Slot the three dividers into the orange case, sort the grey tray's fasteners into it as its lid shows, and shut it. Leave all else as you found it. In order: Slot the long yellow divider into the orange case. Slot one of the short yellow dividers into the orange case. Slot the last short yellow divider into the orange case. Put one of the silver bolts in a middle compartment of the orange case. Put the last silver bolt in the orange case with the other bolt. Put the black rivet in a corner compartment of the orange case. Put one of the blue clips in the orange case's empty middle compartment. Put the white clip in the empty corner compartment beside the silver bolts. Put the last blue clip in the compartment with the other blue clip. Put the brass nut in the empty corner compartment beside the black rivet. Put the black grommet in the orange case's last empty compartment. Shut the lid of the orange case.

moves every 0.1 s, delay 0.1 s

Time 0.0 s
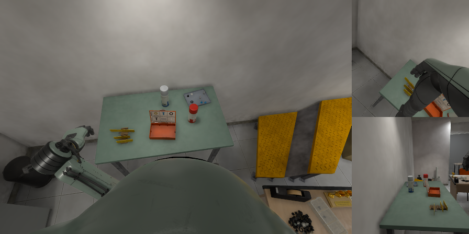C557 R398666316497600501473498596115t519487648i527625649m505626650r484626645e472663256

hold
B500500498
B500500492
B500500484
B500500475
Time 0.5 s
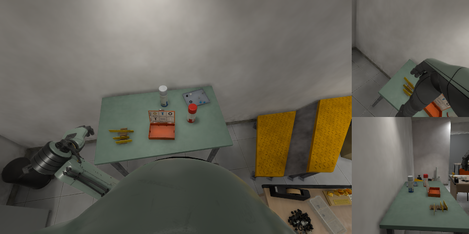C557 R398666316498600502473498596115t519487648i527625649m505626650r484626645e472663256

R501500501 B500500468
B500500461
B500500455
B500500449
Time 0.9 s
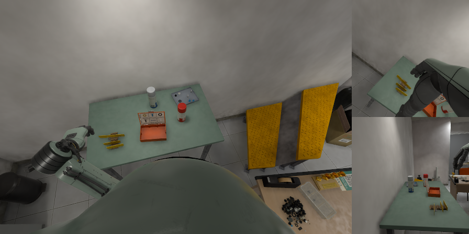C557 R398666316498600502473498596115t519487648i527625649m505626650r484626645e472663256

B500500445
B500500441
R501500500 B500500438
B500500435
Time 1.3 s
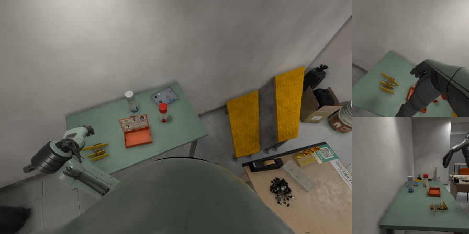C557 R398666316497600501473498596115t519487648i527625649m505626650r484626645e472663256

B500500434
B500500433
B500500434
B500500436
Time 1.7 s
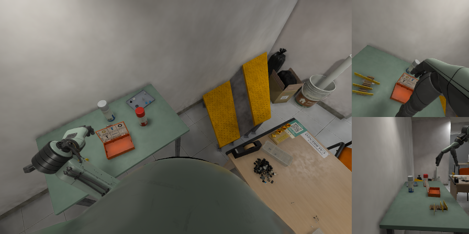C557 R398666316497600501473498596115t519487648i527625649m505626650r484626645e472663256

B500500439
B500500442
B500500447
B500500453
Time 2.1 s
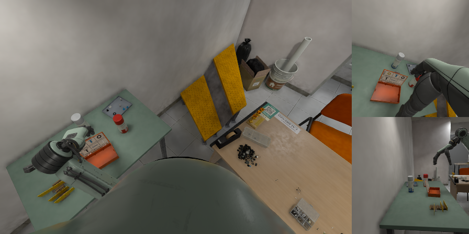C557 R398666316497600501473498596115t519487648i527625649m505626650r484626645e472663256

B500500458
B500500464
B500500472
B500500480
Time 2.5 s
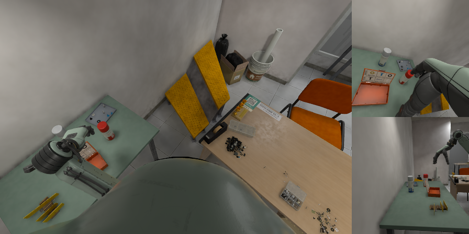C557 R398666316497600501473498596115t519487648i527625649m505626650r484626645e472663256

R499500499 B500500487
hold
B507500499
B518500501
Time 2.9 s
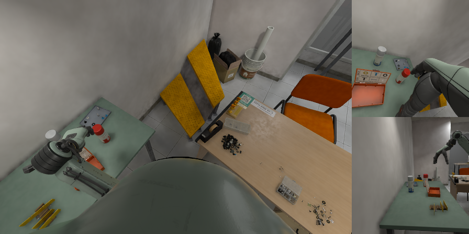C557 R398666316497600502473498596115t519487648i527625649m505626650r484626645e472663257

R500500502 B531500501
B541500501
B548500500
B552500500
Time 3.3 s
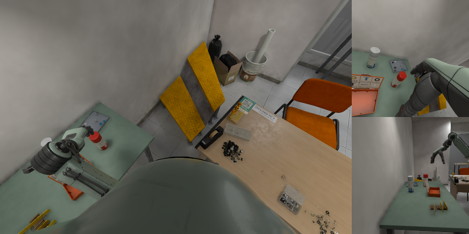C557 R398666315497600502473498596115t519487648i527625649m505626650r484626645e472663256

B553500500
B551500501
B545500501
B537500500
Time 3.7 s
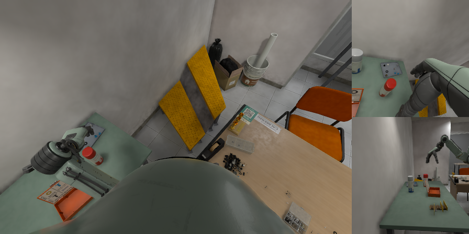C557 R398666315497600501473498596115t519487648i527625649m505626650r484626645e471662255

B526500500
B513500500
B503500502
B499500507
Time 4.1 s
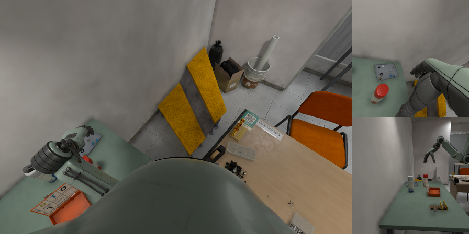C557 R398666315497600501473498596115t519487648i527625649m505626650r484626645e471663256

B500500516
B500500524
B500500531
R499500500 B500500537
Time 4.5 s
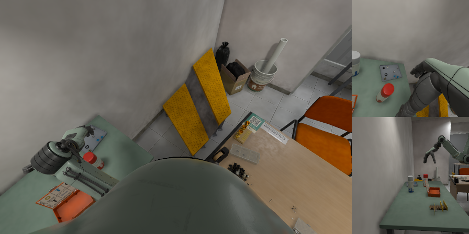C557 R398666315497600501473498596115t519487648i527625649m505626650r484626645e471663256

B500500544
B500500550
B500500555
R500500500 B500500559
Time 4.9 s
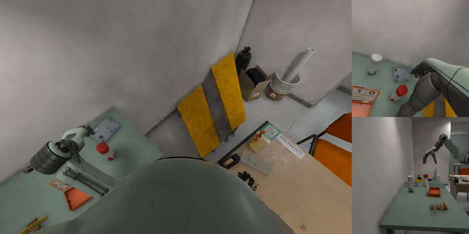C557 R397666316497600501473498596115t519487648i527625649m505626650r484626645e471663256

B500500562
R500500499 B500500564
B500500566
B500500566
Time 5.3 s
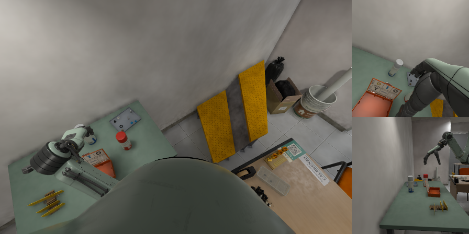C557 R397666315498600502473498596115t519487648i527625649m505626650r484626645e471663256

B500500566
B500500565
B500500564
B500500560
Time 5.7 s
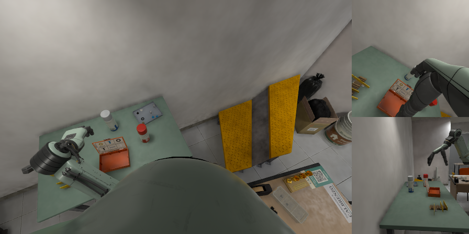C557 R397666315498600502473498596115t519487648i527625649m505626650r484626645e471663256

B500500556
B500500552
B500500547
B500500540
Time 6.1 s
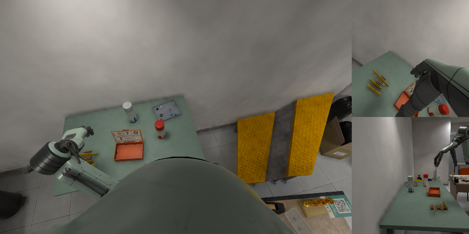C557 R397666315498600502473498596115t519487648i527625649m505626650r484626645e471663256

B500500533
R501500501 B500500527
B500500520
B500500512
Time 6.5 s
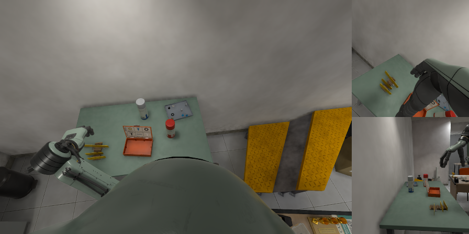C557 R398666316498600502473498596115t519487648i527625649m505626650r484626645e472663256

hold
hold
B500500500
R500503500
R500509500e500509500
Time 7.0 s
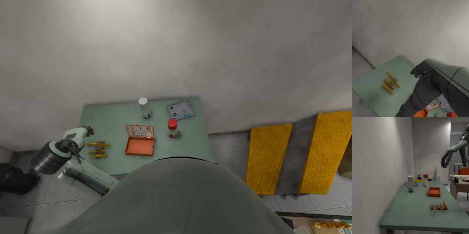C557 R397666316497600502473498596115t519487648i527625649m505626650r484626645e472663256

R500517500e500518500
R500523500e501522499
R500524500e502521499
R500523500e501521499
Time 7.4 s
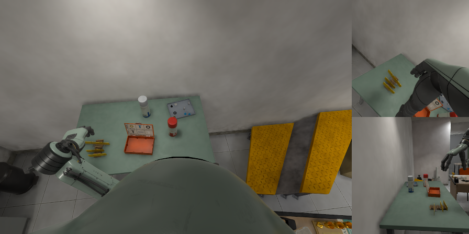C557 R398667316497600502473498596115t519487648i527625649m505626650r484626645e472664256

R500520500e500521500
R500516500e498520501
R500509500e496515502
hold
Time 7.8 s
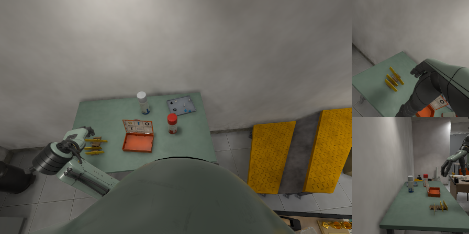C557 R398666316497600502473498596115t519487648i527625649m505626650r484626645e472663256

hold
hold
hold
hold
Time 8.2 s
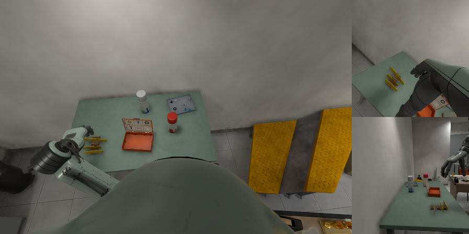C557 R398666316497600501473498596115t519487648i527625649m505626650r484626645e471663256

hold
Ri501500500m501500500r500488501
Ri502500500m502500500r500451492
Ri503500500m502500500r502430465
Rm502500500r503441438
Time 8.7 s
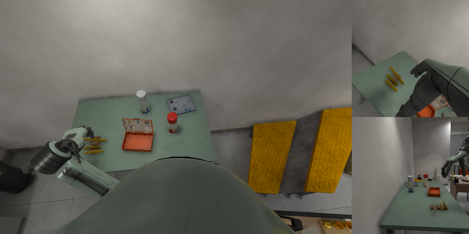C557 R398666316497600501473498596115t519487648i529625649m507626650r483576635e471663256

Rr504473445
hold
Rr500500491
Ri500499500
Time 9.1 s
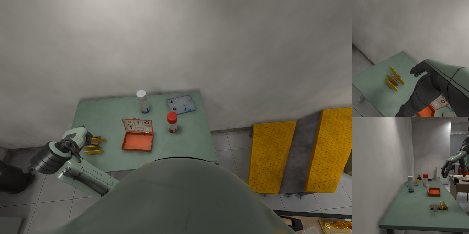C557 R398666316497600502473498596115t519487647i530625649m508626650r487549581e471663256

R498503503500501500500t500504501i500494501m500496500
R495508508500502500500t500507501i500491501m500493500
R491515516500504500500t500510501i500489500m500490500
R487522523500507499500t500510500i500489500m500489500
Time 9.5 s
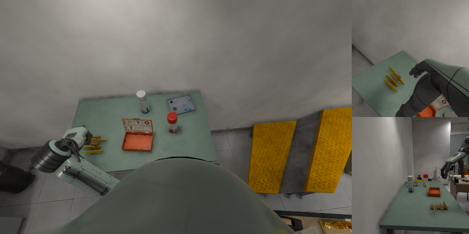C557 R395669319498600501476498597104t520494649i530615650m508619650r487549580e470662257

R483527527501508499500t500510500i500490500m500489500
R481530530501509500500t500510500i500490500m500489500
R481531532501509500500t500511500i500490500m500489500
R481530532501509500500t500511500i500489500m500489500
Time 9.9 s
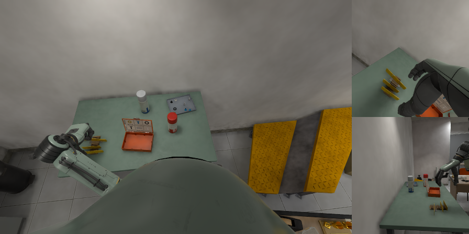C557 R388682332500600502489498599077t520507649i530602650m508604650r487549580e464659262

R481530532502509500500t500511500i501489500m500489500
R481531532502509500500t500510500i500489500m500489500
R483531529501508501500t500510500i500489500m500489500
R486531523501507501500t500509500i500489500m500489500
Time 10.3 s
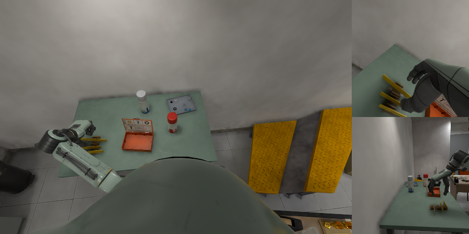C557 R380696346501600502502498600050t520520649i530588650m508590650r487549580e455654269

R491527515t500509500i500489500m500490500
R496520507501502500500t500510500i500489500m500489500
R499512502t500510500i500494500m500489500
R500505500501500501500t500511500i500495500m500495500
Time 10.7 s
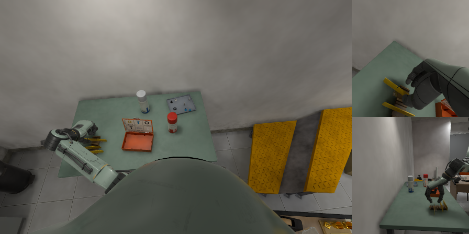C557 R377705350501600503507497600025t520532649i531575650m508577650r487549580e452652272

R500501500t500504500m500496500
Rt500504500
Rt500502499i500498499m500498499
R500504500t500502500i500500499m500499500
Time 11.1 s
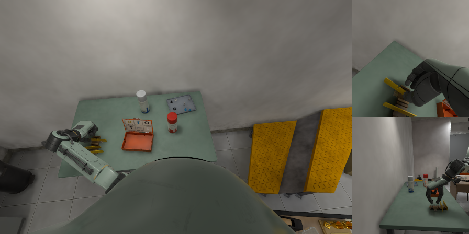C557 R377705350500600504506496600015t520538649i531572650m508573650r487549580e452652272

R499511500t500502500i500499500m500499500
R499515500t500506499i500498500m500497499r500500498
R500515500t500510497i499495499m500495498r500500496
R500510500t499500500i500501500m500501500r500500501
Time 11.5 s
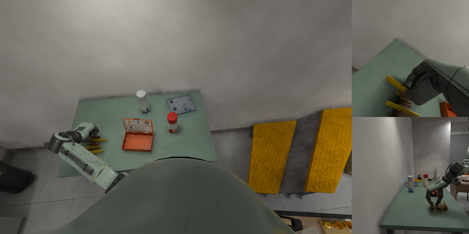C557 R377711350501600503506497600007t520544648i530569649m508570649r487549578e452652272

Rr500500502
hold
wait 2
Rt500504500i500497500m500497500
Rt500505500i500495500m500496500
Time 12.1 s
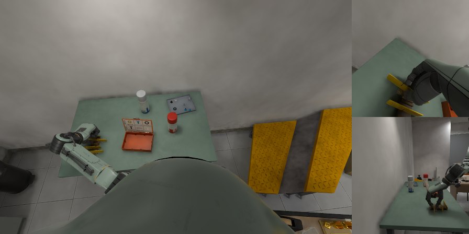C557 R377712350500600504506496600012t519541648i531572650m508572650r487549580e452652272

Rm500495500
Rt500504500i500495500m500495500
Rt500504500i500495500m500495500
Rt500504500i500495500m500495500
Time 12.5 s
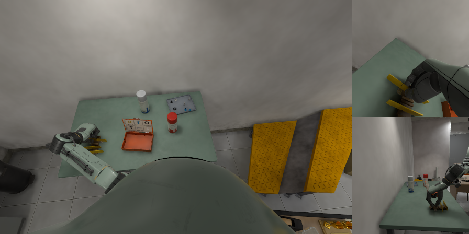C557 R377712350500600504506496600001t519546649i531566650m508566650r487549580e452652272

R500495500t500502499i500499499m500500499
R500487500t501507497i499498498m500498498r500500498
R500481500t502512496i499496498m500496498r500500496
R501481500t502512496i499495498m500495498
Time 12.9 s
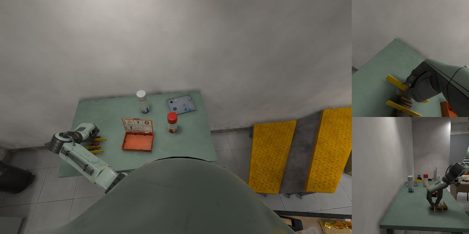C557 R377708350500600504506496600000t519548648i531565650m508566649r487549579e452652271

R500486500i499494498r500500496
Rm499494497r500500497
Rr500500497
Rr500500497
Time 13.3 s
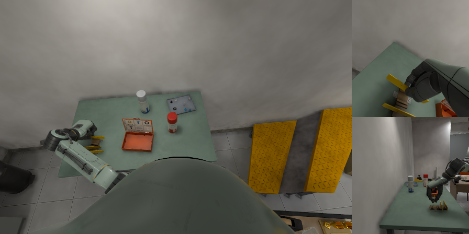C557 R377704350500600504506496600000t520548648i531564650m508565650r487549574e452652272

hold
R501494500r500501497
R502485500
R512482500r500501497
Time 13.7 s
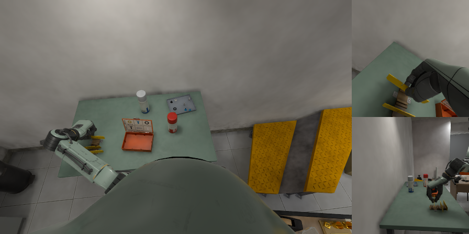C557 R377702350500600504506496600000t519548648i531564650m508565649r487549570e452652272

R529485499500501501500
R544490498501501501500r500501498
R551496498501501501500
R553500497
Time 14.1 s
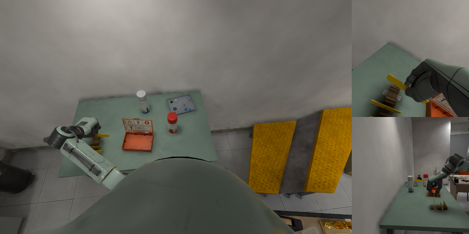C557 R391696350499600505507495600000t519548648i531564650m508565649r487551568e465659267

R553501497500501500500
R553500498501501501500
R553500498501501501500
R553501497
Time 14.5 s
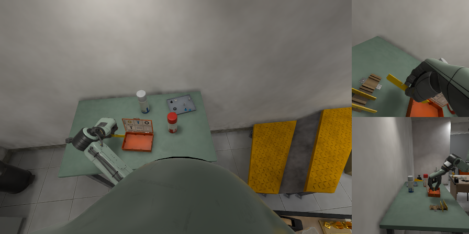C557 R414696348497600506508495600000t519548648i531564650m508565649r487551567e481664258

R553501498501501500500
R549503498501502501500
R544507498
R531512498
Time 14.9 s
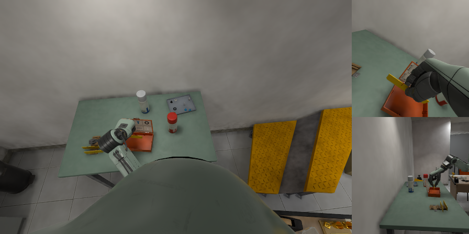C557 R436697347495600507510494599000t519548648i531564650m508565649r487551567e494666248

R514515499
R503513500
R500509501
hold
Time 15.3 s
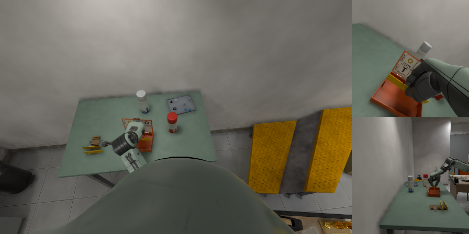C557 R442702347495600507510494599000t519548648i531564650m508565649r487551567e496667245

R500501500
hold
R500500500
hold
R500502500
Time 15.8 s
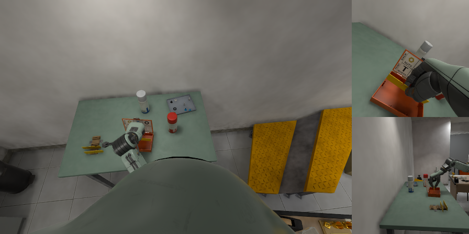C557 R442703347496600507510494599000t519548648i531564650m508565649r487551567e496667245

R500507499501499500500
R500510499501499501500
R500510500
R501507500
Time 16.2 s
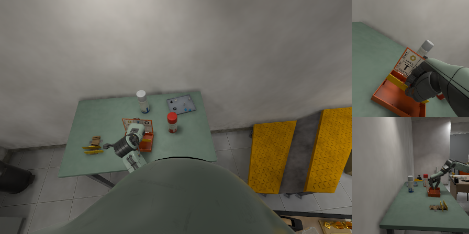C557 R442707347495600507510493599000t520548648i531564650m508565649r487551567e497667244

R503503499
R503503499500500498500
R500505500500500494500
R498504500499500493500
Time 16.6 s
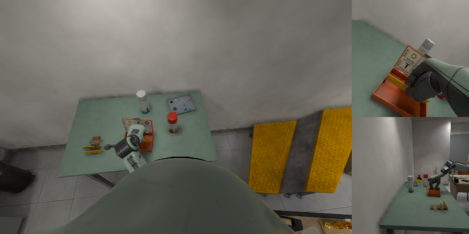C557 R443708347499600508509493599000t520548648i531564650m508565649r487551567e496667244

hold
R500501501
hold
Rt500510496r499501500
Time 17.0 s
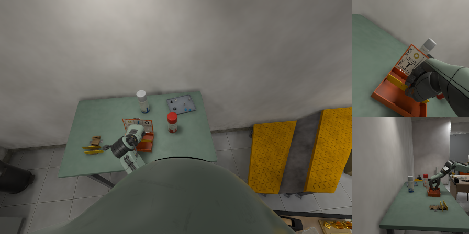C557 R443709347502600507509493599000t520548648i531564650m508565649r487551567e495667245

R500500500t500505499i499497499m500497499r500501500
Rt500500501i500501500m500501500r500499500
Rt500499500r501499500
Ri500501500m500501500
Rt500499499i500501500m500501500
Rt500498500i500502500m500502500
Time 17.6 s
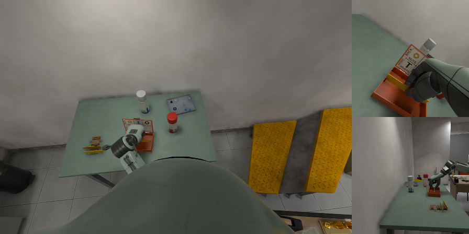C557 R443709347502600507509493599001t519547648i531566650m508567650r487551567e495667245

Rt500495500i500505500m500505500r500500501
Rt500495500i500505500r500498506
Rt500496500
Rr499499507
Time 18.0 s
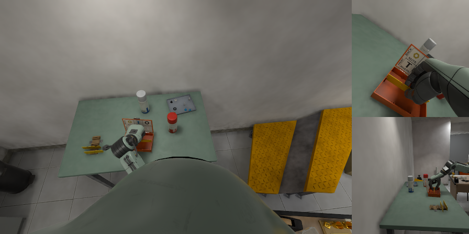C557 R443709347502600507509493599010t519542648i531571650m508571650r487549571e495667245

R500496500498500500500m500501500r499500507
R500489501495499501500
R500484500491499501500
R500484496488499501500
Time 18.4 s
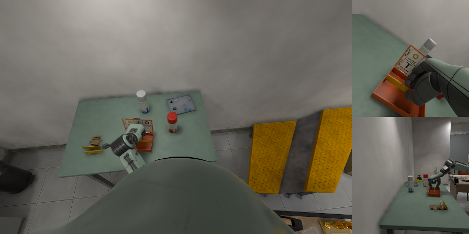C557 R443706347501600501508498600012t519541648i531572650m508572650r486549579e493666248

R499491494490499501500
R499501494493499501500
R499509495
R500512498r500500501
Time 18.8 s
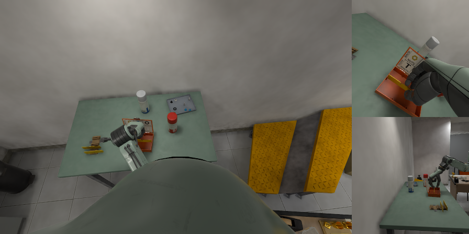C557 R442703344499599489507511599012t519541648i531572650m508572650r486549579e492666251

R500513499
R500513500i500501500
R500510500499500500500
hold
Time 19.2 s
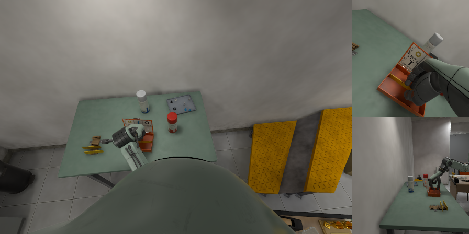C557 R442708344499599489507511599012t519541648i531571649m508572650r486549580e492666251

Ri500503501
hold
Rt500499501i500504502
R501499499t500502500i500500501m500497500
R501490499i500502501m500499500r500500499
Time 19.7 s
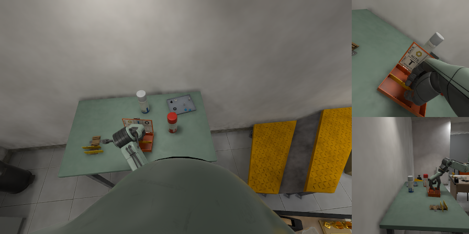C557 R442708343499599488507512599012t519541649i530572650m508572650r486549580e492666251

R492480499t501507498i500497499m500497499r500500498
R479472498500499500500t501511497i499495498m500495498r500500496
R466478497500498500500t500500501i500499500m500499500r500500501
R454491497500497500500t500498501r500500502
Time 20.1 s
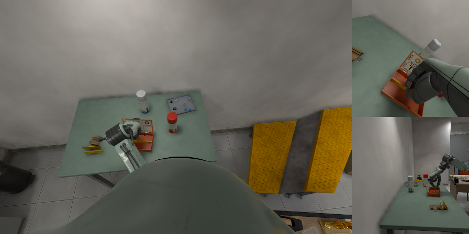C557 R434698343499599488505512599000t520549647i530568649m508567648r486549577e487665255

R448499496500497500500t500501500i500499500m500499500r500500499
R447500496500497500500t500498500i500501500m500501500r500500501
R447499495500497500500t500497501i501500501m500501501
R448499495501497501500i501501501
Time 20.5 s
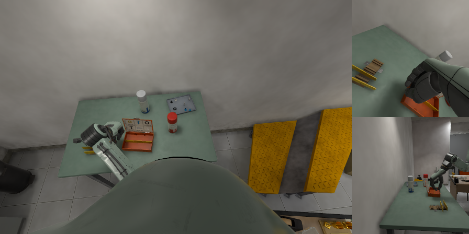C557 R411698341501599488501512599005t520545648i530570650m508569649r486549579e476662262

R448500496501497501500
R447500496500496501500
R450502496500496501500
R454506496
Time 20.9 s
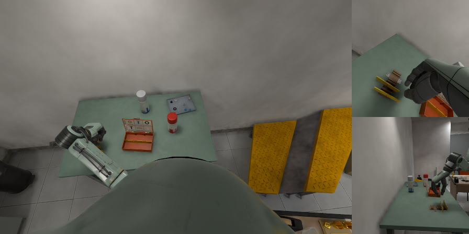C557 R388698339501599489496511599007t520543649i531569650m508569650r486549580e462657268

R467511497501498501500
R484515499
R496513499
R500506500
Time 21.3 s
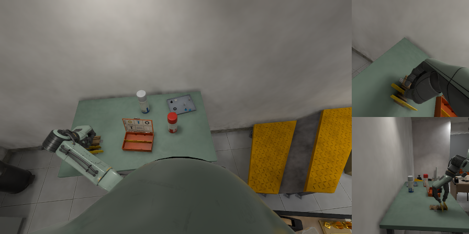C557 R378704338501599490494510599007t520543649i531569650m508569650r486549580e456655269

hold
hold
R501501500
R501505500
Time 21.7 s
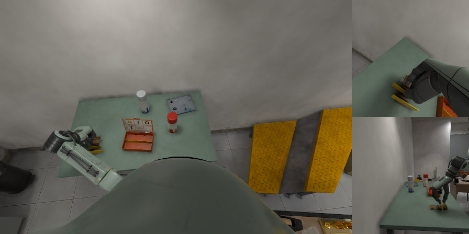C557 R378704338501599490494510599007t520543649i531569650m508569650r486549580e457655269

R501510501
R501512501
R500511500
R500510500
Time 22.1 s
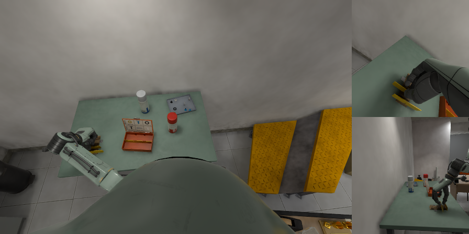C557 R378709339501599490494510599007t520543649i531569650m508569650r486549580e457655269

R500509499
hold
R500501500
hold
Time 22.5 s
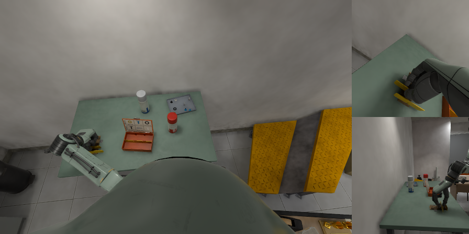C557 R378711339501599490494510599007t520543649i531569650m508569650r486549580e457655269

hold
Rt500503500i500497500m500498500
Rt500506500i500494500m500495500
Rm500495500
Rt500505500i500495500m500495500
Rt500504499i499498499m500499499r500500499
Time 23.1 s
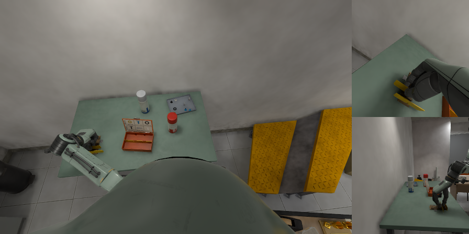C557 R378711339501599490494510599000t520547649i531565651m508566650r486549580e457655269

Rt501509497i498496498m500497498r500500497
Rt501514494i498495497m500495496r500500496
hold
R500499500t501513495i499492497m499493497r500500497
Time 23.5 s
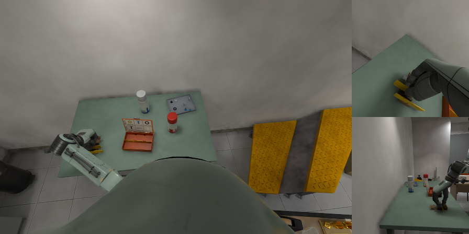C557 R378711339501599490494510599000t520549648i530565650m508565649r486549577e457655269

R500491500r500500497
R500483500r500500497
R500480500i498493498r500501497
R500483500r500501497
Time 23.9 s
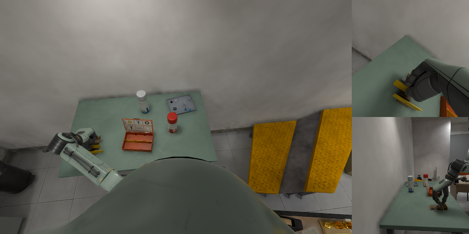C557 R378707338501599490494510599000t519549648i531564650m508565650r486549573e457655269

R500489500
Rr500501497
hold
hold
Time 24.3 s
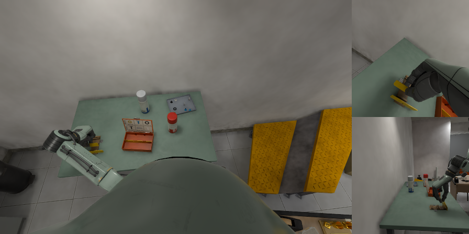C557 R378703338501599490494510599000t519549648i531564650m508565650r486550570e456655269

R501491500r500501498
R505482501500498500500
R515483502500491501500
R526489503500485502500
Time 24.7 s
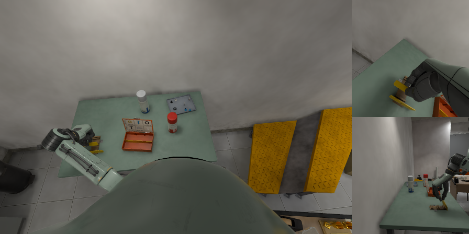C557 R380698339501600490491510599000t519549648i531564650m508565650r486551567e459656269

R532495503500483503500
R533498504501482503500
R532500504501482503500
R532501504500482503500
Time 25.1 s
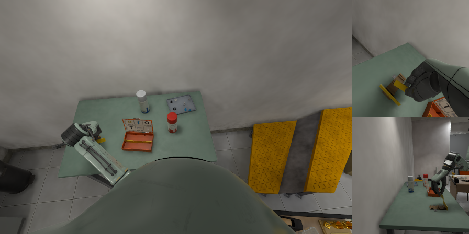C557 R393696340499600491465508593000t519549648i531564650m508565650r486551567e473662265

R532501504500482503500
R532500504501482503500
R532500504501482503500
R533501504500482503500
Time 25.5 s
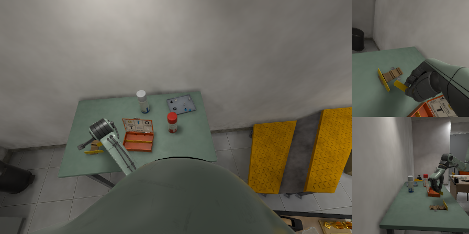C557 R407696342497600492440505580000t519549648i531564650m508565650r486551567e483664261

R533500504500482503500
R532500504500482502500
R532500504501481502500
R532501504501481503500
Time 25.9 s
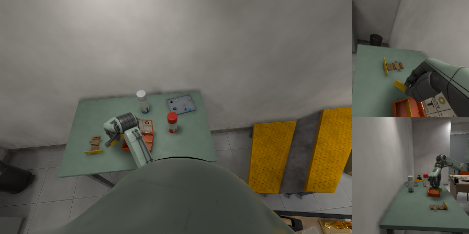C557 R422696343495599491420501560000t519549648i531564650m508565650r486551567e489665261

R532501504500482503500
R532500505500482502500
R532500505500482502500
R532500505500482502500
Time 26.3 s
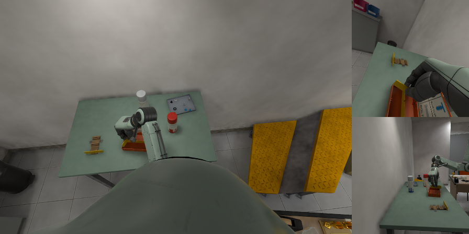C557 R436696345492599491407496535000t519549648i531564650m508565650r486551567e492664265

R531504504500482502500
R528508504500484502500
R518513503500489501500
R508516501
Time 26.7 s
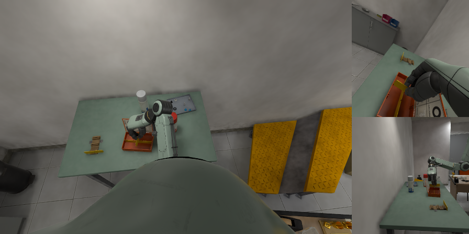C557 R448698346490599489401491511000t519549648i531564650m508565650r486551567e494663271

R502513500500499499500
R500507500
R500502500
hold
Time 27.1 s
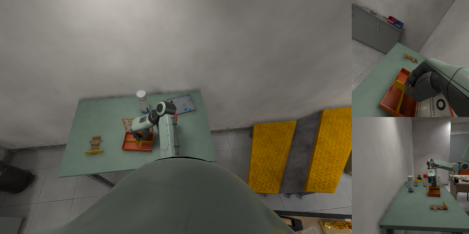C557 R450703347491599489401492509000t519549648i531564650m508565650r486551567e494663271

hold
hold
R500503500499500500500
R500507500499500501500
R500508500499500501500
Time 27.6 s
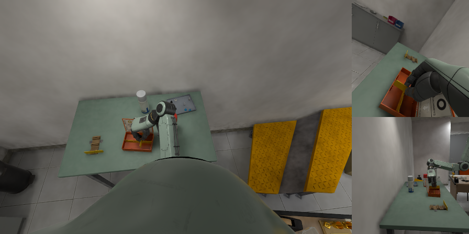C557 R450704347491599488401492509000t519549648i531564650m508565650r486551567e494663271

R500507500
R500504502499500500500
R500503502500500500500
R500504500505500500500
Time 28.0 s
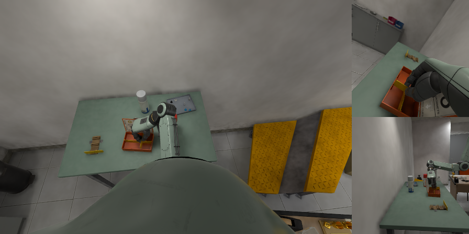C557 R450706347490599487401491509000t519548648i531564650m508565650r486551567e494663272

R500505498509500499500
R500504498507500499500
hold
R500501500
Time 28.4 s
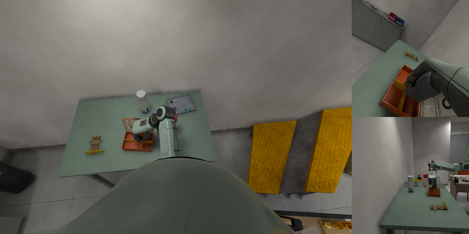C557 R450708347491600496401491508000t519548648i531564650m508565650r486551567e494664267

hold
Rt501509497i499494498m500496498
Rt500503499i500498499m500498499
Rt500499500i500501500m500501500
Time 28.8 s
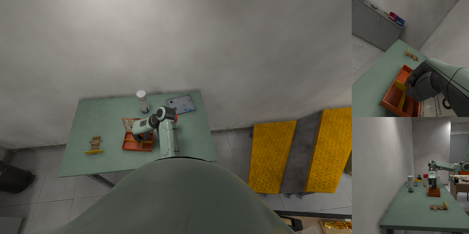C557 R450708347491600496401491508000t519548648i531564650m508565650r486551567e494664267

hold
Ri500501500m500501500
Rt500499500i500501500m500501500
Rt500497500i500503500m500503500
Rt500493500i500507500m500506500r500499504
Rr500499506
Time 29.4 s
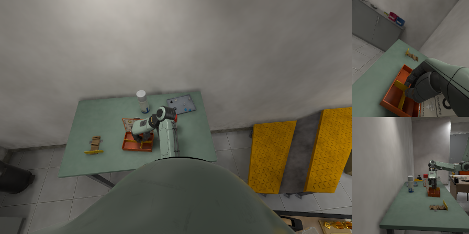C557 R450708347491600496401491508004t519545649i531567650m508568650r486551567e494664267

Rt500494500r500499506
Rt500495500i500501500r500499507
Rr500499506
R500499500r500499505
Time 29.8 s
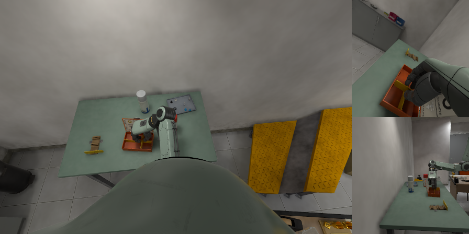C557 R450708347491600496401491508015t519539648i531572650m508572650r486550576e494664267

R500494500501500496500
R499488500502499492500t500501501r500499501
R502485499502499488500t500503500
R505487499502499487500
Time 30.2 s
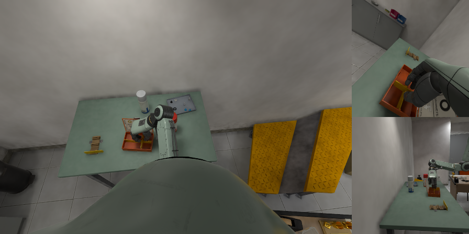C557 R450704347499600498400500507016t519537649i531572650m508572650r486549579e493664268

R506496499501500490500
R505507499500500494500
R503512499
R501513499
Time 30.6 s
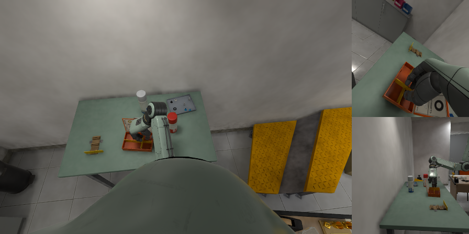C557 R453704346512599499401512507014t519540648i531572650m508572650r486548579e492664268

R500513500
R500512500
R501508500i500499499
hold
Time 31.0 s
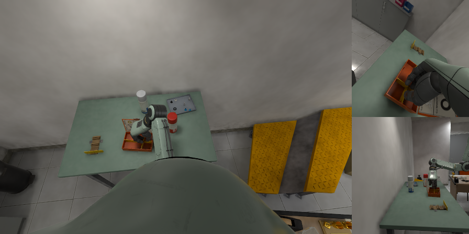C557 R453708346512599499401512507013t519540648i531572650m508571649r486548579e492664267

hold
hold
R501494500m500502501
R500484499500501499500
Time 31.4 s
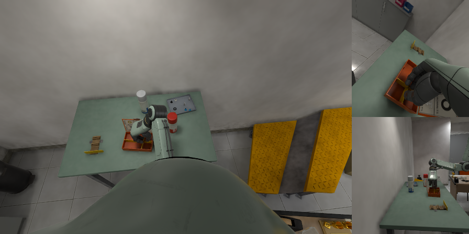C557 R453708346512599499401512507014t519540648i531573650m508572650r486548579e492664267

R491475498501505500500i499499500
R481474496501511501500
R474484494501515501500
R470495494501517502500
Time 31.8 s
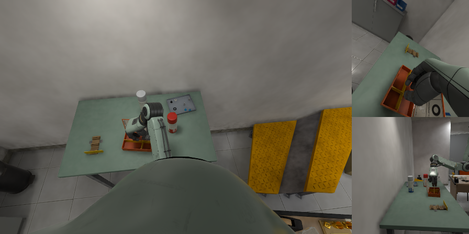C557 R446698345511599499403511522014t519540648i530572650m508573650r486548579e491664265

R468500493501518502500i501500500
R468500493502519502500
R468500492502519502500
R468500492502518502500
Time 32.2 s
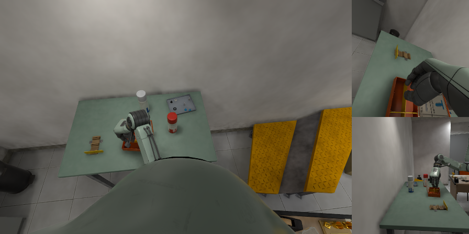C557 R431698342509600498413509548013t519540648i531572650m508573650r486548579e490665259

R468500493502518502500
R469500493502518503500
R469500492502518503500
R468500492502519502500
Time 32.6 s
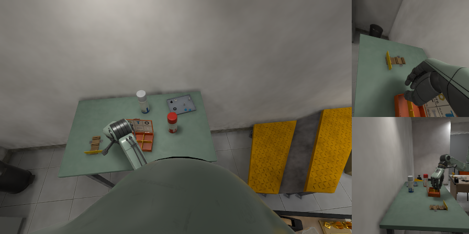C557 R417698338505600499429505571014t519540648i531572650m508573650r486548579e488665256

R468500493502519502500
R468500493502518502500
R468500492502518502500
R468500492502519502500
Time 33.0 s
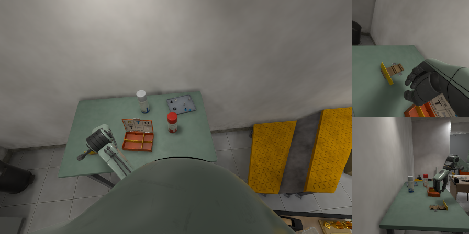C557 R403698335503600500452501588014t519540648i531572650m508573650r486548579e482665256

R468500492502519502500
R468500493502518502500
R469504493501518502500
R472508494501516502500
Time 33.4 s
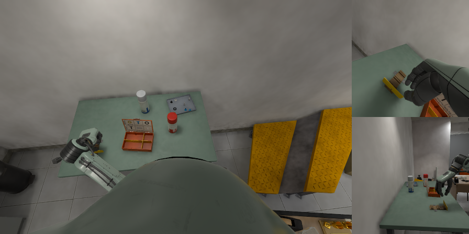C557 R389699332501600503479498598014t519540648i531572650m508573650r486548579e471662259

R481513496501511501500
R491516498500505501500
R498510499500502501500
R501503500
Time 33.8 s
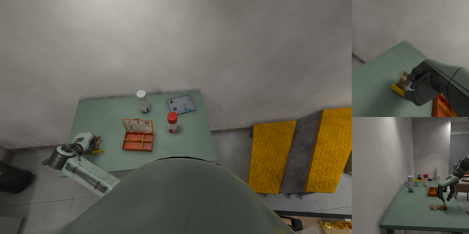C557 R383704331500600503490497599014t519540648i531572650m508573650r486548579e466660260

hold
hold
R499507500
R499514500
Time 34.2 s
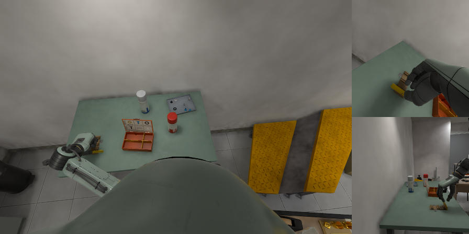C557 R383706331500600503490497599014t519540648i531572650m508573650r486548579e466661260

R500516500
R501515499
R500509499
hold
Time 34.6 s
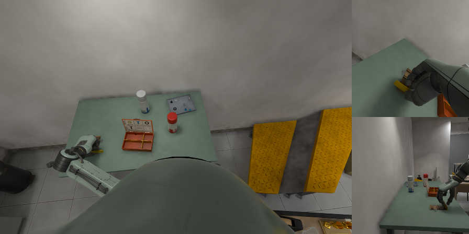C557 R383712331500600503490497599014t519540648i531572650m508573650r486548579e467661259

hold
hold
Rt500503500i500497500m500497500
Rt500504500i500496500m500495500
Ri500496500m500495500
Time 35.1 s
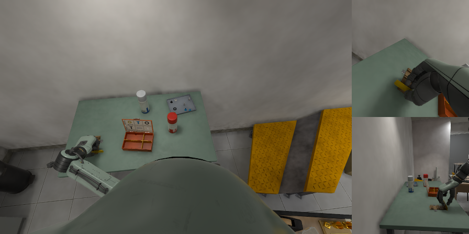C557 R383712331500600503490496599009t519542648i531570650m508570650r486548579e467661259

Rt500504500i500495500m500495500
Ri500496500m500495500
Rt500504500i500495500m500495500
Rt500504500i499496500m500496500
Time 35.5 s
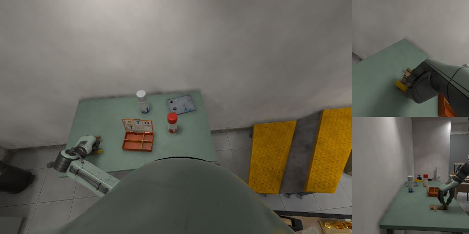C557 R383712331500600503490496599000t519545649i531565650m508564650r486548579e467661259

Rt500502499i499499499m500499499
Rt501507497i499498498m500498497r500500498
Rt501512496i499496498m500495497r500500496
R501495500
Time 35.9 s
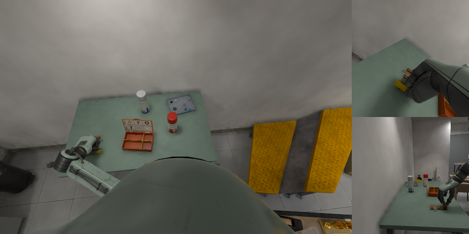C557 R383712331500600503490496599000t520547648i531564649m508564649r486548577e467661259

R501487500i499495498r500500496
R500482500i498494498m499494498r500500497
R499481501m499494497r500500497
R500485500t501511496i499494498r500501497
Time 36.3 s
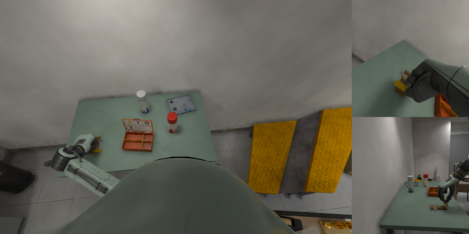C557 R383705331499600504490496599000t519547648i530564650m508563650r486548573e466661260

hold
Rr500501497
hold
Rr500501497
R500495501500499500500
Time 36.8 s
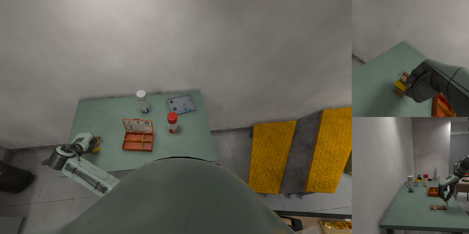C557 R383703331500600503490496599000t519547648i531564650m508563650r486550569e466660260

R501486501
R507482502500495500500r500502499
R516485505499488501500
R522491507499483501500
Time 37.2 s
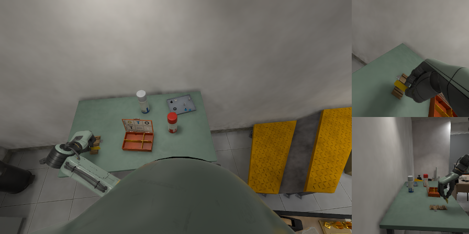C557 R386698332499600503484497599000t519547648i531564650m508563650r486551567e470662259

R524496508499482501500
R524499508499482502500
R524500508499481502500
R524500507500481501500
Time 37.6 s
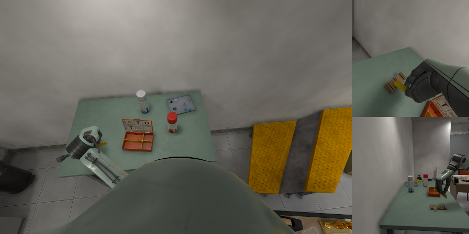C557 R396696335496600501457498590000t519547648i531564650m508563650r486552567e480664257

R524500507500482501500
R523500508499482502500
R524501508499482502500
R524501508499482501500
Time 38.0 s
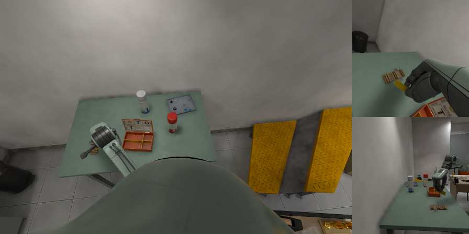C557 R406696338494600499433497575000t519547648i531564650m508563650r486552567e486665257

R524500508499482501500
R523500508499481501500
R523500508499481501500
R523500508499482501500
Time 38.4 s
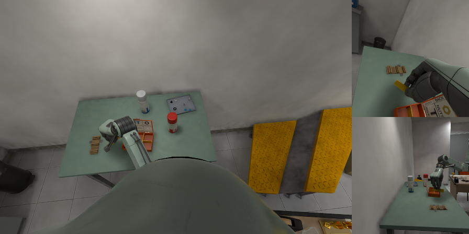C557 R416696341492600496415496553000t519547648i531564650m508563650r486552567e488665260

R524500508499482501500
R524500508499481501500
R523500508499481501500
R523502508499482500500
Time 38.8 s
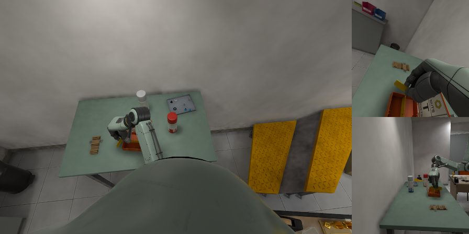C557 R427696345492599493404494527000t519547648i531564650m508563650r486552567e489663268

R522506508499483500500
R518510506499486501500
R510515503499492501500
R504514501499497500500
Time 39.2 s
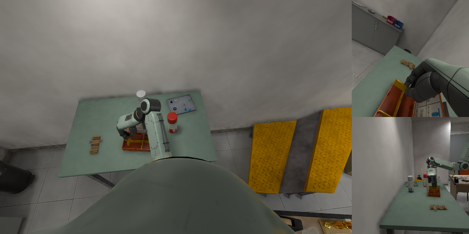C557 R435699347492599490400492504000t519547648i531564650m508563650r486552567e490661275

R501509501500499499500
R500504500
hold
R500500500
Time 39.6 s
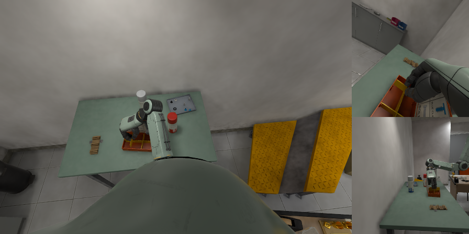C557 R436703347493599489400493502000t519547648i531564650m508563650r486552567e490661275

hold
hold
R500504500499501500500
R501508500499502500500
R501509500
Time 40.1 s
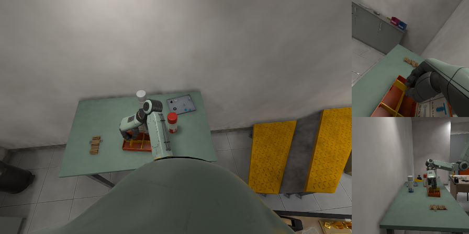C557 R436704347493599489400493503000t519547648i531564650m508563650r486552567e490661275

R500507500499500500500
R500505501
R500503503501500500500
R500503501505500500500
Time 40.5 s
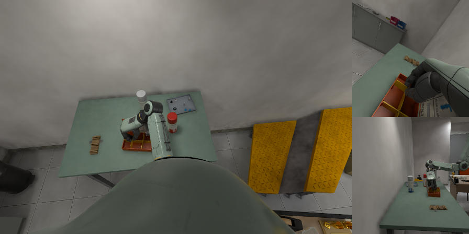C557 R436707348493599488400493504000t520547648i531564650m508563649r486552567e490661275

R500504498509500500500
R500504497507500500500
hold
hold
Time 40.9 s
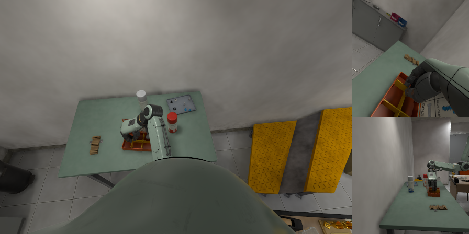C557 R436708348493600497400493503000t520547648i531564650m508563649r486552567e490663271

Rt501508498i499496499m500496499
Rt500503499i500499499m500499499
Rt500499500i500501500m500501500
hold
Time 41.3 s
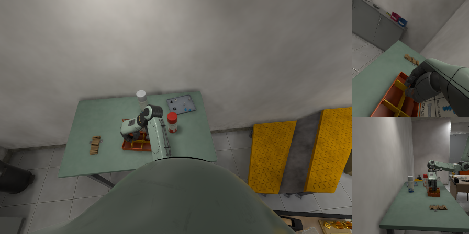C557 R436708348493600497400493503000t520547648i531564650m509564650r486552567e490663271

Rt500499500i500501500m500501500
Rt500499500i500501500m500501500
Rt500497500i500503500m500503500
Rt500493500i500506500m500507500r500498504
Rt500492500r500497507
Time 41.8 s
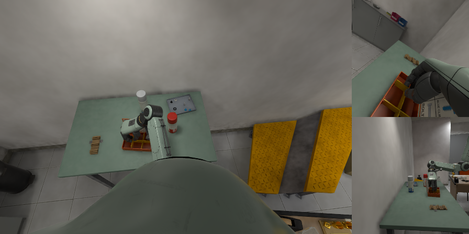C557 R436708348493600497400493503006t520543648i531568650m508568650r486552568e490663271

Rt500492500r500497508
R500499500500500499500r500498507
R499494500501501496500t500496501i499501500r500499505
R499487500501501493500t500500501r500500504
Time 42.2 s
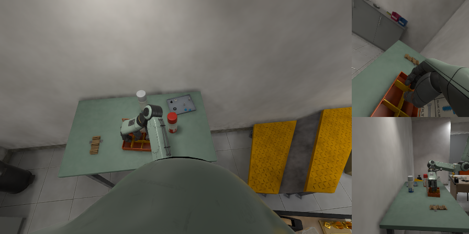C557 R436707348495600497400495504017t519536648i531572650m508572650r486548577e490663270

R503485499501502489500t500504500
R507488499502502488500
R507497499501501491500t500503500
R505506500500500495500
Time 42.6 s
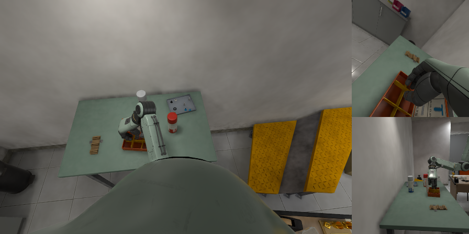C557 R439703347510599499401510506014t520539648i530572650m508572650r486548580e488662271

R503511500500500498500
R501513500
R501514499
R500513500
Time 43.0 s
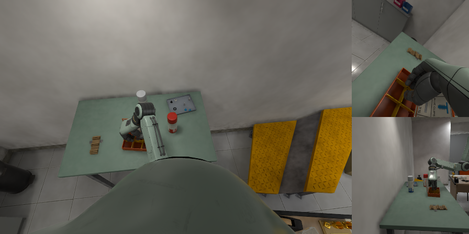C557 R440707347512599499401512506013t520540649i530572650m508572650r486548580e488663271

Ri501500501
Ri501502501
R502506499
R502506499i501504501
R502505499500501499500i501504502
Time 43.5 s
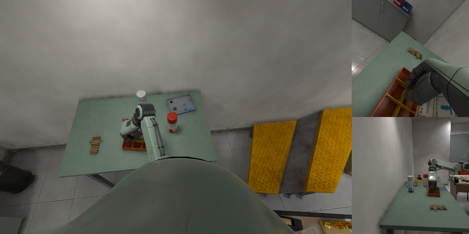C557 R439708348511599500401511506012t520540649i530570649m508572649r486548580e488663271

R502501499500504499500i501504502
R501497499500508499500i501505502
R501492500501512500500
R502486500501515501500
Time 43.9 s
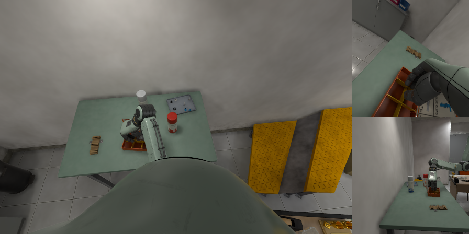C557 R440707347512599499402512515014t520540649i531574651m508572649r486548580e489663267

R506486499501515501500i499498499
R508488499501515501500
R508491499501513501500
R507495499501509500500
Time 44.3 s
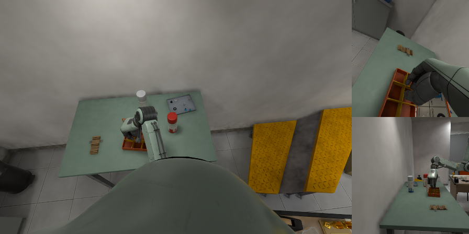C557 R442701347510599498408510537014t520540649i531573650m508572649r486548580e491665262

R504498500500505500500
hold
hold
hold
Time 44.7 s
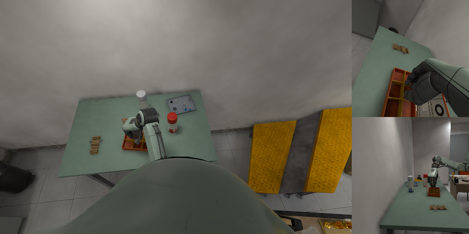C557 R444700347509600497410510543014t520540649i531573650m508572649r486548580e492665261

hold
Rt500495501i500507502m499497497
Rt499479503i498525504m498484483
Rt499461502i495540502m499480462
Rt500456498i491539497m500487452
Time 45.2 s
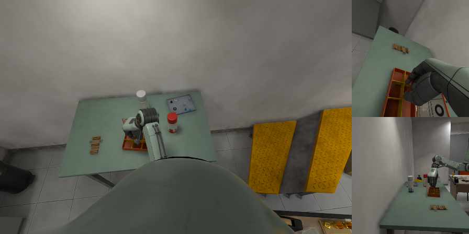C557 R444700347509600497410510543029t519527651i530590654m507561638r486548580e491665261

Rt501467495i492527494m501498461
Rt501483496i494513496m501501479
Ri497508497
hold
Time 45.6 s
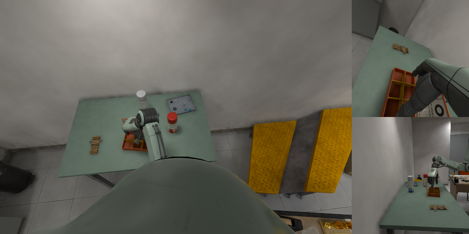C557 R444700347509600497410510543081t519488648i520622650m508553591r486548580e491665261

hold
R501498500i500499500
R505493499501502500500t500504501i500497500
R511485499501504500500t500507501i500494500
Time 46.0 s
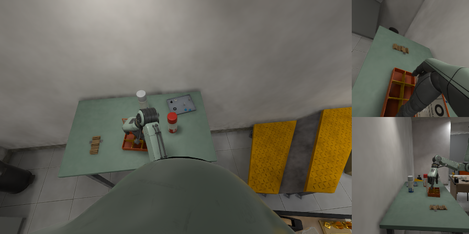C557 R444700347509600497410510543080t520487647i520618650m508552590r486548580e492665261

R519475498500507500500t500510501i500494499
R525467497500509501500t500510500i500495498
R529462497500510501500t500510500i500494499
R531461498500511500500t500511500i500492500
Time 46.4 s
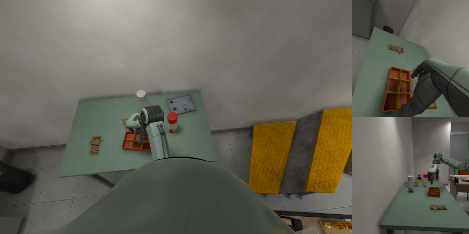C557 R453688346508600498416508553063t520499649i520610650m508552590r486548580e494665260

R534463504500512500500t500511500i500490500
R538467510500513500500t500511500i500489500
R540476520501513500500t500511500i500489500
R540486528501513500500t500511500i500489500
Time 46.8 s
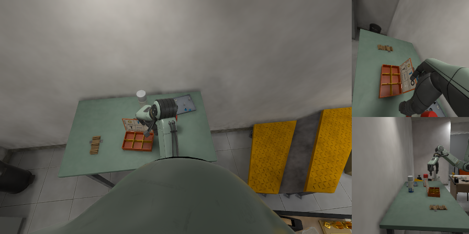C557 R469672348506600498427506568044t520512649i520597650m508552590r486548580e496664265

R539494534500513500500t500510500i500489500
R538499536500512501500t500509500i500490500
R536503538501512500500t500509500i501489500
R534507539501512500500t500510500i501489500
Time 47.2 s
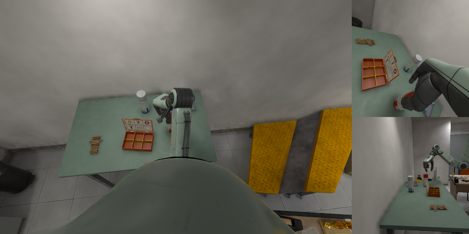C557 R486670363504600497441505581025t520524649i520584650m508552590r486548580e500661275

R530513540501512500500t500510500i500495500
R526519541502512500500t500509500i500496500
R522524541502512500500t500502499i500496499m500500499
R519527541502512500500t500499500i500499500m500501500
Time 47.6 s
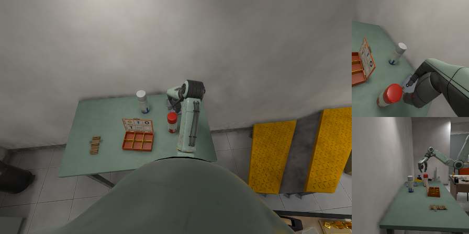C557 R498677380502600497457504590009t520536649i521576650m508552590r486548580e503658283

R518528541502512500500t500501500i500499500
R517529540502511500500t500503500i500498500
R517529540503511500500t500508498i501493498m500500497r500500497
R517529540503512500500t500502500i500501500m500499500r501500500
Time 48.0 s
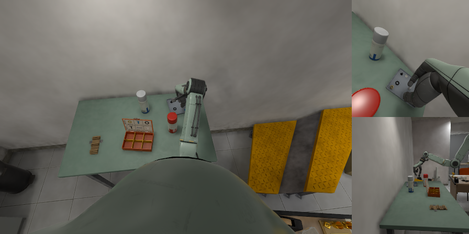C557 R506689398501600497473503596007t520537648i521573650m508553590r486548580e505654292

R515529536502511500500t500502500i500499500m500499500
R513528531502509500500t500497501i500504501m500500502r500500502
R508525519502506500500t500501500i500499500m499500500
R503519508t500499501i500502501
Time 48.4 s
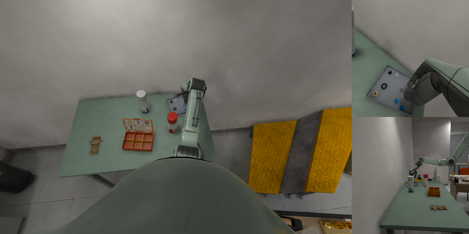C557 R513701413500600498488502599005t520539648i521573650m508552590r487548580e507649300

R500511502t500499500
hold
Rm501500500
hold
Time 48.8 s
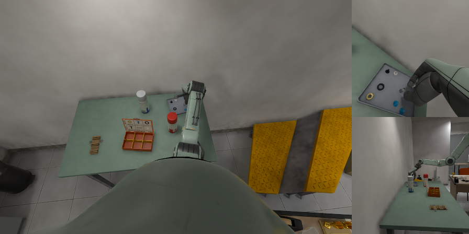C557 R513705414500600500489500599006t520538648i521574650m507552589r487548580e507649300

R500501500
R498504502
R496507505
R496511505
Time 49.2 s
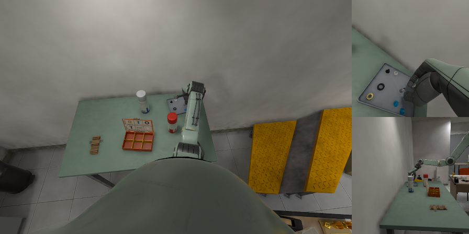C557 R513706415500600500489500599007t519538648i521574651m508552589r487548580e506648301

R497513502
R499512501
R500509500
R500505500
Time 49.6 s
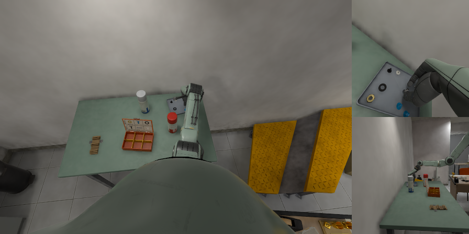C557 R512712416500600500489500599007t519538648i521574651m508552589r487548580e506648302

hold
hold
hold
Rt500503501i500495500
Rt500504501i500494500
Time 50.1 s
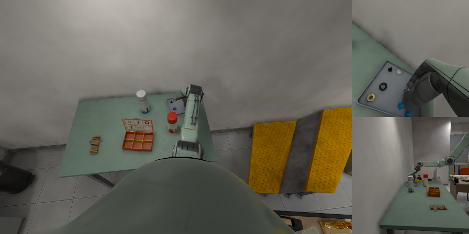C557 R512713416500600500489500599006t519538649i521573651m508552589r487548580e506648302

Rt500505500i500493500
Rt500506500i501493500
Rt500506500i501493500
Rt500501499i501496499
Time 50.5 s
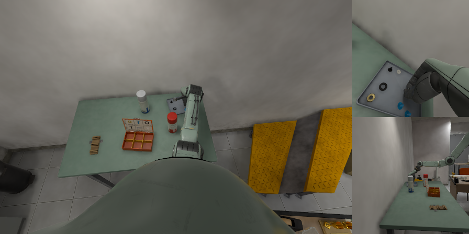C557 R512713416500600500489500599000t520543650i522567651m508552589r487548580e506648302

Rt500505498i501494498m500500499r500500499
Rt501510496i501492497m500500496r500500496
Rt503515495i501494497
Rt503514496m500500496r500500496
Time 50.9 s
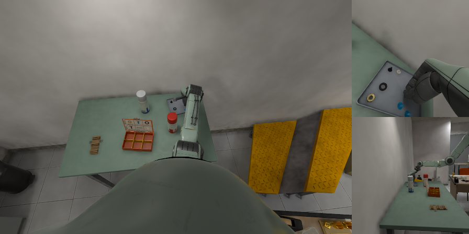C557 R512713415500600500489500599000t518542649i523561650m508552586r487549577e506648302

R500497500t503512496m500500496r500500497
R500492500m500500496r500500497
R500486500m500500496r500500497
R500482500t504513497i501496498m500500496r500501497
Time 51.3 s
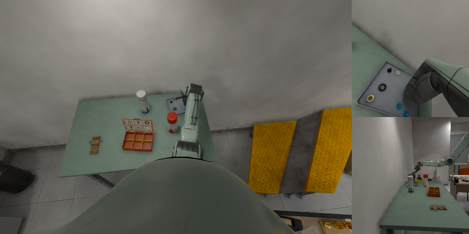C557 R512709415500600500489500599000t518541649i523561650m508553581r487549573e506648301

R500482500
R500486500i500496498m500500497r500501497
R500492500
R500497500t504513496i500496498m500501498r500501497
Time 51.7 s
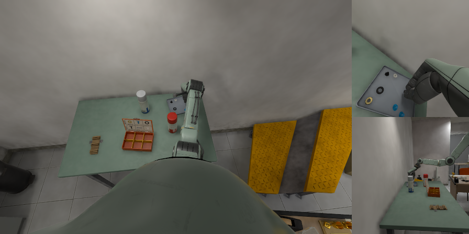C557 R512703415500600500489500599000t518541649i523561650m508553577r487550569e506648301

R500499500
hold
hold
R498491498500501500500
R496482495501502500500
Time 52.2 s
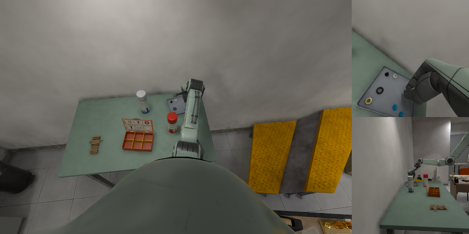C557 R512703415500600500489500599000t519541649i523561650m508554576r487551568e506648301

R489475488502505499500
R483471480503508499500
R478467476503510498500
R476465473503511498500t505513496r500501500
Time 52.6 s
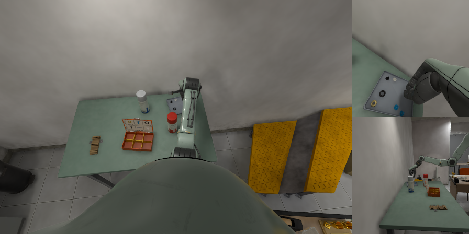C557 R506691409501600504498496600000t519541649i523561650m508554576r487551568e501654292

R474465472503511499500
R473467471503511499500
R471471469503512498500
R469476466504512498500
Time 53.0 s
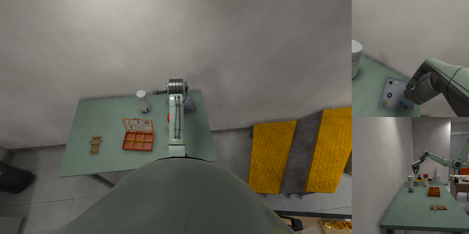C557 R495676397505599509515490598000t519541649i523561650m508554576r487551567e494659282

R467484464504512498500
R466491462503512499500
R465497461503512499500
R464501461503511498500
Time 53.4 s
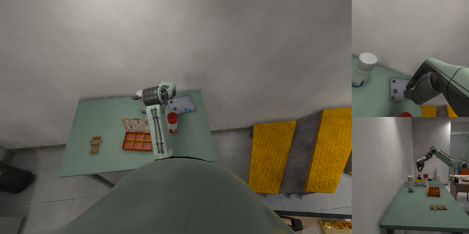C557 R481669381509598515532483593000t519541649i523561650m508554576r487551567e489663271

R464505462503511498500
R465510463503512498500
R467518464503513499500
R468525466503512499500
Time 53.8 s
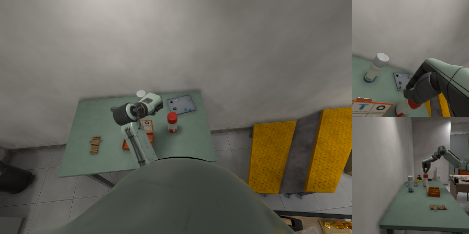C557 R466672365515597519548476585000t519541649i523561650m508554576r487551567e485664261

R471531468503512498500
R473535471503512498500
R474538472503511499500
R475538473503511499500
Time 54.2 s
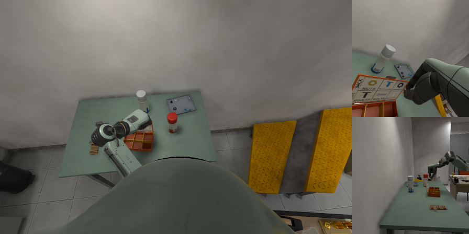C557 R453686352521595522562470573000t519541649i523561650m508554576r487552567e484665256

R478537476503510499500
R481537480502508499500
R488534488500505500500
R495528495
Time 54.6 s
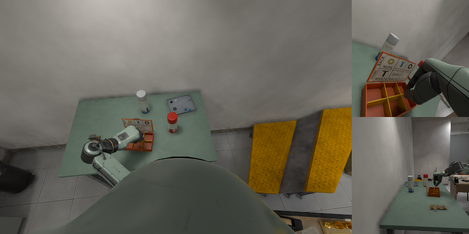C557 R445702342526594523570465562000t519541649i523561650m508554576r487552567e480664256

R500521499
R501515500500500500500
R500508500500500500500
hold
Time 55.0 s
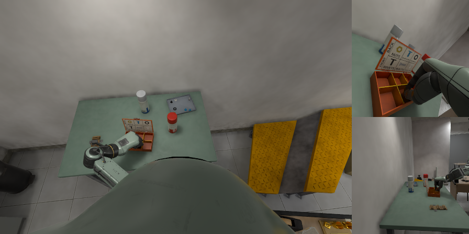C557 R444711342527594523571465561000t519541649i523561650m508554576r487552568e479664256

hold
hold
Rt504511497i500500499
Rt501504499i500499500
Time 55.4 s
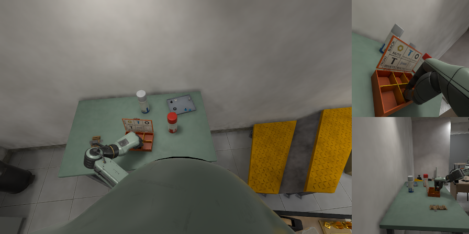C557 R444711342526594522571466562000t519541649i522561650m508554576r487552567e479664256

Rt500499500i500501500
hold
Rt500499500
Ri499503501
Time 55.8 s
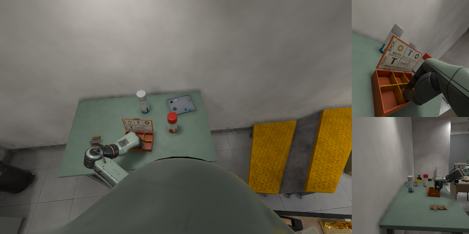C557 R444711342526594522571466562000t519538649i523560650m508554576r487552567e480664256

Rt501499499i499506501
Rt501496499i498512502m500499503r500499503
Rt501495499i498516501m500500507r500499506
Rt500497500i498515501m500498509r500499506
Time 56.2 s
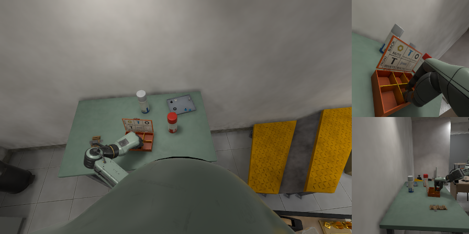C557 R444711342526594522571466562006t520536648i521569652m508553579r487551570e480664256

Ri500504498m500499508r500499507
Rm500500503r500499506
R500499500i500499499m500500503r500498505
R500491500i500499500m500500503
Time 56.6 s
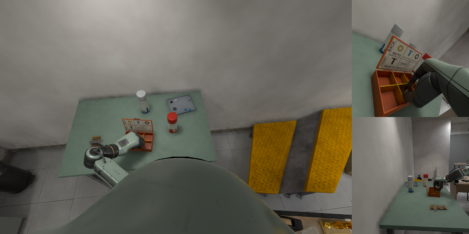C557 R444710342526594522571466562008t520535648i521572650m508552587r487549578e479664256

R501481501
R506468506499497500500t500501500
R511459512498495501500t500502500
R517455518497493502500t500503500
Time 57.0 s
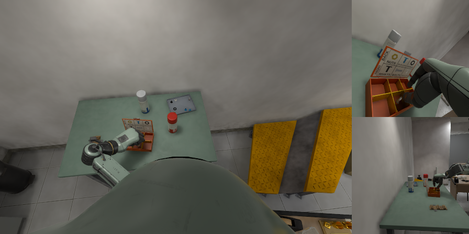C557 R446698344524595522569467565008t520535649i521572650m508552589r487548579e481665256

R522455523497491502500t500503500
R526461528497490501500t500503500
R530468532496490501500t500503500
R534477536496490501500t500503500
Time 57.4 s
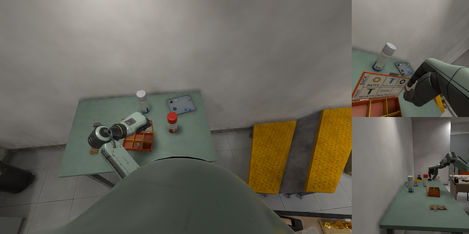C557 R457680356518597519559474576004t520539649i521572650m508552590r487548579e484665259

R536487539497490502500
R537494541497491502500
R538498541497491501500
R538502541497491501500
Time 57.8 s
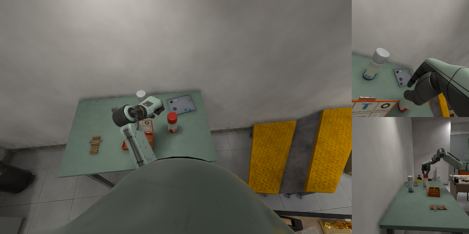C557 R473677373513598515548481586002t520541649i521572650m508552590r487548579e487664266

R538504541497491502500
R538508540497491502500
R537513540498490502500
R536518539498490502500
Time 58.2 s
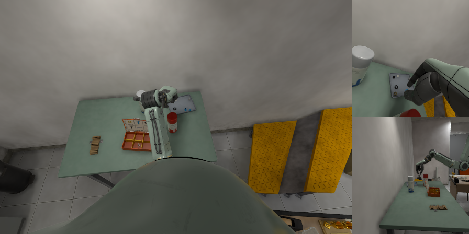C557 R490680391508599511535487593002t520541649i521572650m508552590r487548579e491661277

R535521538497491502500
R534524538497491502500
R533525537497491502500
R532525536497491502500
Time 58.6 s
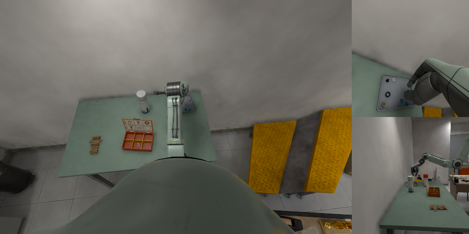C557 R505689407504600506522494597002t520541649i521572650m508552590r487548579e498655290

R531524534497492502500
R528522531498493502500
R525520527498494502500
R521520523498494501500
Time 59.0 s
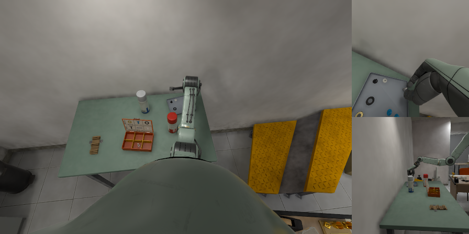C557 R518699420501600501510499599002t520541649i521572650m508552590r487548579e506646304

R513520515499496501500
R506518507
R501511502500500500500
R499504500
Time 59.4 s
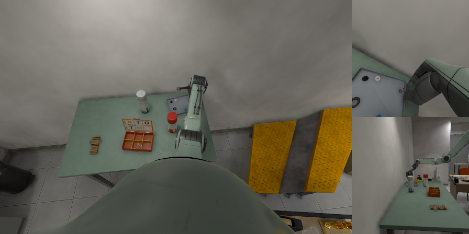C557 R522705425500600500506500600002t520541649i521572650m508552590r487548579e509641310

hold
hold
hold
R499502500t500499500i500501500
R497507503t500497500i500503500
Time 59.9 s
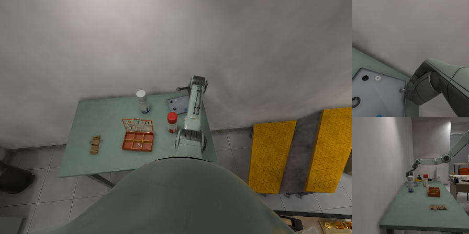C557 R522706425500600500506500600002t520541649i521572650m508552590r487548579e509641310

R495512506
R496515505
R499514502
R500509500
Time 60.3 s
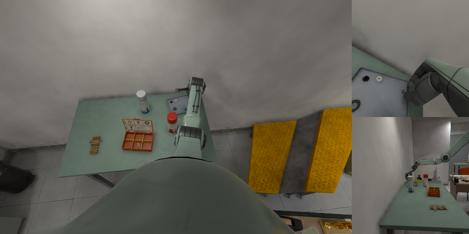C557 R520711426500600499506501600006t520538649i521575650m508552590r487548579e509638313

hold
hold
hold
Rt500502500i500499500
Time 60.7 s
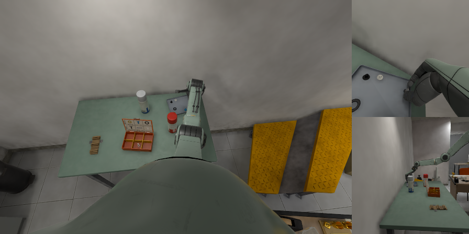C557 R520713427500600500507500600006t520538649i521575650m508552590r487548579e509638313

Rt500505500i500496500
hold
Rt499505500i500495500
Rt500504500i501495500
Rt500504500i501495500
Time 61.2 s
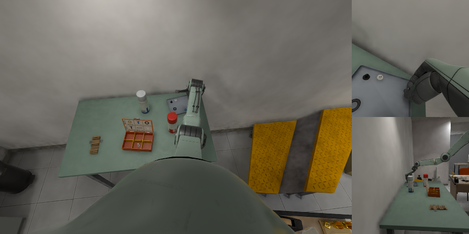C557 R520713427500600500507500600000t519543649i521570650m508552590r487548579e509638313

Rt500504500i501495500
Rt500502499i500498499
Rt501506498i501494498m500500498r500501498
Rt501510496i501491496m500499496r500500496
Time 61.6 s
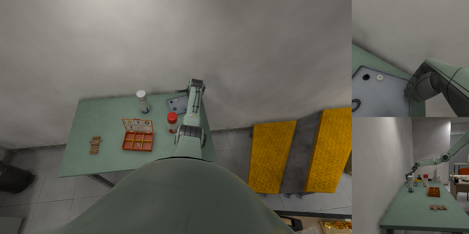C557 R520712427500600500507500600000t519545649i522567650m508552590r487548579e509638313

R500499500
R500495500t501510497i501490497m500500496r500500496
R500489500m500500496r500500497
R500484500m500500496r500500497
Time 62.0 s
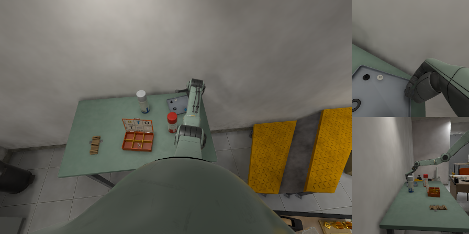C557 R520711427500600500507500600000t519546648i522567650m508551585r487548574e509639312

R500482500t502509497m500500496r500501497
R500484500
R500488500m500500496r500501497
R500494500
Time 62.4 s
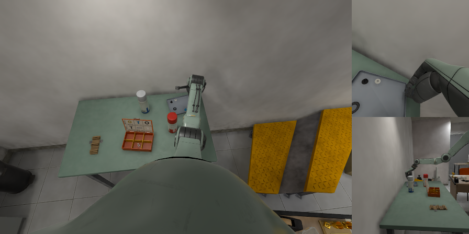C557 R520704427500600500507500600000t519546648i522566650m508552580r487549571e509640312

Rm500501497r500501497
hold
hold
R497491496500499500500m500502499r500501499
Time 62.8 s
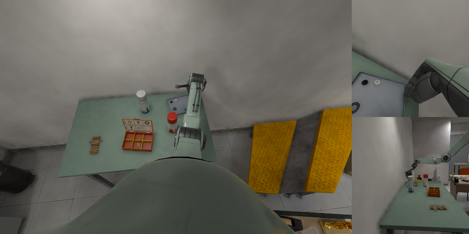C557 R520703427500600500507500600000t519546648i522566650m508553577r487550568e509639312

R492483491
R484481483500498500500
R476482474500496500500
R470481468500495500500
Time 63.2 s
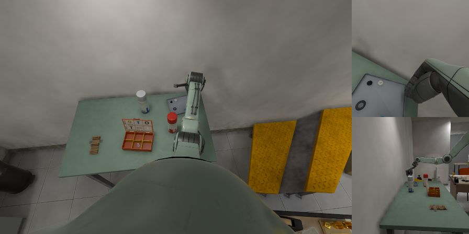C557 R515696421500600500504500600000t519546648i522566650m508554576r487551567e505646304

R467479464499495500500
R465479463499495501500
R465479463499495501500
R465479463499495500500
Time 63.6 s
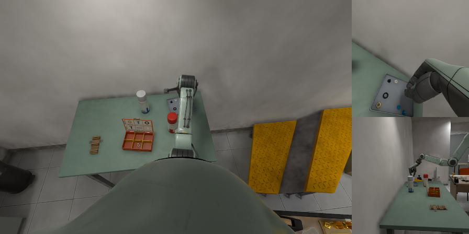C557 R501687406500600501497499600000t519546648i522566650m508554576r487551567e500655291

R465479463499495500500
R465479462498495501500
R465479462498495501500
R465479463499495500500
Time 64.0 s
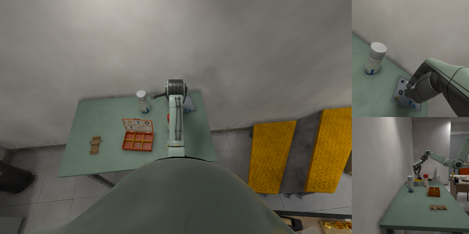C557 R486677389500600501490499599000t519546648i522566650m508554576r487551567e495659281

R464479463499494500500t503509497
R464483462499494501500
R464490461498495501500
R464502461498494500500
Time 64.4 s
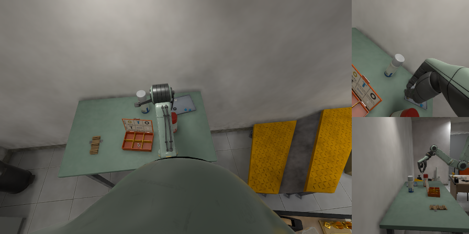C557 R470669373500600501482499598000t519546648i522566650m508554576r487551567e491662273

R465516463499494500500
R468529466499494500500
R471536469499495501500
R473539471499495501500
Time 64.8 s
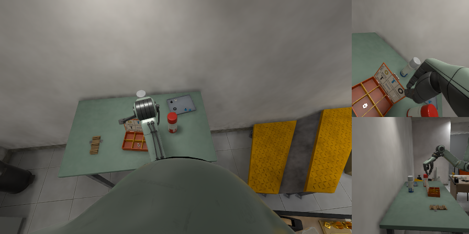C557 R455678357501600500473500596000t520546648i522566650m508554576r487551567e492665258

R474539472500495501500
R475539473500495501500
R477540474500495501500
R484537481
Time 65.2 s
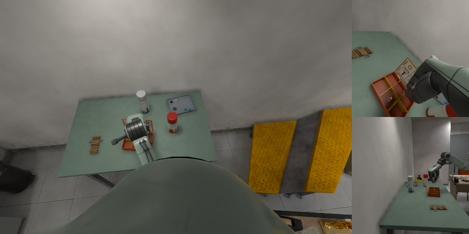C557 R444695345501600500466500594000t520546648i522566650m508554576r487551567e496667245

R492534491
R498527498
R500519500500499500500
R500510500
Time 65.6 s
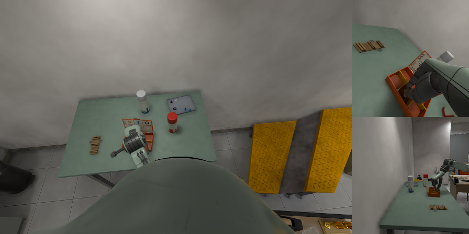C557 R440709341500600500465500594000t520546648i522566650m508554576r487551567e498667241

hold
hold
Rt502509498i501491497
Rt501504499i501496499
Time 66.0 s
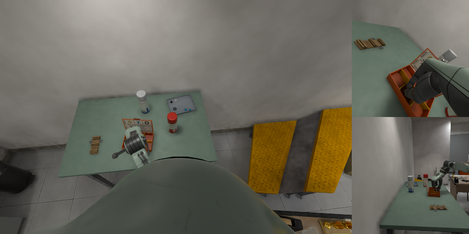C557 R440710341500600500464500593000t520546648i522566650m508554576r487551567e498667241

Rt500500499i500501500
Rt500499500
Ri500501500
Rt500499500
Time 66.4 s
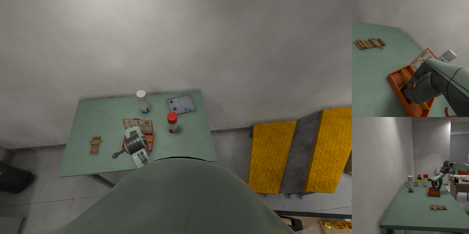C557 R440710341500600500464500593000t519544648i522568651m508554576r487551567e498667241

Rt500498500i499502500
Rt500497500i499503500
Rm500500501r500500501
Ri500503500m500498504r500498505
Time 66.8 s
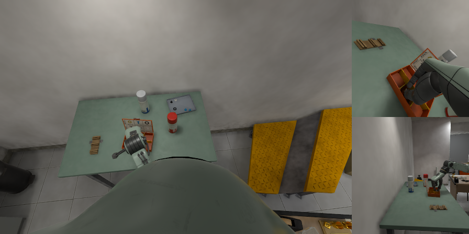C557 R440710341500600500464500593002t519541648i521570651m508554576r487551567e498667241

Rm500499504r500497508
R500494500i500501500m500499508r500497508
R500485500m500500505r500499507
R502472503500499500500m500500503
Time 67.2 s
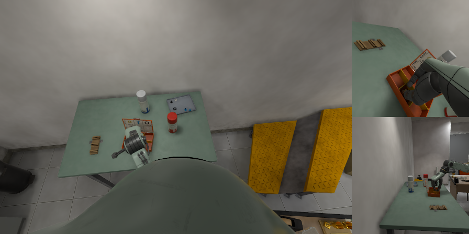C557 R440707341500600500464500593003t519541648i521572651m508553584r487548577e498667242

R505461508500498500500m499500503r500501503
R508456513500497500500
R511455517499495500500r500500501
R513455521499494500500m500500503
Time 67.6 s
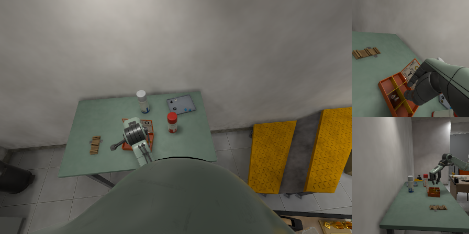C557 R444689346500600500459500591003t519541648i521572651m508553587r487549580e494666250

R515458525500494500500
R519465531500495499500
R523475536499495499500m500500501
R525485540499494500500
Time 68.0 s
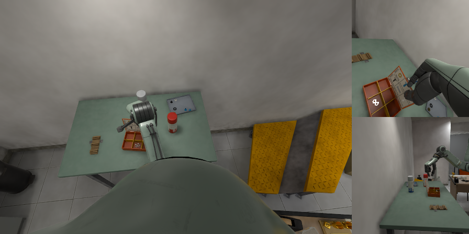C557 R452674359500600500452500588002t519541648i521572650m508553589r487548580e490664267

R527493543500494500500
R528499543501495500500
R528503543501495500500
R527508542500495500500
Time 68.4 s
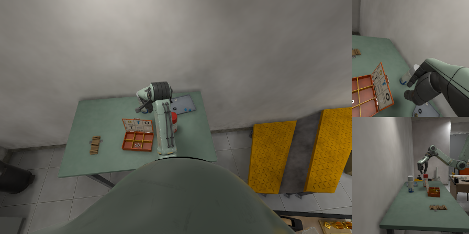C557 R464672378500600500444500583002t519541648i521572650m508553589r487548580e493659283

R526514541500495500500
R525520540501495500500
R523524538501495500500
R522527536501495500500
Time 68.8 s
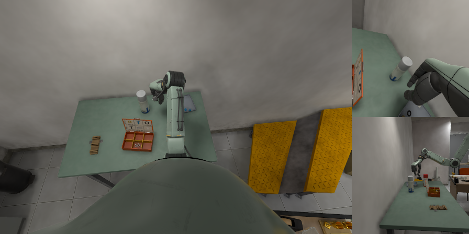C557 R475680396500600499437501578002t519541648i521572650m508553589r487548580e497652295

R522529534502495500500
R520528532502496500500
R518525529501496499500
R516523526501496499500
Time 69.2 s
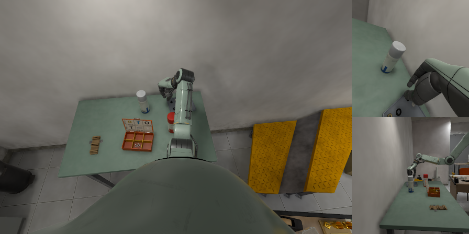C557 R485692410500600499432501573002t519541648i521572651m508553589r487548580e502644307

R514521523501497500500
R512519520501498500500
R510518518501498500500
R508518512501498499500
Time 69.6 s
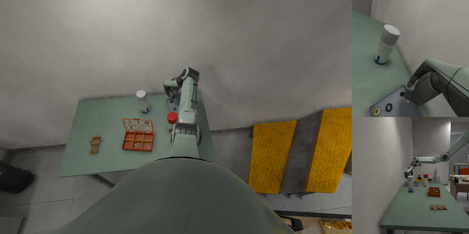C557 R491701419500600499428500570002t519541648i521572651m508553589r487548580e506634318

R504517507
R501512503
R500505500501500500500
hold
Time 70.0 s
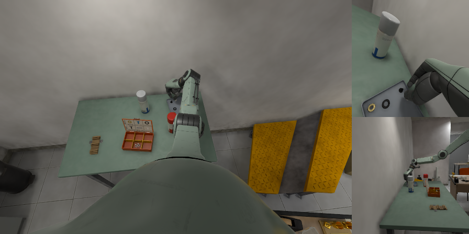C557 R492706421500600500428500569002t519541648i521572650m508553589r487548580e507630321

hold
R495504500t501499500i500501500
R491509500t500498500
R493513500
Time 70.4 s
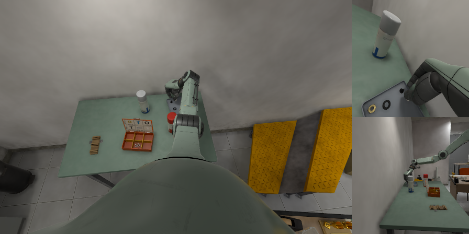C557 R490708421500600500428500569004t520540648i521572650m508553589r487548580e506630321

R498514501i500501500
R500514500
R500512500
R500506500
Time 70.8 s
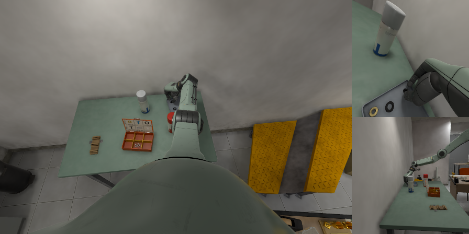C557 R489714421500600500428500569005t519539648i521573650m508553590r487548580e506627324

R500502500
hold
hold
Rt500501500i500498500
Rt500505500i500494500
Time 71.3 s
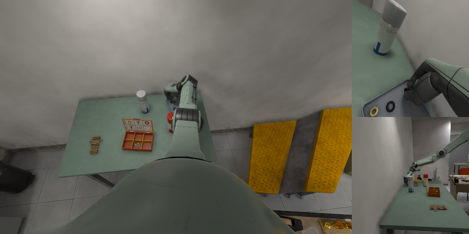C557 R490714421500600500428500569005t519539648i521573650m508553590r487548580e506626324

hold
Rt500504500i501494500
Rt500504500i501494500
Rt500504500i501495500
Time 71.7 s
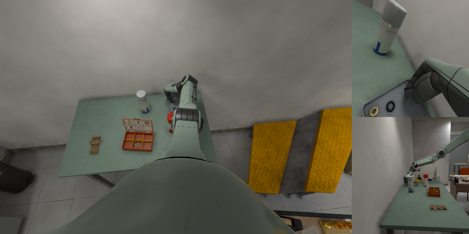C557 R490714421500600500428500569000t519544649i522567651m508553589r487548580e506626324

Rt500501499i500496498
Rt501505498i501493497m500500498r500500498
Rt501510497i501490496m500500496r500500496
Rt501511497
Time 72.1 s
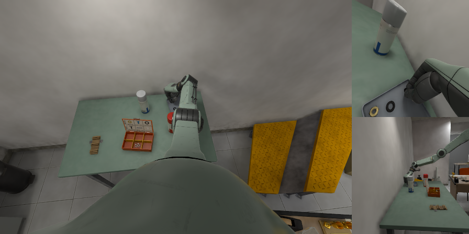C557 R490714421500600500428500569000t519544648i522564650m508553588r487548579e506626324

R500498500m500500496r500500496
R500494500i502490497m500500496r500500497
R500490500t502509497m500500496r500500497
R500485500m500500496r500501497
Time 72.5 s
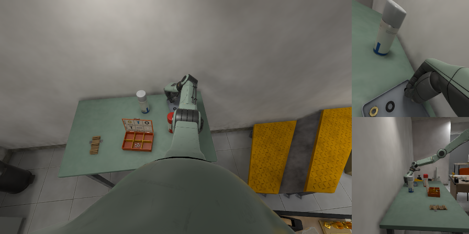C557 R490713421500600500428500569000t519545648i522565651m508553583r487548574e506628323

R500481500
R500483499i501490496m500500496r500501497
R500489499
R500494500m500501497r500501497
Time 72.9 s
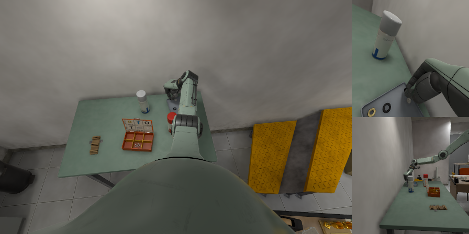C557 R490706421500600500428500569000t519545648i522564650m508553578r487550570e506632320

hold
hold
R498492498m500500499r500501499
R495484494
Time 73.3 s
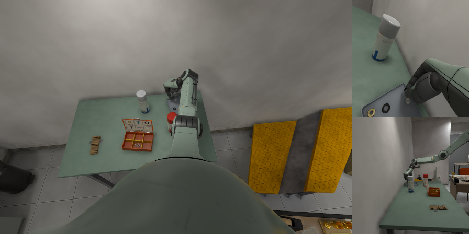C557 R490704421500600500428500569000t519545648i522564650m508554576r487550568e505633319

R490481487
R485480481
R482480478499501500500
R480478474
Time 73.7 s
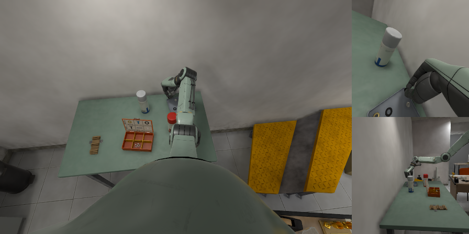C557 R485696415500600500428500569000t519545648i522564650m508554576r487551568e502641310

R478476471
R476474468500501500500
R474472467
R473473465499501500500
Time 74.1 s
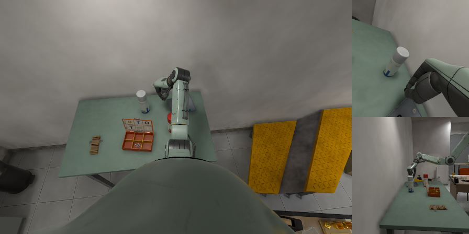C557 R475685402501600501429500571000t519545648i522564650m508554576r487551568e497650299

R473474465
R472478464499501501500
R470482462
R469488460498501500500
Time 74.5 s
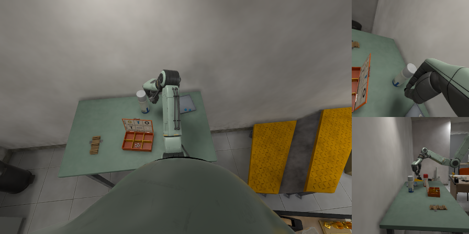C557 R463674386500600501431499572000t519545648i522564650m508554576r487551568e493656289

R468493459
R468497459499501500500
R469501459
R469507460
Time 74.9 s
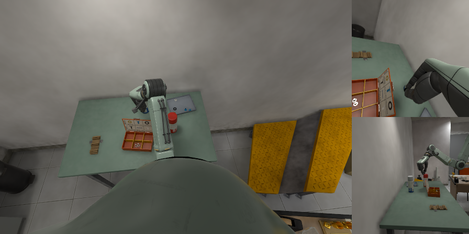C557 R449671368501600501432500573000t519545648i522564650m508554576r487551568e489661277

R470514461499501501500
R474524465
R478534471500501500500
R482541476500501500500
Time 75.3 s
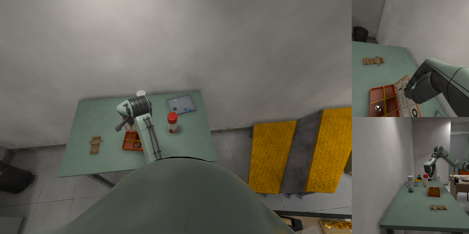C557 R437679352500600500433500574000t519545648i522564650m508554576r487551568e489665262

R486544480500501501500
R488545484500501501500
R490543487
R494537491
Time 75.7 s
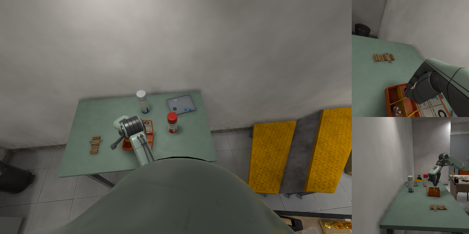C557 R430698344500600500434500575000t519545648i522564650m508554576r487551568e493666251

R498530496
R500522500
R501516500500501500500
R500508500t503510497
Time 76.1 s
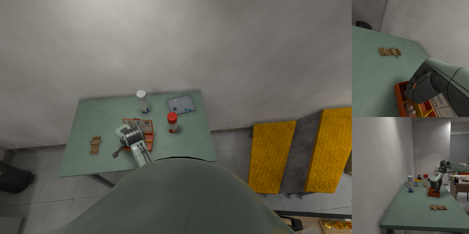C557 R429711342500600500434500575000t519545648i522564650m508554576r487551568e494666248

hold
hold
hold
Rt502508498i501493498
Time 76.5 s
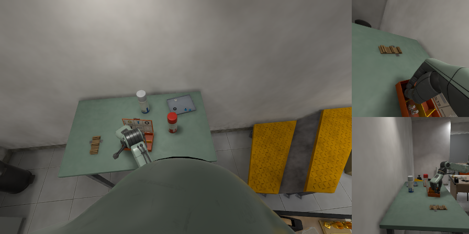C557 R429712342500600500435500576000t520545648i522565650m508554576r487551568e494666248

Rt501503499i501497499
Rt500499500i500500499
Ri500500499
Rt500499500i500501500
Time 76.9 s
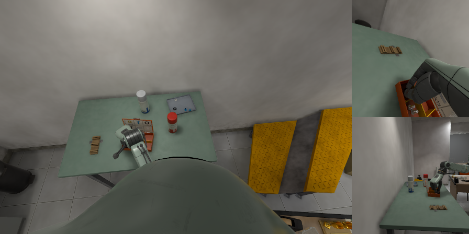C557 R429712342500600500435500576000t520543648i522566650m508554576r487551568e494666248

Rt500499500i500501500
Rt500498500i499502500
Rt500497500i499503500
Rm500500501r500500501
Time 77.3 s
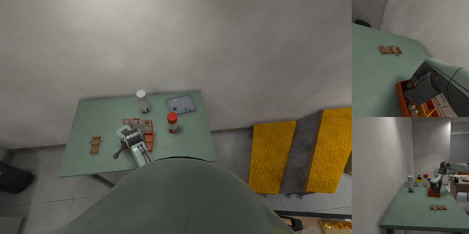C557 R429712342500600500435500576000t519542648i522567650m508554576r487551568e494666248

Rt500499500i499504500m500500502r500498506
R500499500t500501500m500499508r500499506
R500491500t500501500i500502500m500499506r500499507
R501481500m500497506r500499506
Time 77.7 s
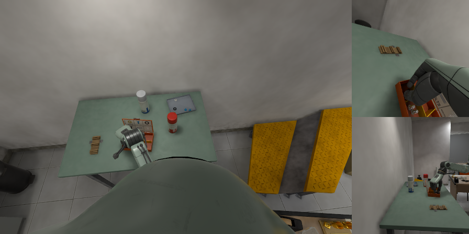C557 R429711342500600500435500576003t519540649i521571650m508553581r487550573e494666249

R504468503500503500500m500498505r500499505
R507456506500508500500r500499503
R512452509500513500500m500500503
R516453512500517500500m500501502r500500501
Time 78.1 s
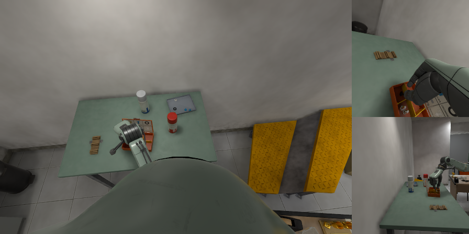C557 R431696344500600500441500581001t519541649i521572650m508550587r487549579e492666252

R521459516499519500500
R525466520499519499500m500501501
R531477524500519499500m500501501
R536486527500519499500m500501501
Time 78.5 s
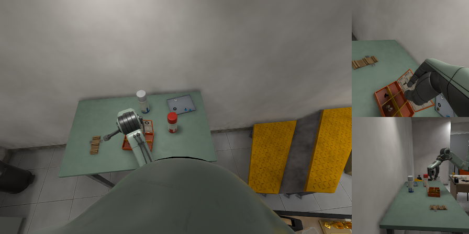C557 R441679351500600500466500594002t519541648i521572650m508551589r487549580e489665259

R541493530500519499500
R543498532500519499500
R544500532500519499500
R544500533500519499500
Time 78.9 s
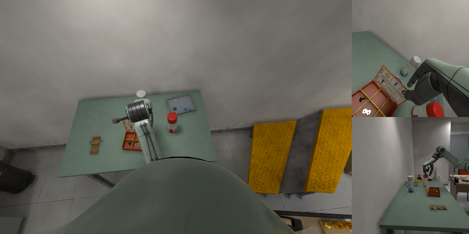C557 R459676364500600500494500600002t519541648i521572650m508552589r487549580e490664266

R544500533501519499500
R544500533501519499500
R544500533501519499500
R544500533501519499500
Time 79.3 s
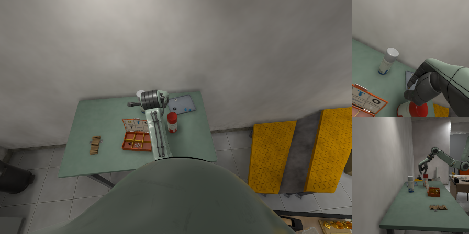C557 R479676378500600500523501597002t519541648i521572650m508552589r487549580e491661276

R543502532500519499500
R542504531500519499500
R538510528501519499500
R533519525501519499500
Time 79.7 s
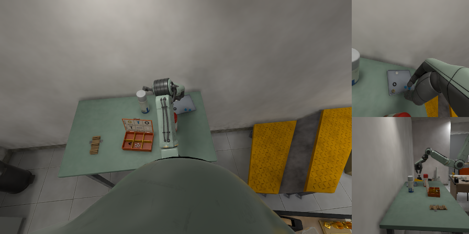C557 R497678392500600499549501587002t519541648i521572650m508552589r487549580e493657287

R528529521501519499500
R523537517501519499500
R518543513501517499500
R514544511501515499500
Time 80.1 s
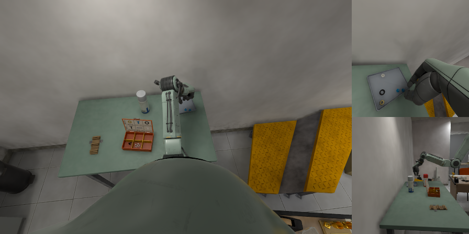C557 R509691400500600499572501569002t519541648i521572650m508552589r487549580e494653293

R508536506501510500500
R504525503501505500500
R502514500
hold
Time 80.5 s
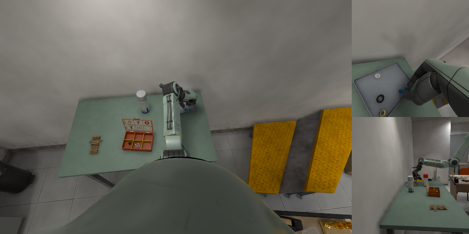C557 R513705403500600500580500560002t519541648i521572650m508552589r487549580e495652295

R499501500
hold
Rt500498500i499502500
R501504503
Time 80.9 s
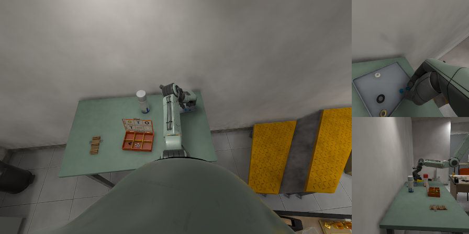C557 R513706403500600500580500560002t519541648i521572650m508552589r487549580e494652295

R502509506
R502513505
R501515502
R500514501
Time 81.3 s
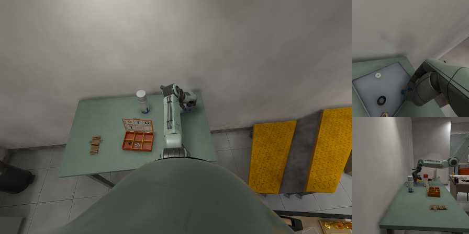C557 R513710405500600500580500560005t519539649i521573650m508552590r487549580e495651297

R500512500
R500507500
hold
hold
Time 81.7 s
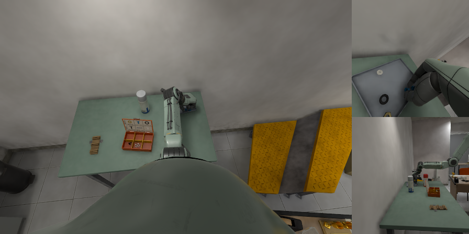C557 R513714405500600500580500560005t519539649i521573650m508552590r487549580e495651297

Rt500501500i500499500
Rt500505500i500495500
hold
Rt500505500i500495500
Rt500504500i500495500
Rt500504500i500495500
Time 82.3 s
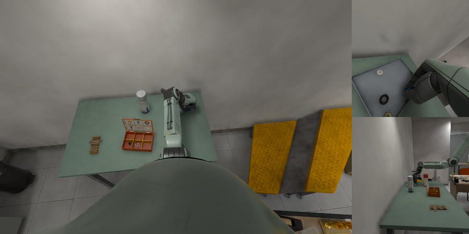C557 R513714405500600500580500560000t519544649i522568650m508552590r487549580e495651297

Rt500504500i501494500
Rt501503499i501496499
Rt501507497i501493497m500500497r500500497
Rt501509496i501491496m500499496
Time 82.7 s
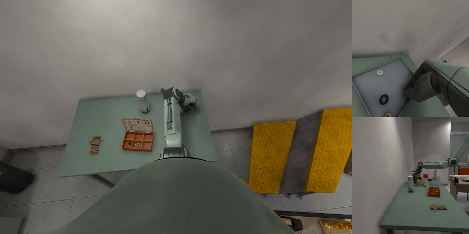C557 R513714405500600500580500560000t519545649i522565651m508552589r487549579e495651297

Rt501509497r500500496
R500495500t502510497i502490497m500500496r500500497
R500490500m500500496r500500497
R500484500m500500496r500500497
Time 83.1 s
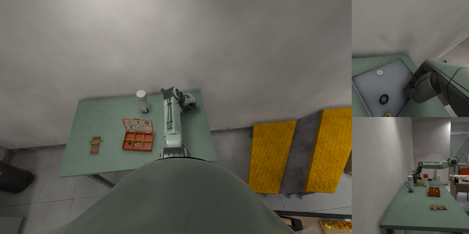C557 R513713405500600500580500560000t519547648i522565650m508552584r487549575e495651297

R500482499m500500496r500501497
R500483500m500500496r500501497
R500488500m500500496r500501497
R500494500
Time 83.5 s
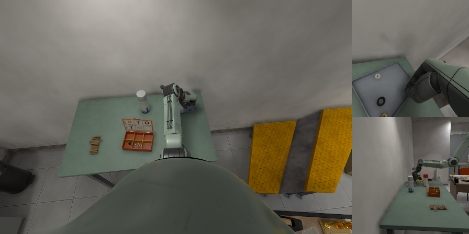C557 R513706405500600500580500560000t519547648i523565650m508552579r487550571e495651297

R500498500t503510497m500501498r500501497
hold
hold
R501494496m500501499r500501499
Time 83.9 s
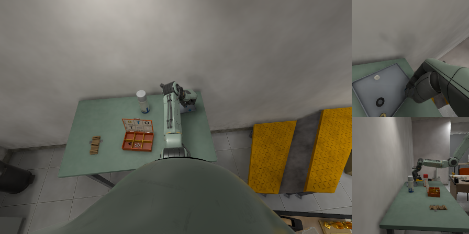C557 R513705405500600500580500560000t519547648i523565650m508553577r487551568e495651297

R503488488500501499500
R507490473501501498500
R511496460502501497500
R514500452502501497500
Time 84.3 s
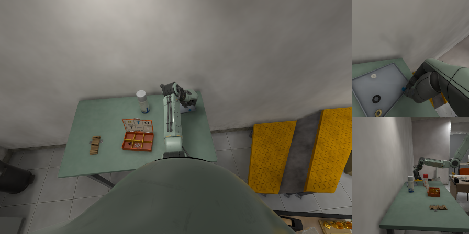C557 R515701396502600502581497559000t519547648i523565650m508554576r487552567e495657286

R513501450502501496500
R507501448502501496500
R498501449502502496500
R484501452502502496500
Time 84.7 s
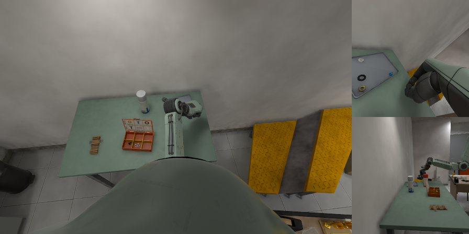C557 R519701375508600506581491557000t519547648i523565650m508554576r487552567e496665263

R472501457502501496500
R464501463502501496500
R458501469501501496500
R453502475501502496500
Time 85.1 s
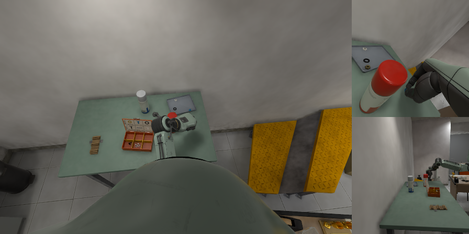C557 R507701357514599510582483555000t519547648i523565650m508554576r487552567e495666248

R450502482502502497500t504510497
R448501490502501497500
R447501496501501497500
R446501501501501497500
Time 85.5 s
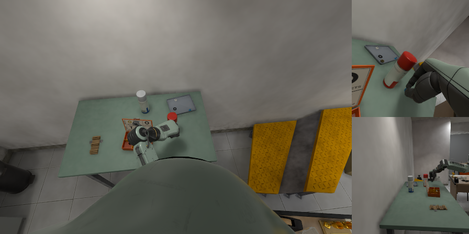C557 R485701351520597513582476552000t520547648i523565650m508554576r487552567e492666251

R446501505502501497500
R446500506502501497500
R446500505502501497500
R447502505501501498500
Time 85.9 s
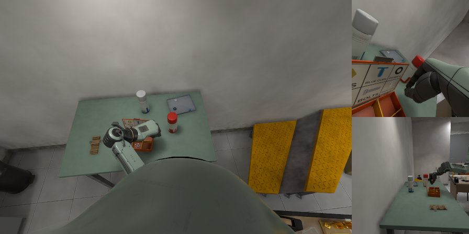C557 R462701353526595516581469550000t520547648i523565650m508554576r487552567e480663262

R451504505501501498500
R466512503501500499500
R483520501
R495519500500500500500
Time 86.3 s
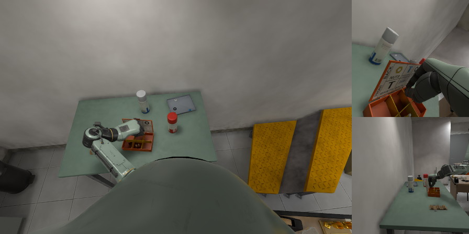C557 R445705354530594517580465548000t520547648i523565650m508554576r487552567e469659268

R499514500
R500508500
hold
hold
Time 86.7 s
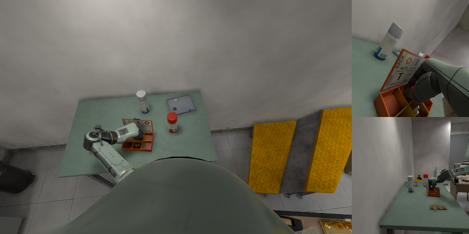C557 R444710354530594518580465548000t520547648i523565650m508554576r487552567e468659269

hold
Rt502505499i500495498
Rt500499500i500499500
Ri500501500
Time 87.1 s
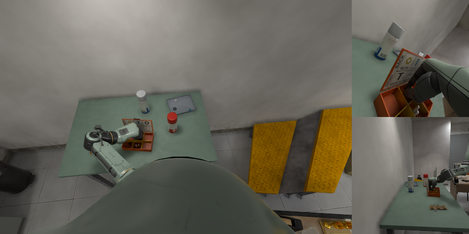C557 R444710355530594518581465548000t520546648i522565650m508554576r487552567e468659269

hold
Rt501500500i500501500
Rt500499500i500501500
Rt501496500i500505500
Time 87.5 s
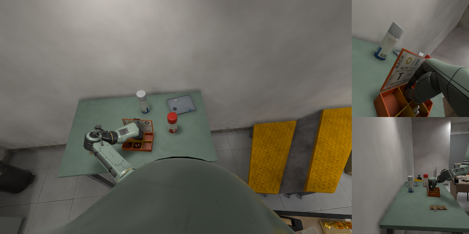C557 R444710355530594517581465548000t520545648i522567651m508554576r487552567e468659269

Rt500496499i500505499
Rt500497500m500500502r500499502
Ri499502500m500499506r500499506
R500495500t500500501m500499505r500499507
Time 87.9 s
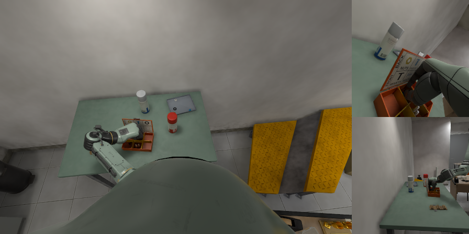C557 R444710354530594517580465548003t520541648i522571650m508554577r487551568e468659269

R500486500m500499508r500499507
R505475501500500501500m500500505r500499506
R513464501499499502500m500501505r500498505
R522459501498499502500m500500503
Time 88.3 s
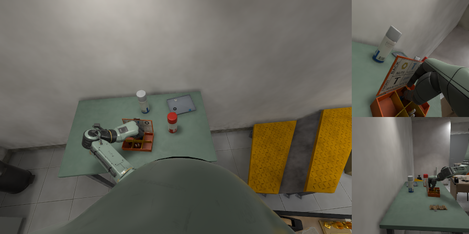C557 R446702355529594517581467549003t520541649i522572650m508552585r487549577e471660268

R529458503498499503500m500500503
R533460506497499503500
R535462511497499503500m500500502
R537469518497499504500
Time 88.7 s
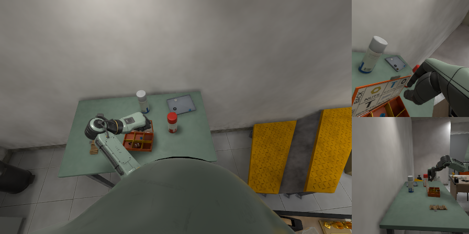C557 R458684356523596514581473552003t520541649i522572650m508553588r487548579e477662267

R538478527497499504500
R536488535498499503500
R533495541498499503500
R530502544498499503500
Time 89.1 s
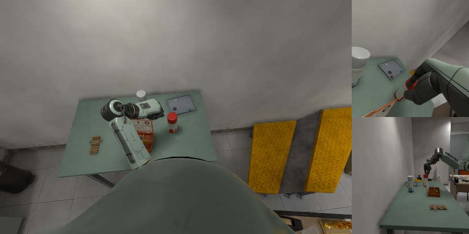C557 R474676369516598510582481554002t520541649i522572650m508552590r487548579e480660276

R528507544498499503500
R525513545498499504500
R521518545499498504500
R517523545499498503500
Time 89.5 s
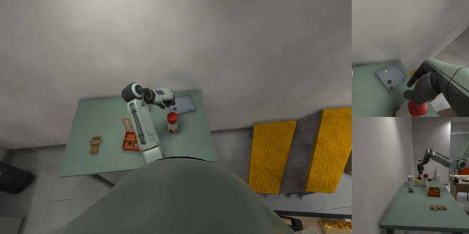C557 R486680388511599506582488556002t520541649i522572650m508552590r487548579e483655289

R513527544499499503500
R511527542499499504500
R511526540499499504500
R510524537499499504500
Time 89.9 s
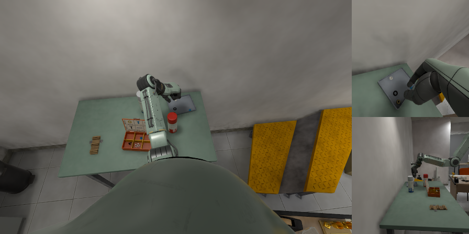C557 R492691407505600502581494558002t520541649i522572650m508552590r487548579e485647303

R508522531499499503500
R507520526500499502500
R505519522500499502500
R502519514
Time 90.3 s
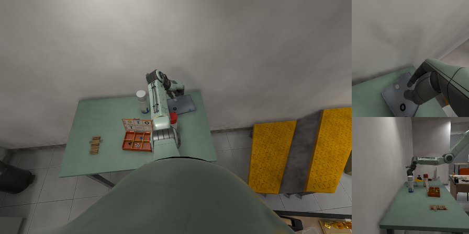C557 R496700420501600500581499559002t520541649i522572650m508552590r487548579e486637315

R500516507
R499509502
hold
hold
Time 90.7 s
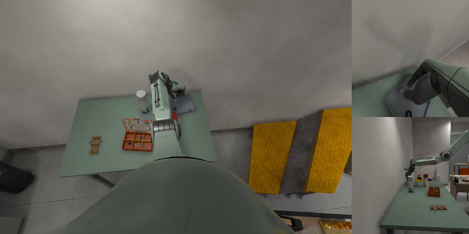C557 R496706423501600500580500559002t520541649i522572650m508552590r487548579e486634317

hold
R501505504t499498500i499502500
R502510507
R502514506t500498500
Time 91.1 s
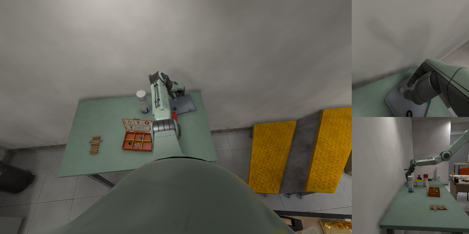C557 R497707424501600500580500559004t520540649i521573650m508552590r487548579e486632320

R501516503
R500515501
R500512500
R500506500
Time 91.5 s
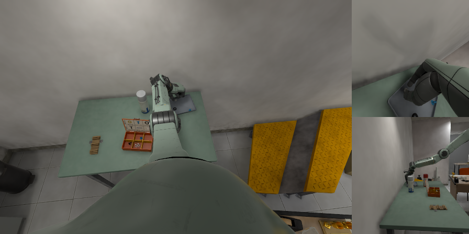C557 R497714425501600500580500559006t520539649i521574650m508552590r487548579e486626324

hold
R500500500
hold
R500500500t500503500i500498500
Rt500506500i501494500
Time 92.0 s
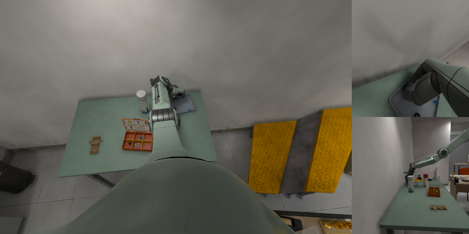C557 R497715425501600500580500559005t520539649i521573650m508552590r487548579e486626324

Rt500506500
Rt500506500i501494500
Rt500503499i500496499
Rt501507497i501493497m500500497r500501498
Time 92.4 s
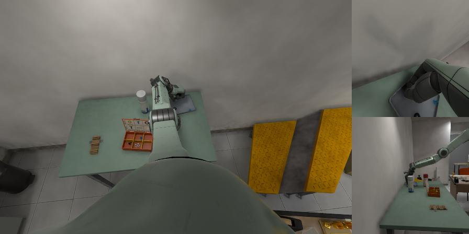C557 R497715425501600500580499559000t520543650i521569651m508552590r487548579e486626324

R500500500m500499496r500500496
R500496500t500507498i501493498
R500490500t500507499m500500496r500500497
R500484499t500508498i501493498m500500496r500500497
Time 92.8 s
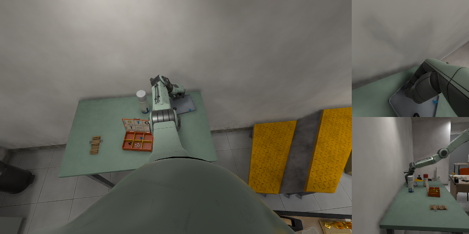C557 R497713425501600500580500559000t520547648i522565650m508552585r487548575e486628322

R500481499t501509497i501492497m500500496r500500497
R500484500i501491497m500500496r500501497
R500489501t501507498i501493498m500500496r500501497
R500494500t501503499i501496499r500501497
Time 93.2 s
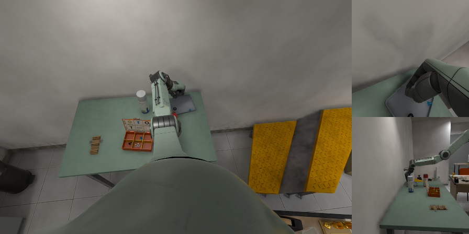C557 R497706425501600500580499559000t520547648i522565650m508552580r487549571e486631320

Ri501497499m500501498r500501498
Ri500497499m500501500r500501500
Rm500501501r500500501
R500499500i500497499m500500502r500500502
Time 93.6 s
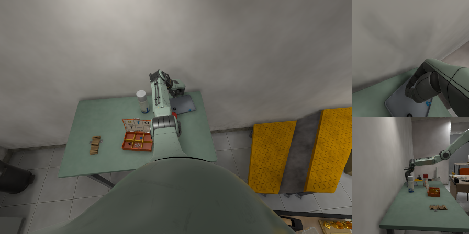C557 R497705425501600500580500559000t520547648i522565650m508553579r487550570e486632320

R499492498500499500500
R497485494500497500500
R494482488500494501500
R492483483500491500500i501496499
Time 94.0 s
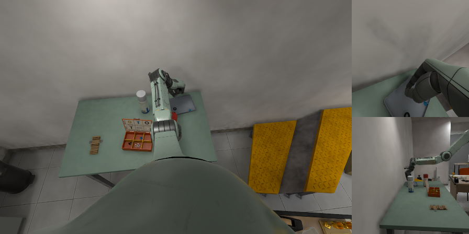C557 R496700422500600500578500563000t520547648i522565650m508553580r487550571e487637314

R491484480500489500500t501506498i501494498m500500499r500500499
R489482477500488500500t501507498i501493497m500501498r500501498
R488480475499487500500t501508498i501492497m500501497r500501497
R487479473499486500500t501509497m500501497
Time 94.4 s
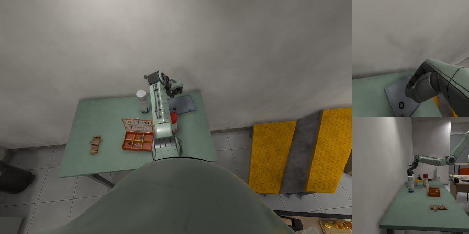C557 R491692412500600500565499576000t520547648i522564649m508554578r487551570e488648302

R485476469499484500500r500501498
R483475466499482500500
R483474466499482500500t501508498i501492497m500500499
R483475465499482501500
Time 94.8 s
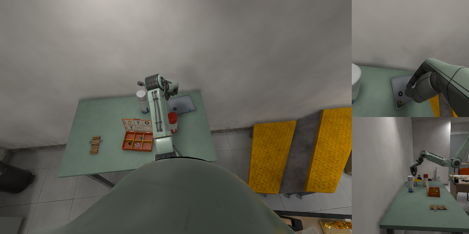C557 R484681398501600501544499590000t520548648i522565650m508554576r487552568e488655290

R483479464499481501500
R482484463499481500500
R481488462499482500500
R481491461499482500500
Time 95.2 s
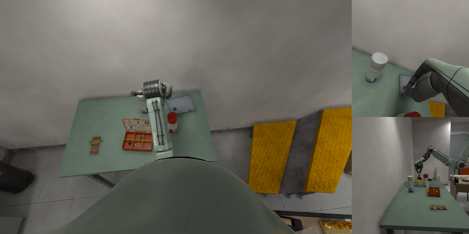C557 R476673382501600501517499599000t520547648i522564649m508554576r487552568e490660279

R480496460499482500500
R480500459499482501500
R480503459499482501500
R481506461499482500500
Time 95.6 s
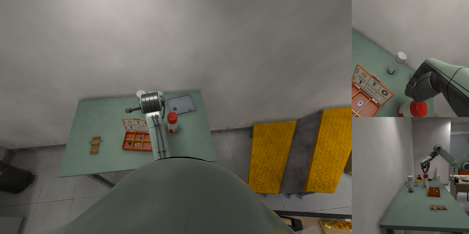C557 R467672364501600501490499599000t520547648i522564649m508554576r487552568e491664265

R483513466499481500500
R485520470499481501500
R487527474499482501500
R489534477499482501500
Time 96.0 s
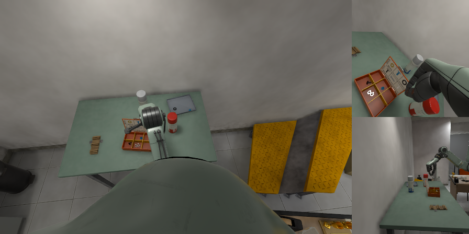C557 R461680350501600501463500593000t520547648i522564649m508554576r487552568e495666252

R490539479499482501500
R492542482499483500500
R492543484500484500500
R494540487500487501500
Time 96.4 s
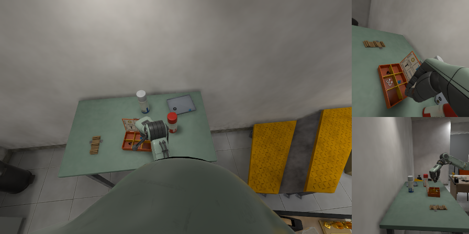C557 R456698342501600500440500580000t520547648i522564649m508554576r487552568e497667241

R497534492500493501500
R499528497
R500520500500499500500
R500513500t501507498i501494498
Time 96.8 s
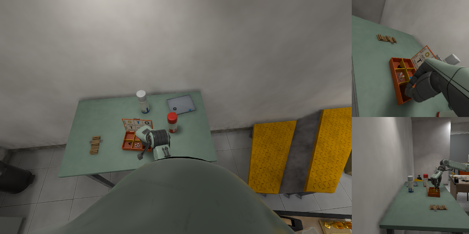C557 R456710340500600500434500575000t520547648i522564649m508554576r487552568e498666238

Rt502506498i501495498
Rt501503499i500498499m500500501
Rm500499502r500499502
Rm500499503r500498503
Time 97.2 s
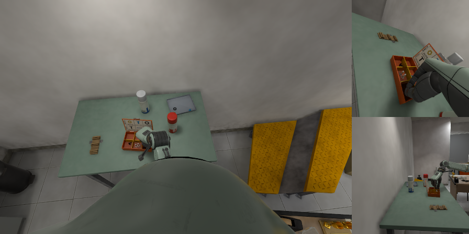C557 R456712340500600500434500575000t520547648i522566650m508554577r487552568e498666238

Rt500502500i500498500m500500501r500499501
Rt500501500i500499500m500501499r500501499
Rt500499500i500500499r500502498
Ri500501500m500500498
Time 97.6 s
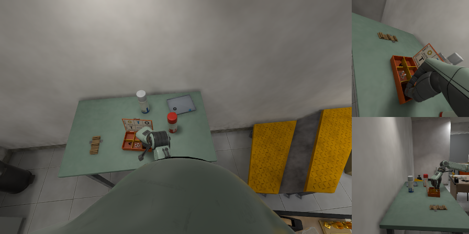C557 R456712340500600500434500575000t520546649i522566650m508554577r487552568e498666238

Rt500499500i500501500m500500499r500500499
Rt500499500i500501500
Rt500497500i499503500
hold
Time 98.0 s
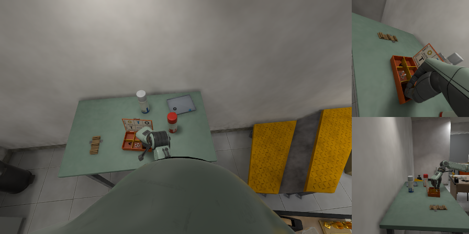C557 R456712340500600500434500575000t520545649i522568650m508554576r487552568e498666238

Rt500497500m500498504r500498504
Rt500497500i500502500m500499504r500499506
R500497500m500499509r500499506
R500489500m500500506r500499507
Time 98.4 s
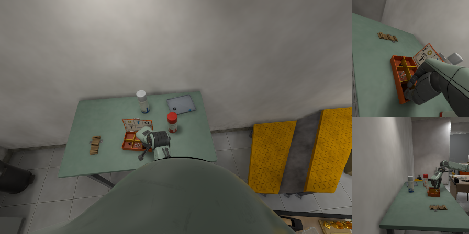C557 R456711340500600500434500575002t520541649i522571650m508553581r487551573e498666238

R499478502i500501500m500500503
R495466504m500500503r500498505
R490458508499500499500
R484456512498500498500
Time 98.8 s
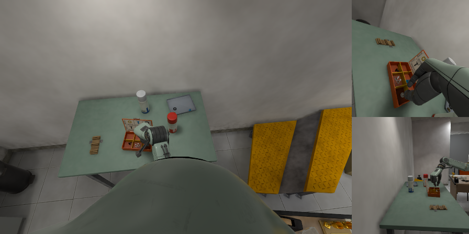C557 R453698342501600500434501575002t520541649i522572650m508552587r487548579e497667243

R482457517497500498500m499500503
R485458523497500498500
R495463530497500498500
R508474537497500498500
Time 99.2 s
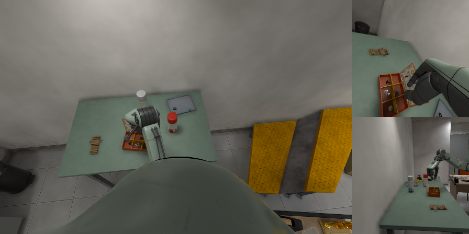C557 R448680352504600496435506575002t520541649i522572650m508552589r487548580e491664263

R519485541497500498500
R526494543498500498500
R530500542498500498500
R532503540498500498500
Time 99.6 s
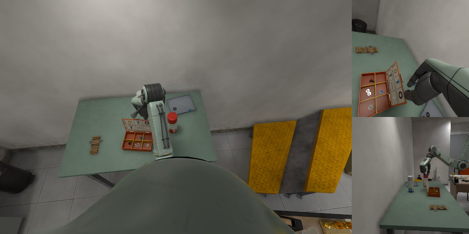C557 R459676370507599491435511575002t520541649i522572650m507552590r487548580e490659282

R533507537499500498500
R534514533499500498500
R535521529499500498500
R536526523499500498500
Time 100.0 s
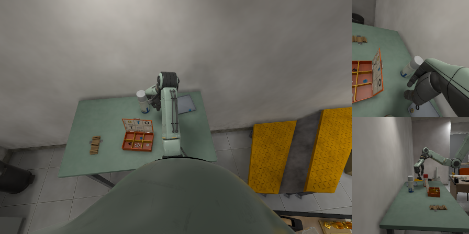C557 R474682384510599488435515574002t520541649i522572650m507552590r487548580e495654293

R536530519499500498500
R535532518499500498500
R533533516499500498500
R530533514499500498500
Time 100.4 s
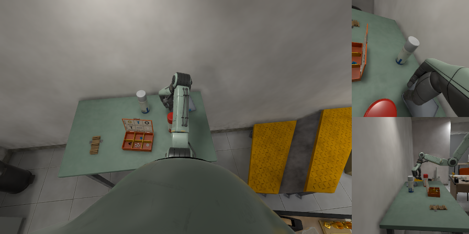C557 R490695392512598485435519574002t520541649i522572650m507552590r487548580e501651298

R524531511500500498500
R514525506
R505517502
R501508500
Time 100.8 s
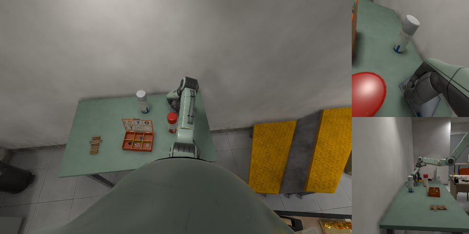C557 R497706395513598484435521573002t520541649i522572650m507552590r487548580e503649300

hold
hold
R499505499t500498500i500502500
R499510499i499502500
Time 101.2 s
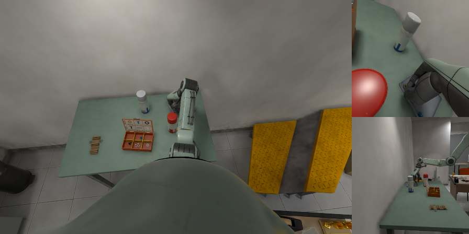C557 R497708395513598485436520574003t520540649i522572650m507552590r487548580e503649300

R500512499
R500510500
R500509500
R501507501
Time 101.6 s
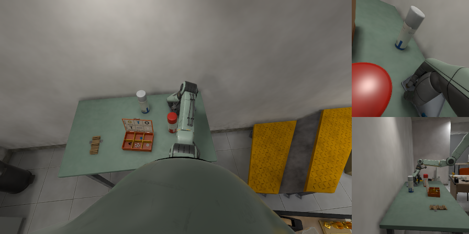C557 R497712395513598484436521574005t519539649i521573650m507553590r487548580e503649300

R505504504
R510503506
R513503508i499503501
R513503509i499504501
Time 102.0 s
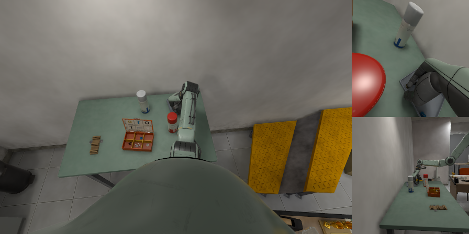C557 R500713398513598485435520574004t519539649i521571649m507552590r487548580e505647303

R513503510i499505502
R513501509i499506502
R510495506499501499500
R506488504i499506501
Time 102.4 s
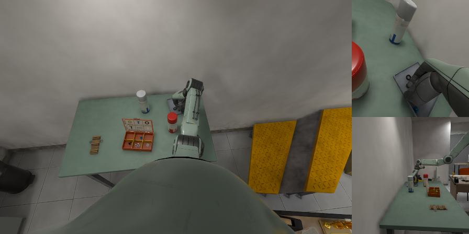C557 R505712401513598484436521574006t519539649i521575651m507553590r487548580e507644307

R502481503i500502500
R500480500i500499499
R500489499i500498499
R500497500i500498500
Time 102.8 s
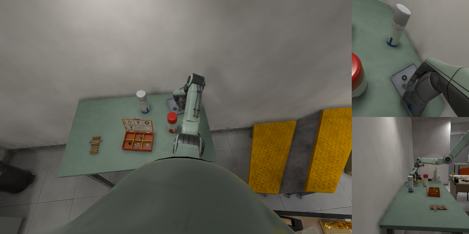C557 R506705402514598484436521574006t520539649i521575650m507553590r487548580e507644307

hold
hold
R505500500501505500500
R511499500501511500500
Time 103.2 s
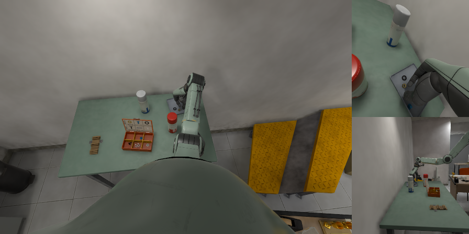C557 R507705402513598484438521576005t520539649i521574650m507552590r487548580e508644306

R515500500501515501500
R517500501501517501500
R517500501501518500500
R517499501501518500500
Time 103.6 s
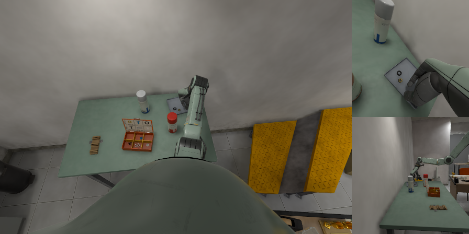C557 R513705402508598483459519589005t520539649i521574650m507552590r487548580e509646303

R517500501501518500500
R517501501501518500500
R515502500501515500500
R511502501501511500500
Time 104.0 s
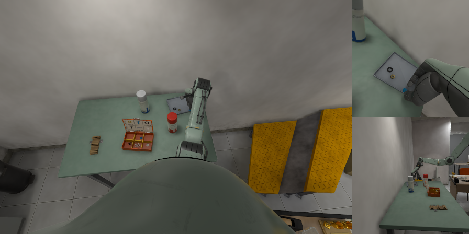C557 R521705402503598482484518597005t520539649i521574650m507552590r487548580e510648300

R505501501500506500500
hold
R500500500
hold
R499501500
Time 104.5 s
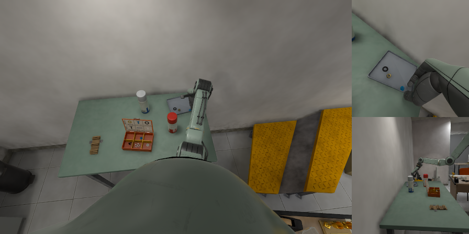C557 R522706403502598482489518598005t520539649i521574650m507552590r487548580e510648300

R497504502
R495508504
R496512504
R498515502
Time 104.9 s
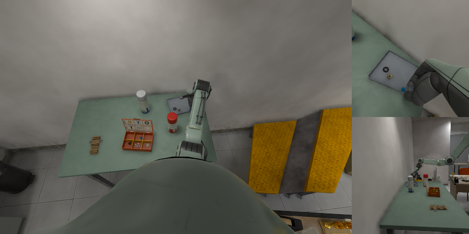C557 R520709404502598482489518598005t520539649i521574650m507552590r487548580e509648301

R500514501
R500511500
R500506499
hold
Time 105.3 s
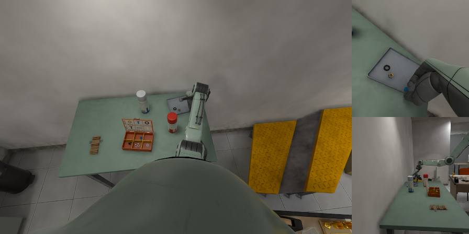C557 R520714404502598482489518598005t520539649i521574650m507552590r487548580e509648301

R500500500
hold
Rt500501500i500497500
Rt500504500i501494500
Ri501494500
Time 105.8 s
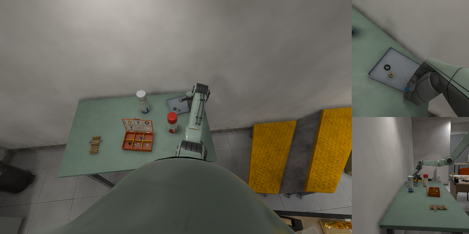C557 R520714404502598482489518598003t520540649i521571651m507552590r487548580e509648301

Rt500504500i501494500
Rt500504500i501494500
Rt500504500i501494500
R500499500t500505500i500498499
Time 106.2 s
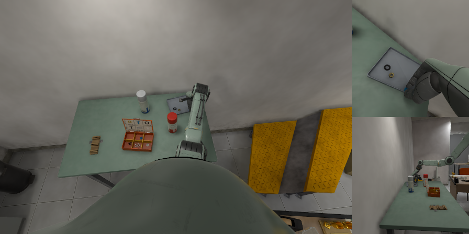C557 R520714404502598482489518598000t520544649i522565651m507552590r487548580e509648301

R500495500t500503499i500495498
R500490500t501508497i501493497m501500497r500501497
R500484500t501512496i501491497m501500496r500500496
R500481500
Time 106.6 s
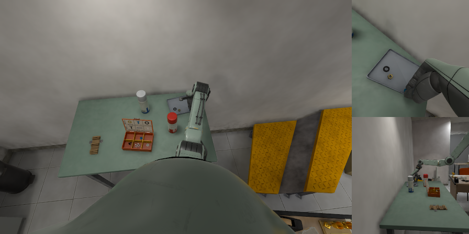C557 R520710404502598482489518598000t519543649i523561650m508553587r487549577e509648301

R500484500t502512496m500500496r500500497
R500489500m500500496r500500497
R500494500500500500500
Ri501494498m500500496r500501497
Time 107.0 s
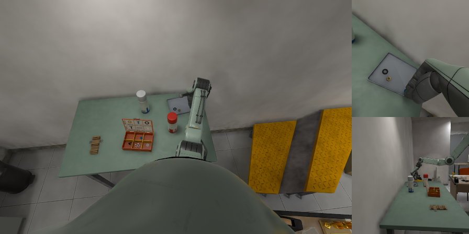C557 R520704404502598483489517598000t519543649i523561650m508553582r487548574e509648301

hold
Rm500500496r500501497
R500498500
R497492498500501500500m500501497r500501497
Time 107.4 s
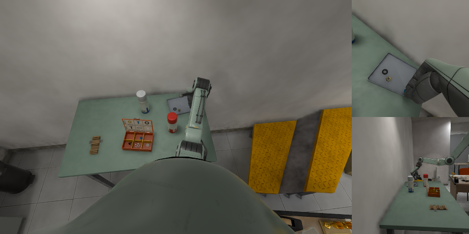C557 R520704404502598483489517598000t519543649i523561650m508553578r487550570e509648301

R492484495501502500500
R483478488503504499500
R473475481504507498500m500501499r500502499
R466473477504508499500
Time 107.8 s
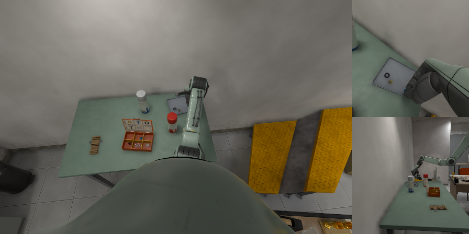C557 R513695399502599487496513599000t519543649i523561650m508554576r487551568e505653294

R463471475504509499500
R462471475504510499500
R461473474504510499500
R460477473504509498500
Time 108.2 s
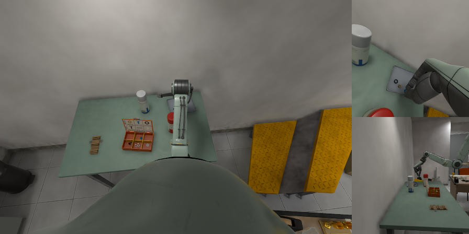C557 R497682389503600494510506599000t519543649i523561650m508554576r487552568e497658283

R458481472505509498500
R456487471505510499500
R455492470504510499500
R454497470504509499500
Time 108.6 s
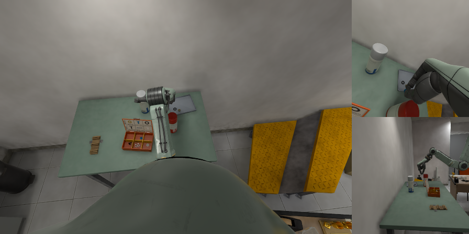C557 R478676377505600502525497597000t519543649i523561650m508554576r487552568e490662273

R454500470504509499500
R454501470505509498500t504512496i501495498
R455501470505509498500
R455504470504510499500
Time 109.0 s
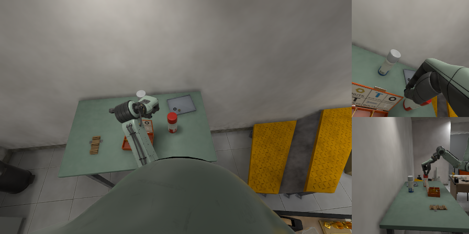C557 R458676364509599509538488592000t520543649i523561650m508554576r487552568e484664264

R457510471505511499500
R464523477505511499500
R473537483505512498500
R485547490505511498500
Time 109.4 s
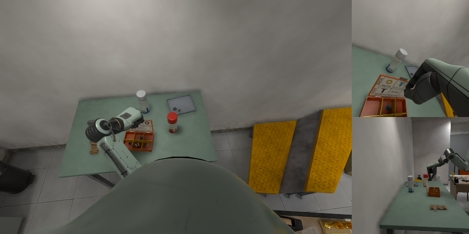C557 R443686354514598516553479582000t520543648i523561650m508554576r487552568e480664260

R494550496505509499500
R499544499503506500500
R500534500502503500500
R500524499
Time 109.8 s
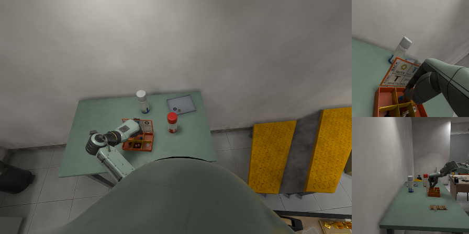C557 R441704353517596520561474575000t520543648i523561650m508554576r487552568e480664258

R501516499
R500508500
R500503500
hold
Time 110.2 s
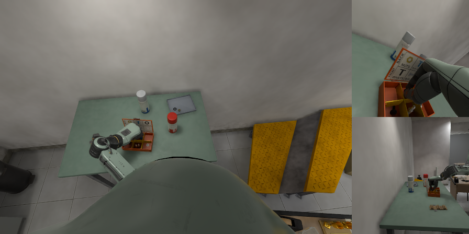C557 R441709353517596520561474575000t520543648i523561650m508554576r487552568e480664258

hold
Rt502510497i501496499
Rt501504499i500499500
Rt500499500i500501500
hold
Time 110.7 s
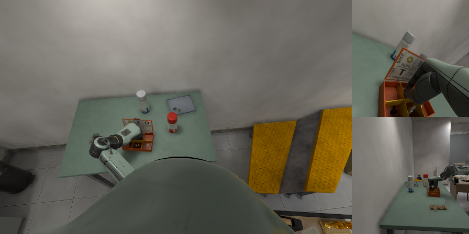C557 R441709353517596520561474575000t520543648i523563651m508554576r487552568e480664258

Rt500499500
Rt501500500i499502501
Rt500498500i499505502
Rt500494499i498511501m500499503r500499503
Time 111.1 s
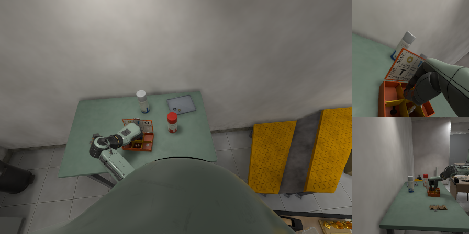C557 R441709353517596520561474575000t520540649i523562650m508554576r487552568e480664258

Rt499493499i498512500m500499507r500498506
Rt499492500i498511501r500499506
Rt499492501m500500507r500499506
Rt499493501i500500499m500500503r500499505
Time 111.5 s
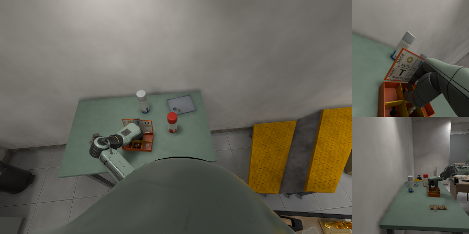C557 R441709353517596520561474575008t520537647i521574652m508553582r487551574e480664258

R500499499t499493501m500500503r500498505
R500495500499503502500m499500503
R500490500498507503500t499495502
R501485497497511504500m500500502
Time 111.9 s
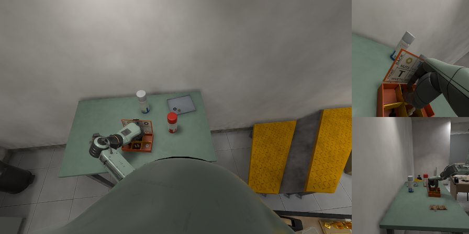C557 R441707353516597519564476573012t519531648i521572650m508553587r487549579e479664259

R504484494496514505500t500503501m500500502
R507487489496515505500t501506500
R509491485496515505500t500507499m500499501
R508495485497512504500t500505499
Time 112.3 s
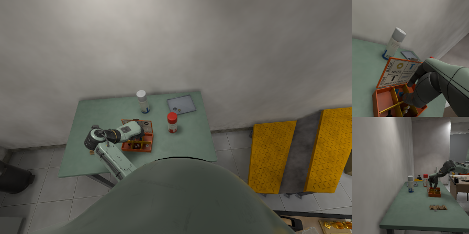C557 R443702349511599511579484559010t519534649i521572650m508553589r487548579e477663262

R506497489498509503500t500504500
R504498494498505501500t500503500
R501499498t500503500
hold
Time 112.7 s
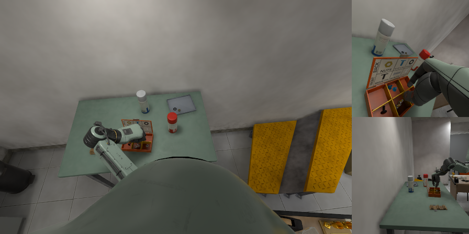C557 R445700344508599507586489550005t519539649i521572650m508552589r487548579e477663262

R500500500
hold
hold
R500501500e501494499
Re502489498
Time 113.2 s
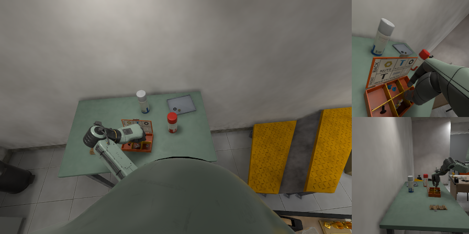C557 R445701344509599507586489551003t519540649i521572650m508552589r487548579e477663262

R500501500e502486498
Re502485498
Re502483498
Re502482498
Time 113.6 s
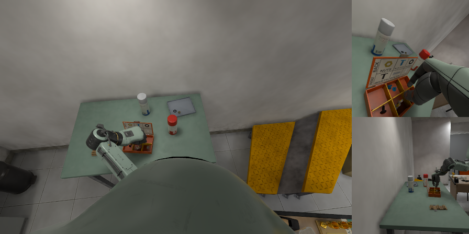C557 R445709344509599507586489551003t519540649i521572650m508552589r487548579e478663262

R500500500e502482499
Re501484499
Re501487499
R501499500
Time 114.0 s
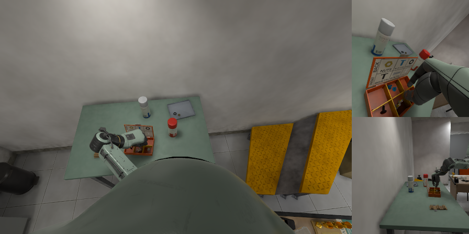C557 R445716344509599507586489551003t519540649i521572650m508552589r487548579e478663261

R500499500e501496499
hold
hold
hold
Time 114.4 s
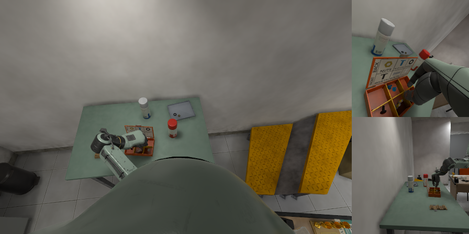C557 R445717344509599507586489551003t519540649i521572650m508552589r487548579e478663261

hold
Rt500498500i500503500
Rt499486503i498517503
Rt500468503i498536502
Rt500457500i498541499
Rt501463496i500535495
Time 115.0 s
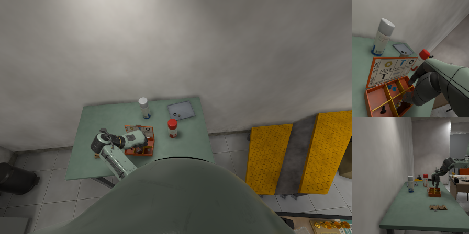C557 R445717344509599507586489551038t519518652i519599653m508552589r487548579e478663261

Rt501476495
Rt500489497
hold
hold
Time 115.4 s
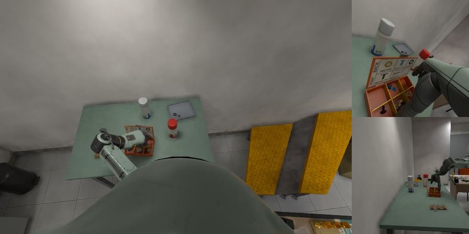C557 R445717344509599507586489551082t519487647i519624649m508552589r487548579e478663261

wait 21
R503492503500501501500t500507502i500498501
R507482506t500510501i500495501
R511470511499502501500t500513501i500491501
R515461515499503501500t500511500i500490500
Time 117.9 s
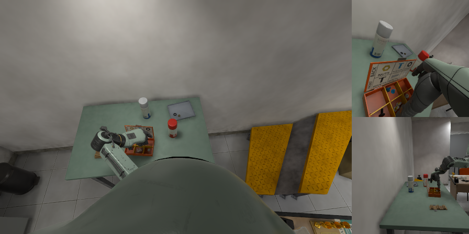C557 R447711346508599507586490550072t519495649i519620650m508552589r487548579e479663263

R520459520499504501500t500511500i500490500
R525464525499504501500t500510500i500490500
R530474531499504501500t500510495i500490499
R534483535499505501500t501511488i500490493
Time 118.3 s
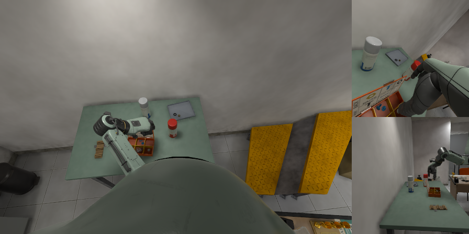C557 R457695356505600505589493545051t519509649i520606650m508552589r487548579e478661270

R536494537499504501500t502510484i501490487
R537502537500504501500i502491484
R536509537500504500500t501506491i502491488
R535515536500504500500t501507495i502491493
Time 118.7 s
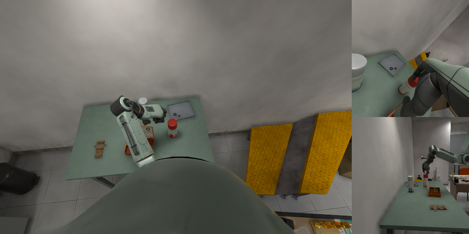C557 R473693372503600502592496539032t522521633i521591634m508552589r487548579e480658281

R533521534500503501500t500510497i501490498
R532526533500503501500t500509499i501494500
R531529532500504501500t500506500i501495500
R530530531501504501500t501501500i501496500
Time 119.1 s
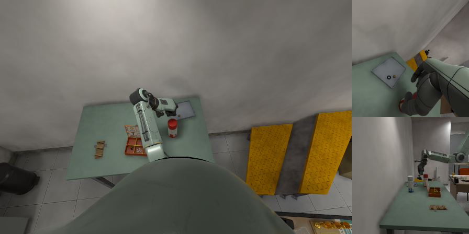C557 R488703387502600500594498534016t522532629i523581631m508552589r487548579e484654291

R528530529501503501500
R526530526500503501500t500501500i500498500
R519531519500502501500t500503500
R510533511501501501500t500501499i500498499
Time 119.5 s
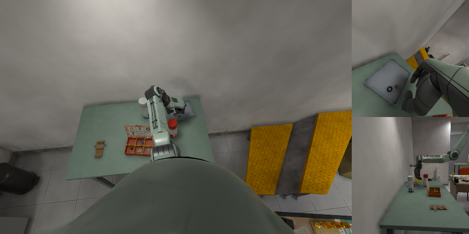C557 R500716399500600499596500529013t523533629i524578631m508552589r487548579e487647303

R504529505i499500500
R500523501i500499500
R498514499t500502499i500498499m500500499r500500499
Rt500505499i501495498m500500496r500500496
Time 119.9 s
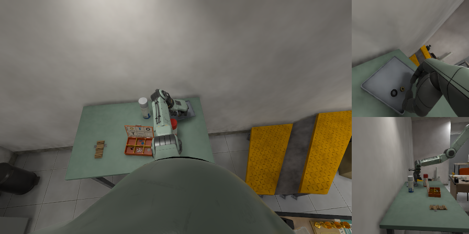C557 R502727401499600499596501529012t523533628i523577631m508552589r487548579e487644307

Rt500501501i500501500m500500501r500500501
R500500500r500500502
hold
R502504503
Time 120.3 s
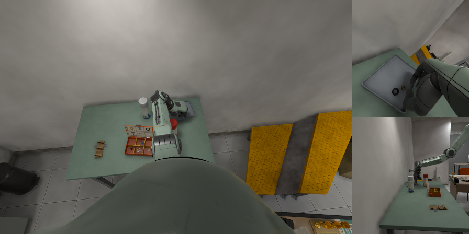C557 R502727401500600500596500529010t523535629i524577630m508552589r487548579e487644307

R504508506
R503512506
R501515503
R501515501
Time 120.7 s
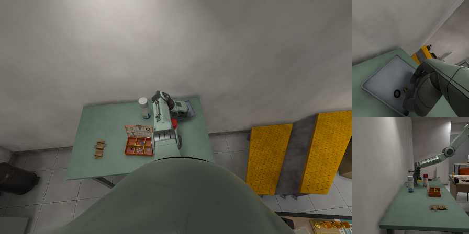C557 R503732403499600500596501529011t522535629i523577630m508552590r487549580e486639313

R500513500
R500508500
hold
hold
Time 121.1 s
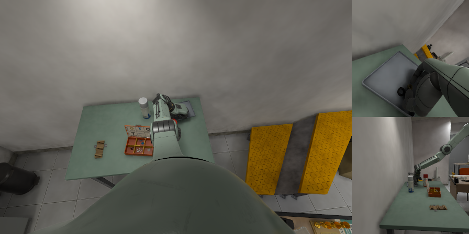C557 R503736403500600500596500529011t522535629i523577630m508552590r487549580e486634317

hold
Rt500501500i500499500
Rt500505500i501496500
hold
Ri501495500
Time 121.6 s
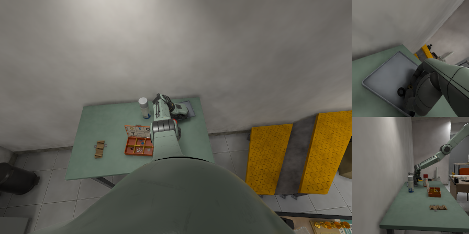C557 R503736403500600500596500529006t522539629i524574630m508552590r487549580e486634317

Ri500495500
Ri500498500
Rt500499499m500500499r500500499
Rt500501498i500498498m500500496r500500496
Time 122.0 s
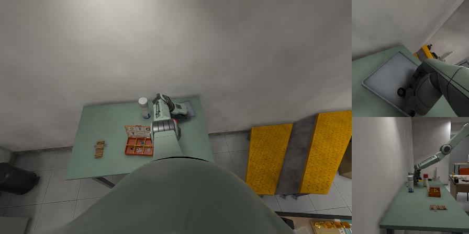C557 R503736403500600500596500529004t522539629i524572631m508552590r487549580e486634317

hold
R500496500t500504499i500496499m500500496r500500496
R500490500m500500496r500500497
R500485500m500500496r500500497
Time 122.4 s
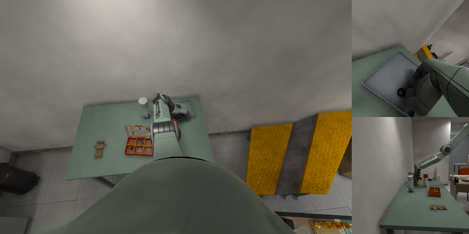C557 R503734403500600500596500529003t522540628i524570630m508552584r487549575e486637314

R500481500t501504499m500500496r500500497
R500483500i501497499m500500496r500501497
R500488499r500501497
R500493500m500501498r500501498
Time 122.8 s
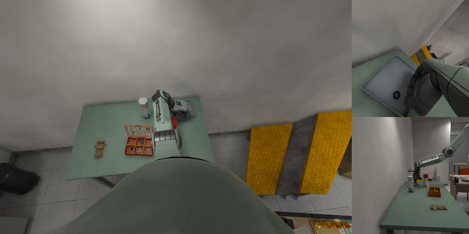C557 R503727403500600500596500529002t522540629i525570631m508552579r487549571e487642309

hold
hold
hold
R503494495
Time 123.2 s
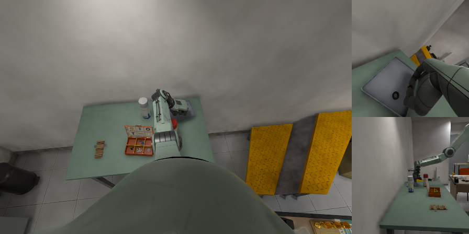C557 R503727403500600500596500529003t522540629i525570631m508553578r487550570e487642309

R508488489
R515491479
R520496472500501500500
R525500466
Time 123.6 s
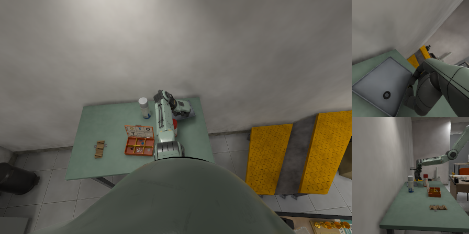C557 R509723395499600500596501528003t522540629i525570631m508553578r487550570e491651298

R528500461
R527501454
R520501450
R505501450
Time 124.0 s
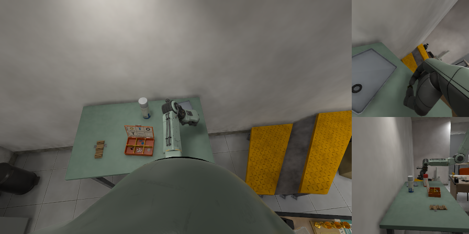C557 R519723375499600500596501528003t522540629i525570631m508553578r487550570e495661277

R485501454499501499500
R468501460
R459501465
R455501468
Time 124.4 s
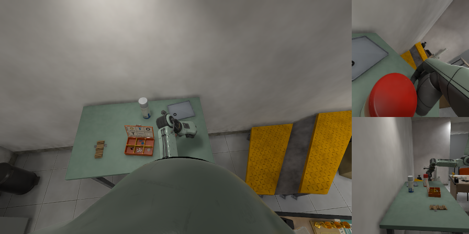C557 R508723357500600500596500527003t522540629i525570631m508553578r487550570e494665260

R455501469
R454501470499501501500
R451501474
R448500482
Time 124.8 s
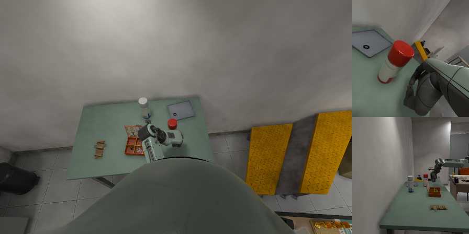C557 R488723345500600501596500526003t522540629i525570631m508553578r487550570e493666253

R446501491
R445501500
R445500507499501501500
R445500512
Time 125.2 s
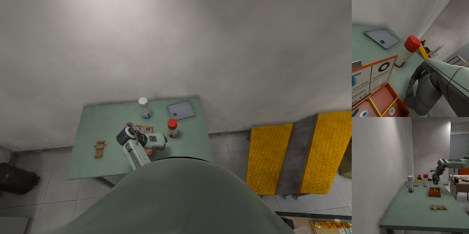C557 R464723344500600500597500526003t522540629i525570631m508553578r487550570e485664261

R445500513
R446500512
R447499512
R453502511
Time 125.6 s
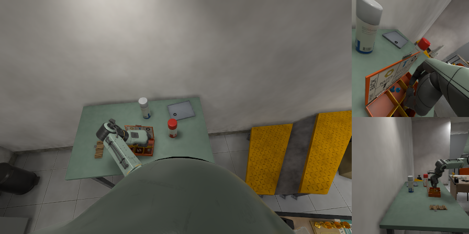C557 R441723349500600500597500525003t522540629i525570631m508553578r487550570e469658274

R464508509
R478512505500500501500
R491513502
R498510500
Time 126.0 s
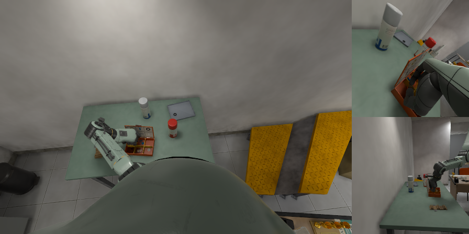C557 R430728352500600500597500525003t522540629i525570631m508553578r487550570e460652280

R501505500
hold
R500500500
hold
Rt501502499i500498499r500501500
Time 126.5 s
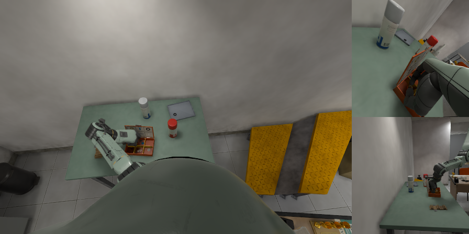C557 R430729352500600500597501525003t522540629i525570631m508553578r487550570e460652280

Rt500501500i500499500r500501500
Rt500499500i500501500r500499500
Rr500499500
Rt500498500i500502500
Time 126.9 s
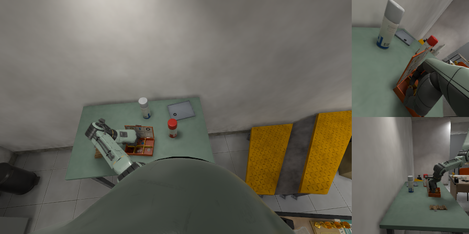C557 R430729352499600500597501525003t522539629i525571631m508553578r487550570e460652280

Rt500496500i499505500m500499505r500499504
Ri499506500m500500507r500499507
Rt500498500m500500507r500499507
Rm500500506r500500505
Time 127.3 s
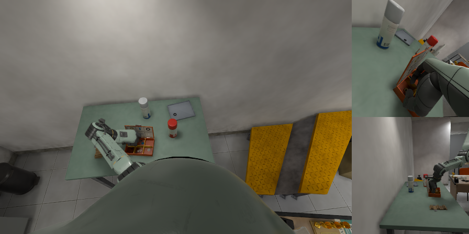C557 R430729352499600500597501525010t522536629i524576631m508553585r487548576e460652280

Rr500500503
R500496500m500500503r500500502
R500486500
R500474500500498500500
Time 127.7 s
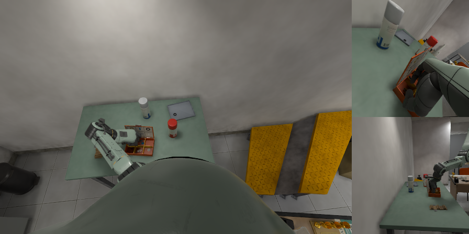C557 R430726352499600500597501525010t522536629i524577631m508553589r487548579e461653280

R500462500500494500500
R502455501500489500500
R505452503499485500500
R511455509499483500500
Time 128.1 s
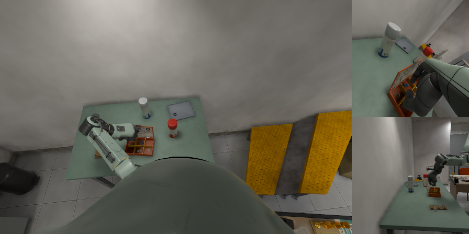C557 R431708353499600499592501540010t522536629i524577631m508553589r487548579e465656276

R520465516499482500500
R530477524499481500500
R538489530499482501500
R542496533500483501500
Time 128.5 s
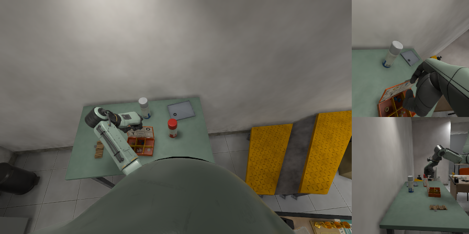C557 R443697362498600497577503563010t522536629i524577631m508553589r487548579e473659274

R544499534500483500500
R544501534500483500500
R543503535500483500500
R542507534500484501500
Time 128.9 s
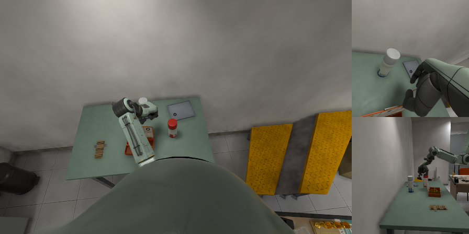C557 R462697377498600495558505581010t522536629i524577631m508553589r487548579e482660276

R542513534501483501500
R541519533501483501500
R539525530501483500500
R536529529501483500500
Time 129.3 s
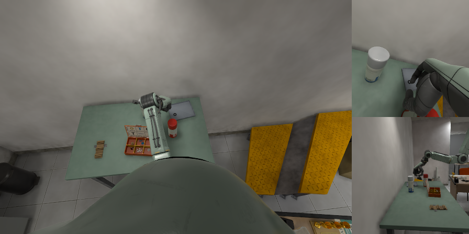C557 R479705391499600494535506593010t522536629i524577631m508553590r487548579e490659281

R535532528500484501500
R534533527500485501500
R531534524501486501500
R524531519501489501500
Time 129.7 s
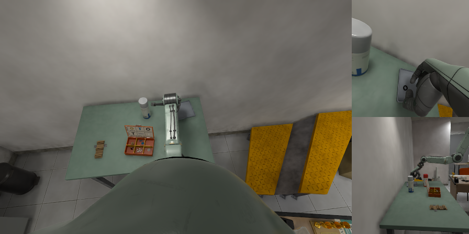C557 R494719402499600492512508599010t522536629i524577631m508553590r487548579e496655290

R514526511501494500500
R505518504501498500500
R500509500
R499502500501500500500
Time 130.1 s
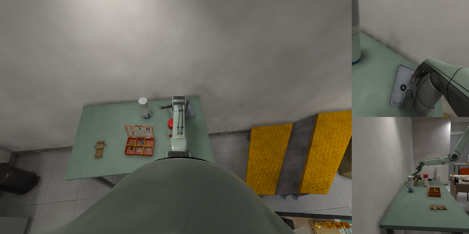C557 R498727405499600492506508600010t522536629i524577631m508553590r487548579e499653294

hold
hold
R498505503t500498500i499502500
R495510506
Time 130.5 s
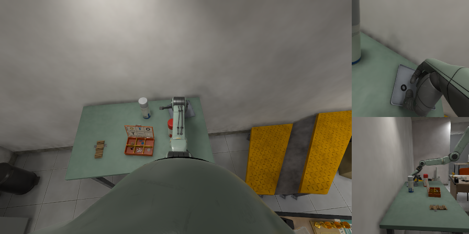C557 R497728405499600493506507600011t522536629i524577631m508553590r487548579e498653295

R496513505
R498515502
R500515501
R500512500
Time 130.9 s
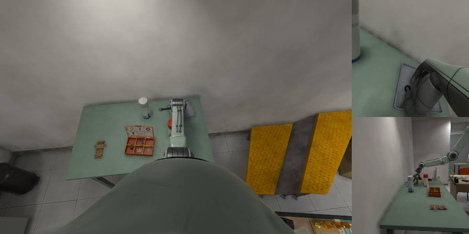C557 R496734407499600493506507600013t522534629i523579631m508553590r487548579e498651298

R500507499
hold
hold
Rt500502500i500498500
Rt500505500i501495500
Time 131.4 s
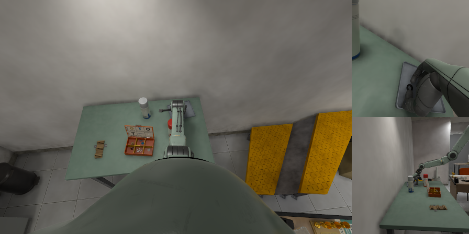C557 R496736407499600493506507600012t522534629i523579631m508553590r487548579e498650298

hold
Ri501495500
Ri500495500
Rt500497500i500499500
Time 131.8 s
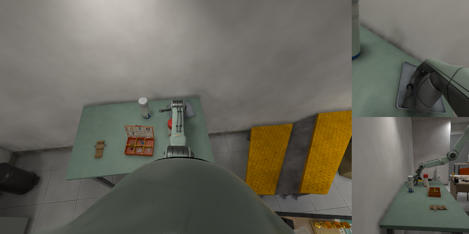C557 R496736407499600493506507600006t522538629i524573631m508553590r487548579e498650298

Rt500500498i500498498m500500498r500500499
Rt501502498m500499496r500500496
Rt501504499i501496499
R500495500t500503499m500500496r500500496
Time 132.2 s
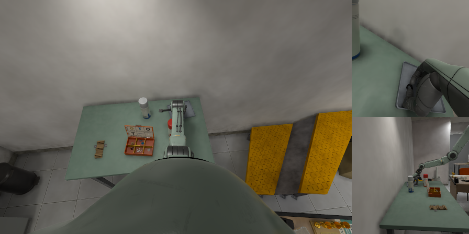C557 R496736407499600493506507600006t523537628i524572630m508552586r487548576e498651298

R500489500m500500496r500500497
R500484500t500504498i500496498m500500496r500500497
R500482500t500504499m500500496r500501497
R500484501m500500496r500501497
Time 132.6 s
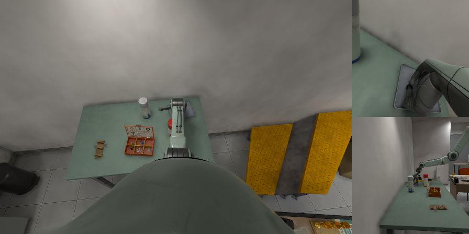C557 R496730407499600493506507600006t522537629i524572631m508552581r487549572e498652296

R500488501
R500494500m500501498r500501498
hold
hold
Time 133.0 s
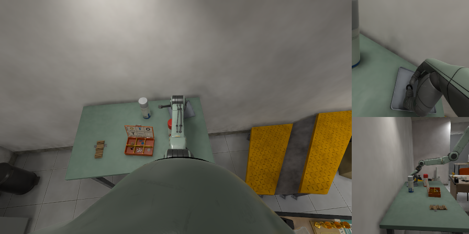C557 R496727407499600493506507600006t522537629i524571631m508553578r487550569e498652296

hold
R499491498500501500500
R496482494500503500500
R491474487500507500500
R486469480500511499500
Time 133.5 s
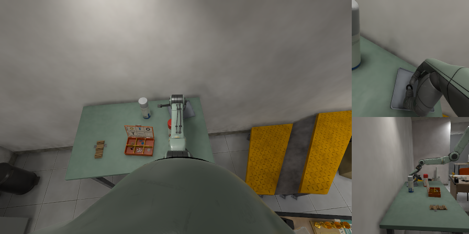C557 R495722405499600493510507599006t522537629i524571631m508553578r487550569e496655291

R482465475500513499500
R479463472500515499500
R478464470500516499500
R477466468500517499500
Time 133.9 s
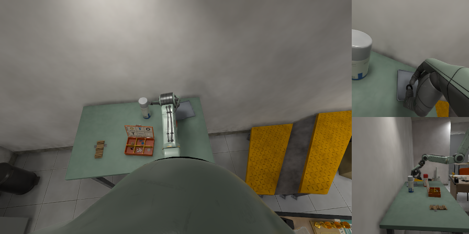C557 R487706394499600495531505595006t522537629i524571631m508553578r487550569e492659281

R475471465500517500500
R473477462500517500500
R471487459499517499500
R469494458499517499500
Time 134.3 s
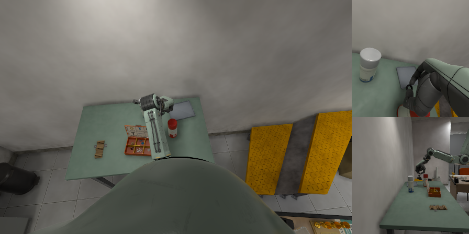C557 R476694378498600497554503584006t522537629i524571631m508553578r487550569e487662272

R469499458499516499500
R469502458499516499500
R472510462500517499500
R477520468500518500500
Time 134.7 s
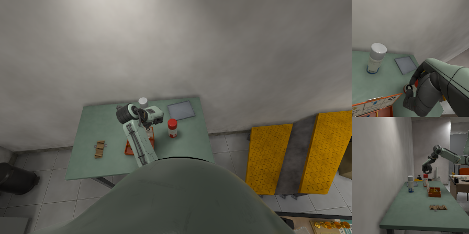C557 R462694360499600499574502568006t522537629i524571631m508553578r487550569e484663265

R484532477499518500500
R490542487499517499500
R495548494500516499500
R498548498500515500500
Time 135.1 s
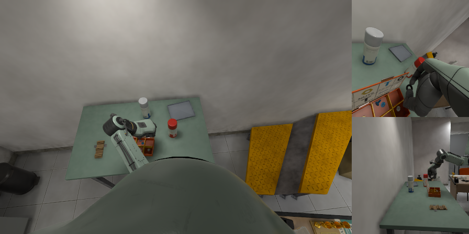C557 R456709351500600500589500546006t522537629i524571631m508553578r487550569e481663265

R499541500500511501500
R500531500500507500500
R500522499
R500515500
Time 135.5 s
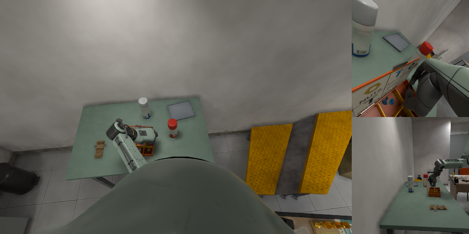C557 R456726351500600500595500532006t522537629i524571631m508553578r487550569e479662268

R500508500500500501500
hold
hold
Ri500497499r500501500
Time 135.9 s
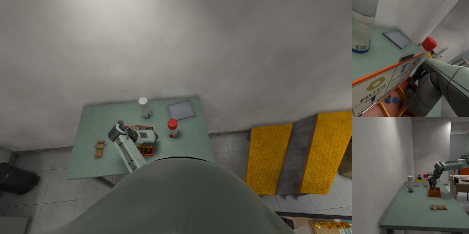C557 R456729351499600500595501532006t522537629i524571631m508553578r487550569e479662268

Rt500501499i500499499r500501500
Rt500499500i500501500r500499500
Rr500499500
Rt500498500i500501500
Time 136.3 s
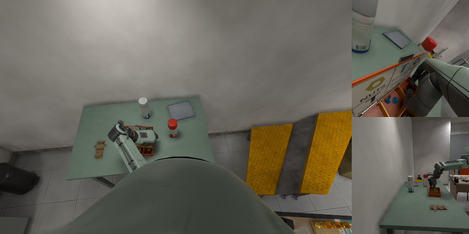C557 R456729351499600500595501532007t522537629i524572630m508553578r487550569e479662268

Rt500497500i499505500m500499504r500499504
Rt500496500i499507500m500500507r500499507
Rt500498500m500499508r500499507
Rm500500507r500499506
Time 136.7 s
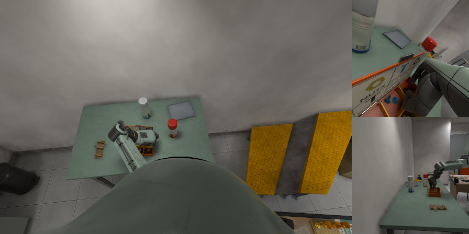C557 R456729351499600500595501532014t522533629i523579631m508552584r487549576e479662268

hold
R500499500m500500503r500500502
R500492499
R500484498r500500501
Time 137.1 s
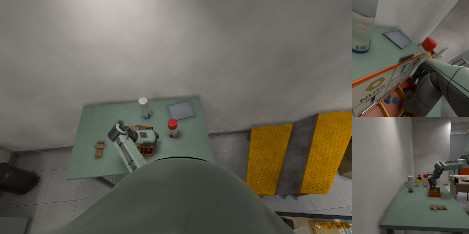C557 R456728351499600500595501532014t522533629i523579631m508552589r487548579e479662268

R498477498502496498500
R495473498504490495500
R493476499505487494500
R492482500506486493500
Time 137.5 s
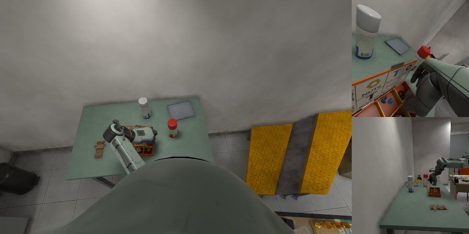C557 R454717350505600505590494543014t522533629i523579631m508552589r487548580e480663264

R491487500507486493500
R492489500506485494500
R492489500506485494500
R492489500507485493500
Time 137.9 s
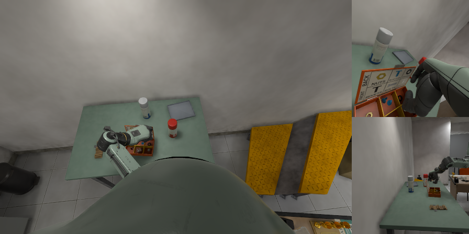C557 R451711351513598516577480561014t522533629i523579631m508552589r487548580e483665258

R492489501507485493500
R493490500506486494500
R493490502506486494500
R493490503506485494500
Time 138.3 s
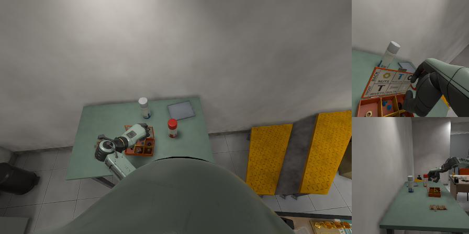C557 R448706352518594529559466573014t522533629i523579631m508552589r487548580e487666253

R493490506507485494500
R494491510507486494500
R496492518505488495500
R498495525503492497500
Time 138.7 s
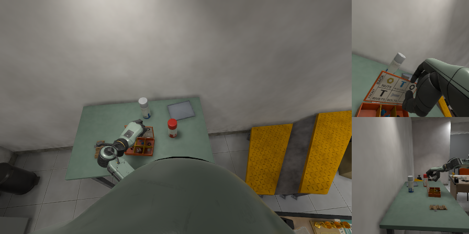C557 R445702358519589541539455580014t522533629i523579631m508552589r487548580e490666250

R500498525502496499500
R501500520
R501500512501500500500
R500500504
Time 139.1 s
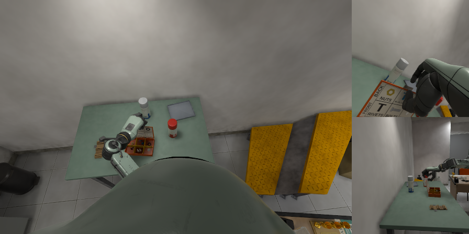C557 R445701366519588543536453581014t522533629i523579631m508552589r487548580e487666253

hold
hold
R500508498502500499500t500501500i500499500
R499514494504500498500
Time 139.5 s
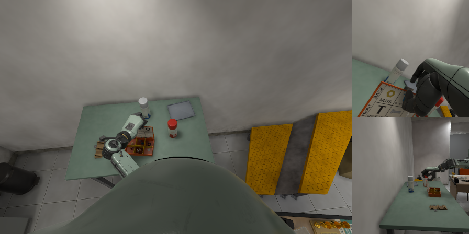C557 R445703366519588544535452580013t522533629i523579631m508552589r487548580e487666253

R499512485507500497500t500503499i500497499m500500498r500501498
R499506476509500496500t500503500i500497500m500501500r500501500
R500504471512500495500t500501499i500498499
R501503469515500494500t500502499i500498499m500500497r500500497
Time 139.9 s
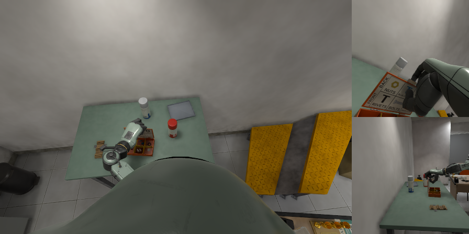C557 R445706357524579556532439573010t522536628i523577630m508553589r487549579e491666248

R502506469515500494500t500502499i500497499
R503509470513500494500m500500496
R502514473508500496500t500502500i500498500m500500496r500500497
R501519476t500499501i500502501m500500503r500500504
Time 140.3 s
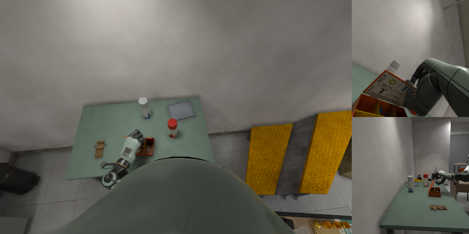C557 R446709345530565570526424560006t522538627i524574629m508553584r487549575e495667244

R500523482497500501500m500500503
R500525487492500503500m500500505
R499523491490501504500r500500501
R500521494489501504500
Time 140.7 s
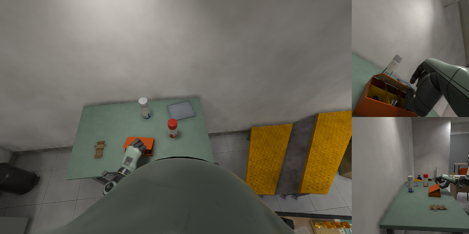C557 R446720338528572564529430566009t522537628i524576630m508552589r487549580e496667244

R500518495489500504500
R501515495490500505500
R500512495490500505500
R500509494491500504500
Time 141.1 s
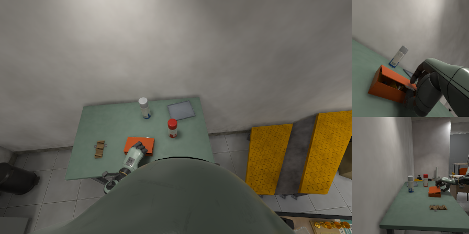C557 R446727335522582552534443575009t522536629i524576630m508552589r487549580e497667243

R500506492492500503500
R500505492493500503500
R500506495495500502500
R501508498
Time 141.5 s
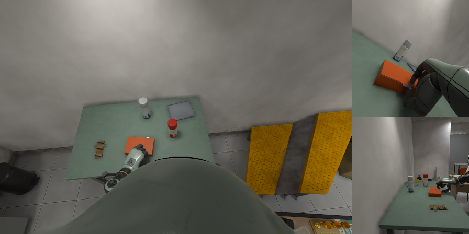C557 R445730332519588543536453581009t522536629i524576630m508552589r487549580e499667242

R500506500
hold
R501505500
Ri500498501
R501504500t500497500i499501502
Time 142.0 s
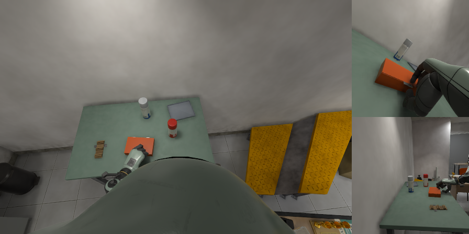C557 R445731332518588544536453580010t522537628i524578629m508552589r487549580e499667242

R500498499501500499500t500493502i498505502
R500490498504500497500t500491501i498510502
R500477498508500496500t500490501i498512500
R500467498511500495500t497489504i498511504
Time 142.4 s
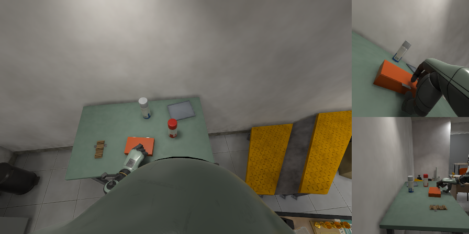C557 R445726331522584549534446577023t522527630i522587631m508552589r487549580e500666242

R500461503514500494500t495489511i498506508
R500459507515500494500t497489514i498509514
R499462509514500494500t500490513i499506513
R500467509513500494500t503494508
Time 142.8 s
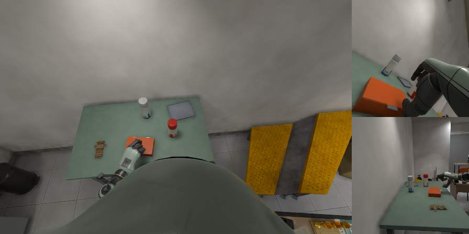C557 R446708334528571565528429565044t518513644i519599646m508552589r487549580e501666242

R500475507510500496500i500504504
R500483504507500497500
R500491502t501499501
hold
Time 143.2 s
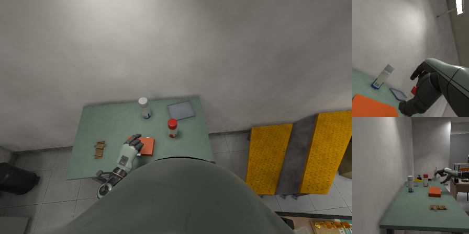C557 R446700337531562572525422557049t521510649i519604650m508552589r487549580e500666242

Rt498499500
hold
hold
hold
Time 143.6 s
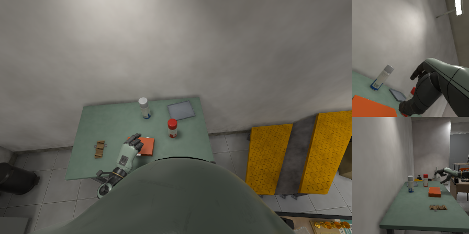C557 R446700337532562572525421557050t520509649i519604650m508552589r487549580e500666242

hold
hold
hold
hold
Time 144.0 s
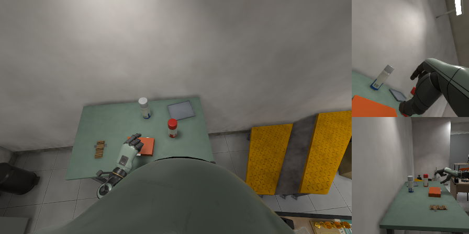C557 R446700337532562572525421557050t519509649i519604650m508552589r487549580e500666242

done
